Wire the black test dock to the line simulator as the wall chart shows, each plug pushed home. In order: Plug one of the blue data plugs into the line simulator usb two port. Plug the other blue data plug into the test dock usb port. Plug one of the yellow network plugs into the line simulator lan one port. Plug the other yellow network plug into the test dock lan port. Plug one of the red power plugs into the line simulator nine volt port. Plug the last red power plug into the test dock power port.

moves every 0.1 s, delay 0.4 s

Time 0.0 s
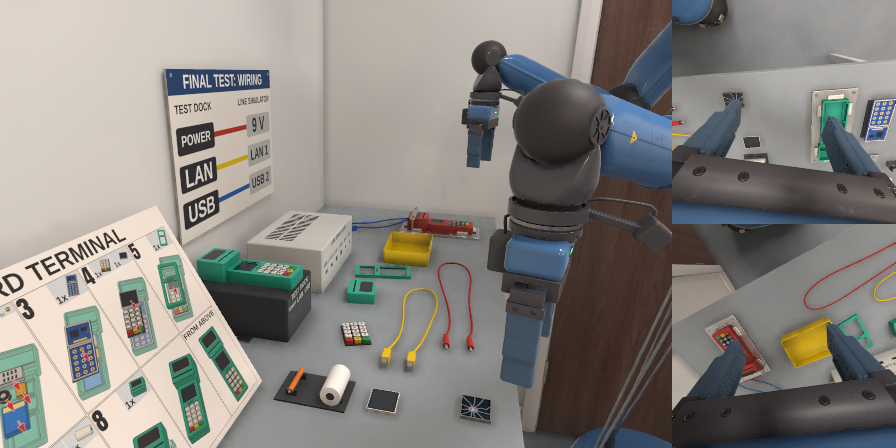C517 R584550532500600500449500414094e660516526 L549568358500600500449500414094e615517402

hold
B501500501
B504500504
R500500500 B509499508
B513499512
B517499516
B521498519
B525498523
B528498526
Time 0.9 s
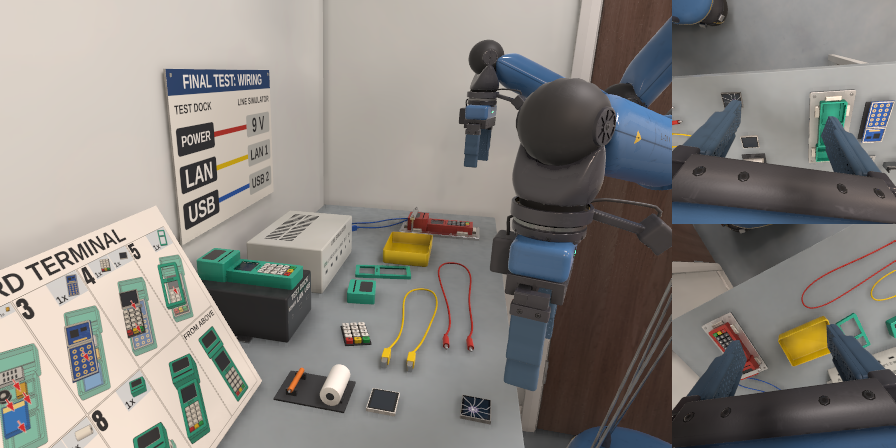C517 R580550531500600500451500413094e656516527 L549568356500600500451500413094e613517402

B530498528
B532498530
B534498532
L500500500 B536498533
B536498534
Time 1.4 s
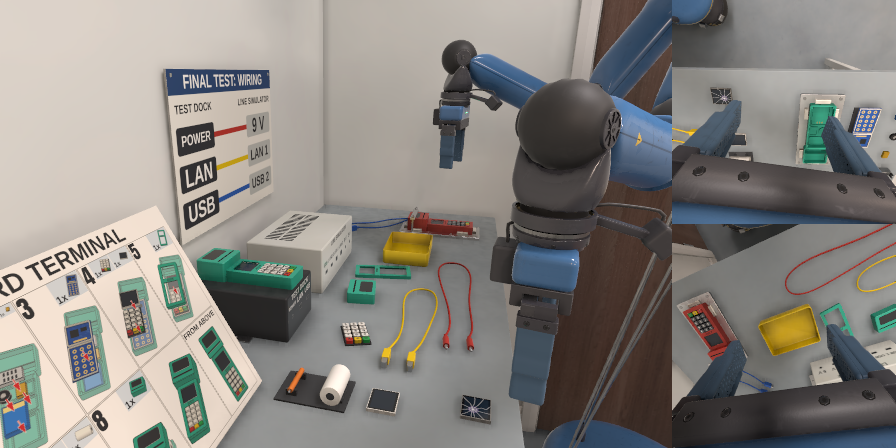C517 R560550527500600500460500408094e638516531 L547568350500600500460500408094e607517403

B537497534
B537497534
B536498533
B534498532
B532498531
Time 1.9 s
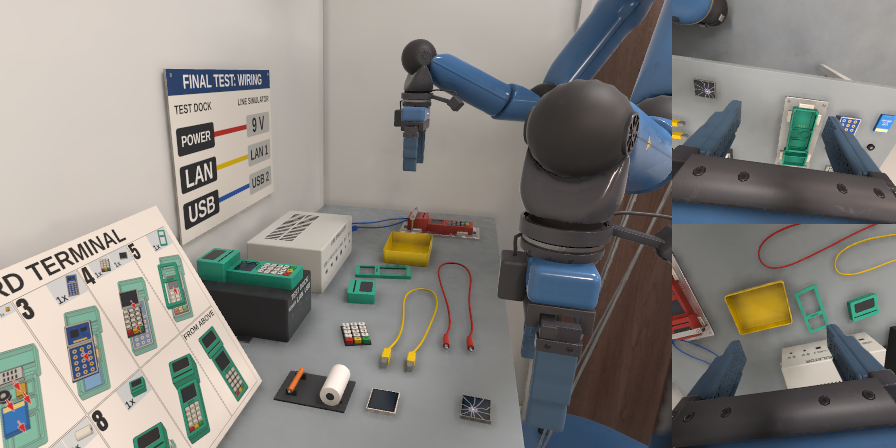C517 R539550520500600500471500404094e614516533 L546568343500600500471500404094e600517402

B530498529
B527498525
B524498522
B521498520
B518499517
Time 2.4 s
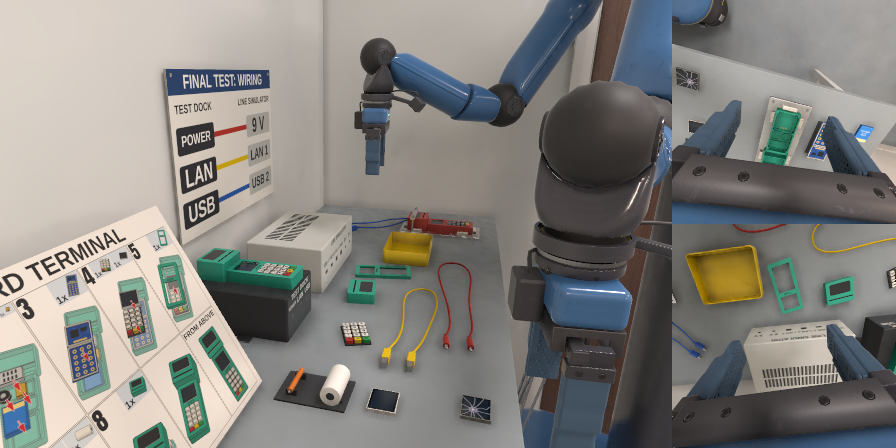C517 R518550510500600500483500401094e591516532 L547568335500600500483500401094e592517400

B514499512
B509499508
B504499505
hold
hold
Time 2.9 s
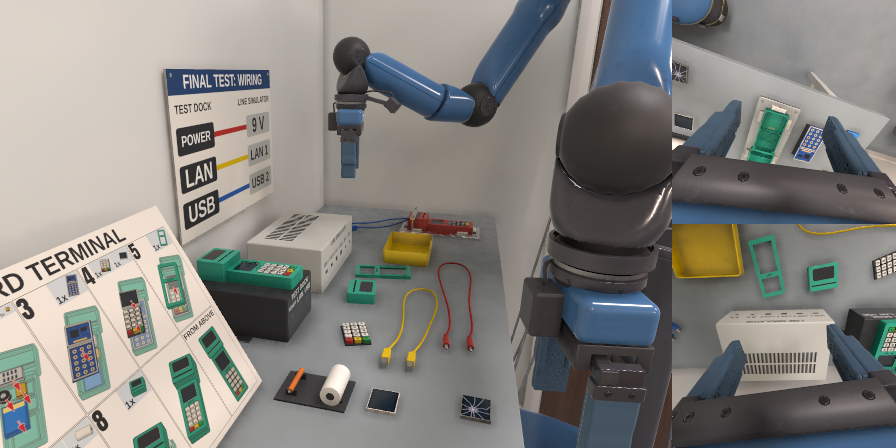C517 R505550503500600500490500400094e577516530 L547568331500600500490500400094e588517399

hold
hold
hold
R499504506500499500460
R500507514500499500460
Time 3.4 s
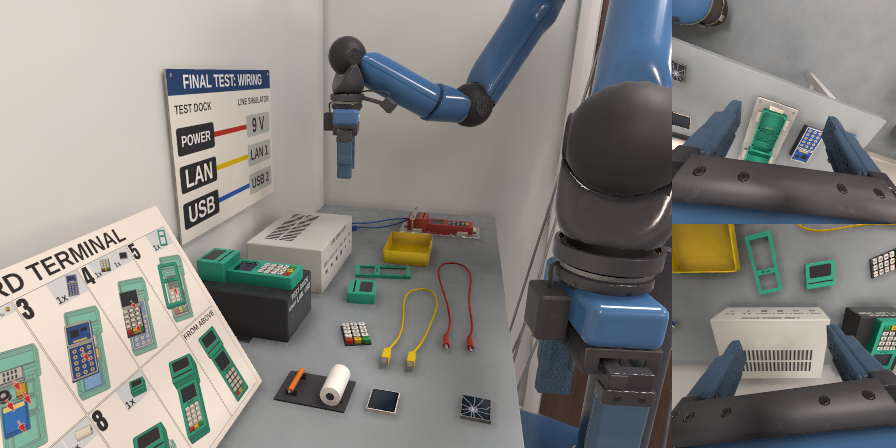C517 R505550503500600500491500400094e576516530 L548568330500600500491500400094e588517399

R502513527500497500460
R502519539500495500460
R501523547500493500460
R501525552500491500465
R501525554500490500500
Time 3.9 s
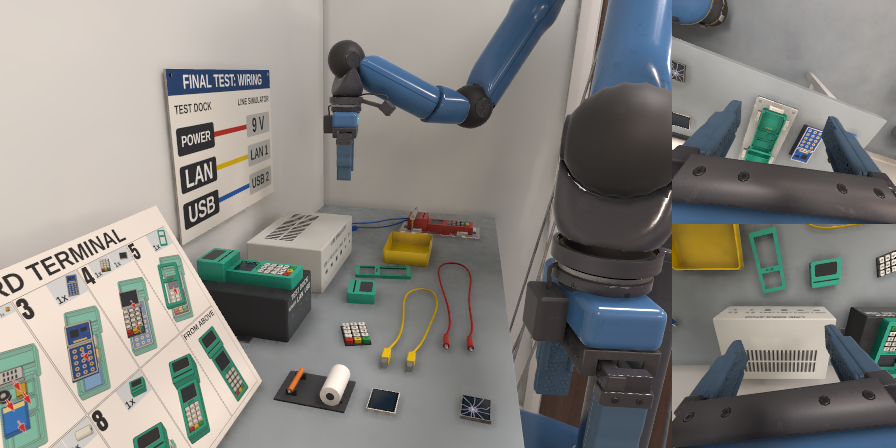C517 R505553509500600500494500400076e578518533 L548568330500600500491500400094e588517399

R500524554500489500500
R501524554501489500500
R502525554501489500500
R501524553500488501500
R501525553500487501500
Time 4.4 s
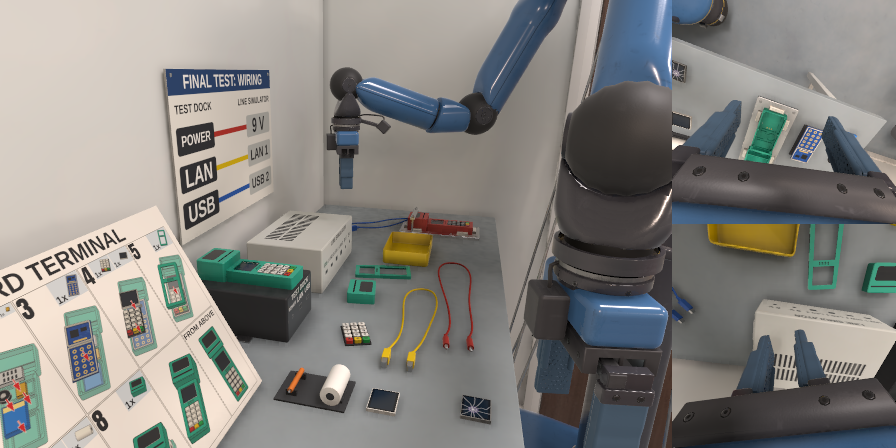C517 R505567537500600499511499401026e584523545 L548568330500600500491500400094e588517399

R501527553501487500500
R501528551501488500500
R500529547501488500500
R500530539501489500500
R500526524501493501500
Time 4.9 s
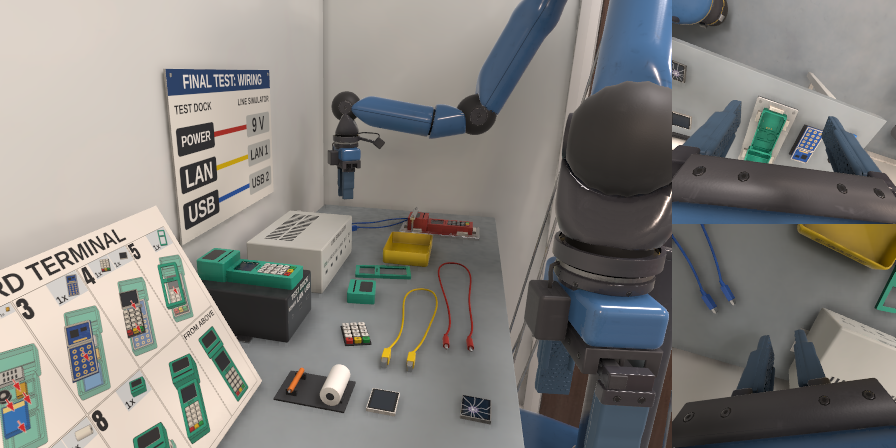C517 R506581567500600499534499406026e585523555 L548568330500600500491500400094e588517399

R500520511500496501500
R500515503
R500511500501499500500
R500507499
hold
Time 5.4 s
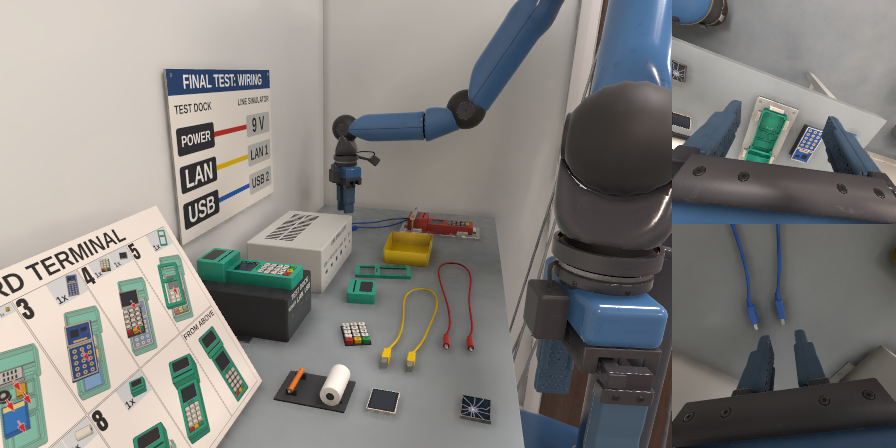C517 R507597585500600499549499413026e581520561 L548568330500600500491500400094e588517399

hold
hold
R501502500
R501506500
R501512499500501501500
R501516499
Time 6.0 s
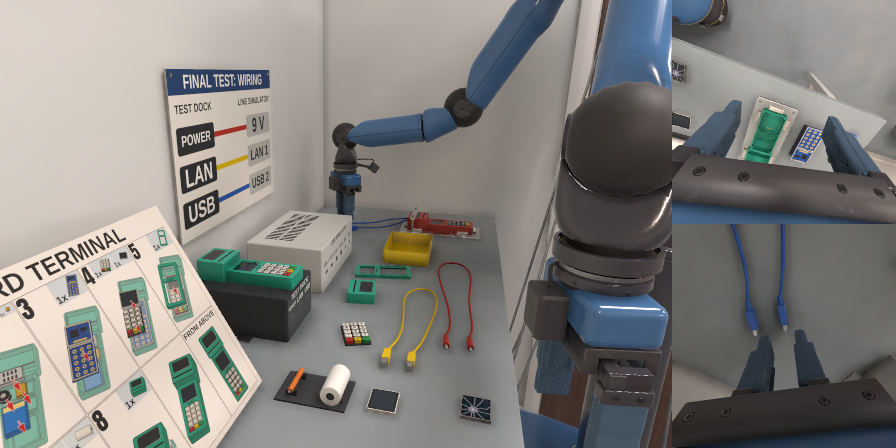C517 R507600584500600500550500413026e580520562 L548568330500600500491500400094e588517399

R501517500
R500515500
R500510500
R500506500
hold
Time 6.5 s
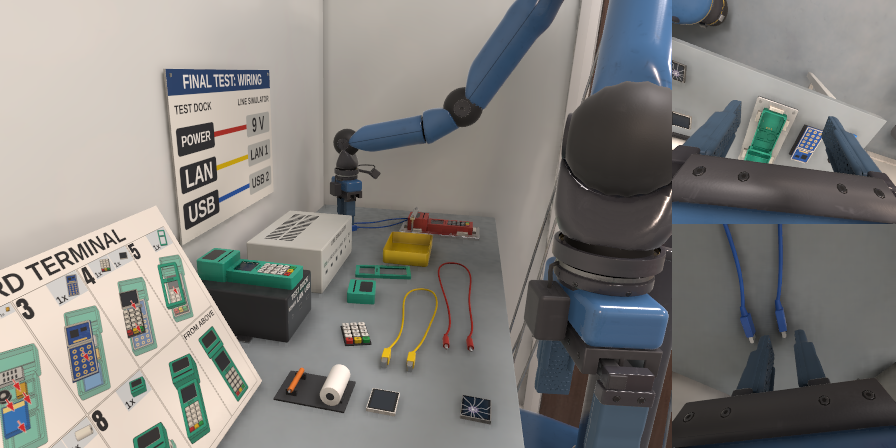C517 R507606584500600500549500413026e578519562 L548568330500600500491500400094e588517399

hold
R500499500500500500474
hold
R500500500
hold
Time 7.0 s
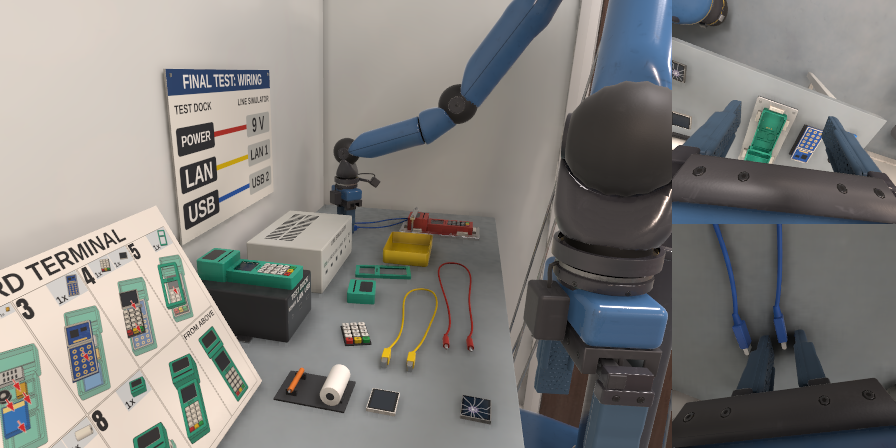C517 R507610584500600500549500413026e577518563 L548568330500600500491500400094e588517399

hold
hold
hold
hold
R500496500 L499499508500500500460
R500491500 L497499518501500500460
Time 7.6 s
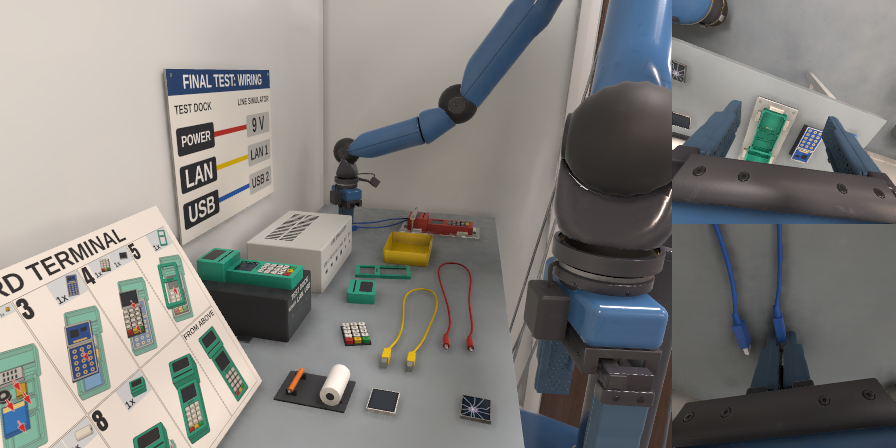C517 R507610584500600500549500413008e577518563 L548568330500600500491500400094e588517399

R500482500 L493498533501501501460
R501473500499500500500 L491498548502501501500
R500463500497502501500 L490498557502501502460
R498456500495503501500 L489497561502502503460
R498452498493505502500 L488497563502502504468
R499451495491506503500 L488497564502502504500
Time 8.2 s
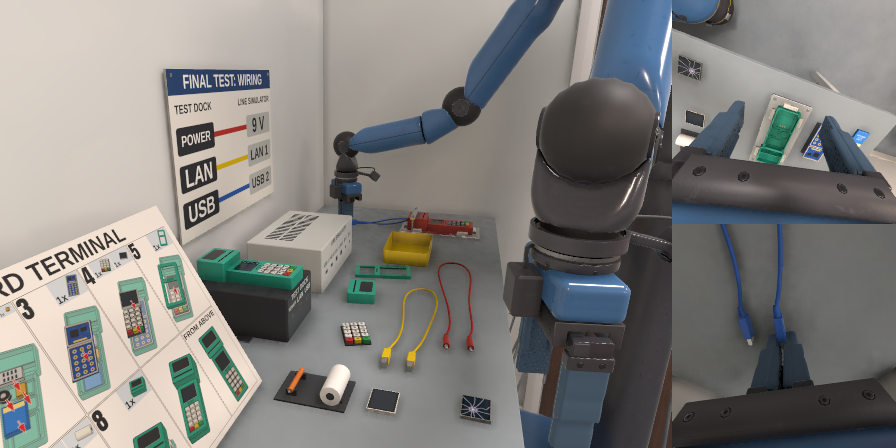C517 R507602584499600500549500413008e580520561 L545567344499600501490501401073e590522408

R501451491489507503500 L488497563503502504500
R502451488488508503500 L487496563503503504500
R505453482486510503500 L486495563503503504500
R507457477483511502500 L486495563504502504500
R508464473482511502500 L485494562504502504500
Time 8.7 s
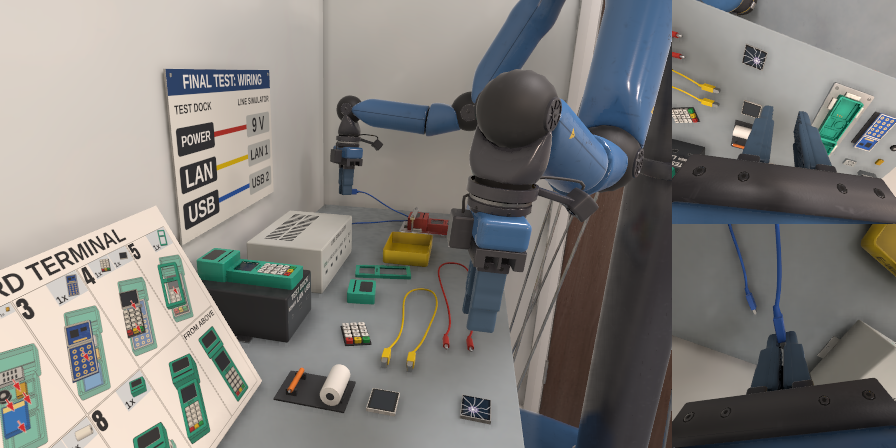C517 R506576582493599486540490409008e585522562 L538566379492600504486503401026e599530428

R509472469482511501500 L484493563505503504500
R510482464481511500500 L484493563506503503500
R509490460481511500500 L484492563507503502500
R507500455481511498500 L483491563508504501500
R505507452480511497500 L482491563509504500500
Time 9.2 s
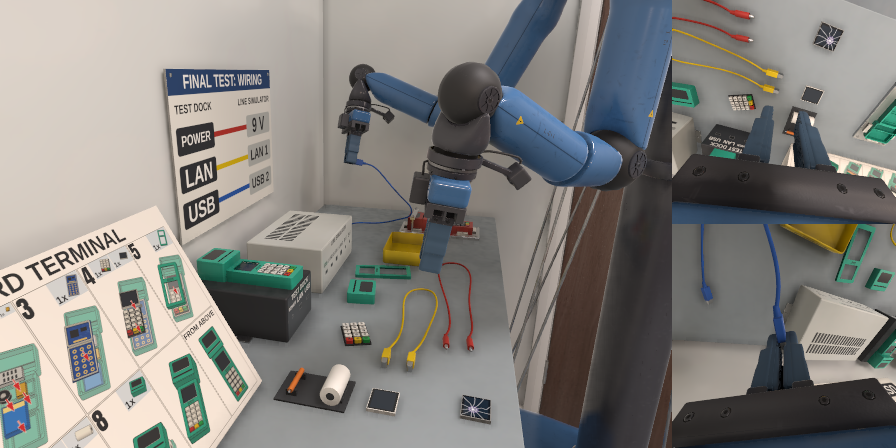C517 R510555569483590461523465409008e591525562 L531562413486598510481507402026e607531439

R503514452481510497500 L482491563510503499500
R500519453483509496500 L483491564511503498500
R497523455484508496500 L483491564511504497500
R494524457486507496500 L483491564512504497500
R490524458487506496500 L484493564512504496500
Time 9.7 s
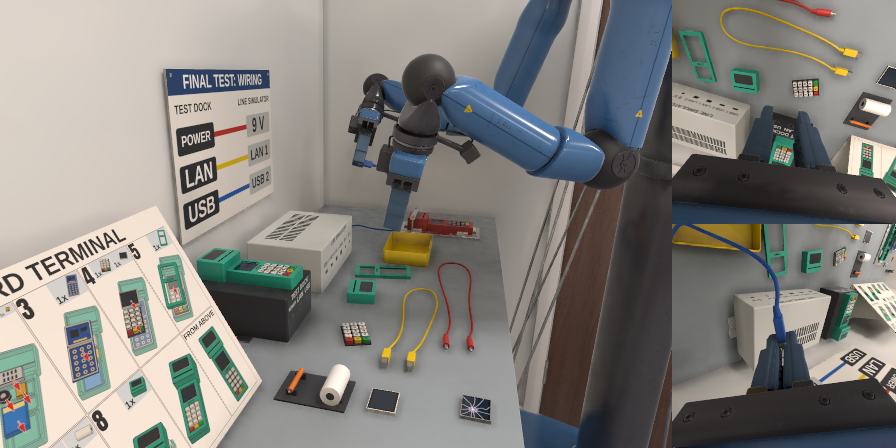C517 R514557542475571434502432426008e602529556 L521557452486595527475523406026e604531440

R488523458487505495500 L485496564512504495500
R488518461489505496500 L488502559510503496500
R489513466491504497500 L492508550507501497500
R493506474494503498500 L497514535504500498500
R497501483496502499500 L501518522502500499500
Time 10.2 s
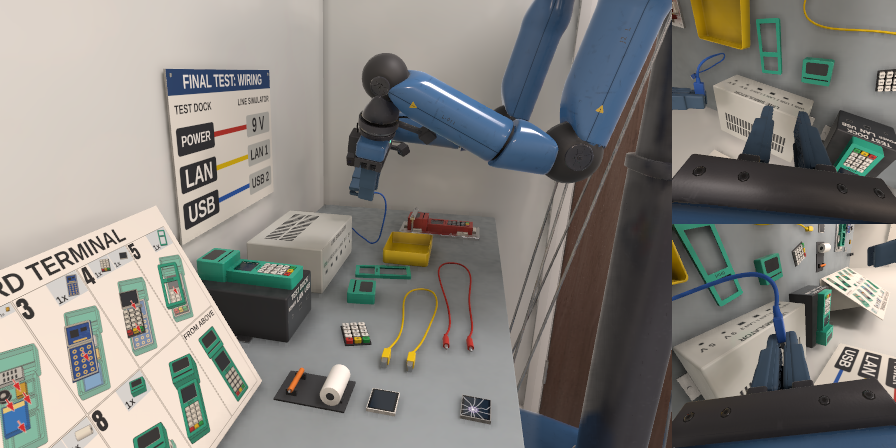C517 R509569518473555421488416447008e604529552 L513554487496589546471543415026e590529445

R499499489 L503517513
R499498493 L503513508501500500500
L501507503
L500503501
hold
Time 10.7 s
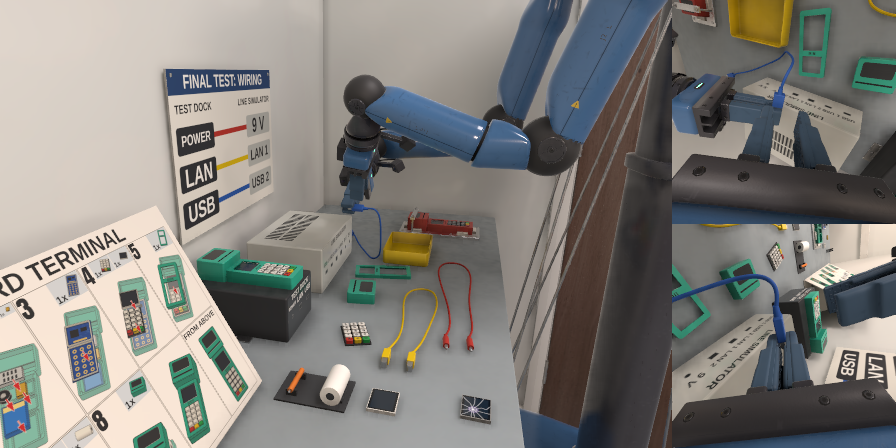C517 R506571507471548418484412454008e602529550 L513563501500587550471548417026e588528449

hold
L500499500
hold
hold
L500501501
L501504502
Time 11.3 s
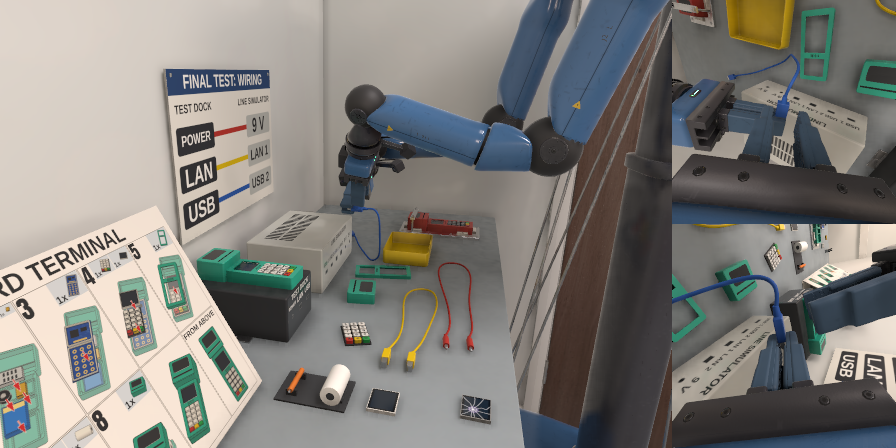C517 R506571507471548418484413454008e602529550 L513564502499586551471548417026e588528449

L502508504500501499500
L503511507
L503513508500501499500
L503514508500502499500
L502510506
L502506504500501499500
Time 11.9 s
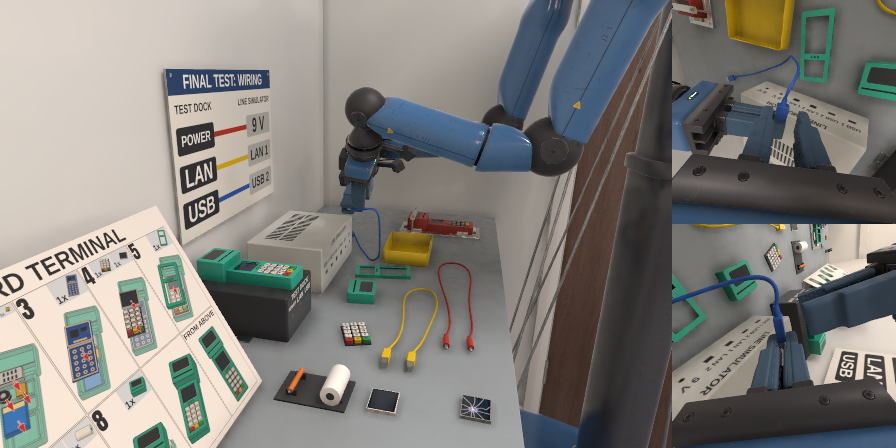C517 R506571507471548418484413454008e602529550 L513567504501586551471549418026e588528449

hold
hold
L500500500501499500474
hold
L501500499500500500500
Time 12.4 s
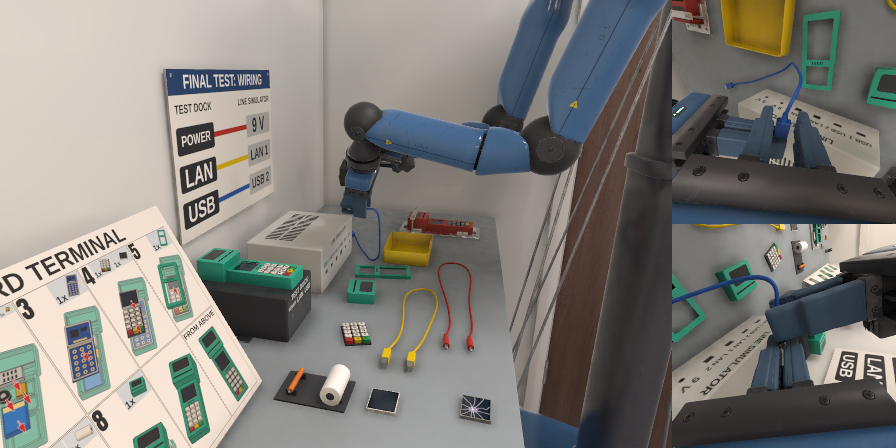C517 R506571507471548418484413454008e602529550 L514572507504586551470549418026e587527450

hold
hold
L500500500
hold
hold
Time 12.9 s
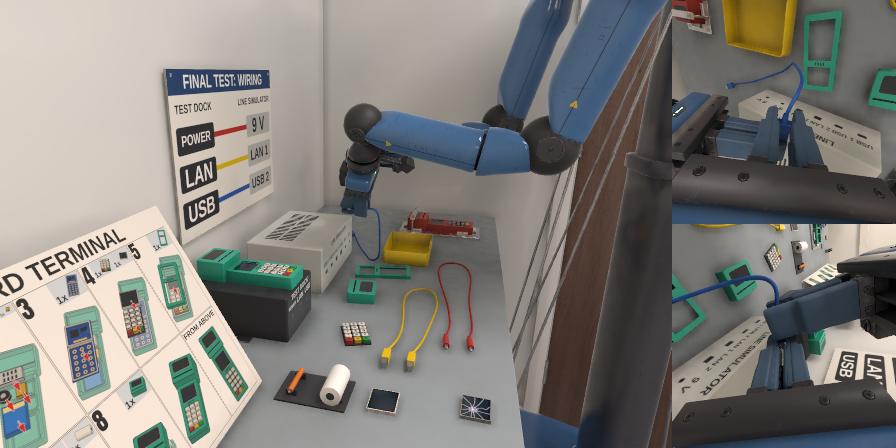C517 R506571507471548418484412454008e602529550 L514572507503586551471550418015e588528450

R500500500500500499518
hold
R500500500500500500500
hold
R501499500
R503496505
R504493511
R506490519
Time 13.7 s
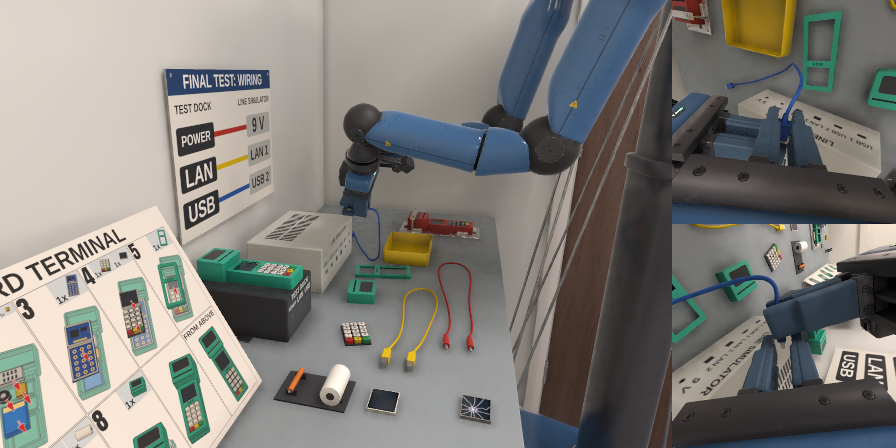C517 R506571507471548418484413454026e601529550 L514572507503586551471550418015e588527450

R508488524501499502500
R503494526504498505500 L500504497498500501500
R497502525506497508500 L499511494495499502500
R495504518505498507500 L497522487488498504500
R497502509503499504500 L494531480481497507500
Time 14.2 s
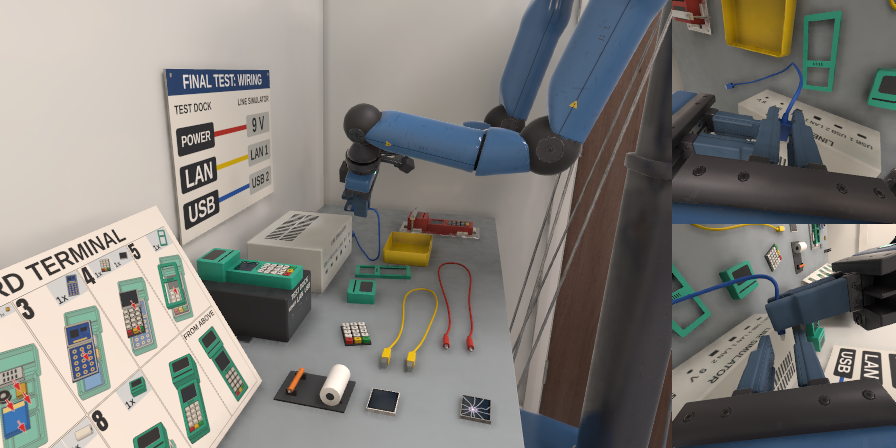C517 R508568513471549418484413454026e604530551 L514572507503586551470550418015e588527450

R499501503 L493538477476496509500
R500500501 L493543476474495511500
L492539483479496509500
L491531493488498505500
L491522499495499503500
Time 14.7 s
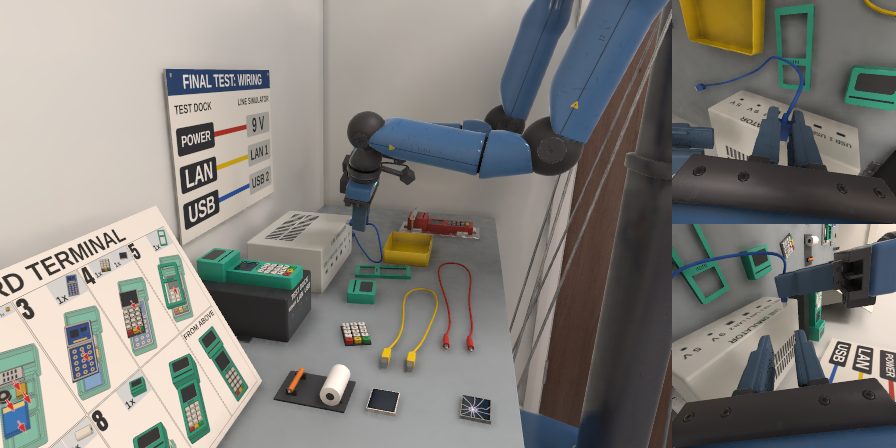C517 R507568523468551420495415447026e604529553 L512584500495595531470528409015e590528451

L493515500
L496507501500500500500
L499502500
hold
hold
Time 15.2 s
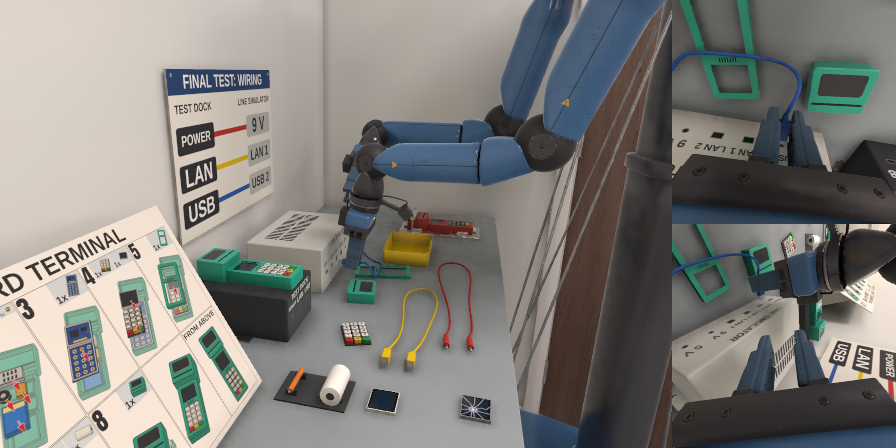C517 R507568523468552420494415447026e603529553 L508601494483598505474500404015e587527455

L499498501499500498500
L496498501499500497500
L494499501
L494500501500500499500
L493499502
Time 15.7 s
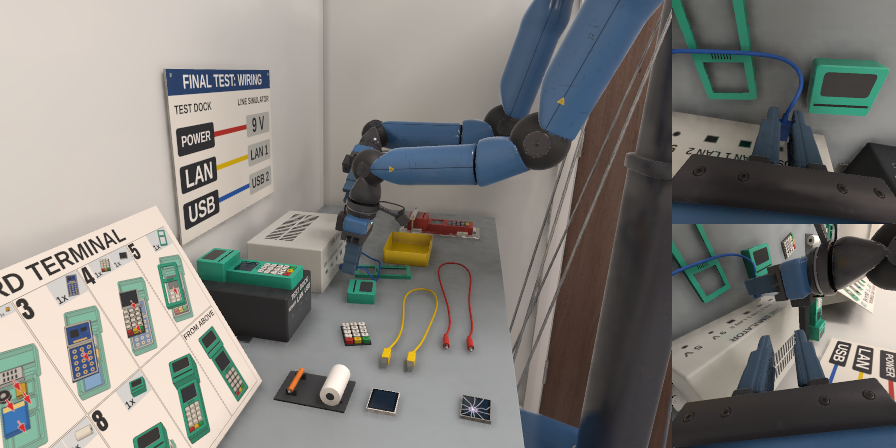C517 R507568523468552420495415447026e603529553 L507603494484599505473500404015e585526456

L492499502
L490500503
L487500503
L487500503
L488500503
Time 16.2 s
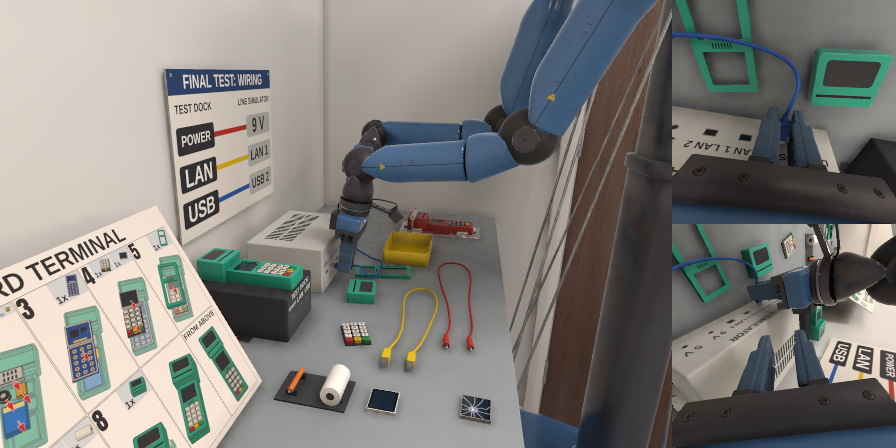C517 R507568523468552420495415447026e603529553 L504602495487599504473500404015e581524458

hold
hold
L494500501
L498500500
L499500500
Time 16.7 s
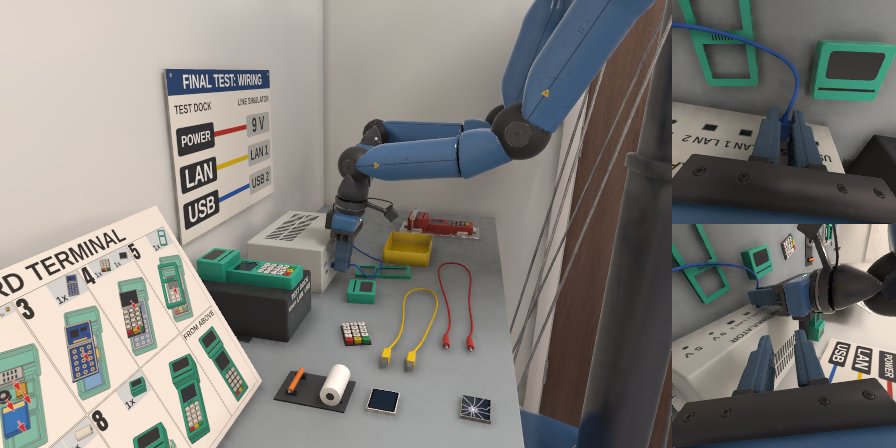C517 R508568523468552420495415447026e604529553 L503602495488599504473500404015e578523459

hold
hold
L500500500
L501500500500500500511
hold
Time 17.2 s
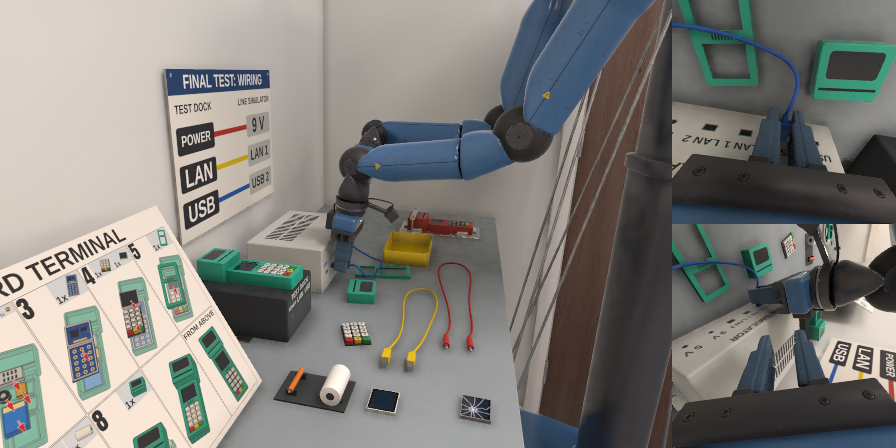C517 R507568523468552420494415447026e603529553 L503602495487599504473500404015e580524458

hold
hold
hold
hold
hold
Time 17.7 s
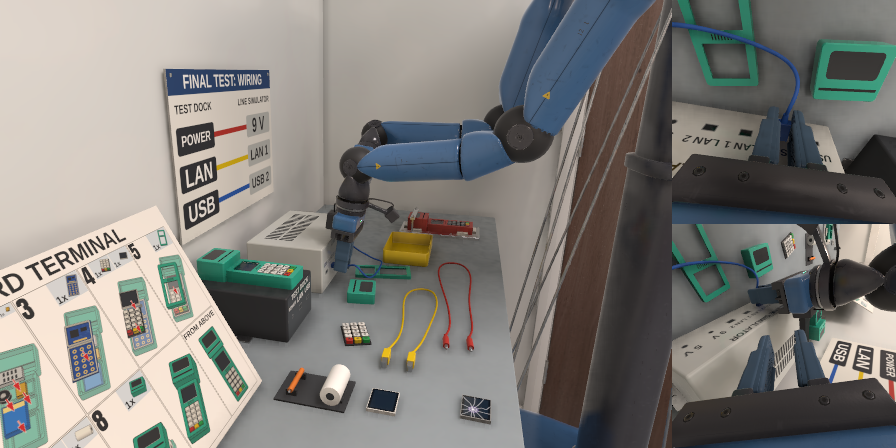C517 R507568523468552420494415447026e603529553 L503602495487599504473500404025e580524458

R500503507501501498500 L501493499
R499506516503502495500 L503484499
R499510528506506488500 L506477499
R499513539509510483500 L508473499
R498514544512513480500 L513479499499502502500
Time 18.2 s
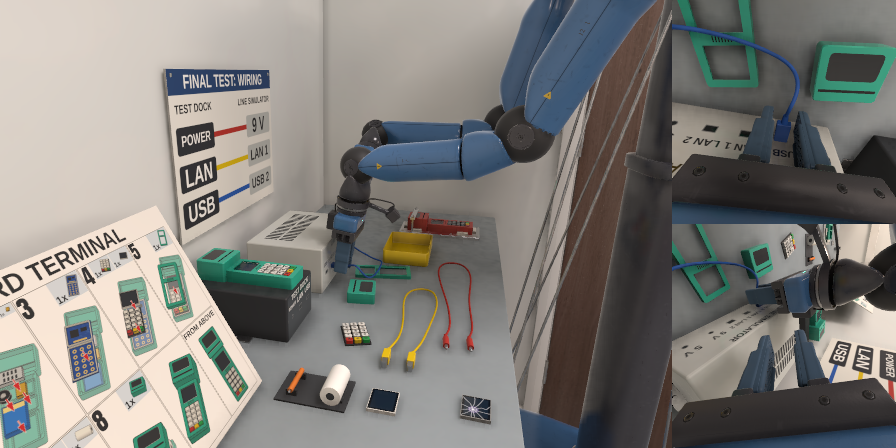C517 R507568523468552421494415447026e603529553 L503602495487599504473500404026e581524458

R498514545513515478500 L516487499498503503500
R499513543514517478500 L513494499
R499513542515518479500 L506497499499501500500
R499514541516519481500 L502499500
R499515539516520483500 L501500500
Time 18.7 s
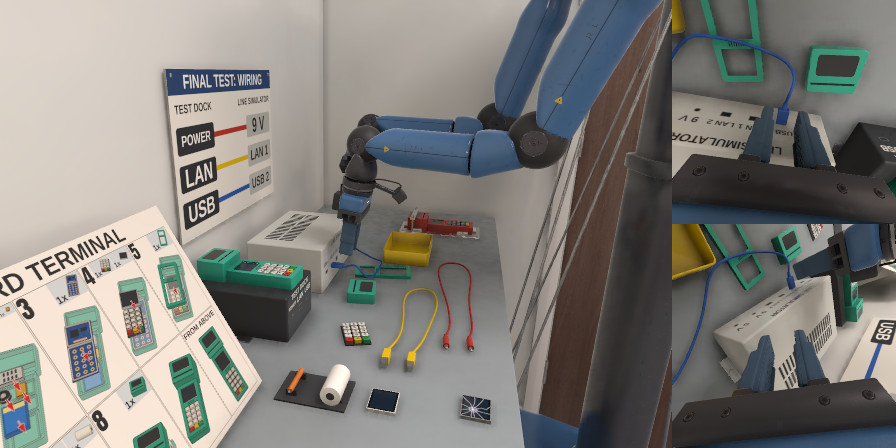C517 R506575542474571435462431439026e597527557 L508590495485599504471499404026e588527454

R499517538517521484500
R499518538518521486500
R500520536518521488500
R501523532518520490500
R500522522514516493500
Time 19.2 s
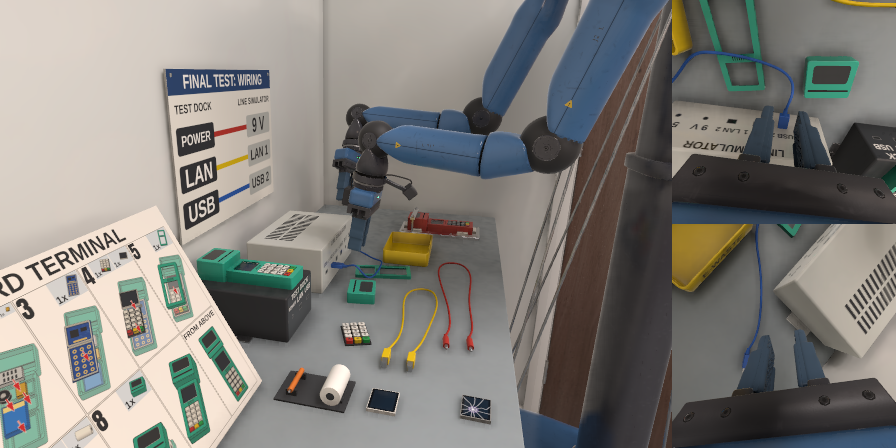C517 R506584567488595470418473449026e589524560 L511589494484599502470497405026e590528454

R500520512509510496500
R500517504505505498500
R500513500
R500507499
hold
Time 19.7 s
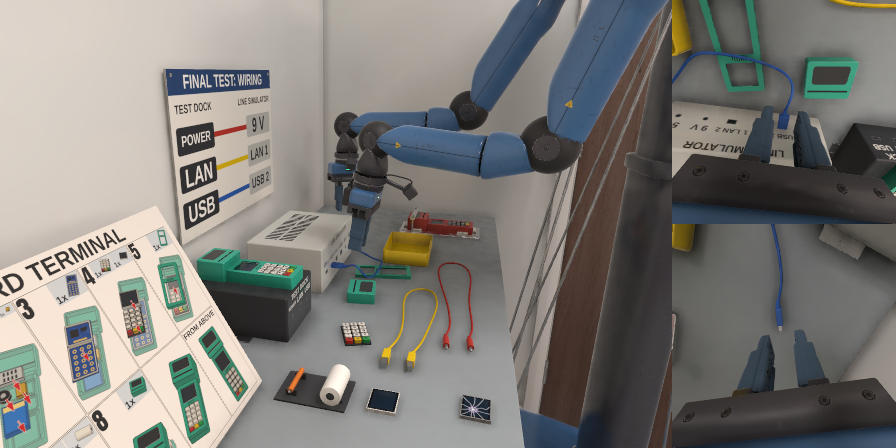C517 R506596582499600498403499475026e581521561 L511589494484599502470498405026e590528454

hold
hold
R501502500
R502506501500501500500
R502512501500503500500
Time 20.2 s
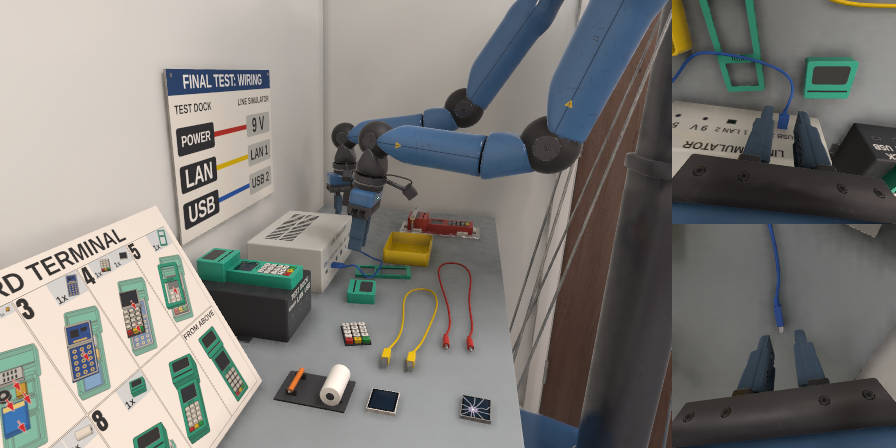C517 R506599582500600500403500476026e580520561 L511589494484599502470498405026e590528454

R502515500500503500500
R501516500
R500515500
R500511500
R501506500
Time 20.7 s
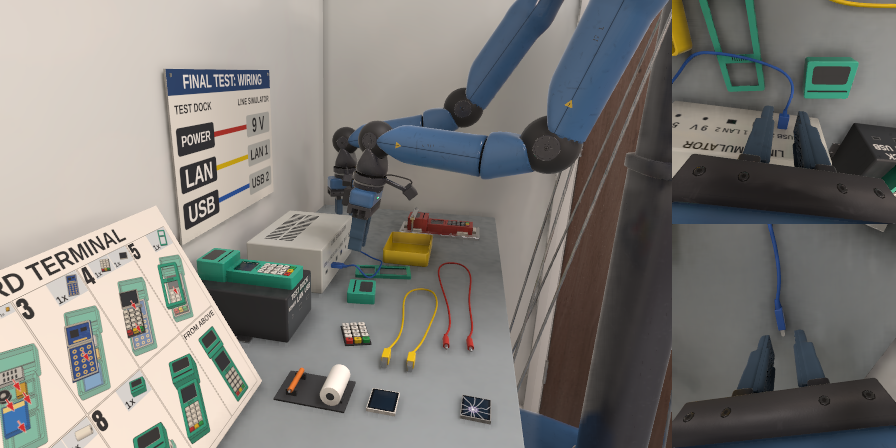C517 R507604582500600500402500479026e579520561 L511589494484599502470498405026e590528454

R500502500
hold
hold
R500500500500500500474
hold
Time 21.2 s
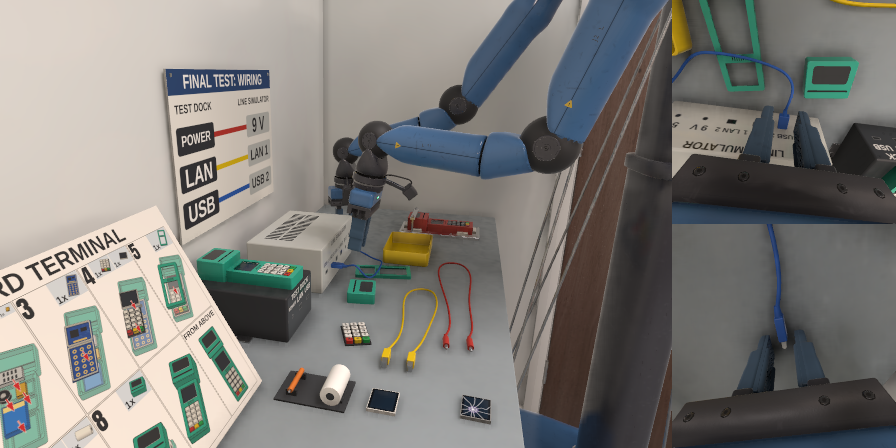C517 R507610582500600500402500480026e577518562 L511589494484599502470498405026e590528454

hold
hold
hold
hold
hold
hold
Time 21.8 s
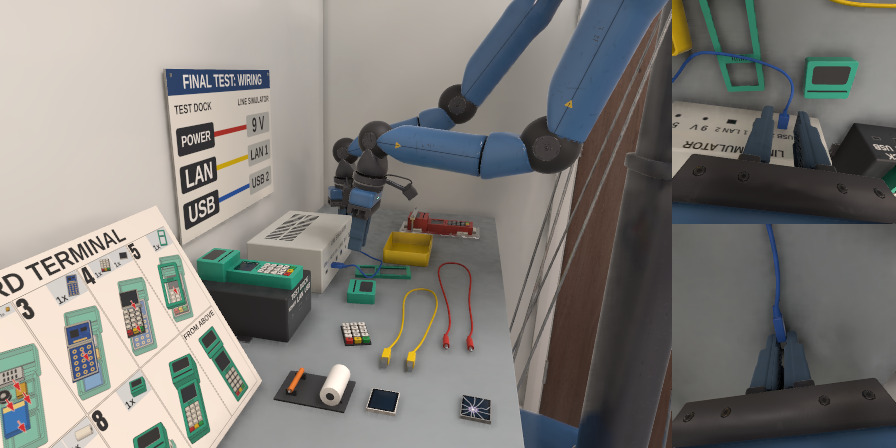C517 R507610582500600500402500480008e577518562 L511589494484599502470498405026e590528454

R501492499 L498495506502501499500
R500483499500500501500 L496488515504503497500
R500474497498498503500 L492478528509507492500
R499465492494494506500 L488469540514511488500
R498461483490489512500 L487462547518514486500
R497459474486484518500 L489458550522516485500
R498460469485483521500 L492453549524516485500
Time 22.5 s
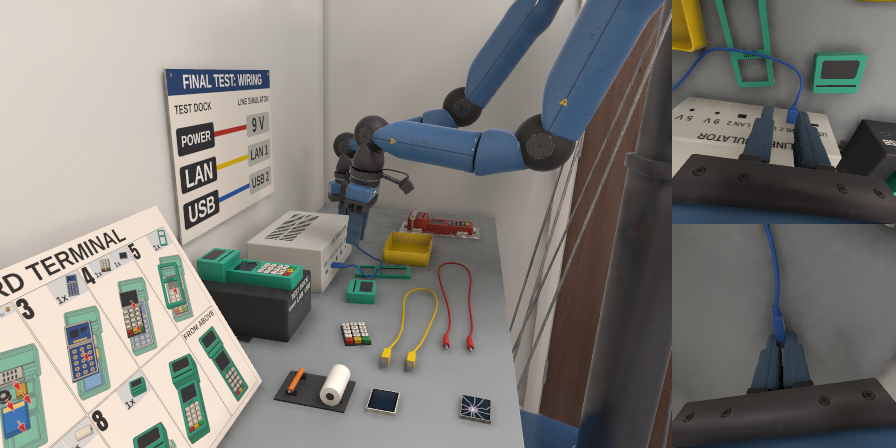C517 R507603581498600499402497478008e581521561 L509584501491599510465507407026e585526457

R498461466486483522500 L493451547524514486500
R498462465488483523500 L495455542523512489500
R498463465489485524500 L498464534521511491500
R498466467491488521500 L504484524515507494500
R499469471493491517500 L508502516508503497500
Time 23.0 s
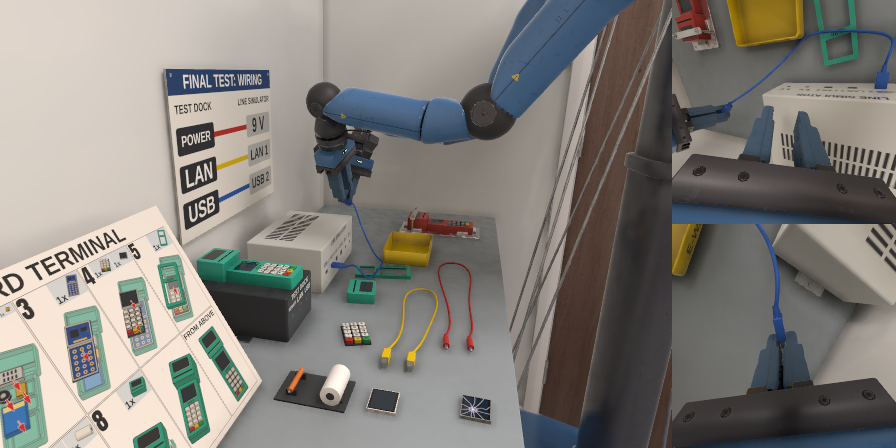C517 R505581567470591472419460458008e599528557 L503561528524585546449552431026e561511466

R500477479495494511500 L510510511
R500486488497497506500 L508509507
R500493495 L505506504
hold
hold
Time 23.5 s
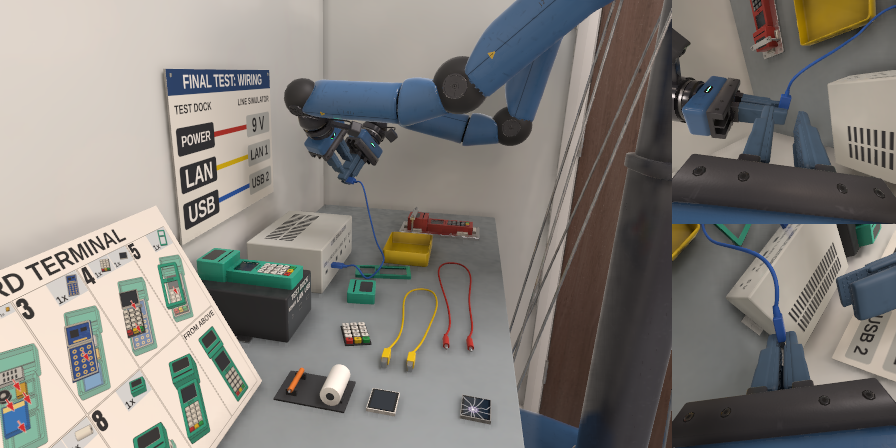C517 R505563551449572452447430452008e609530553 L505554540538570560448570451026e555504470

hold
L501502501
L504504502
L506507505
L508510507499501501500
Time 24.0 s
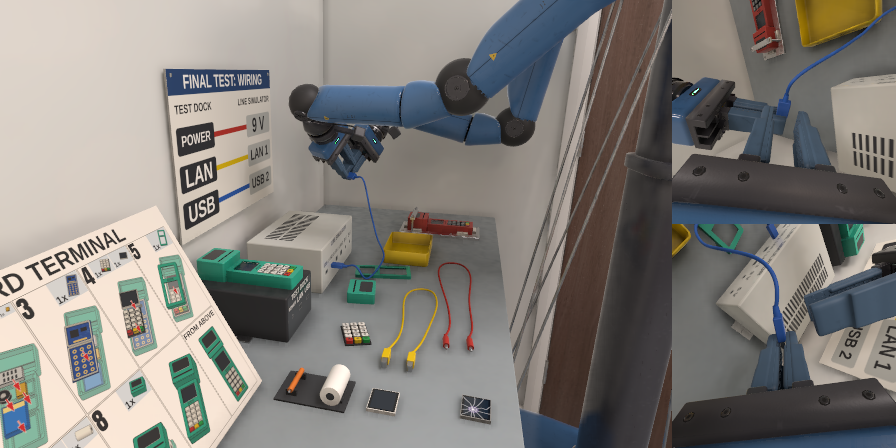C517 R505562550448570451449429452008e610531553 L507555541538570560449570451026e555505470

L509511507
L509511507499501500500
L507509505499501500500
L504505503
hold
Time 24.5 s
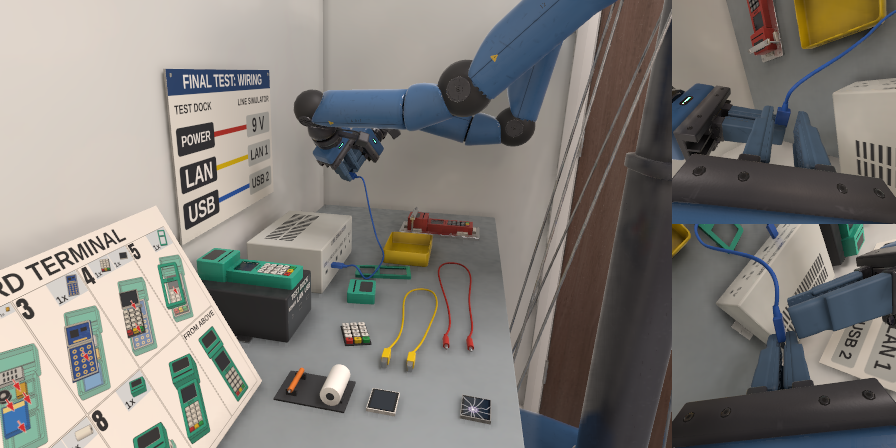C517 R505562550448570451449429452008e610531553 L510560544538571560447569451026e557506471

hold
L500500500500500500474
hold
hold
hold
hold
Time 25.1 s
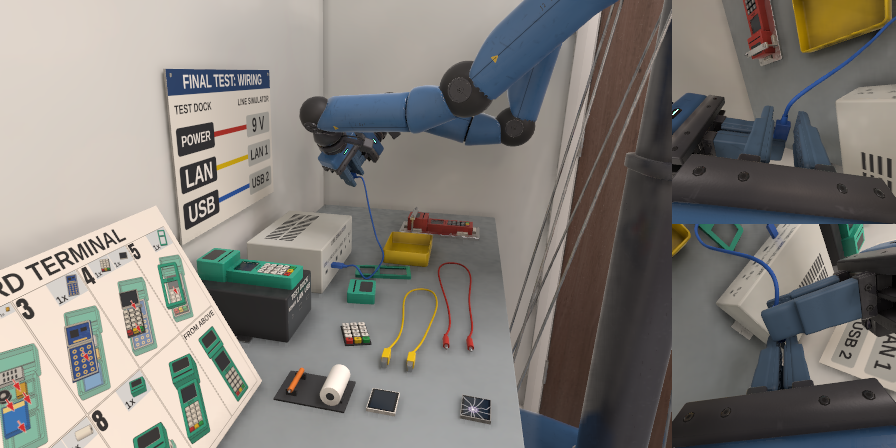C517 R505562550448570451449429452008e610531553 L512563546538571559447569451026e558506473

hold
hold
hold
R500499500500499500518
hold
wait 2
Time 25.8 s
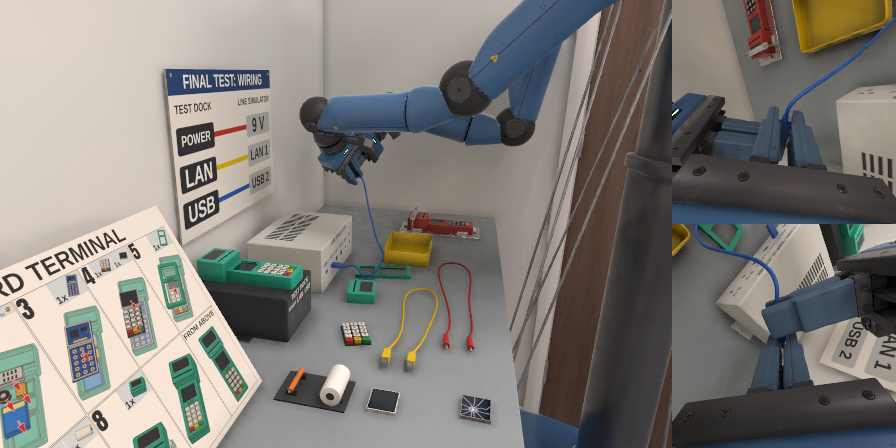C517 R505562550448570451449429452008e610531553 L512562546538571559447569451015e558506473

hold
hold
R502497502
R506492506
R510487509
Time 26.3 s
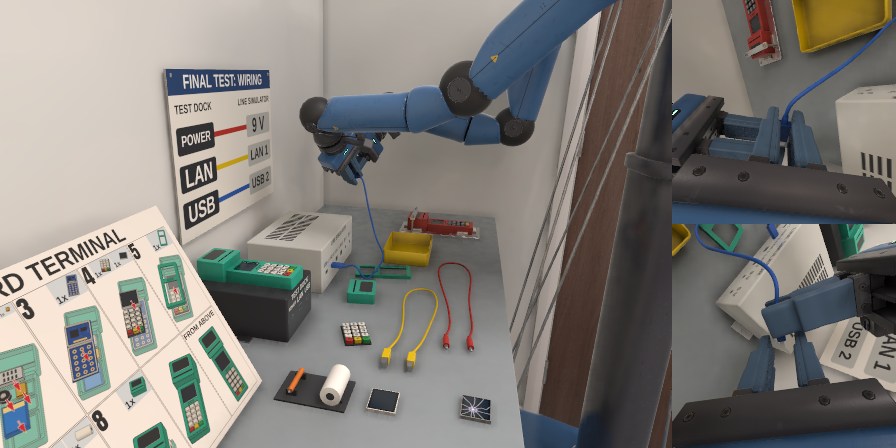C517 R504562550449570451449429452026e610530553 L512563546538571559447569450015e558506473

R513483511499500500500
R511486509498500500500 L501500497
R505494504498499500500 L500501493
R501498500 L500498484499499501500
R500500499499500500500 L500492473499498503500
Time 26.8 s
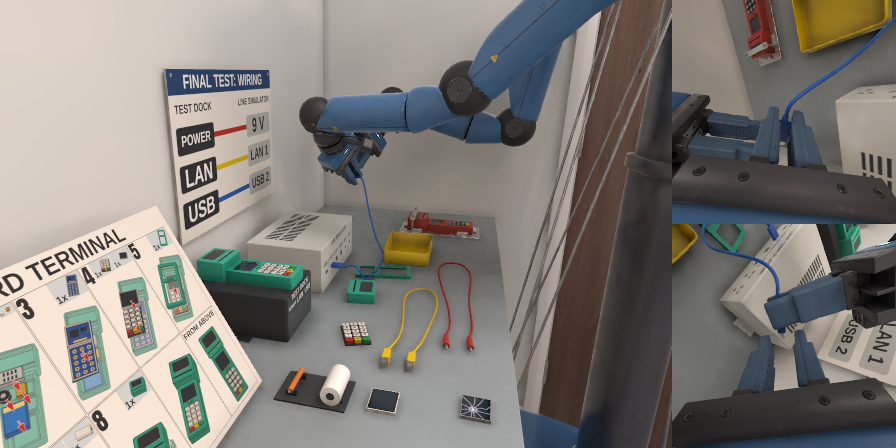C517 R508556554448570450449428452026e611531553 L512563546538571559447569451015e558506473

L500484465498496505500
L500475460496495506500
L499470456495494508500
L496469452495492509500
L493470447494490510500
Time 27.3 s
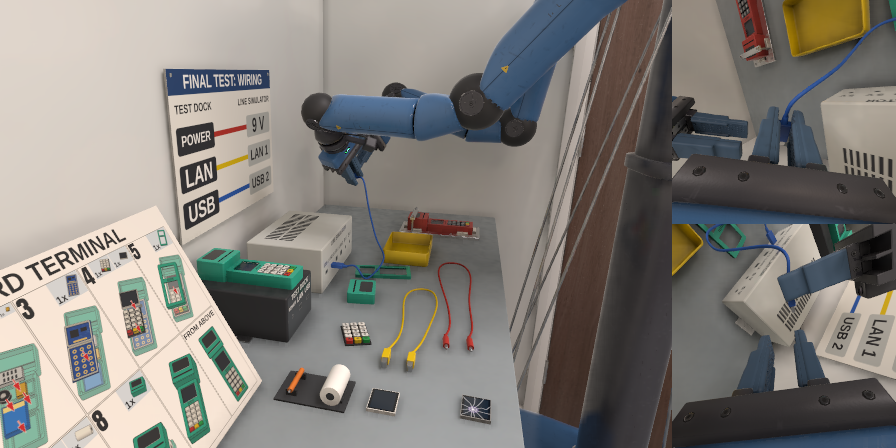C517 R509555555449568448450427454026e612531553 L512559535533574558446565447015e564514465

L489477442492490510500
L486487438491489510500
L485499436490489508500
L485511437489489506500
R500499500 L487524440487490505500
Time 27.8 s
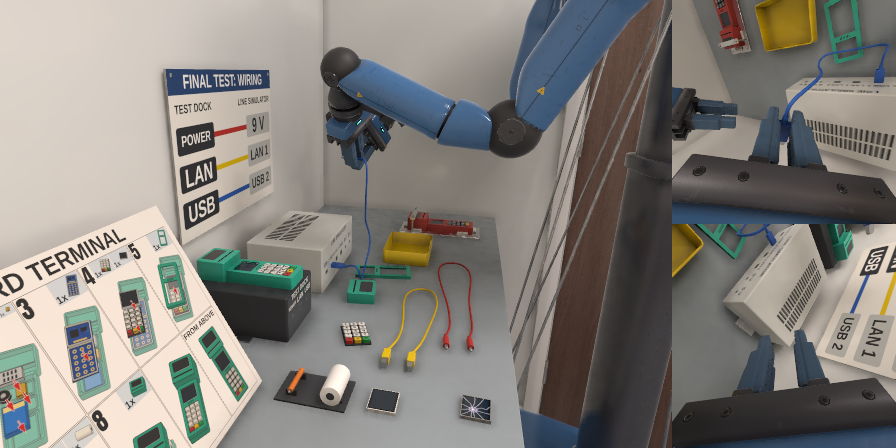C517 R510555555449568448450427454026e612531553 L509544507509584553445548432015e575522453

L490535444487490504500
L494544450487491502500
L497551457487492501500
L498556464487492500500
L500559471488492500500
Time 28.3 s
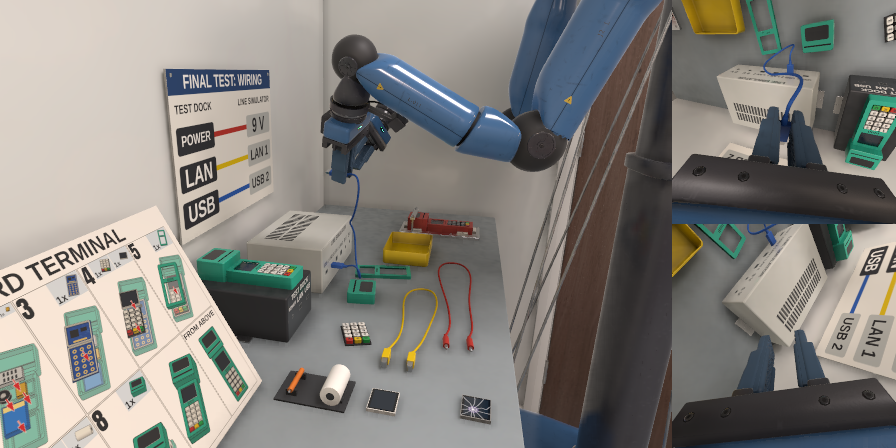C517 R510555555449568448450427454026e611531553 L501555471489594532458524413015e582526445

L500561479490493501500
L498560486491495502500
L493551493494496502500
L490539499497498502500
L490526502
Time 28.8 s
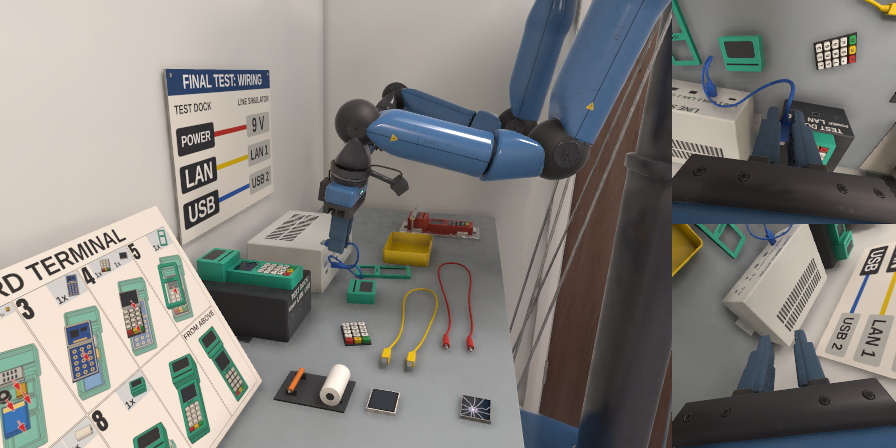C517 R510555555449568448450427454026e611531553 L500586455486598510471505404015e588528443

L494516503
L497507502
hold
hold
hold
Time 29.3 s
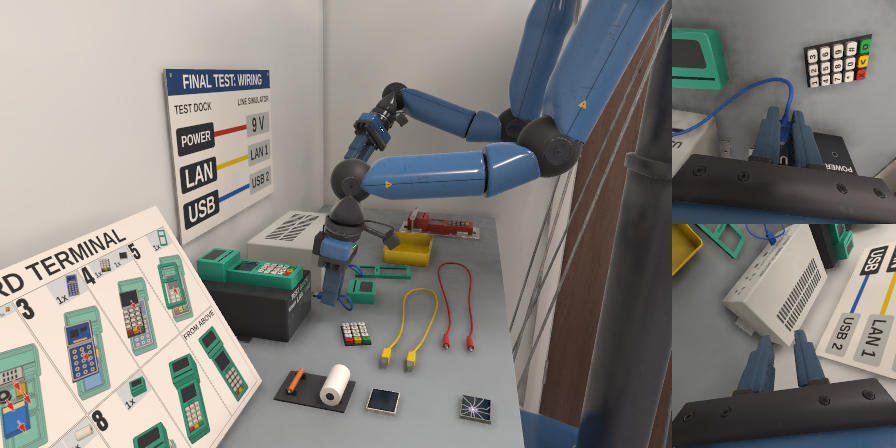C517 R510555555449568448450427454026e611531553 L496602454483598505473501404015e584527444

hold
L498500500499500498500
L496499501498500497500
L494499502
L494500502
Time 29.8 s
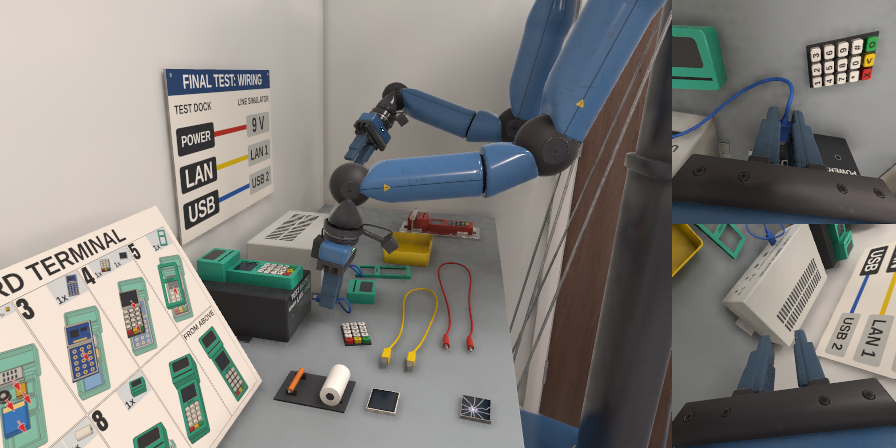C517 R510555555449568448450427454026e611531553 L496602454483598505473501404015e584527444

L493500502
L491499502
L490500502
L487500503
L487500503
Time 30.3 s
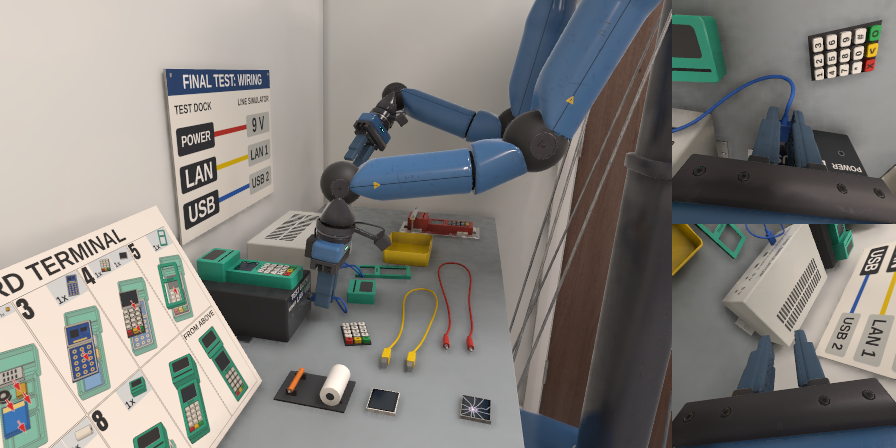C517 R510555555449568448450427454026e611531553 L494602455487599504473500404015e579525445

L488500502
L490500502
hold
L494500501
L498500500
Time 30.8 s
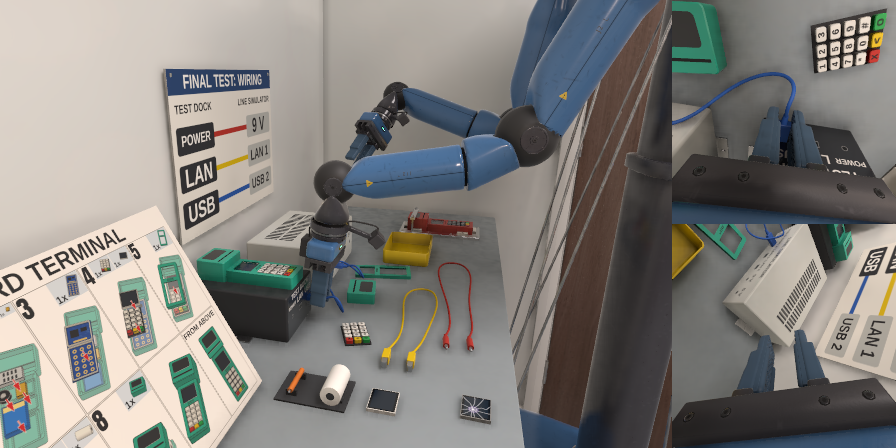C517 R510554555448568448450427454026e612531553 L492602456488599503473500404015e575523445

L499500500500500501500
hold
hold
L499500500
L500500500500500500511
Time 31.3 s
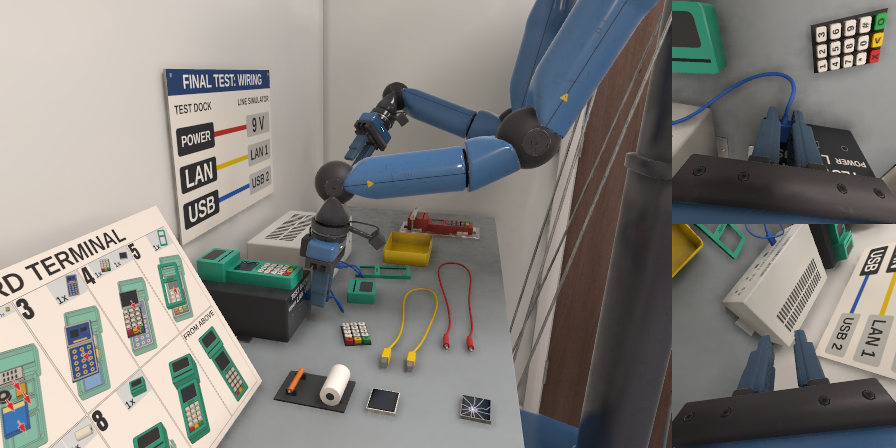C517 R510555555449568448450427454026e611531553 L492602456487599503473500404015e577524445

L501500500
hold
hold
hold
hold
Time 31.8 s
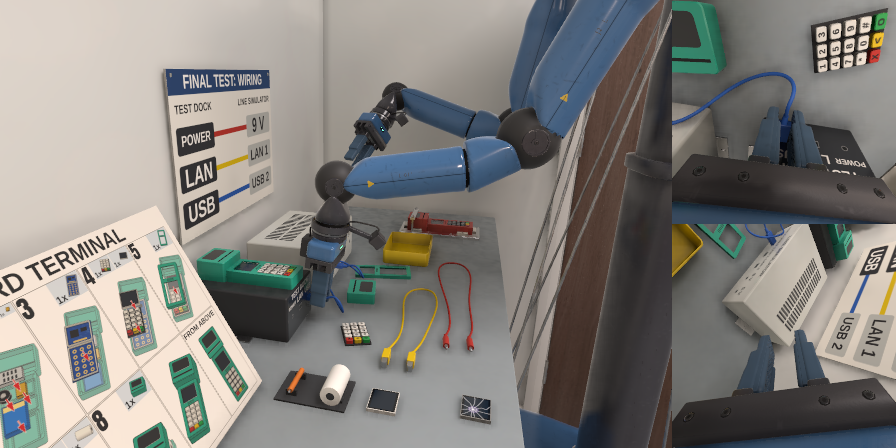C517 R510555555449568448450427454026e611531553 L492602456486599503473500404015e577524445

hold
hold
L501492499
L503483499500499500500
L506475499501495500500
L509471500501489499500
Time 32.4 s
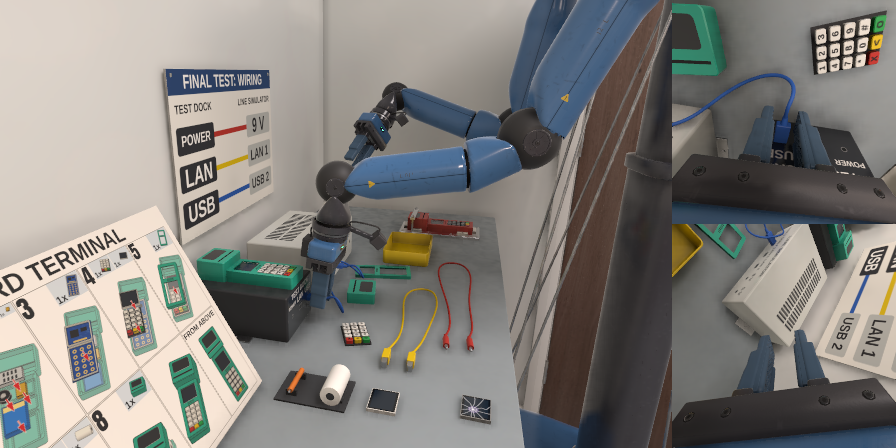C517 R510555555449568448450427454026e611531553 L492602455487599503473500404026e577524445

L511478505502480497500
L513489511503472496500
L514495514504469496500
L514497514503470497500
L514499513502474497500
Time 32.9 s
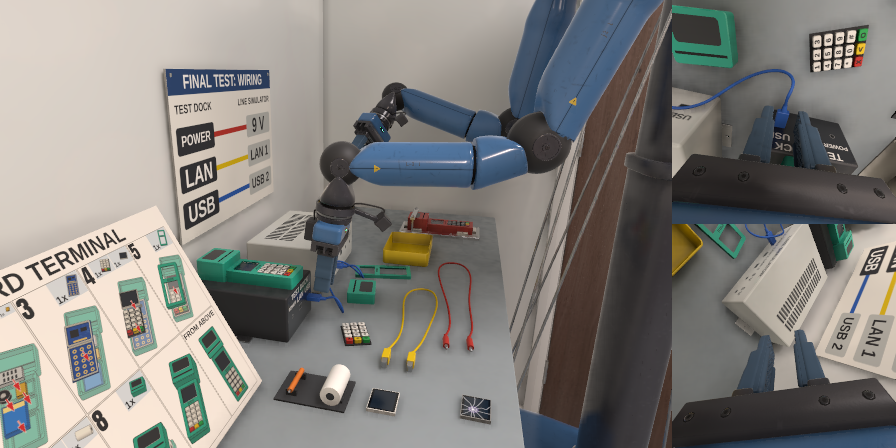C517 R510555555449568448450427454026e611531553 L496590456488599503491502400026e582526445

L511499510502478497500
L508499507502485498500
L506499505501491499500
hold
L501499501500499500500
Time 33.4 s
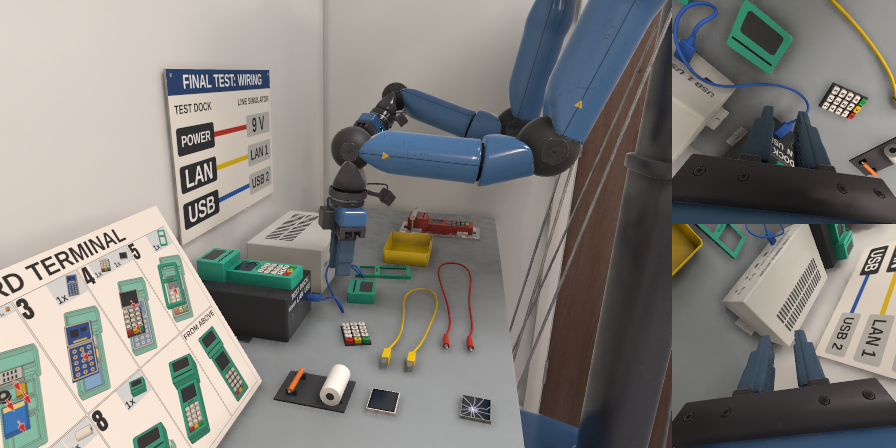C517 R510555555449568448450427454026e611531553 L503589462492600502539505408026e586527446

hold
L500500500
hold
B499506503
B499515507
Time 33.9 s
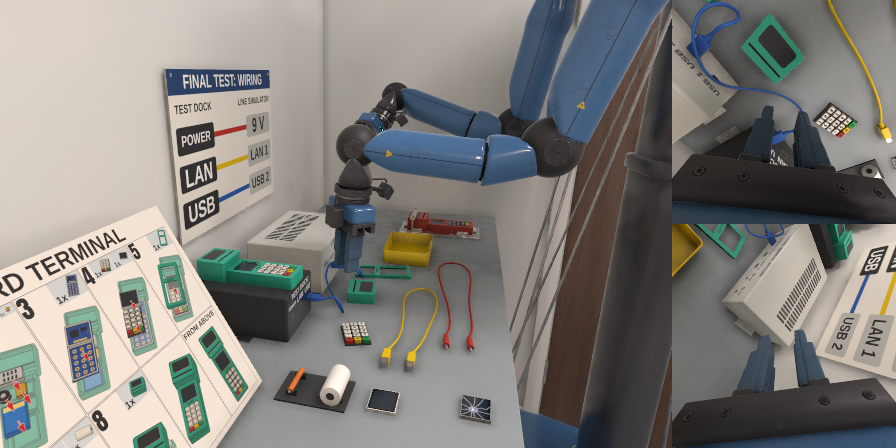C517 R510555555449568448450427454026e611531553 L505588464493600503550506413026e587528446

B498526511
B497535515
B497544519
B496549521
B496552523
B495553523
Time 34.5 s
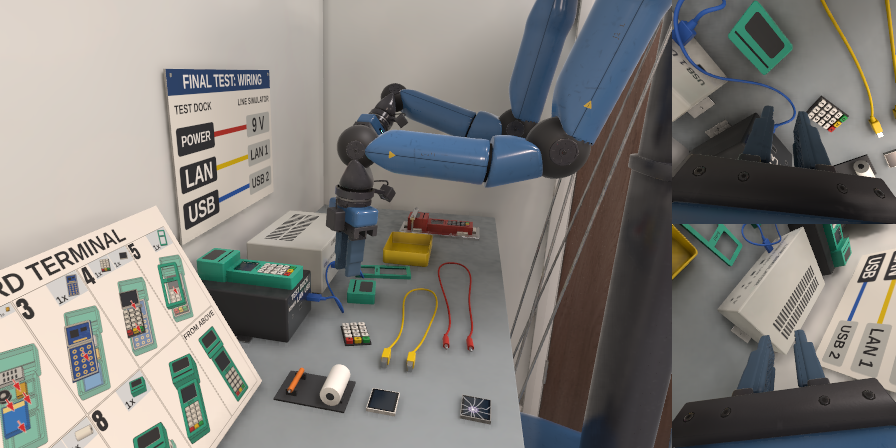C517 R508555545450568446451427453026e610531542 L505588454493600502552505415026e589528434

B496552523
B496549521
B496543519
B497536516
B498527512
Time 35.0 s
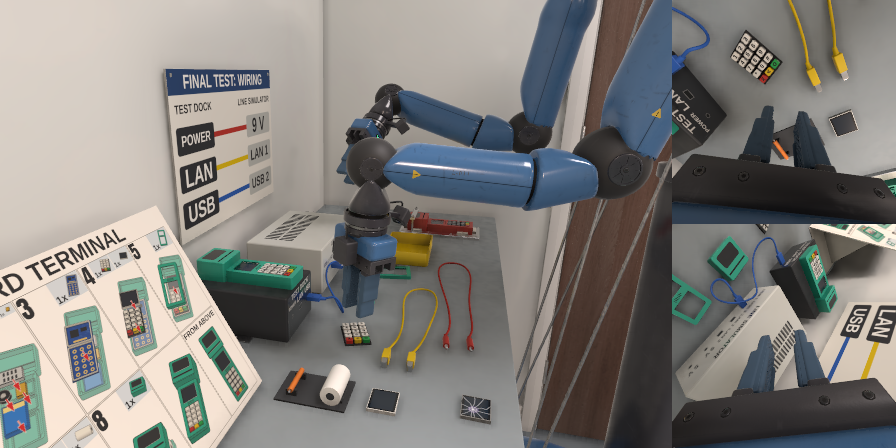C517 R504555500455569443455427448026e606531511 L510589409492600502560506420026e594528402

B499516507
hold
hold
hold
hold
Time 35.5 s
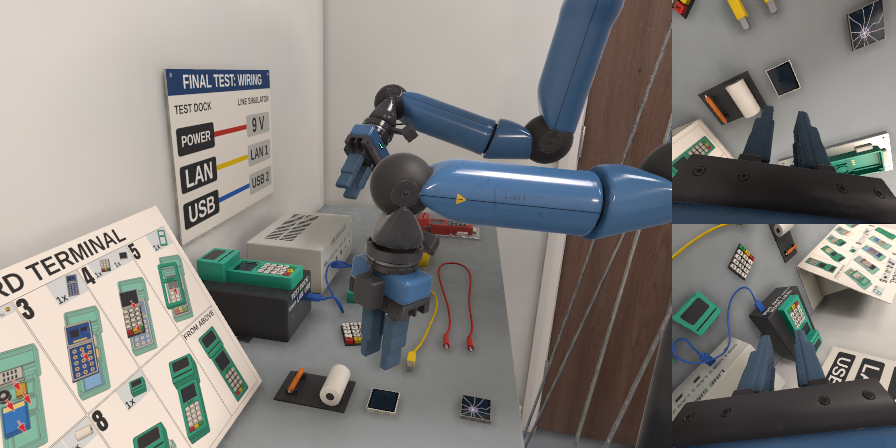C517 R504554474458569441458427445026e605531491 L515589384492600502564507423026e599528382

hold
hold
hold
hold
hold
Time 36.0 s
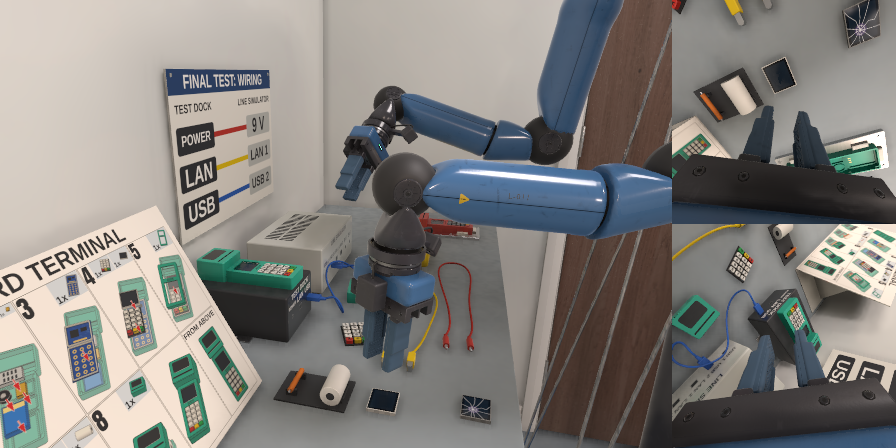C517 R504555476458568440458427446026e605531492 L515588386492600501564506423026e599528382

L501500507500498500500
L502502513500495499500
L503503523500489498500
L504504534501483498500
L506507544501477497500
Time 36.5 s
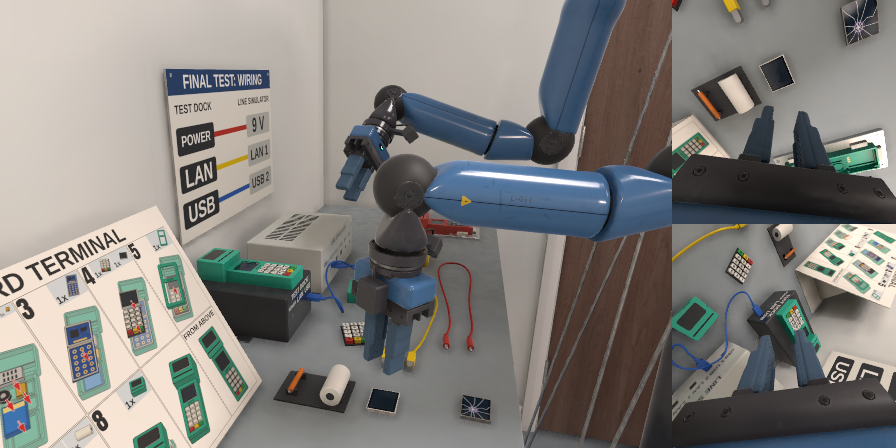C517 R504555475458568440458427446026e605531491 L515588385492600501564506424026e599528382

L506509548501474497500
L505509543500475497500
L505510533500477497500
L503510519500484498500
L502511507501492499500
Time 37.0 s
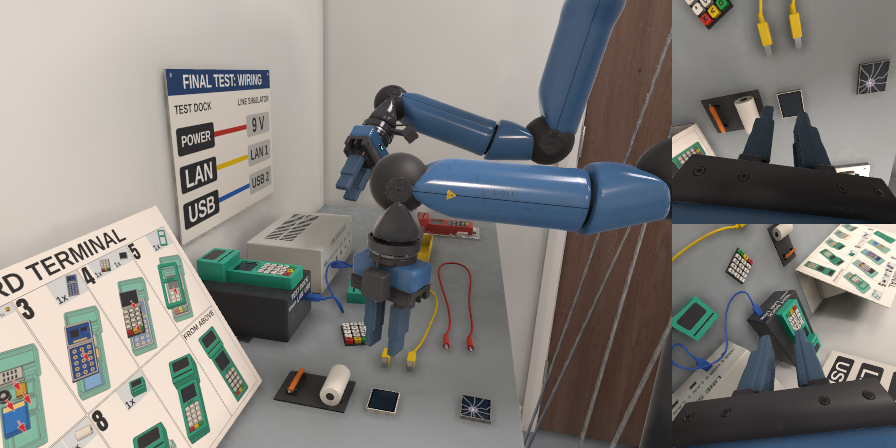C517 R504555475458569440458427446026e605531491 L517591403496600500585503447026e597527388

L500510501501497500500
L500509500
L500505500
L500502500500500500500
L500500500
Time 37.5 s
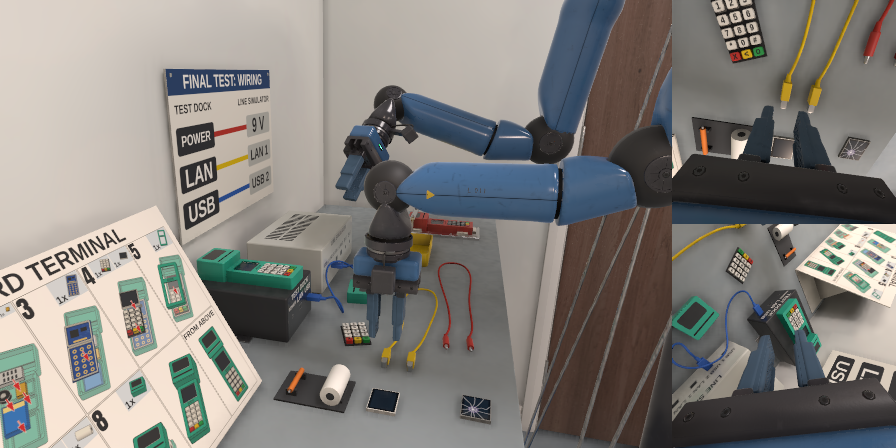C517 R504555475458568440458427446026e605531491 L519598415500600500597500474026e594525391

hold
hold
hold
hold
hold
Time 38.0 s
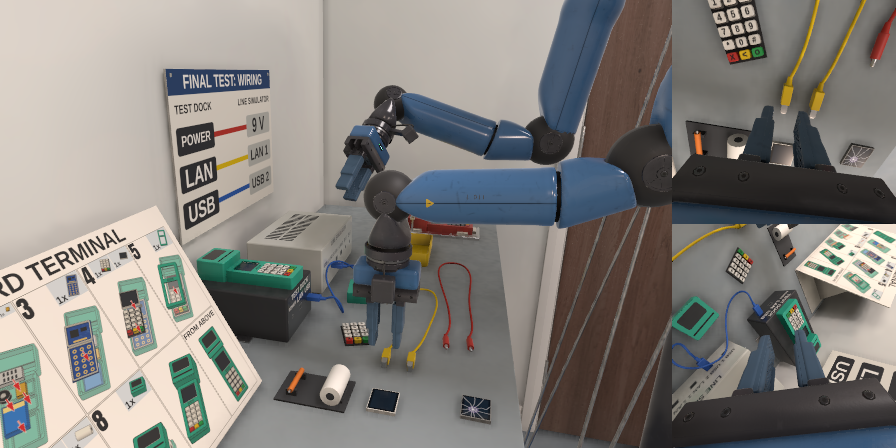C517 R504555475458568440458427446026e605531491 L519599416500600500597500475026e593525391

hold
L500502498
L500506497
L500511497
L500515498500501501500
L500517499
L501516500
L500511500
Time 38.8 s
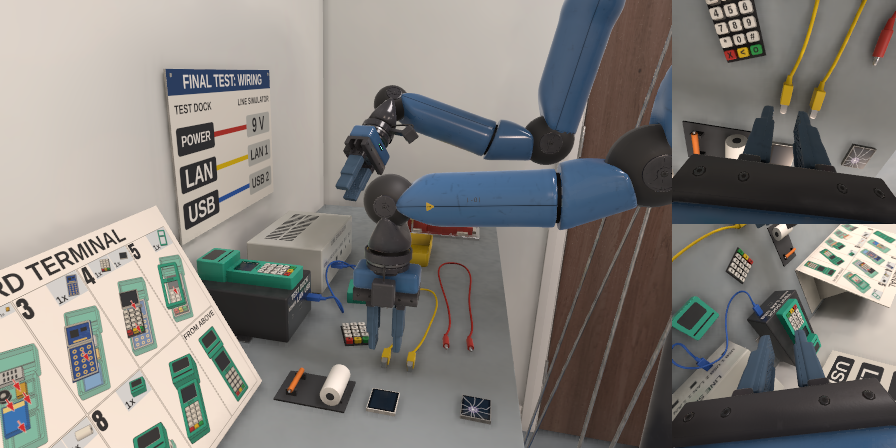C517 R504555475458568440458427446026e605531491 L519602415500600500597500475026e593525391

L500506500
hold
hold
L500500500500500500474
hold
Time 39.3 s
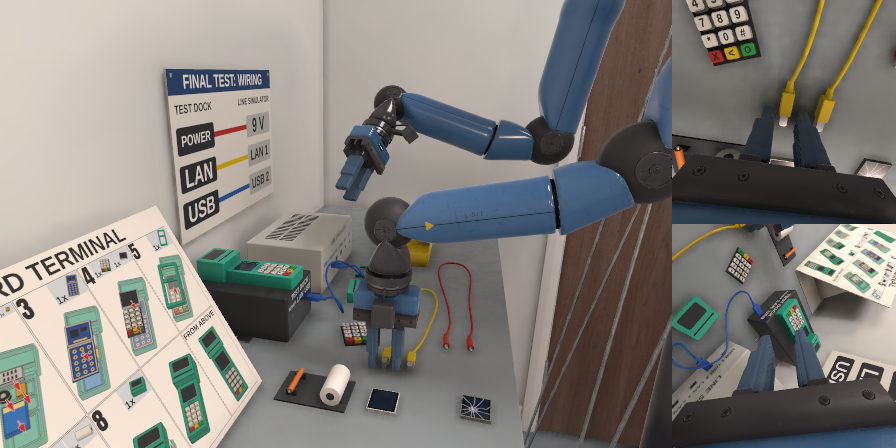C517 R504555475458568440458427446026e605531491 L519610414500600500596500474026e591524392

hold
hold
hold
hold
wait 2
R501499502 L500491500
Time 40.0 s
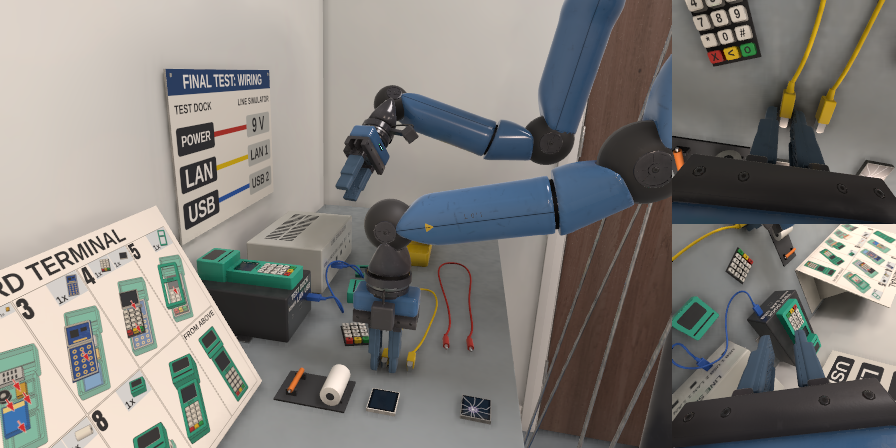C517 R504555475458568440458427446026e605531491 L519610414500600500596500474011e591524392

R502498504 L500481500
R504496506500500501500 L501465500501502500500
R506494509501499502500 L502451500502504500500
R509490514502498504500 L502442502504506501500
R511486519503496507500 L503437503506508503500
R513486524504496508500 L503435504507509505500
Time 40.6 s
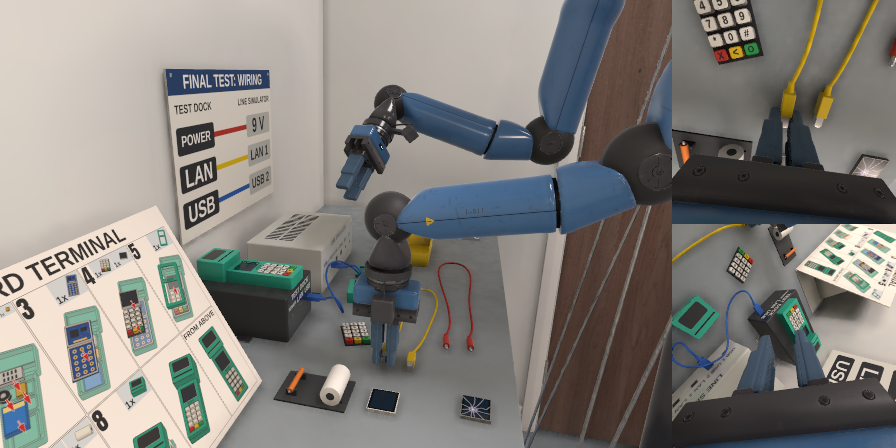C517 R505554476458568440459427446026e605531491 L519604414499600500596500473011e594525391

R515487527503496508500 L503436506508511507500
R516487528502495507500 L502436510509512509500
R515488528502496506500 L501435513510513511500
R515489529502496505500 L499435516511515513500
R514489530501496505500 L497436520511517514500
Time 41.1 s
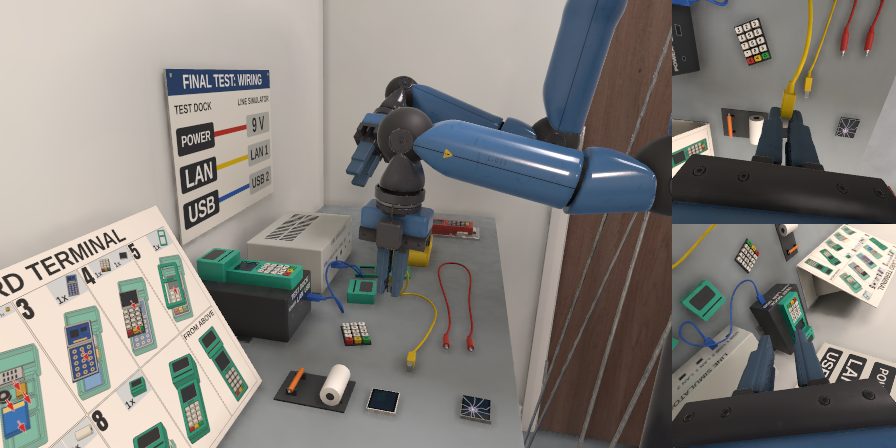C517 R512547488453566441472426439026e609531492 L520567416491599512590513458011e600528388

R512489530500497504500 L494438526511519516500
R511491528500497503500 L492441532510521518500
R507495519 L490449540509522518500
R502499508500499500500 L488460546507523517500
R499504498 L487476550505524514500
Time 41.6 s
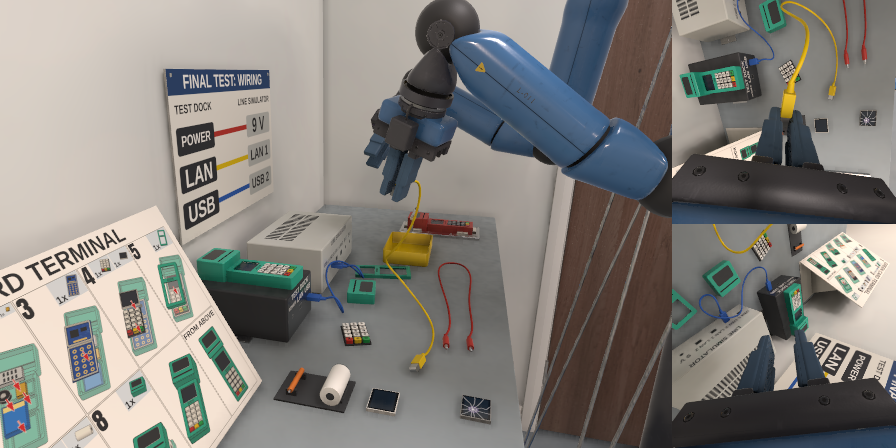C517 R520541504451562439484425436026e609531495 L519532426474589536567544440011e597527389

R497507493 L487492552503524511500
R496509491 L489509554501525507500
R496508491 L491523556499525504500
R497505494 L493534554498522502500
R498503497 L495541550498520500500
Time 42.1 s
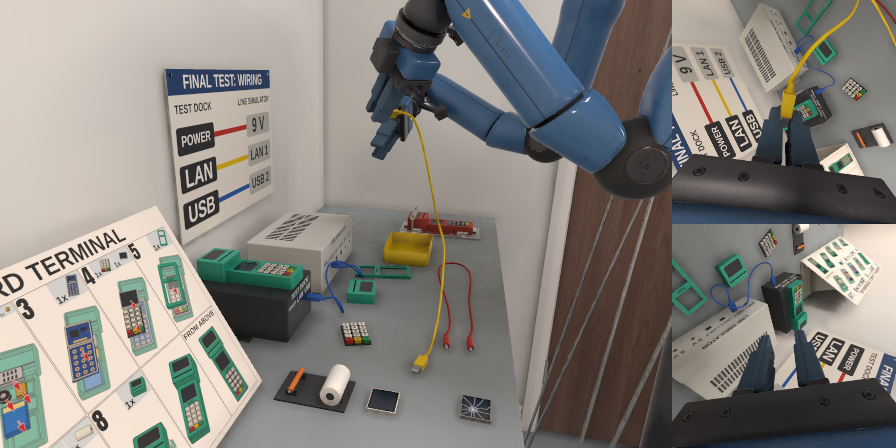C517 R521541508452562438486424436026e608531496 L513514451472576558521564426011e586521396

L498545547499519498500
L499546544499518498500
L501542541500516499500
L501537540501514499500
L501527534502511500500
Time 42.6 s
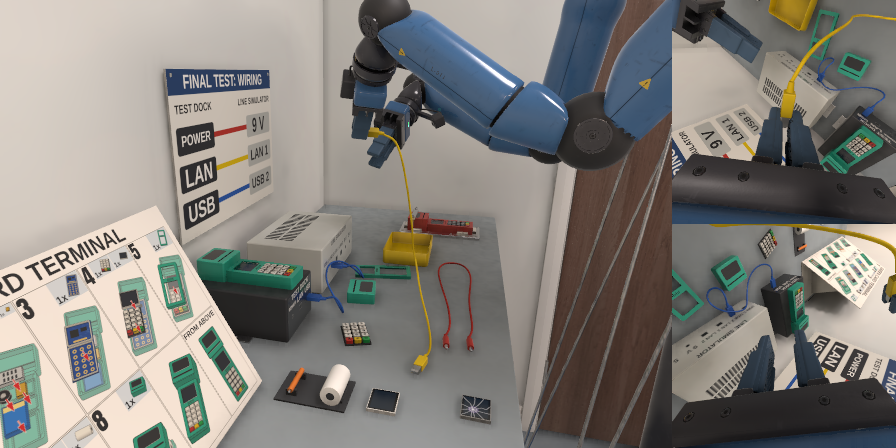C517 R519544505452562438486425436026e609531495 L510533480497577563487562423011e578514407

R500500500 L501514526502507501500
L501505517501504501500
L500499510501502501500
L500498504
hold
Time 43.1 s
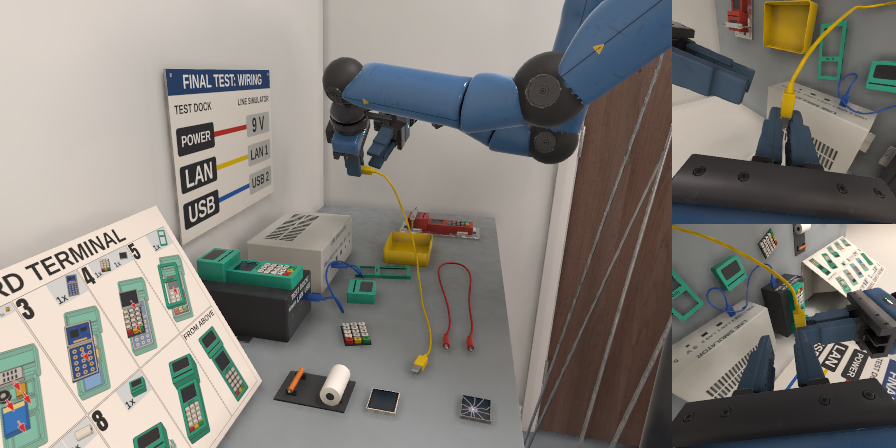C517 R519544505451562438486425436026e609531495 L510549499513576563470564429011e569501419

hold
R500501498
R499503496
R497506492499499500500
R496509489499498500500
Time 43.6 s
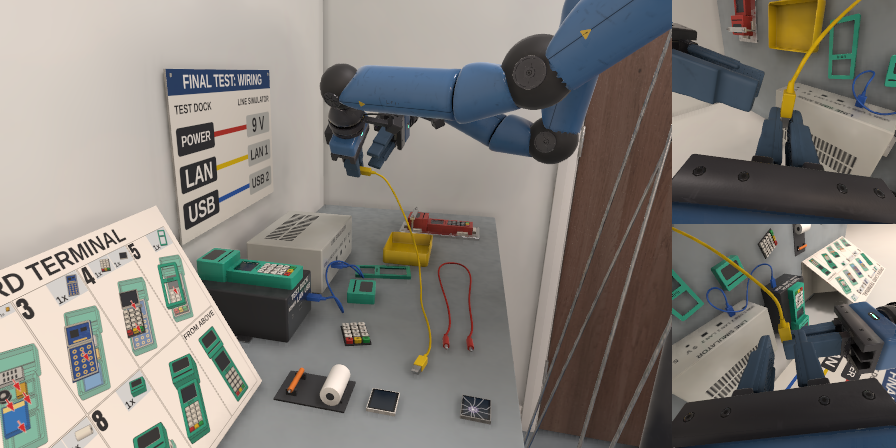C517 R519544505451562438486425436026e608531495 L510549503514576564468565431011e568499421

R495510488499498500500 L500500500
R496510488
R497507491
R499504495500499500500
R499502498
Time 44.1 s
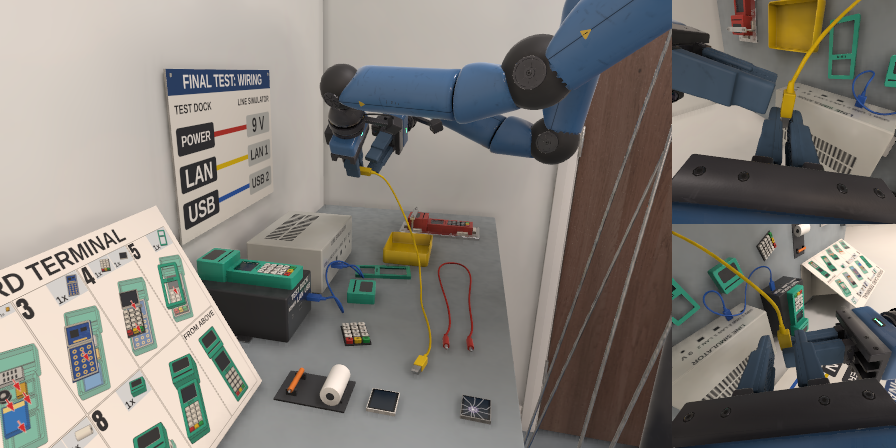C517 R518547501453561436487424436026e609531494 L510549503514576564468564431011e568499421

hold
hold
R501499500500500500474
hold
hold
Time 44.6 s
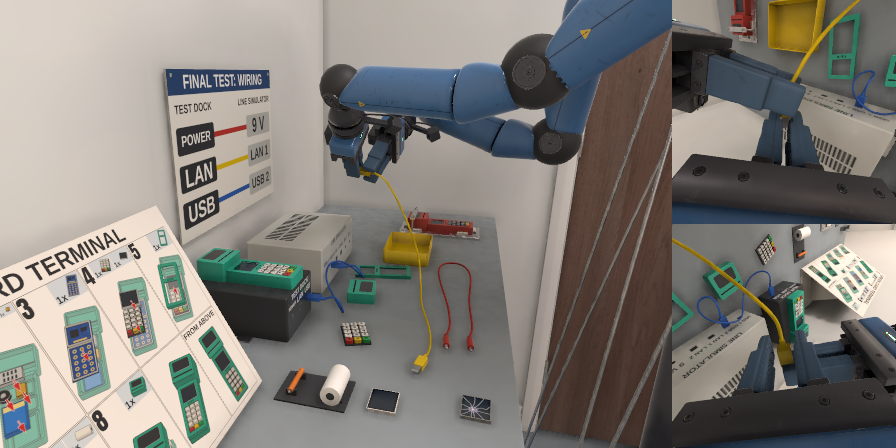C517 R516550498454561435488424437026e609531493 L510549503514576564468565431011e568499421

R500500500
hold
hold
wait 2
L501500500500500500515
hold
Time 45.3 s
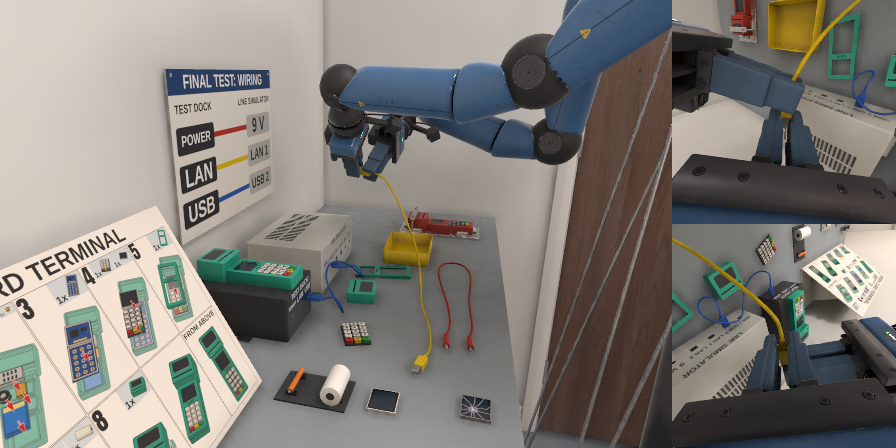C517 R517550498454561435488424437014e609531493 L510549503514576564468564431011e568499421

hold
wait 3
L499497498
L498492494
L498486487
L497479481500499499500
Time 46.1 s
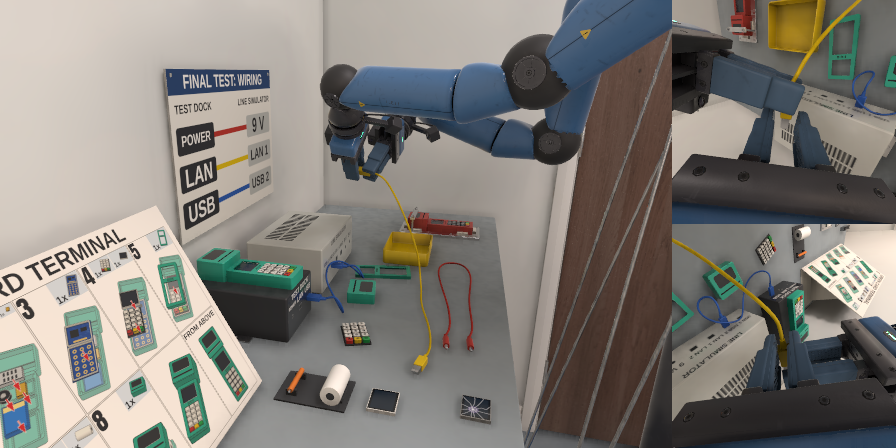C517 R517550498454561435488424437014e609531493 L510549503514576564468564431026e568499421

R500502499 L498482477500494495500
R500506500501500500500 L502492476500486490500
R499516500506500498500 L505501475500482486500
R498530501512501495500 L506504475500482486500
R497541502518501492500 L505505476500484488500
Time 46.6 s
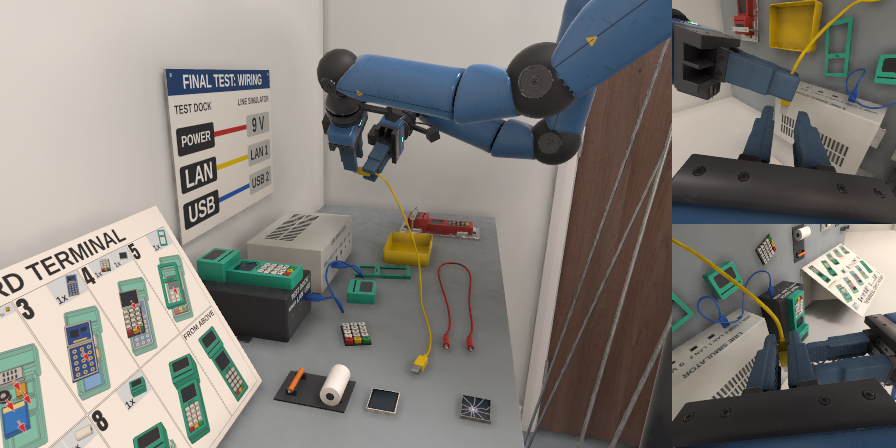C517 R516551498454561435488424437014e609531493 L509541494513575565476566429026e569503416

R498546504523501490500 L505505480500488490500
R499547505527500489500 L503503486500492494500
R499546505528500489500 L502502492500496497500
R498545506527501489500
R497546507526501489500
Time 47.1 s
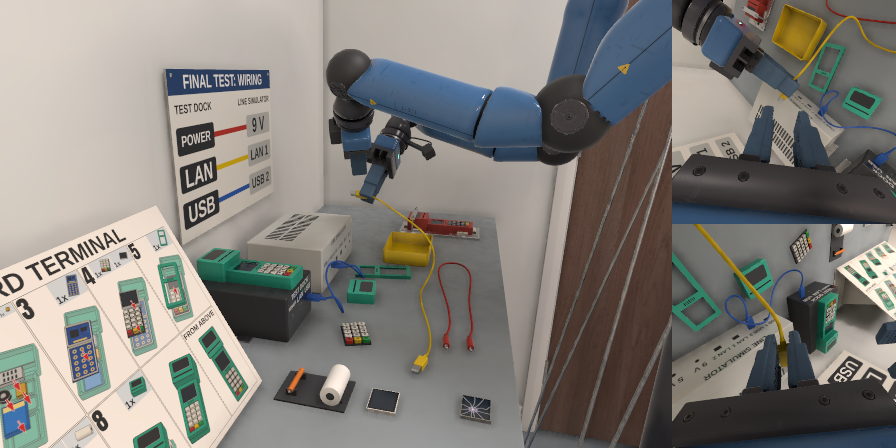C517 R515568499461580454480444419014e610531492 L511543482510573568511567427026e576512406

R495542507521500490500 L500500500
R492534505514500494500
R492525503507500497500
R495516502
R497508502
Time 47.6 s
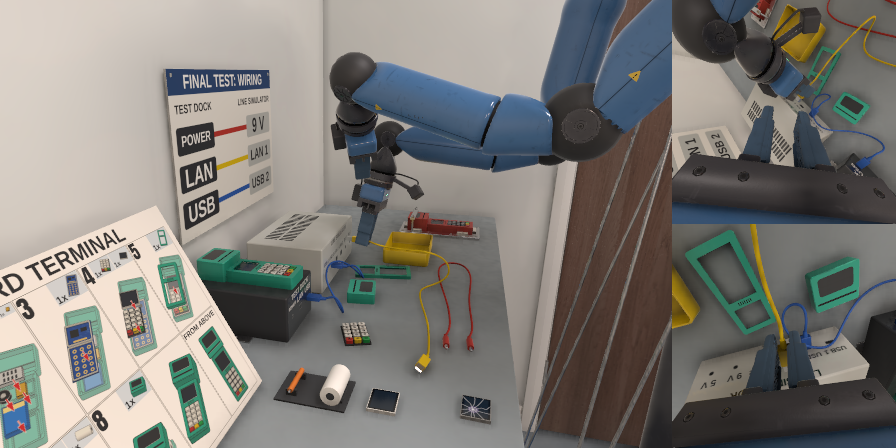C517 R514594502481598498473493404014e604531491 L512544480509572568515567427026e577514405

hold
hold
R500500500
hold
hold
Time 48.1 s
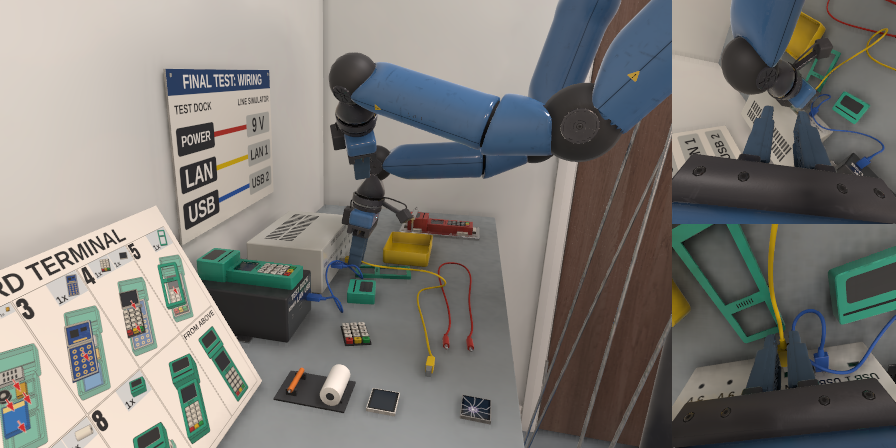C517 R511602503483599504473500404014e598530491 L512544480509572568515567427026e577514405

hold
R499499500
R497499501
R494500502
R491500502
R491499502501500499500
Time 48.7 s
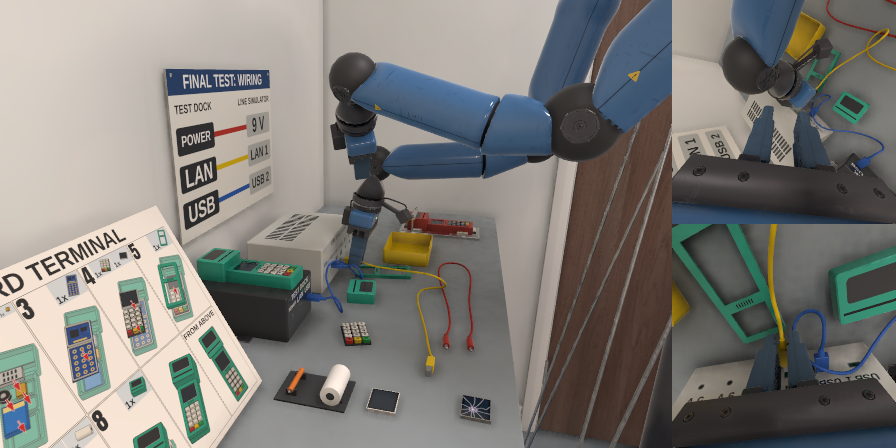C517 R511602503483599504473499404014e598530491 L512544480509572568515567427026e577514405

R491499503
R489500503
R488500503
R487500503
R488500503
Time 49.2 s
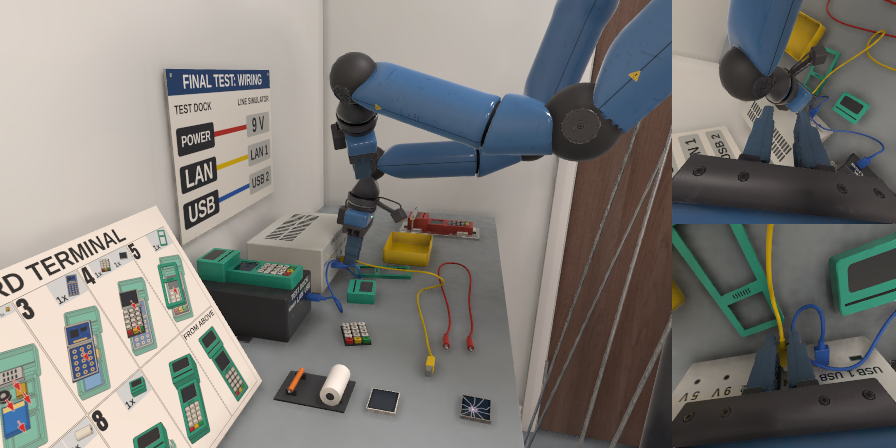C517 R507602505485599505473501404014e593528492 L512543480509572568515567427026e577514405

R490500503
R491500502500500501500
R494500501
R498500500
R499500500
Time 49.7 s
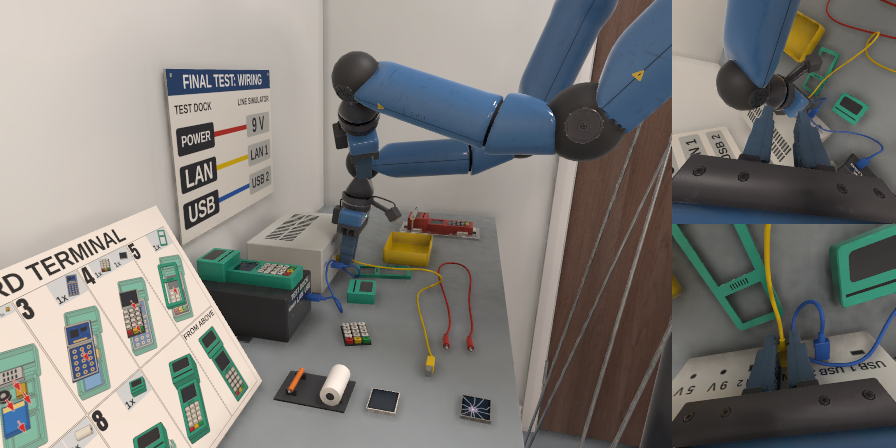C517 R506602505486599505473501404014e591528492 L512543480509572568515567427026e577514405

hold
hold
R499500500
R501500499500500501512
hold
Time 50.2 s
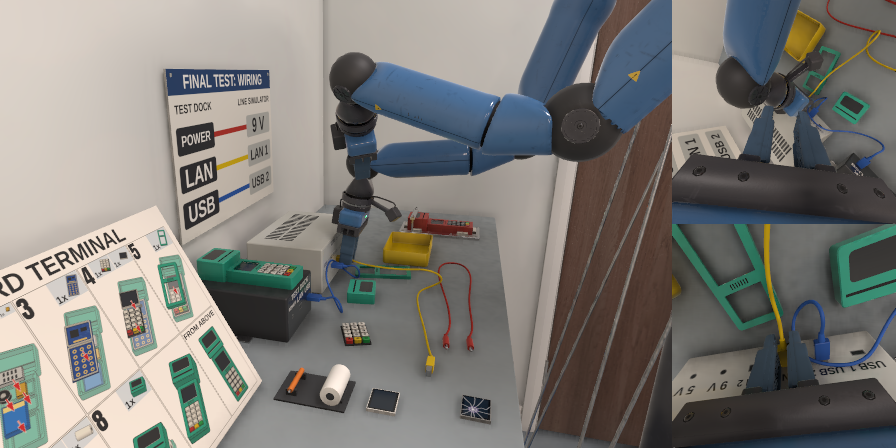C517 R506602505485599505473501404014e592528492 L511544480509572568515567427026e577514405

hold
hold
hold
hold
hold
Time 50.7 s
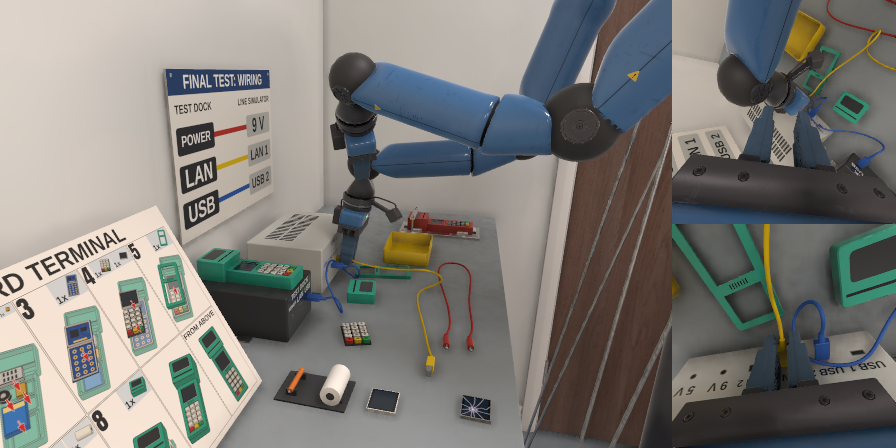C517 R506602505484599505473500404014e593528492 L511544480509572568515567427026e577514405

hold
R501492500 L502504494499499499500
R503484500 L506510486497497498500
R506477499 L511517473494494495500
R508473498 L515523461491491493500
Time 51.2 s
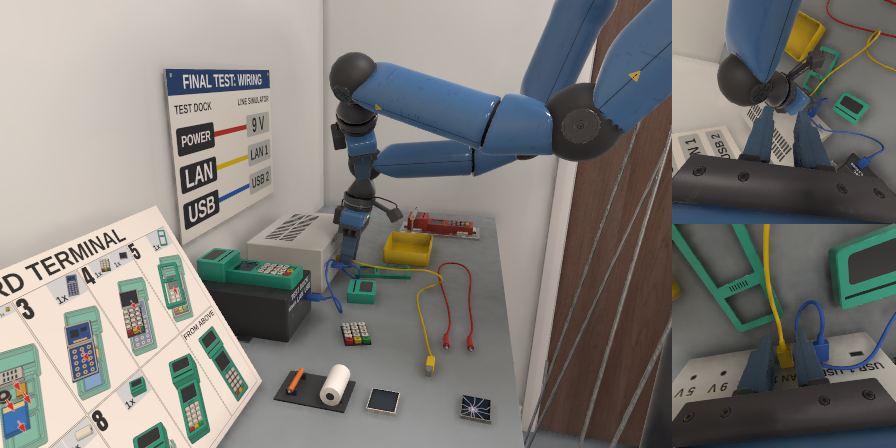C517 R506602505484599505473500404026e593528492 L512544480509572568515567427026e577514405

R513478498499501501500 L517528451487487491500
R516487499498501501500 L518530447483483489500
R512494500 L519530445482480489500
R506498500500501500500 L519531445481478490500
L518532446480477491500
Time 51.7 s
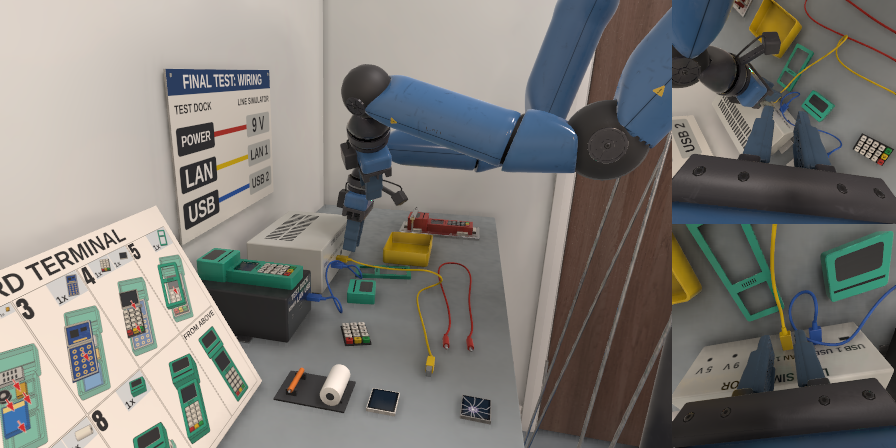C517 R510591504483599504473499404026e599530491 L518554463508581559533553422026e586520398

R500500500500500500500 L517532446481476493500
L517533447482475495500
L517536449482475497500
L515539454483475499500
L513541460484477500500
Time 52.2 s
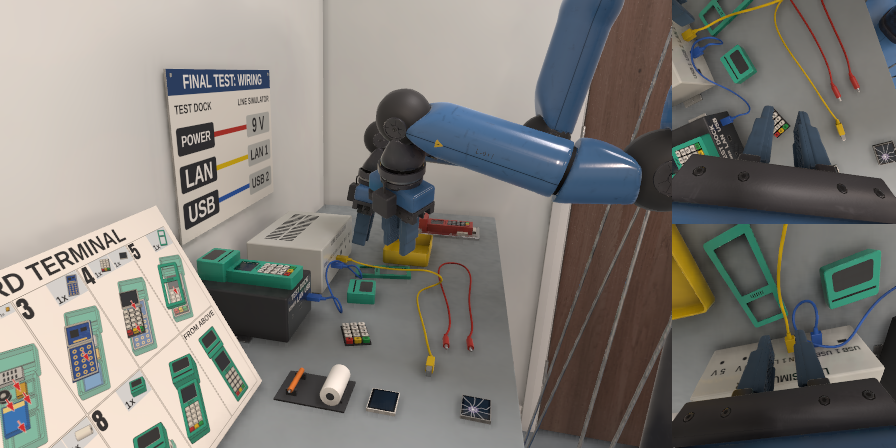C517 R513589504483598503472498404026e602530491 L528572433505595530571518432026e600527390

L508537474488483500500
L503529487493490501500
L501522495497495501500
L501515499
L500507500
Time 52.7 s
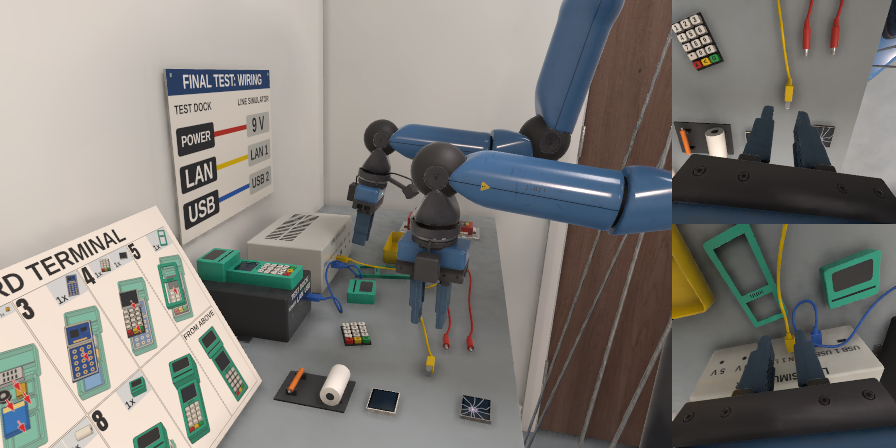C517 R513589504483598503472498404026e602530491 L535594410501600502595500467026e611530385

hold
L501500500
hold
hold
hold
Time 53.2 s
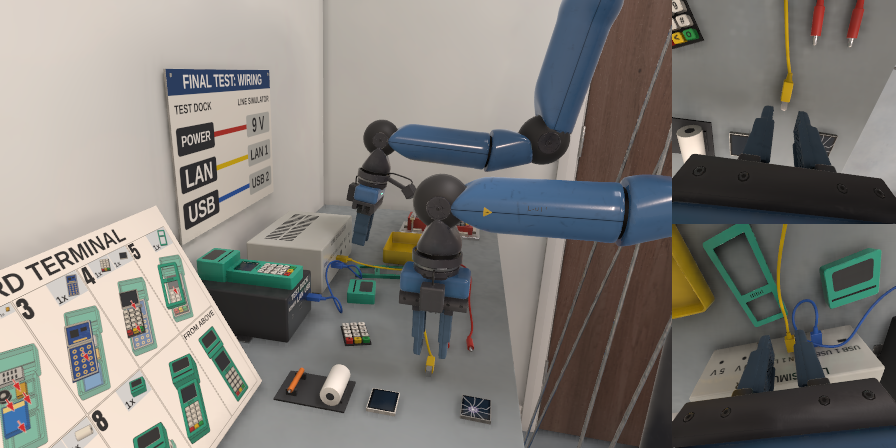C517 R513589504483598503472498404026e602530491 L535599409500600500595500470026e611530385

L499500501
hold
hold
hold
L500504500
L500510500499500500500
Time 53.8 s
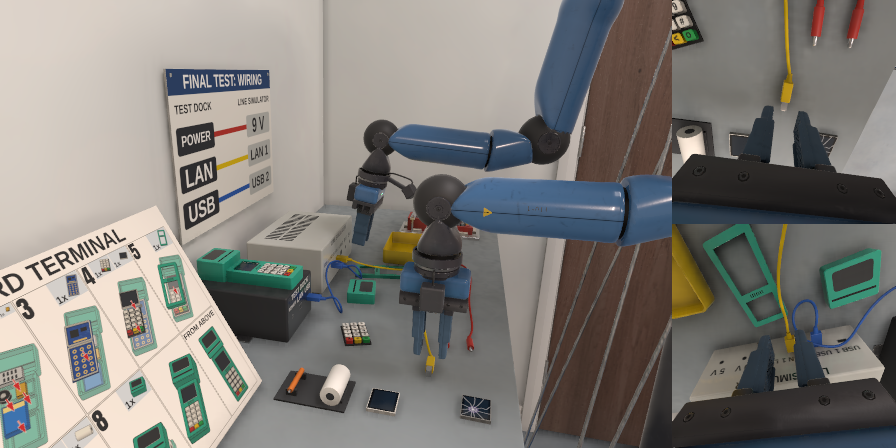C517 R513589504483598503472498404026e602530491 L535600409500600500595500470026e611530385

L500517500
L500521500
L500517500
L500510500
L500505500
hold
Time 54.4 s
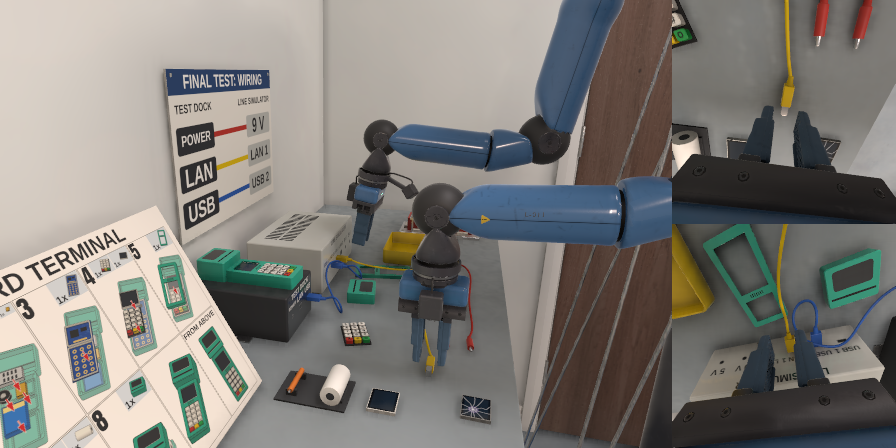C517 R513589504483598503472498404026e602530491 L535607409500600500595500470026e610530386

hold
L500499500500500500474
hold
hold
hold
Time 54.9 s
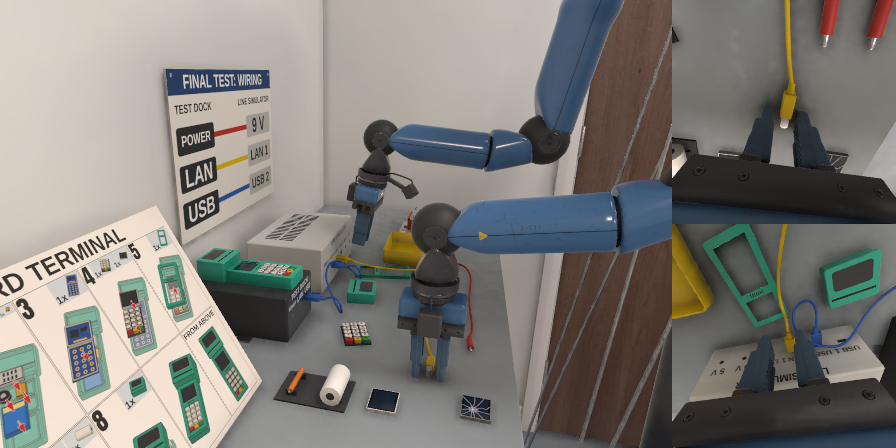C517 R513589504483598503472498404026e602530491 L535610409500600500595500470026e609530386

hold
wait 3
R501495494499499500500 L500493500
R501489486497498499500 L500485500501501500500
R502480474495497499500 L500472501503504501500
R503471464492495499500 L500460502506508502500
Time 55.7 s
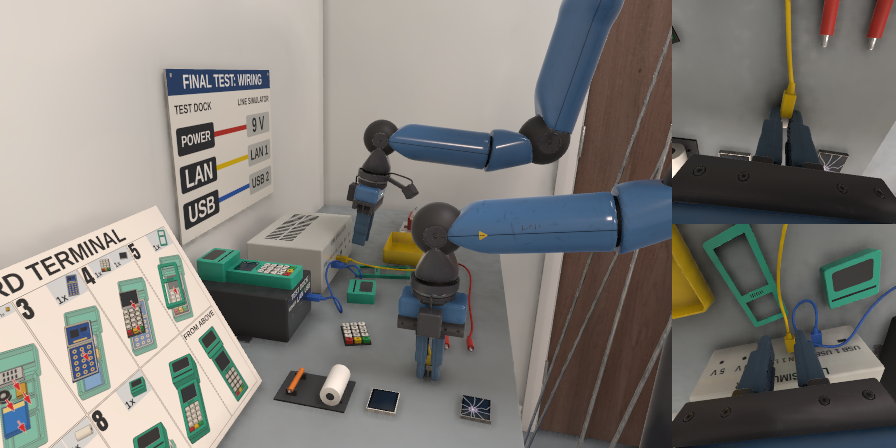C517 R513589504483598503472498404026e602530491 L535609409500600500595500470011e609530386

R504465455488492498500 L499453502510515503500
R504461451486491498500 L498450504514521505500
R503460450484490498500 L498453505516523508500
R503460449482489499500 L496457505516523509500
R503459448481488500500 L493462507515523510500
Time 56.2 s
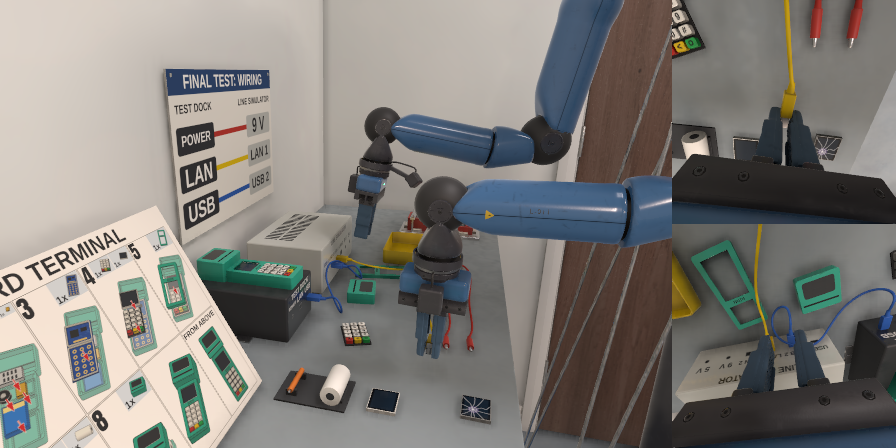C517 R514579491485599492478489403026e602530489 L535595410498600507592505461011e614531384

R503458448481488500500 L489466509515522512500
R503458448480488501500 L483468511515521514500
R503460448479489502500 L477469513515520515500
R503465450480490502500 L470471517514519516500
R503473455482491503500 L466472520512517516500
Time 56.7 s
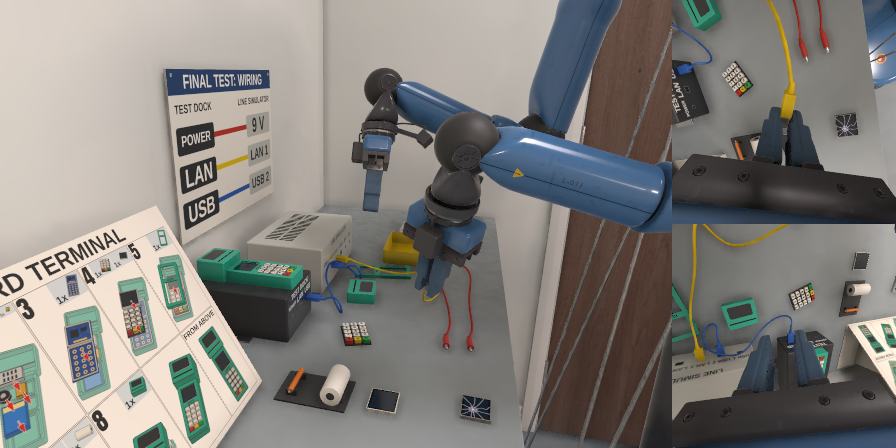C517 R516557463491591460497460409026e596529488 L532571413491592537565534432011e616531382

R503489466487494502500 L470474517509513513500
R503503478493497501500 L478479512507508509500
R503509486 L487485508504504505500
R503509491498500500500 L495491504502502503500
R502505495 L499496501
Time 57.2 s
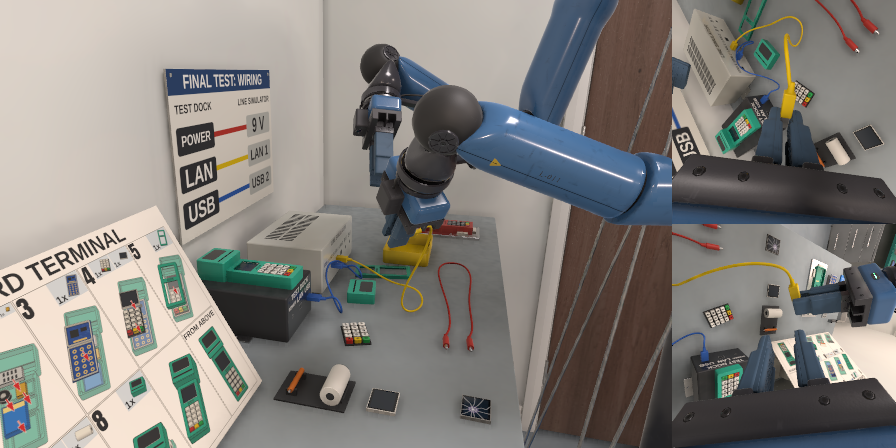C517 R518539437498572431515432428026e593528485 L517555422485576563525565428011e603529382

hold
hold
L500500500
hold
hold
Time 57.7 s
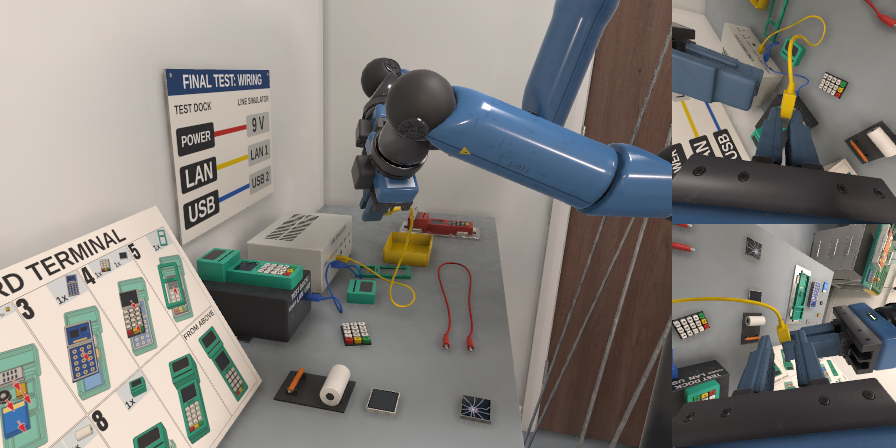C517 R519543431499569428517429432026e595529485 L512549424483571568515570431011e600528382

R501502498
R501506495499500501500
R502509492
R502511490498500501500
R502511490
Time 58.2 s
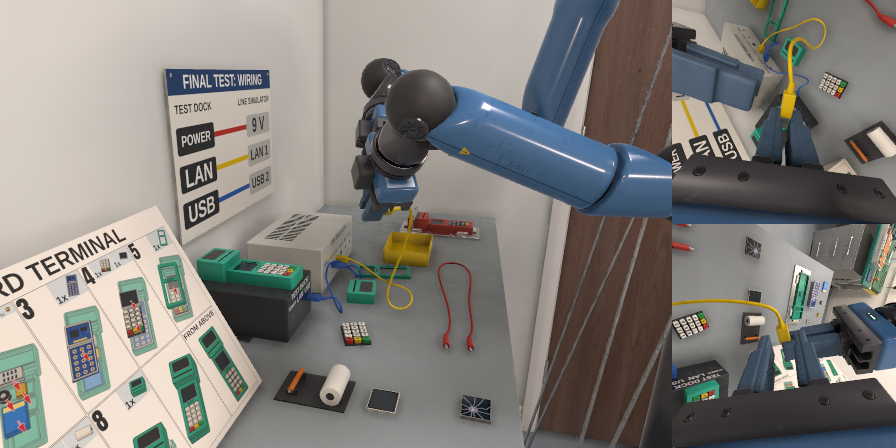C517 R519543431498569427516429432026e595529485 L512549424483571568515570431011e600528382

R502510490
R502507492
R502504495
hold
hold
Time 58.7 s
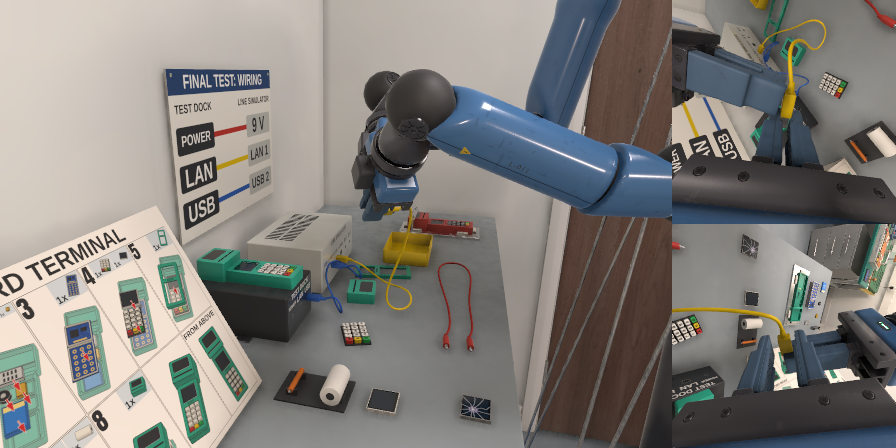C517 R520548426498567426517427434026e597529484 L512549424483571568515570431011e600528382

R500500500500500500474
hold
hold
hold
hold
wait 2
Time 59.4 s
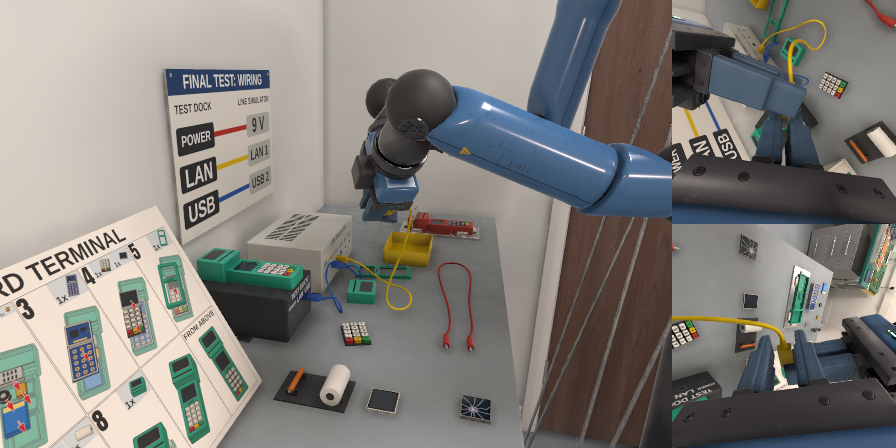C517 R520550424498567426517427434026e598529484 L512549424483571568515570431011e600528382

hold
L500500500500500500515
hold
hold
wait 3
L501497498
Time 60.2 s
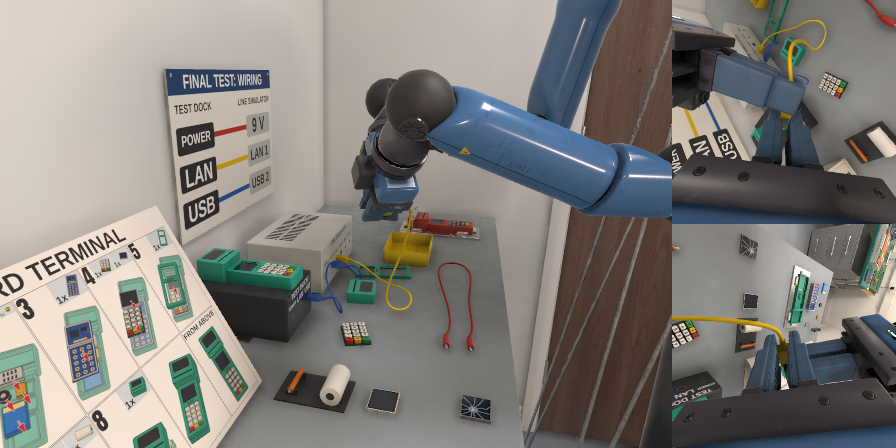C517 R520550424498567426517427434014e598529484 L512549424483571568515570431020e600528382

L502492493
L503488488
L504484485
R499502501501500500500 L504485487
R496506503502500500500 L502491492
R486514510506503499500 L501497497
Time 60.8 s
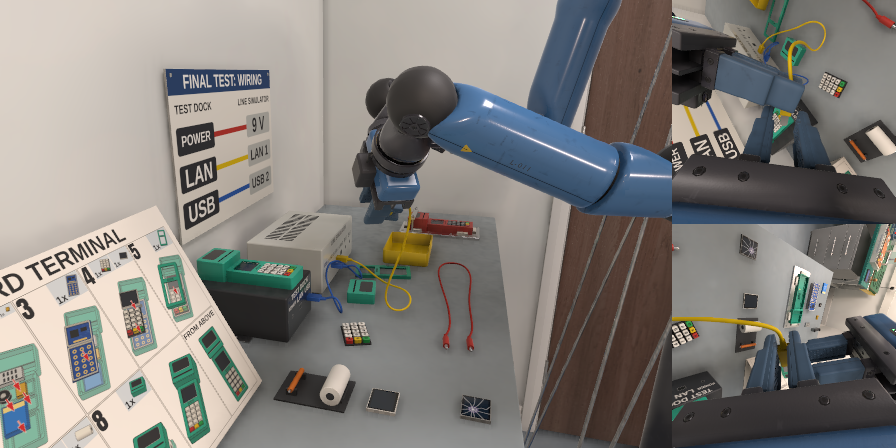C517 R520550424498567426517427434014e598529484 L513546421483571568515570431026e600528381

R473524519513507497500
R466531525520510497500
R464535527525512497500
R469540525527515498500
R476544522528516500500
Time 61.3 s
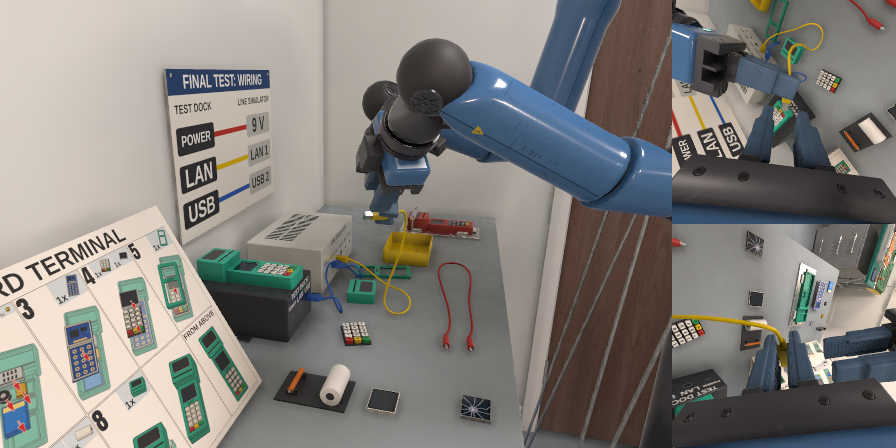C517 R514556428496574433512434426014e593528484 L514542417483571568515570431026e599528380

R484549517528516501500
R491555513527515502500
R494553509522513503500
R493543506514508503500
R492530504507504502500
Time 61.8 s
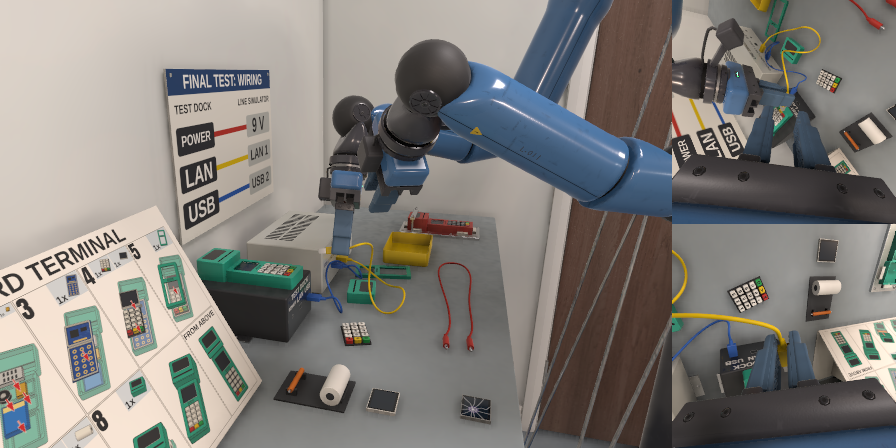C517 R499577440488596474490472404014e582524478 L514542418483571568515570431026e599528380

R493520502
R496511501
R499504501500500500500
hold
hold
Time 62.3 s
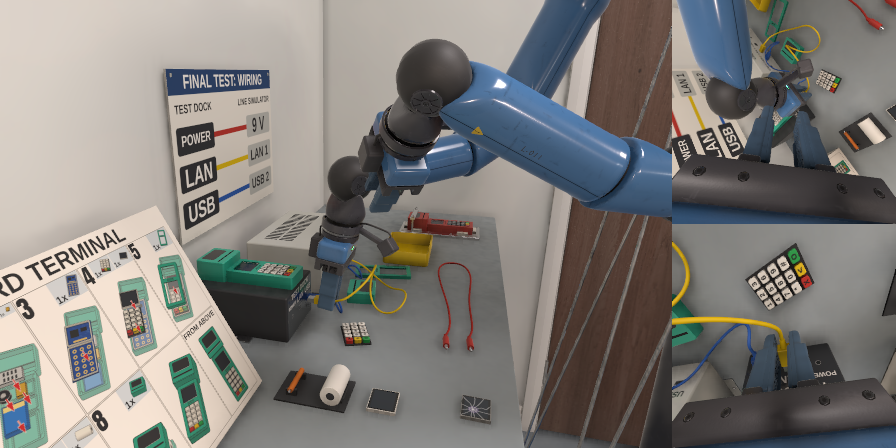C517 R495601444483598505474500404014e575520471 L514542417483571568515570431026e599528380

hold
hold
hold
R500499499
hold
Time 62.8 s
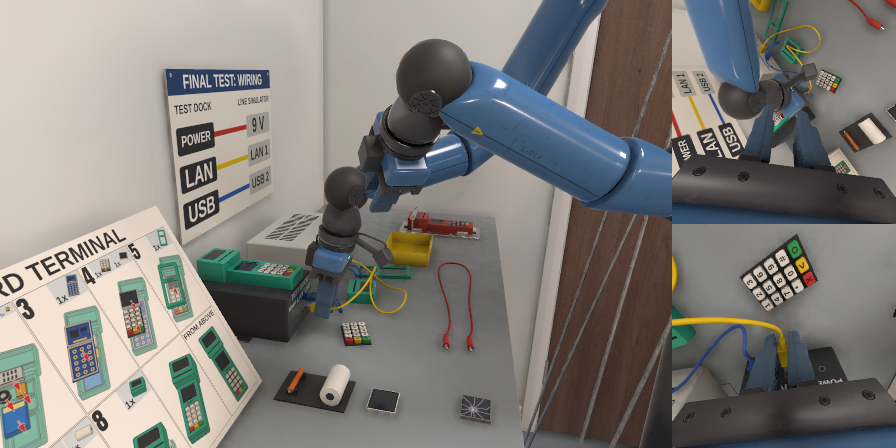C517 R494602445483598505474500404014e574519471 L514542418483571568515570431026e599528380

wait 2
R499500500
R497500501
R494500502
R492500503500500499500
R491500503
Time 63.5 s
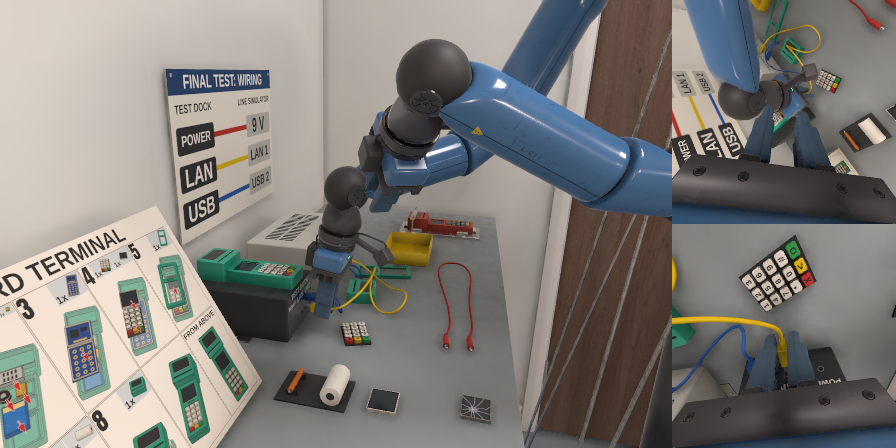C517 R494602444483598505474500404014e574519471 L514542418483571568515570431026e599528380

R490499502
R489500502499500500500
R489500502500501499500
R488500503500500500500
R487500503
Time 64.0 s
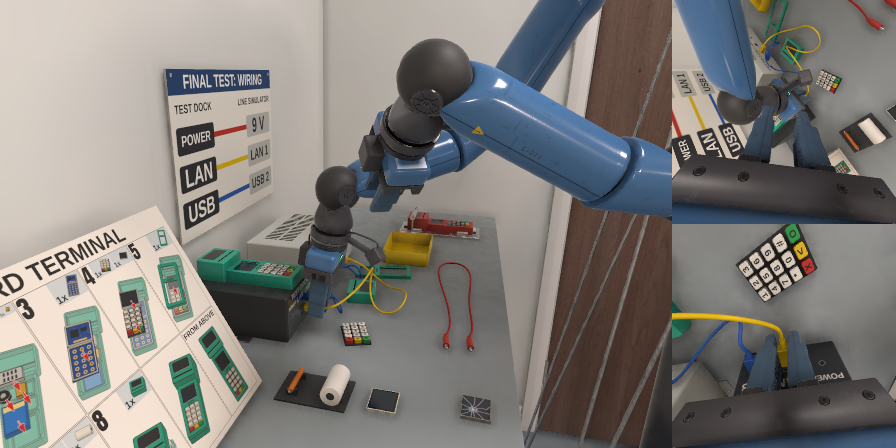C517 R491602446484599505473500404014e569516470 L515542418483571568515570431026e599528380

hold
hold
R494500500
R498500499
R499500499
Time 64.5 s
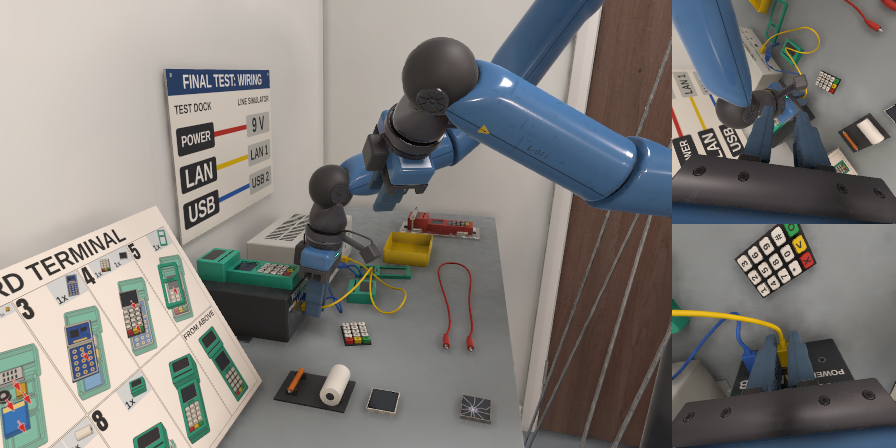C517 R489602446487599504473500404014e565513469 L515542417483571568515570431026e599528380

hold
hold
R500500499
R501500499500500500512
hold
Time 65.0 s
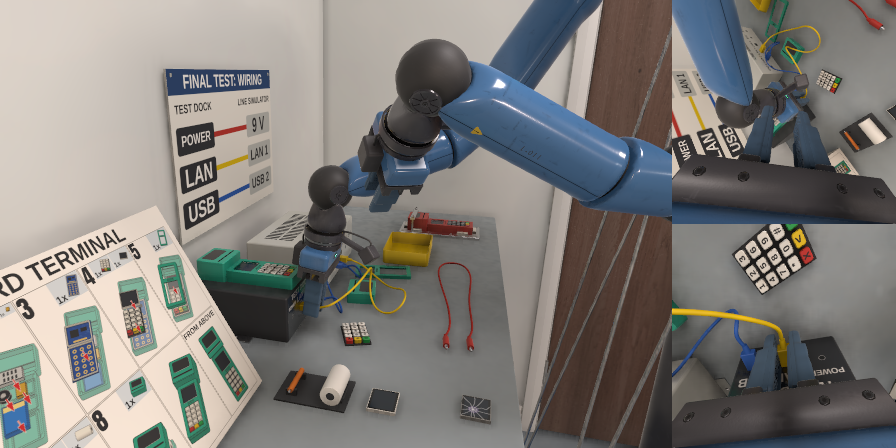C517 R489602446486599505473501404014e567514470 L514542418483571568515570431026e599528380

hold
hold
hold
hold
hold
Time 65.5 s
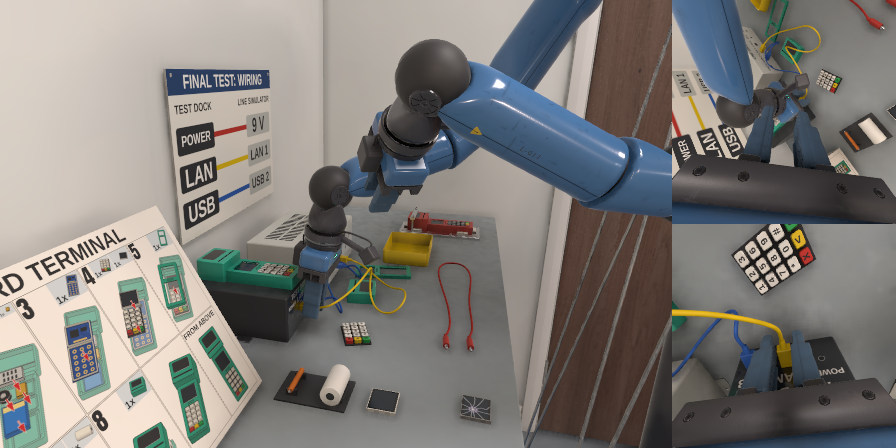C517 R489603446486599505473501404026e567515470 L514542418483571568515570431026e599528380

hold
hold
R502492500
R504483499
R506473498500496500500
R509467498500490499500
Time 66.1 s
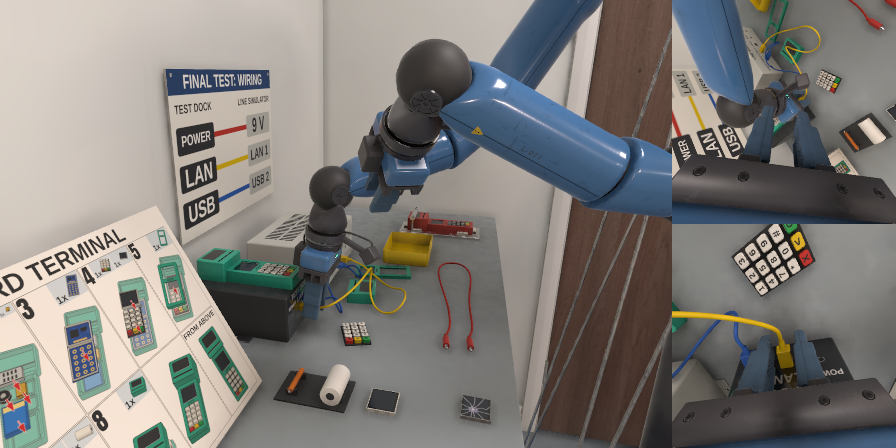C517 R489602446486599505473501404026e567515470 L514542418483571568515570431026e599528380

R516475498501481497500
R523488496502473497500
R532496494502470497500
R540500492501469497500
R546502490501468497500
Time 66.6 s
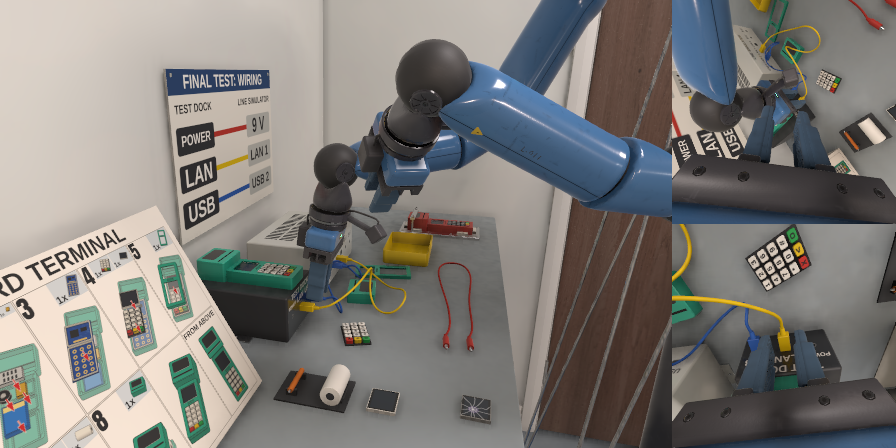C517 R493590445486599503484501401026e576520472 L514542418483571568515570431026e599528380

R549503489501468498500
R551504488500469498500
R552505488500469498500
R549506488500469498500
R545507489500469498500
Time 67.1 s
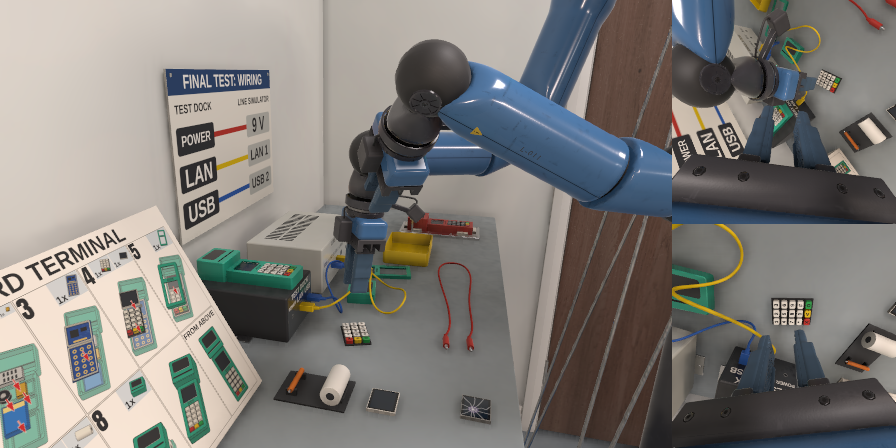C517 R513588440490600499542503409026e593528477 L514542418483571568515570431026e599528380

R538508491499469499500
R530509494498470499500
R519510497499475499500
R509512498499481500500
R503513499499489500500
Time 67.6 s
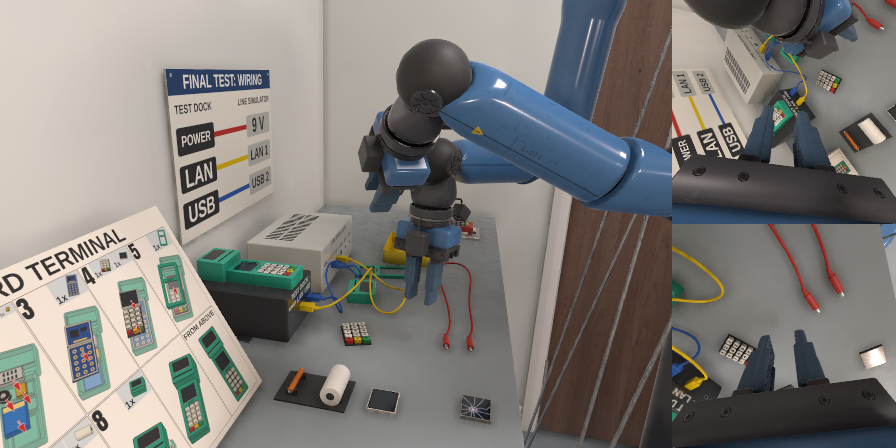C517 R542592434495600494589501454026e610531484 L514542418483571568515570431026e599528380

R500512500
R500507500
hold
R500500500
hold
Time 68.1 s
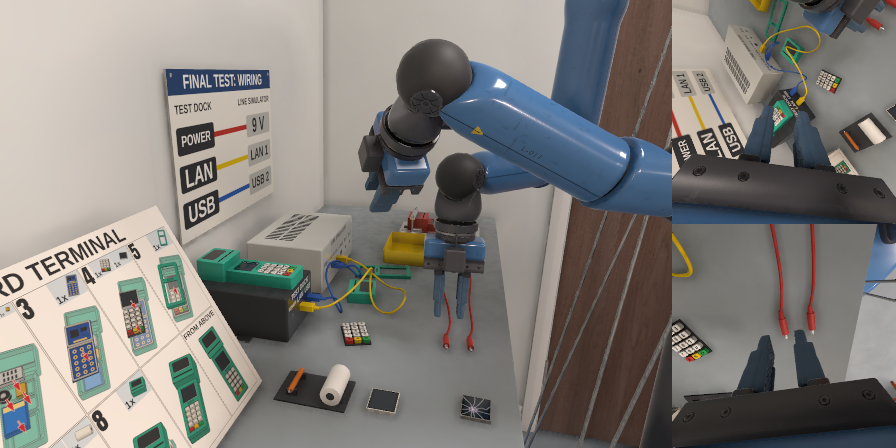C517 R547599433498600491598500483026e612531485 L514542418483571568515570431026e599528380

R500501500
R500505501
R500510501
R500516501
R500521500
R500518500
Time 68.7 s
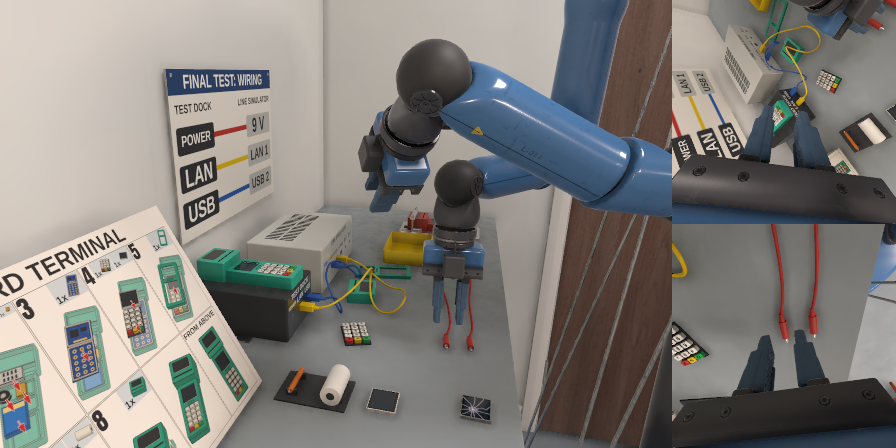C517 R547600433498600491598500482026e612531485 L514542418483571568515570431026e599528380

R500511500
R500504500500500500500
hold
hold
R500500500500500500474
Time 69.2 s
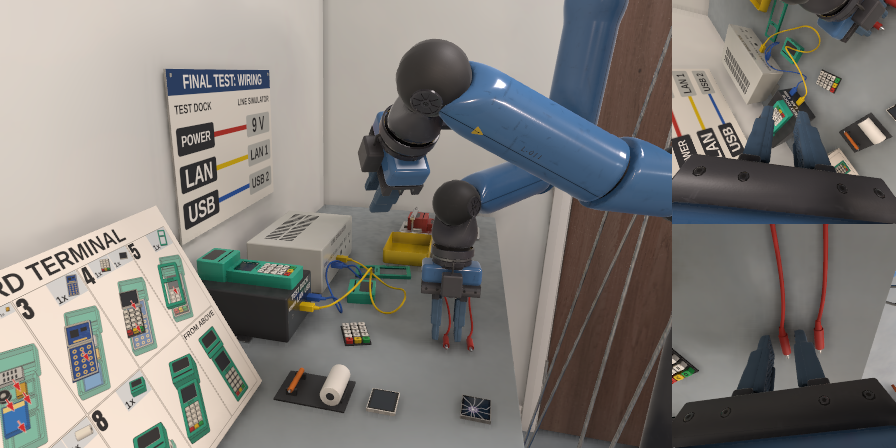C517 R547609433498600491598500482026e611531484 L514542418483571568515570431026e599528380

hold
hold
hold
hold
hold
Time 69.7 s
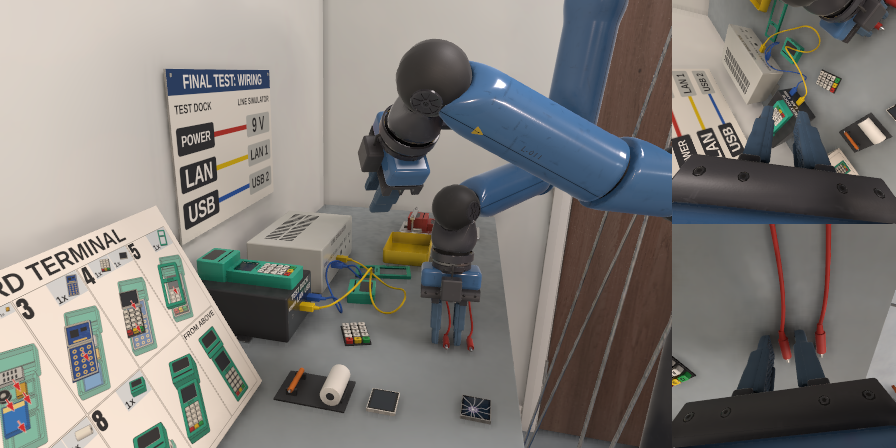C517 R547609433498600491598500482016e611531484 L514542418483571568515570431026e599528380

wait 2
R500492500
R500482500
R499467502501503501500
R497454504502507503500
R494445507503511506500
R491440510504513509500
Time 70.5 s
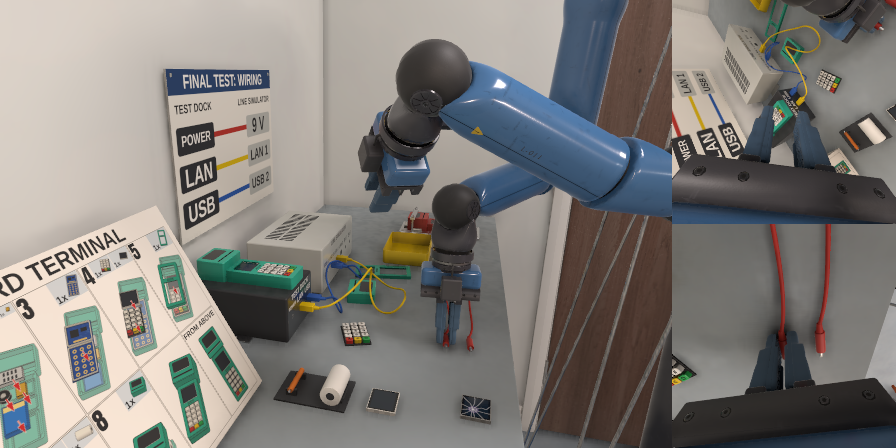C517 R547607433498600491598500482010e611531484 L514542418483571568515570431026e599528380

R489439514505514511500
R487440517505514512500
R485441521505514513500
R484441524504515515500
R483442528503516516500
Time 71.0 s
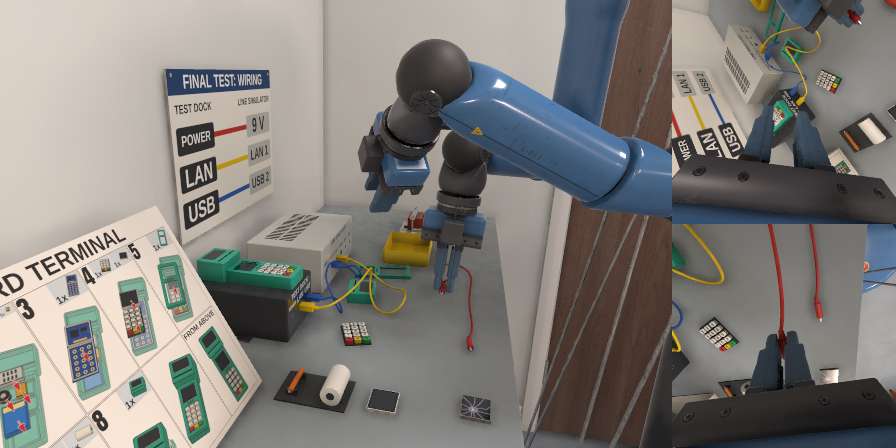C517 R543575438483599498592515463010e615531487 L514542418483571568515570431026e599528380

R482445532502517516500
R482448536501517517500
R481450541500518517500
R480456546497519516500
R480464551494519515500
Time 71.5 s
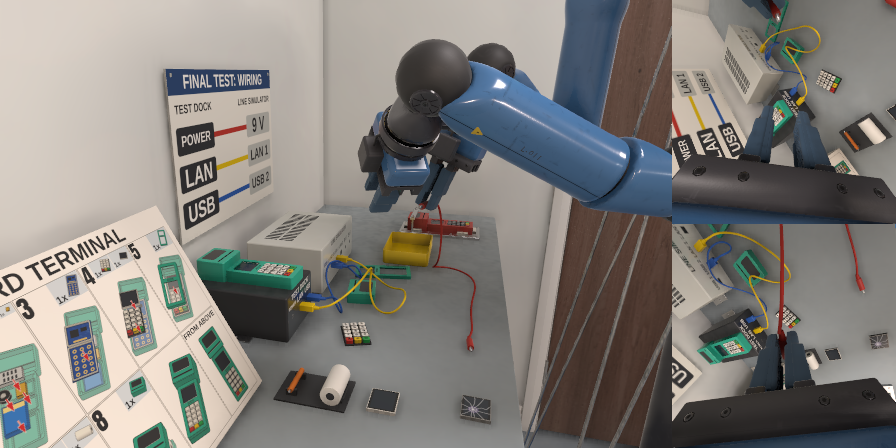C517 R535544452459590512570540441010e614531486 L514542418483571568515570431026e599528380

R480476555492520513500
R481488557490520510500
R483504557487520505500
R486519555485520501500
R489533550485519496500
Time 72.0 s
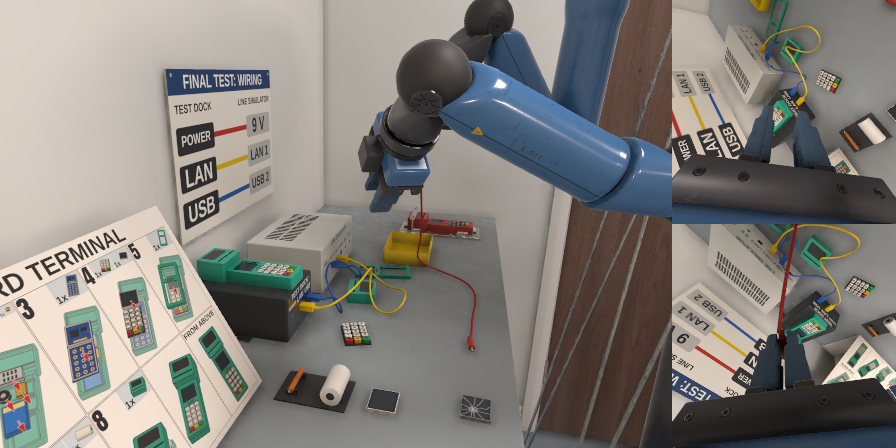C517 R525523474442579522536549420010e612531487 L514542417483571568515570431026e599528380

R493544544485517493500
R495551537486516490500
R497556532488514489500
R499559526489513488500
R501560521489512487500
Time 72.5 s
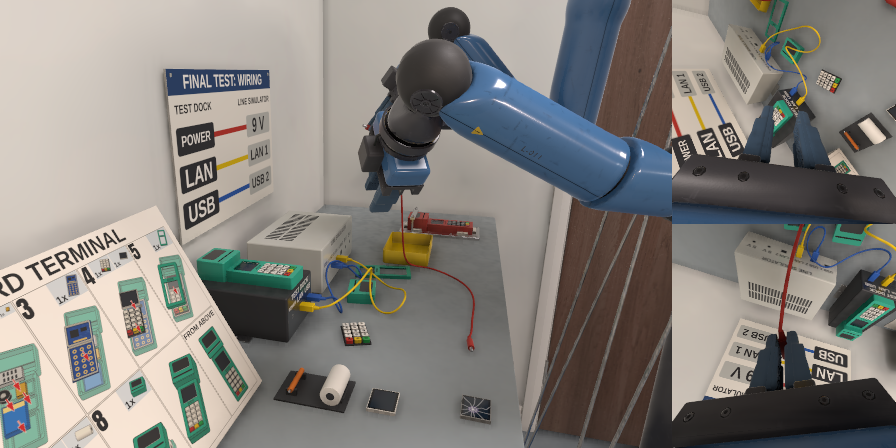C517 R518532503449584521502526403010e611531489 L514542418483571568515570431026e599528380

R501561517491510488500
R501562514492509488500
R501562510494507489500
R500559507495504490500
R498549505497501494500
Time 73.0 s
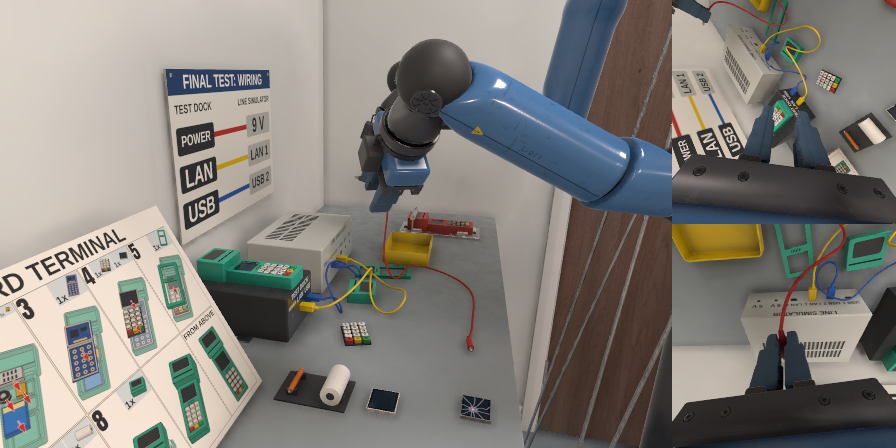C517 R517568519476597509479504402010e605531492 L514542418483571568515570431026e599528380

R494537503499500497500
R494524502
R495514501
R497507500
hold
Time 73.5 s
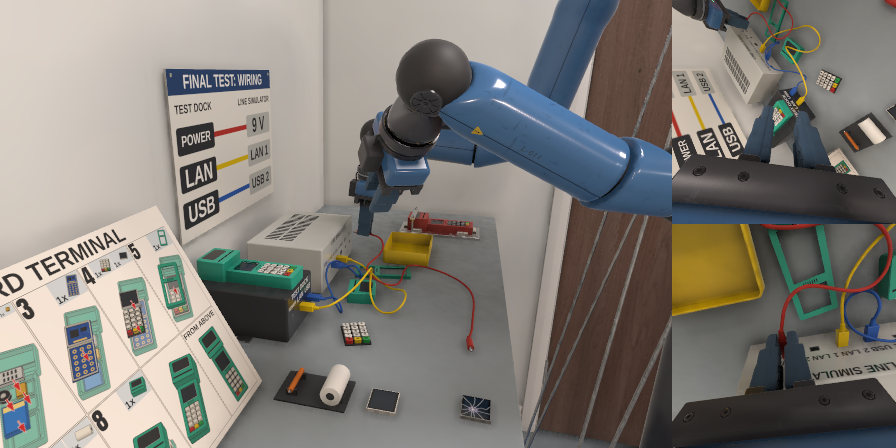C517 R516595523491600503473500404010e596529496 L514542418483571568515570431026e599528380

hold
hold
hold
R499500501
R497500501499500500500
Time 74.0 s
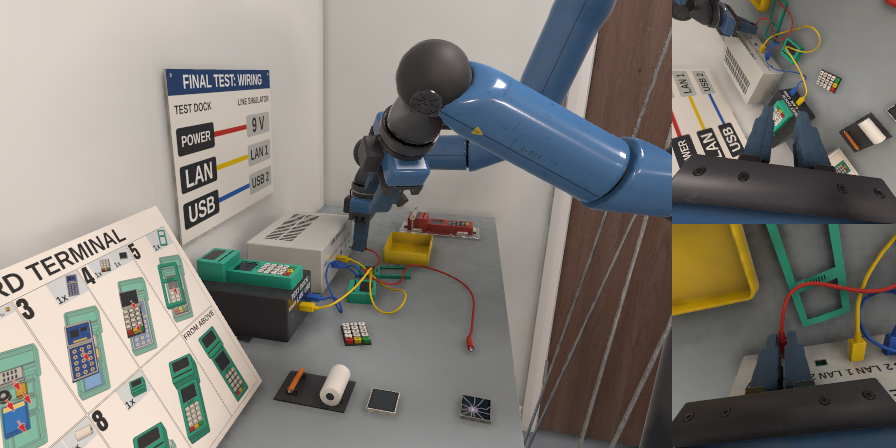C517 R514601523492600503473500404010e593528496 L514542418483571568515570431026e599528380

R494499502
R493499502
R493500502
R491499502
R489499503
R487499504
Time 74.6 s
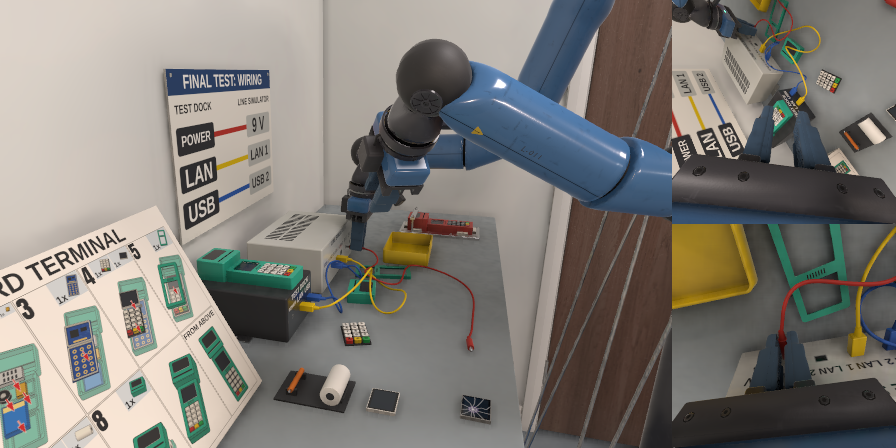C517 R512601524492600502473500404010e591527497 L514542418483571568515570431026e599528380

R487500504
R487500504
R490499503
R491499503
R494499502
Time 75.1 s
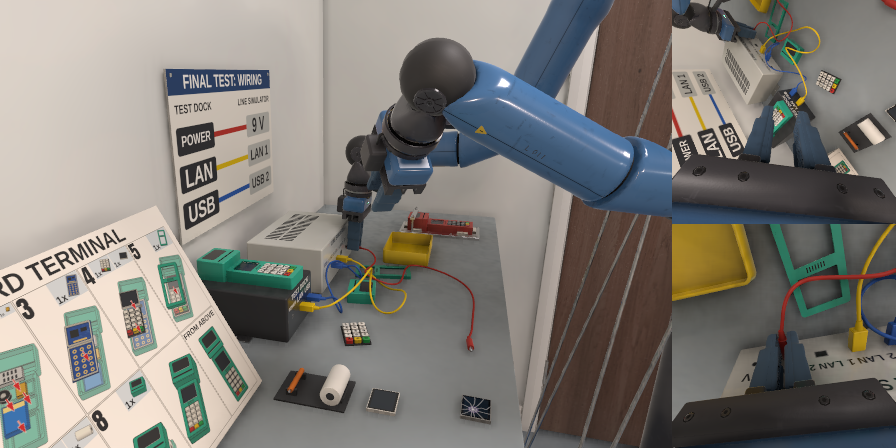C517 R510601525494600501473500404010e587526499 L515542417483571568515570431026e599528380

R498499501
R499499500
hold
hold
hold
R499499500
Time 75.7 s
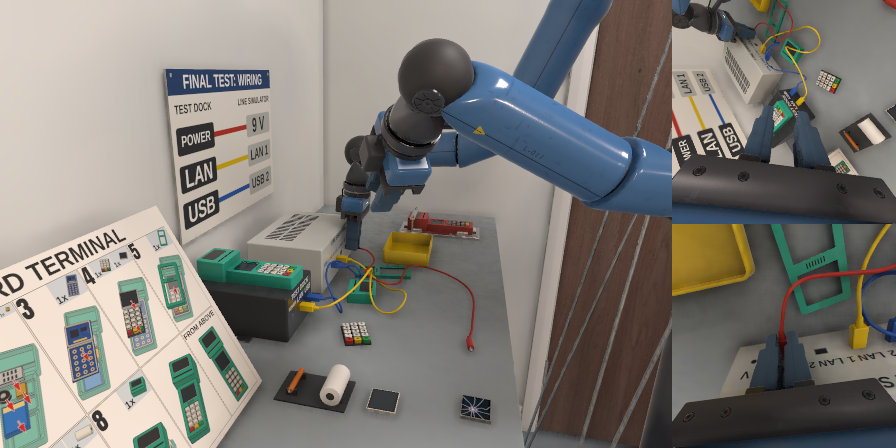C517 R510601525493600502473500404010e588527498 L514542418483571568515570431026e599528380

R499499500500500501516
R500499500
hold
hold
hold
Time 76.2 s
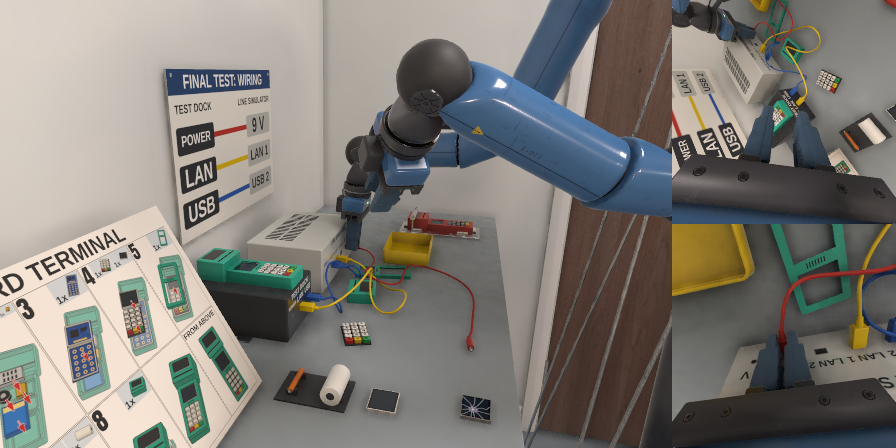C517 R510601525492600502473500404010e589527498 L514542418483571568515570431026e599528380

hold
hold
R502493499
R503485499
R505476498500498500500
R508471495500496500500
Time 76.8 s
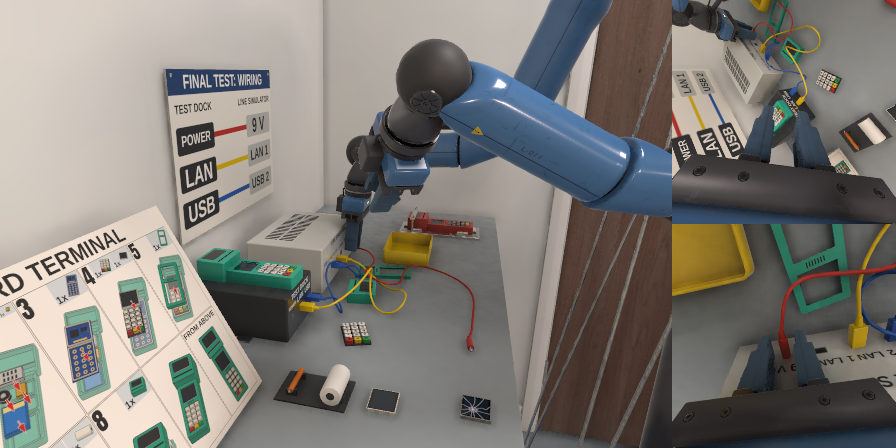C517 R510601525491600502473499404026e589527498 L514542418483571568515570431026e599528380

R513476483499489499500
R518484469499481499500
R522491457499476499500
R526496449498474499500
R527500445498473500500
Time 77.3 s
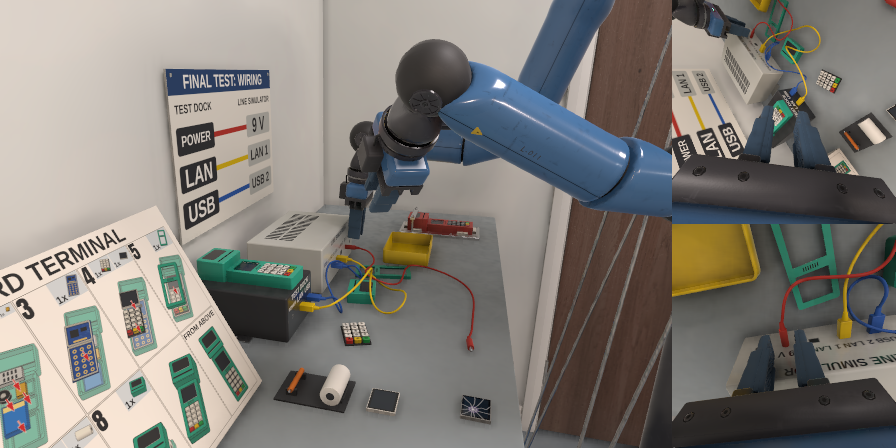C517 R513590523491600501478499402026e595528496 L514542418483571568515570431026e599528380

R527501444498473500500
R527502444497474500500
R527504445497474501500
R527505445497474501500
R527505445497474501500
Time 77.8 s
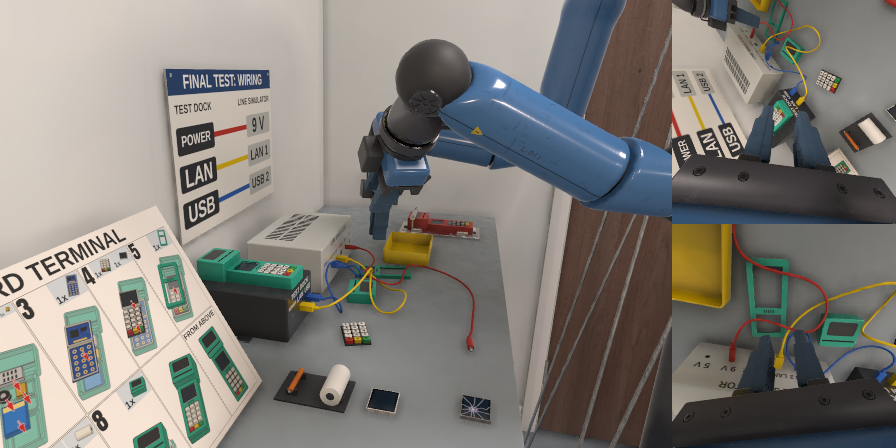C517 R526586497493600496525497403026e611531489 L514542417483571568515570431026e599528380

R527505444497474502500
R527505444497474502500
R527506444497474502500
R526508445497473503500
R525510448496473504500
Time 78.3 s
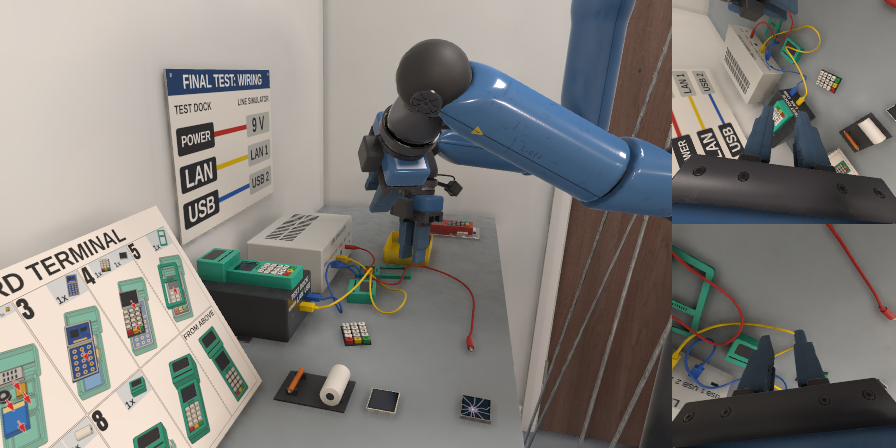C517 R540588467495599489568495427026e622531490 L514542418483571568515570431026e599528380

R522512454496474504500
R515513470497481502500
R507512486498489501500
R502511495
R500511499
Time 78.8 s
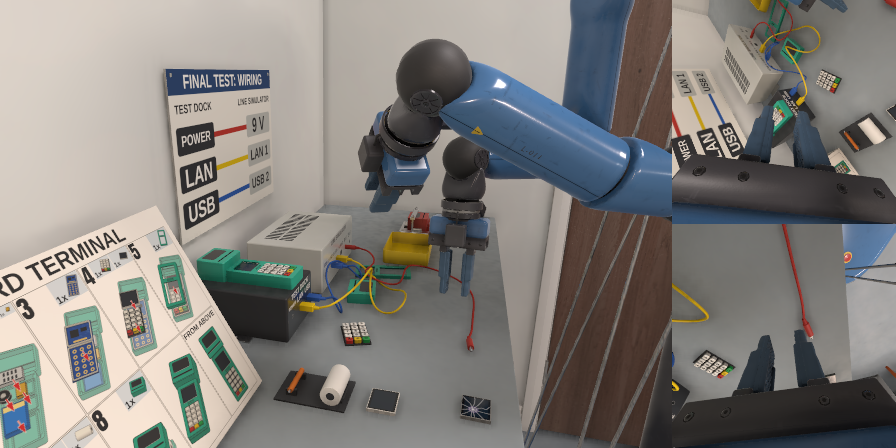C517 R554592437496598482595498469026e622531493 L514542418483571568515570431026e599528380

R500507500
hold
hold
R500504499500499500500
R500510499500498501500
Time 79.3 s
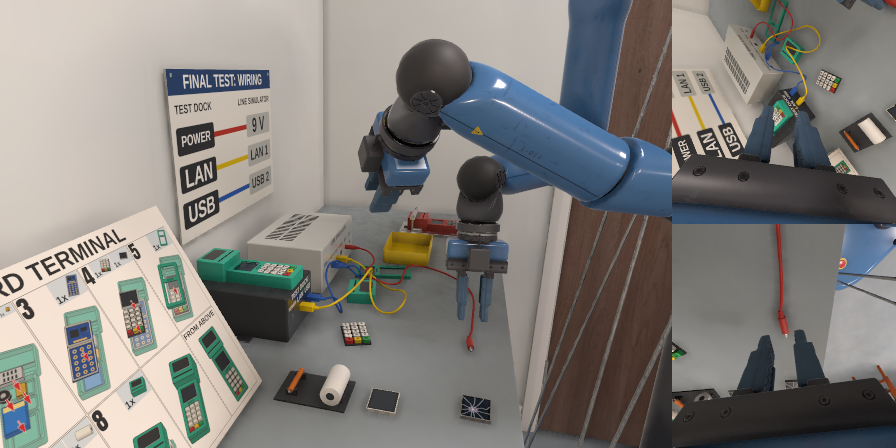C517 R557599431497598480598499483026e621531492 L514542418483571568515570431026e599528380

R500517499
R500521500
R500517500
R500511500
R500505500
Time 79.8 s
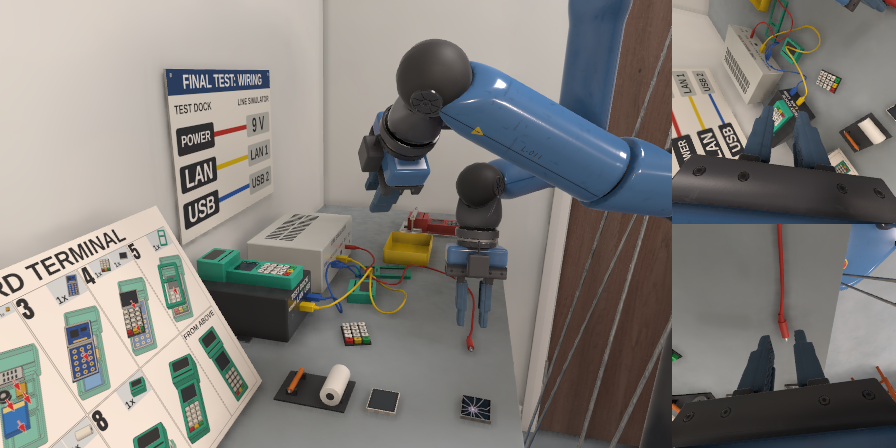C517 R557603431497598480599500484026e621531492 L514542418483571568515570431026e599528380

R500501500500499500500
hold
R500500500500500500474
hold
hold
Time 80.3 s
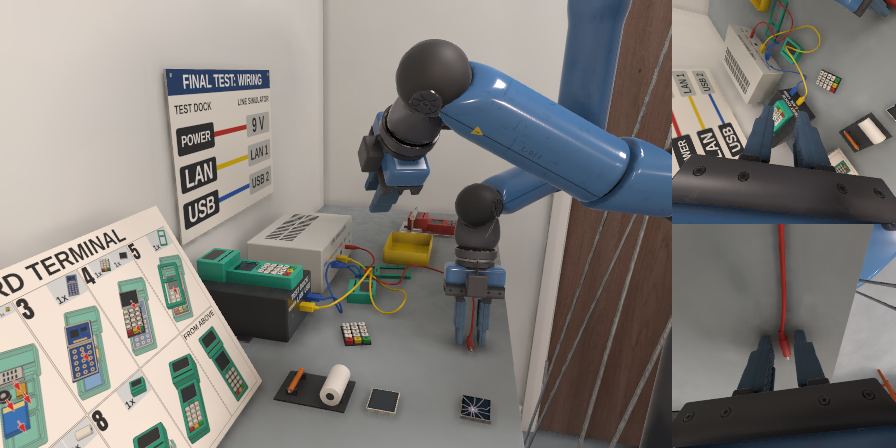C517 R557609431497598479599500485026e620531491 L514542418483571568515570431026e599528380

R500499500
hold
hold
hold
hold
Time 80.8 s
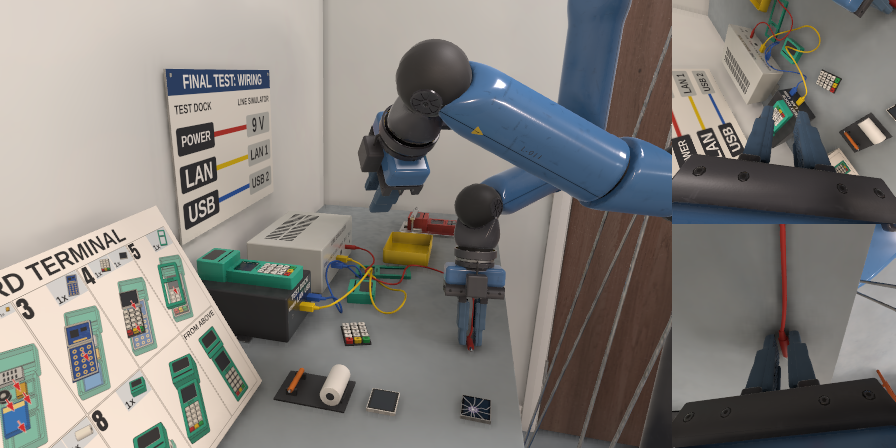C517 R557609431497598479599500485010e620531491 L514542418483571568515570431026e599528380

R500493500 L499500498
R500484500500501500500 L498500496
R499472500500504500500 L497501493499499500500
R496460499501508499500 L496502489498499499500
R491451497502514499500 L493503484497498499500
R485446496502519499500 L491503482497498500500
R479446496502522499500 L492504483497498500500
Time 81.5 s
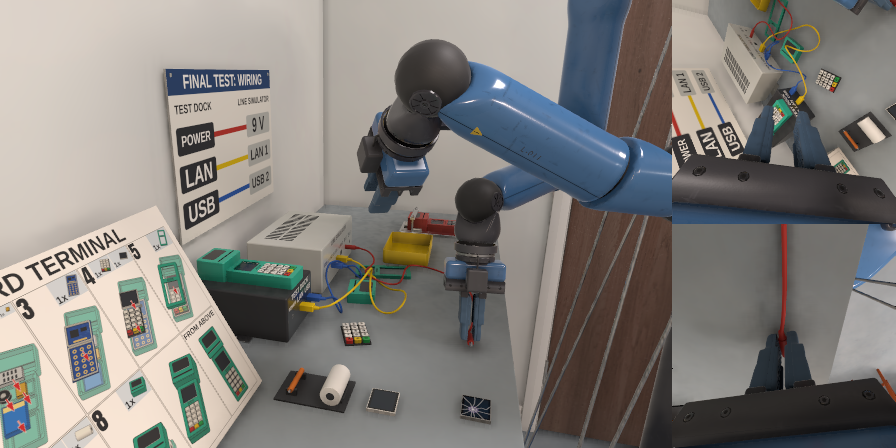C517 R557604431496598479599500484010e621531492 L513542416483571568515570430026e599527380

R474448497502524499500 L493504485497498500500
R468453498502527499500 L495502489
R464460499501529499500 L496501493
R461472500501529500500 L498500496
R458484501501529500500 L499500498
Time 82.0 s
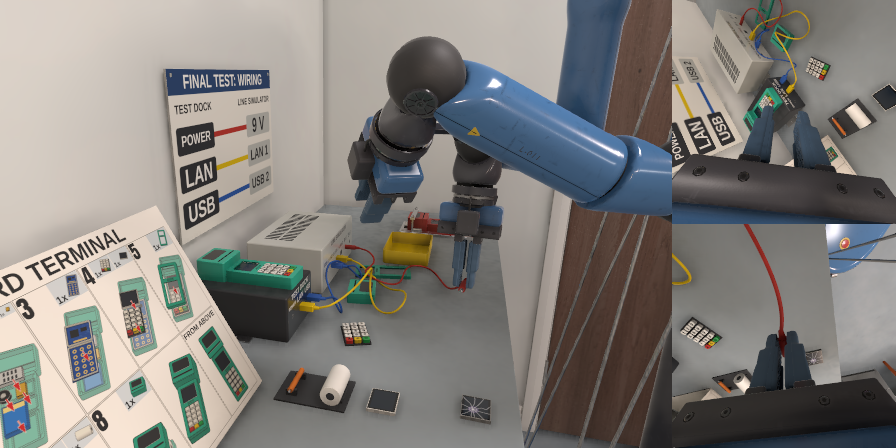C517 R549576430492598484588500453010e614531487 L510544408481575564518566427026e596526378

R456497503501529501500
R456509503500529501500
R455521504500528502500
R455531505500527502500
R458539506500526502500
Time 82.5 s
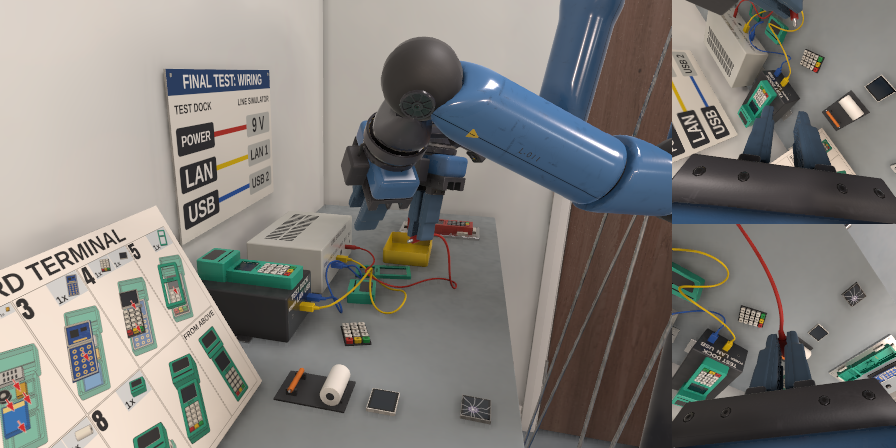C517 R525561430486599493545501411010e597528476 L508545405481575563519566427026e595526377

R462544506500523503500
R466546505499521503500
R470546505499519503500
R478541505499513503500
R485534504499508502500
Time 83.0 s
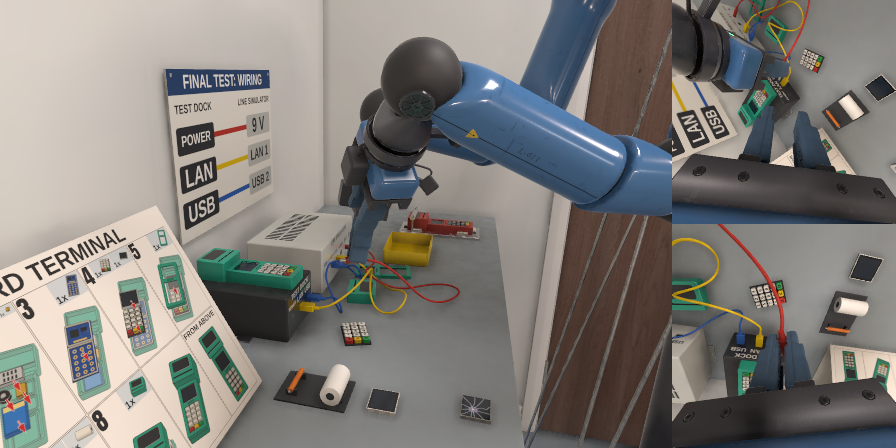C517 R504576433483598502500502400010e582523470 L508545405481575563519566427026e595526377

R491523503
R495512501
R499505500
R500501500
hold
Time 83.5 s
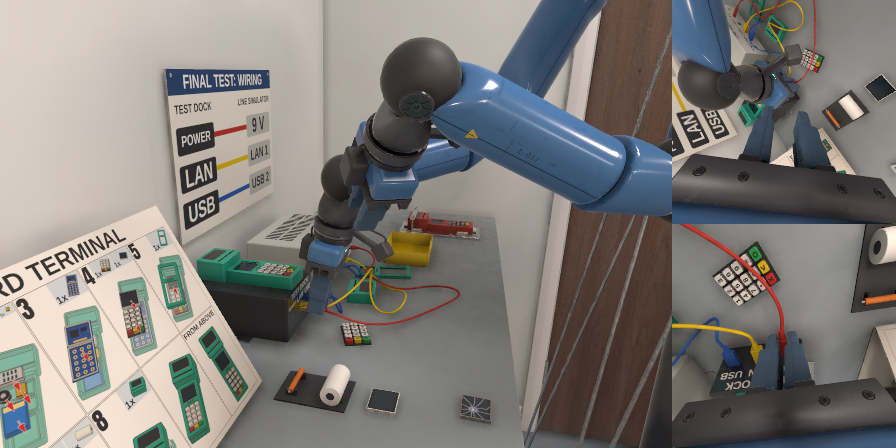C517 R490599435480598505473500404010e569515465 L508545405481575563519566427026e595526377

hold
R499500500
R497500500
R494500501
R493500503
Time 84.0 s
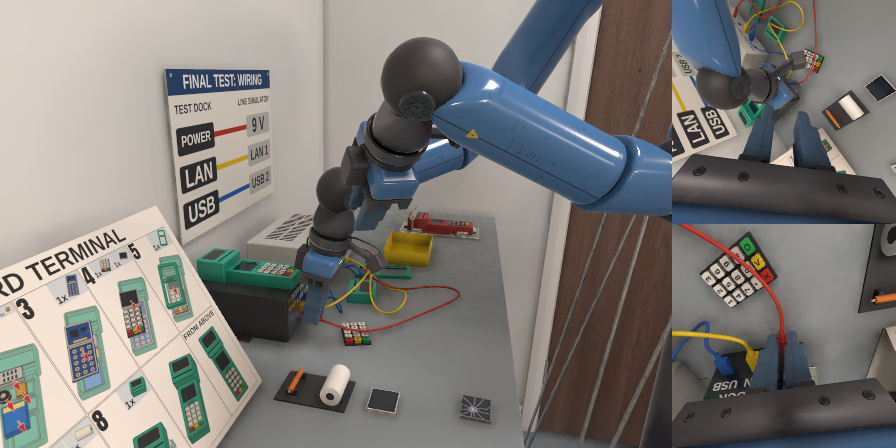C517 R489600435480598505474500404010e568514465 L508545405481575563519566427026e595526377

R492499503
R491499502500501501500
R489499502
R488499502
R487500502
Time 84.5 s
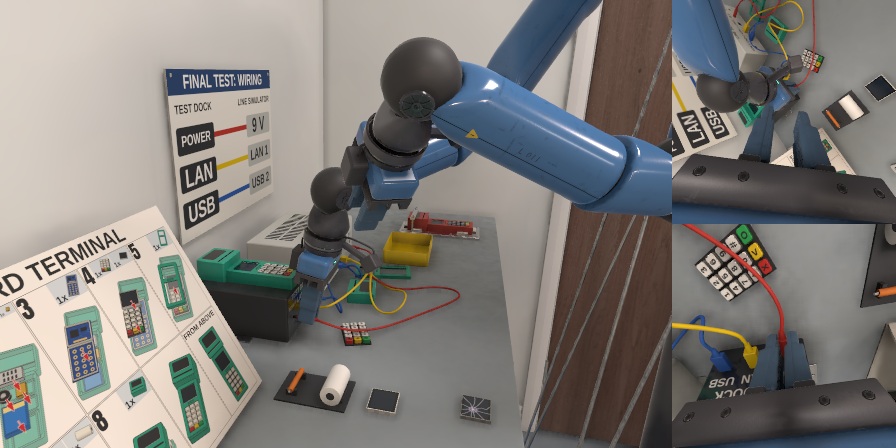C517 R487600436480598505474500403010e565511464 L508545405481575563519566427026e595526377

R487500502
hold
hold
R495500500
R499500499
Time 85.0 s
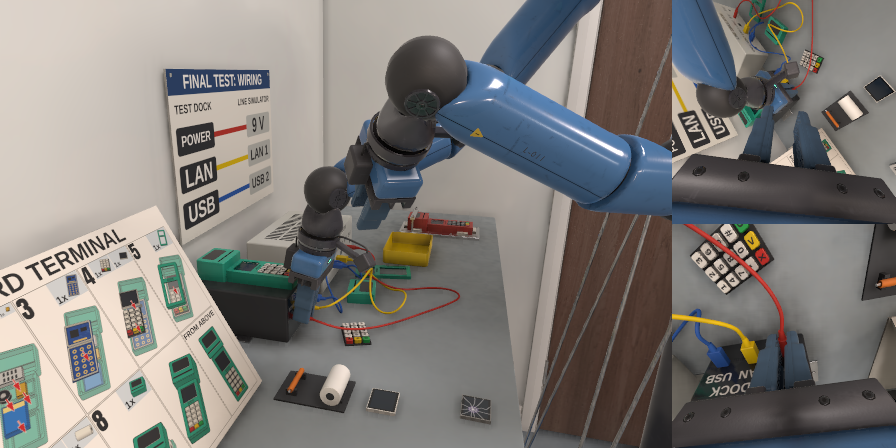C517 R485600437482598506473500404010e561507463 L509544405481575563519566427026e595526377

hold
hold
hold
hold
R499499499
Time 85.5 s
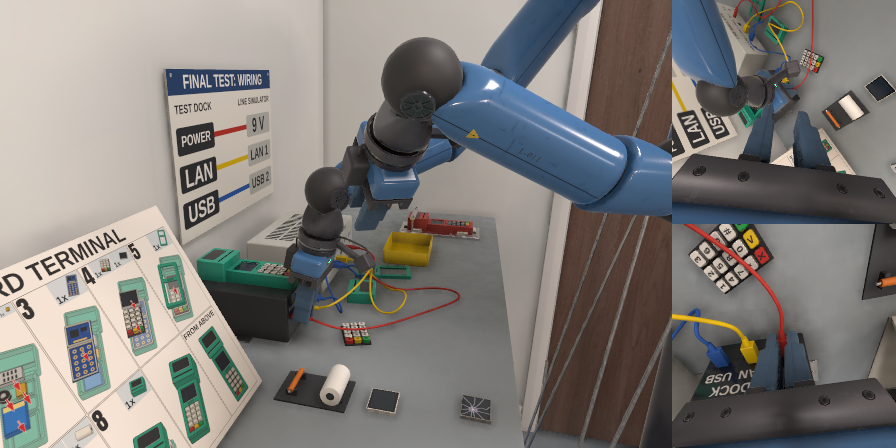C517 R485600437480598506473500404010e563510464 L508545405481575563519566427026e594526377

R500499499500500500516
hold
hold
hold
hold
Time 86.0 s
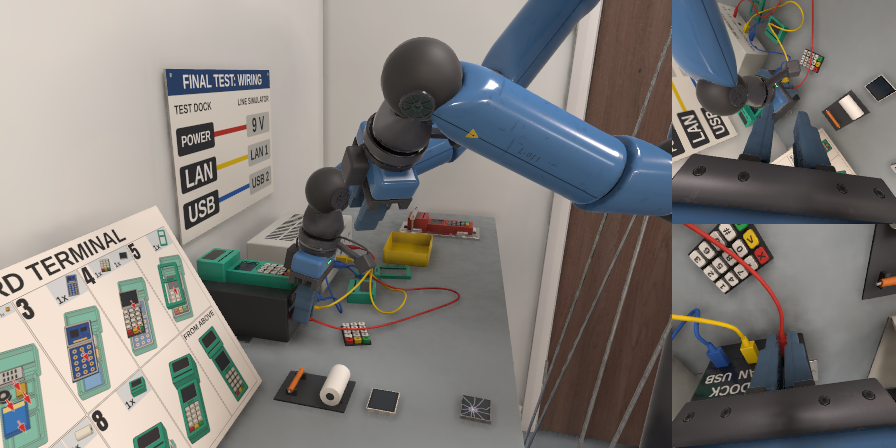C517 R485601437480598506473500404010e563510464 L508545405481575563519566427026e595526377

R501496500
R502489500
R505478499
R507466498
R511457497
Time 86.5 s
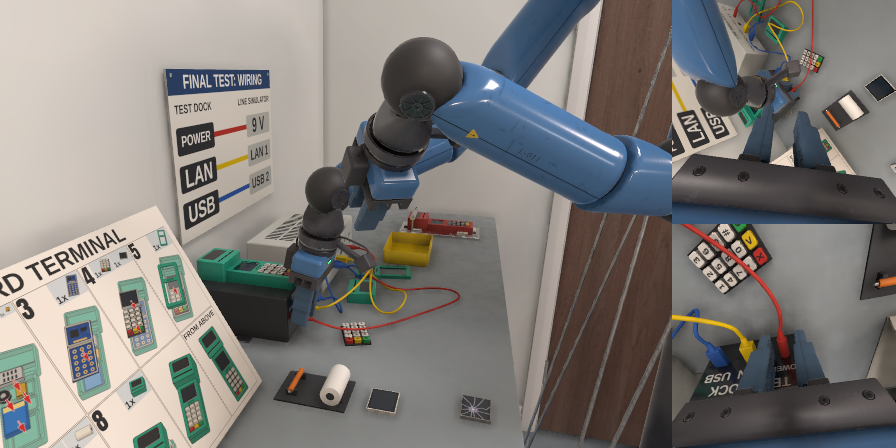C517 R485599436480598506473500404026e564510464 L508545405481575563519566427026e595526377

R515454495499500501500
R514459495498500501500
R511468495
R508479497
R504487498
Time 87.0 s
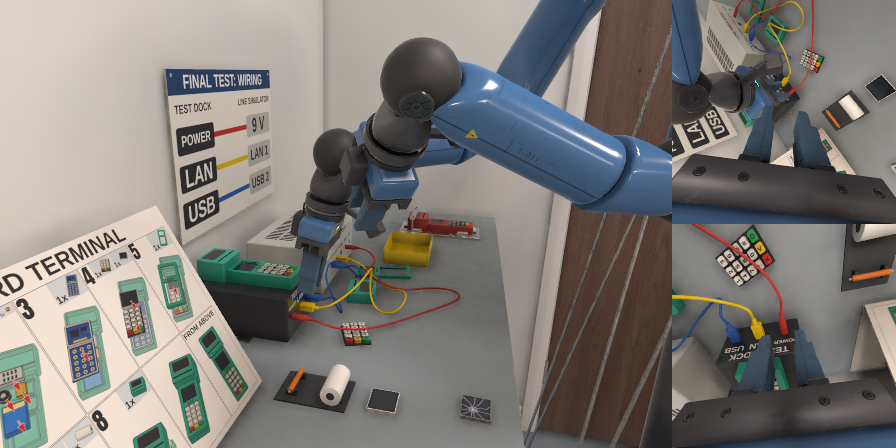C517 R490580435479598505473499404026e574518467 L508545405481575563519566427026e595526377

R502494499
R501498500499499500500
hold
R500500500500500500500
hold
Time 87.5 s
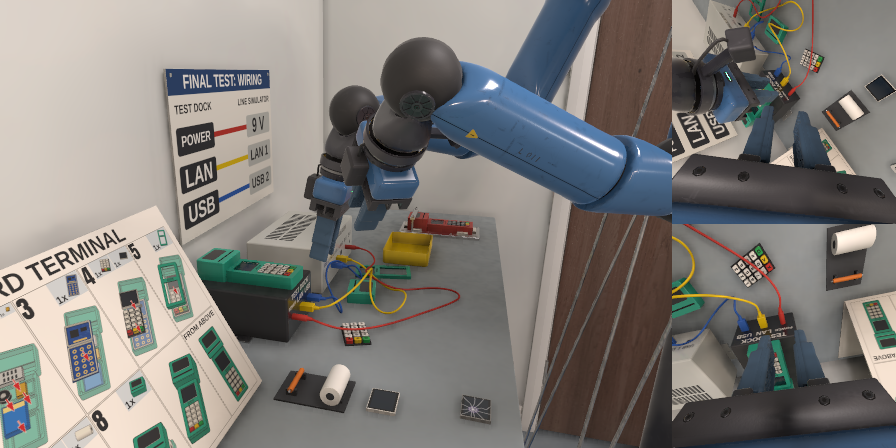C517 R494570433479598503473497404026e577520468 L508545405481575563519566427026e595526377

hold
hold
hold
hold
hold
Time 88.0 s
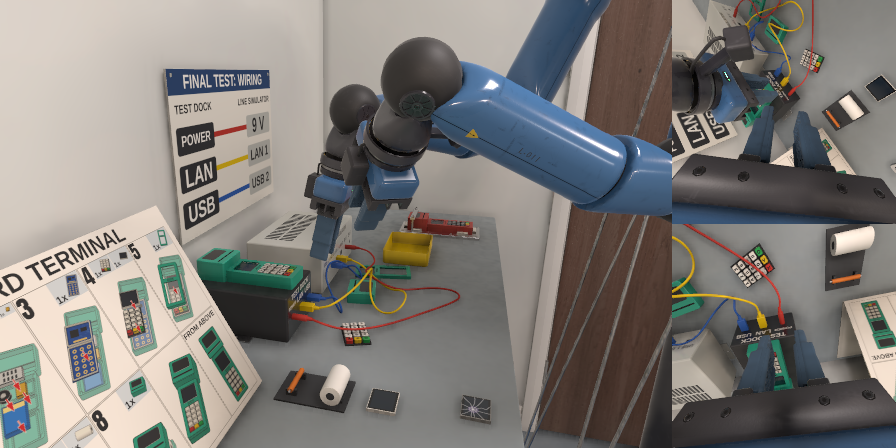C517 R494570433478598503474497404026e577520468 L508545405481575563519566427026e595526377

hold
hold
hold
hold
hold
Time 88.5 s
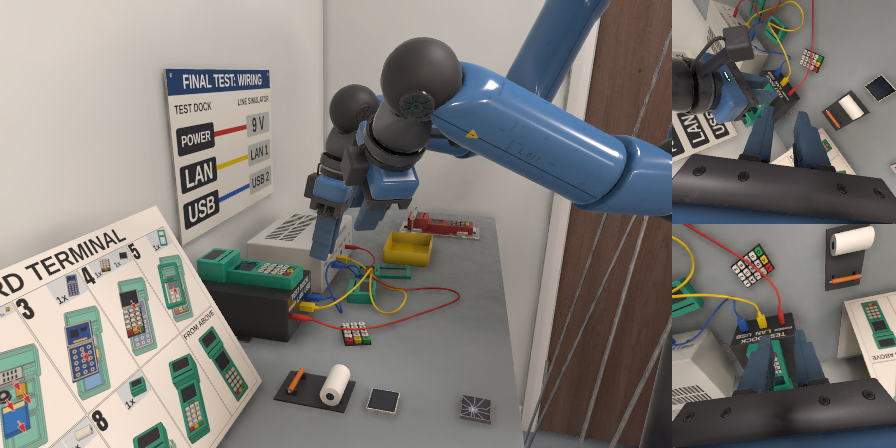C517 R494570433479598503474497404026e577520468 L508545405481575563519566427026e595526377

hold
hold
hold
hold
hold
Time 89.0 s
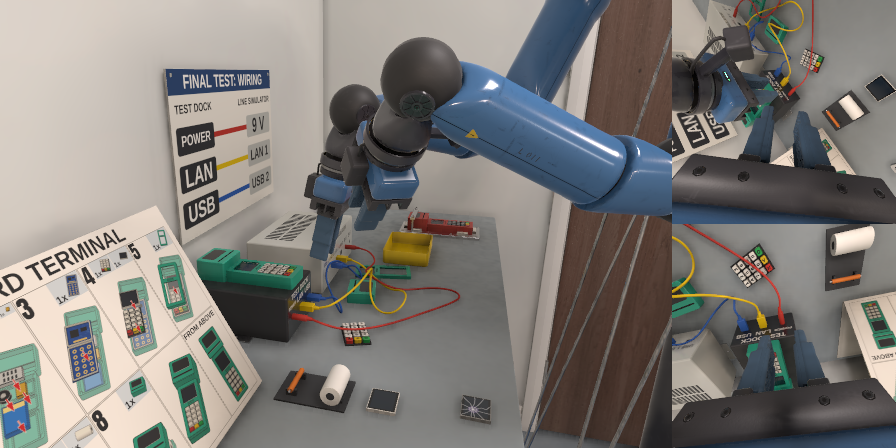C517 R494570433479598503474497404026e577520468 L508545405481575563519566427026e595526377

done
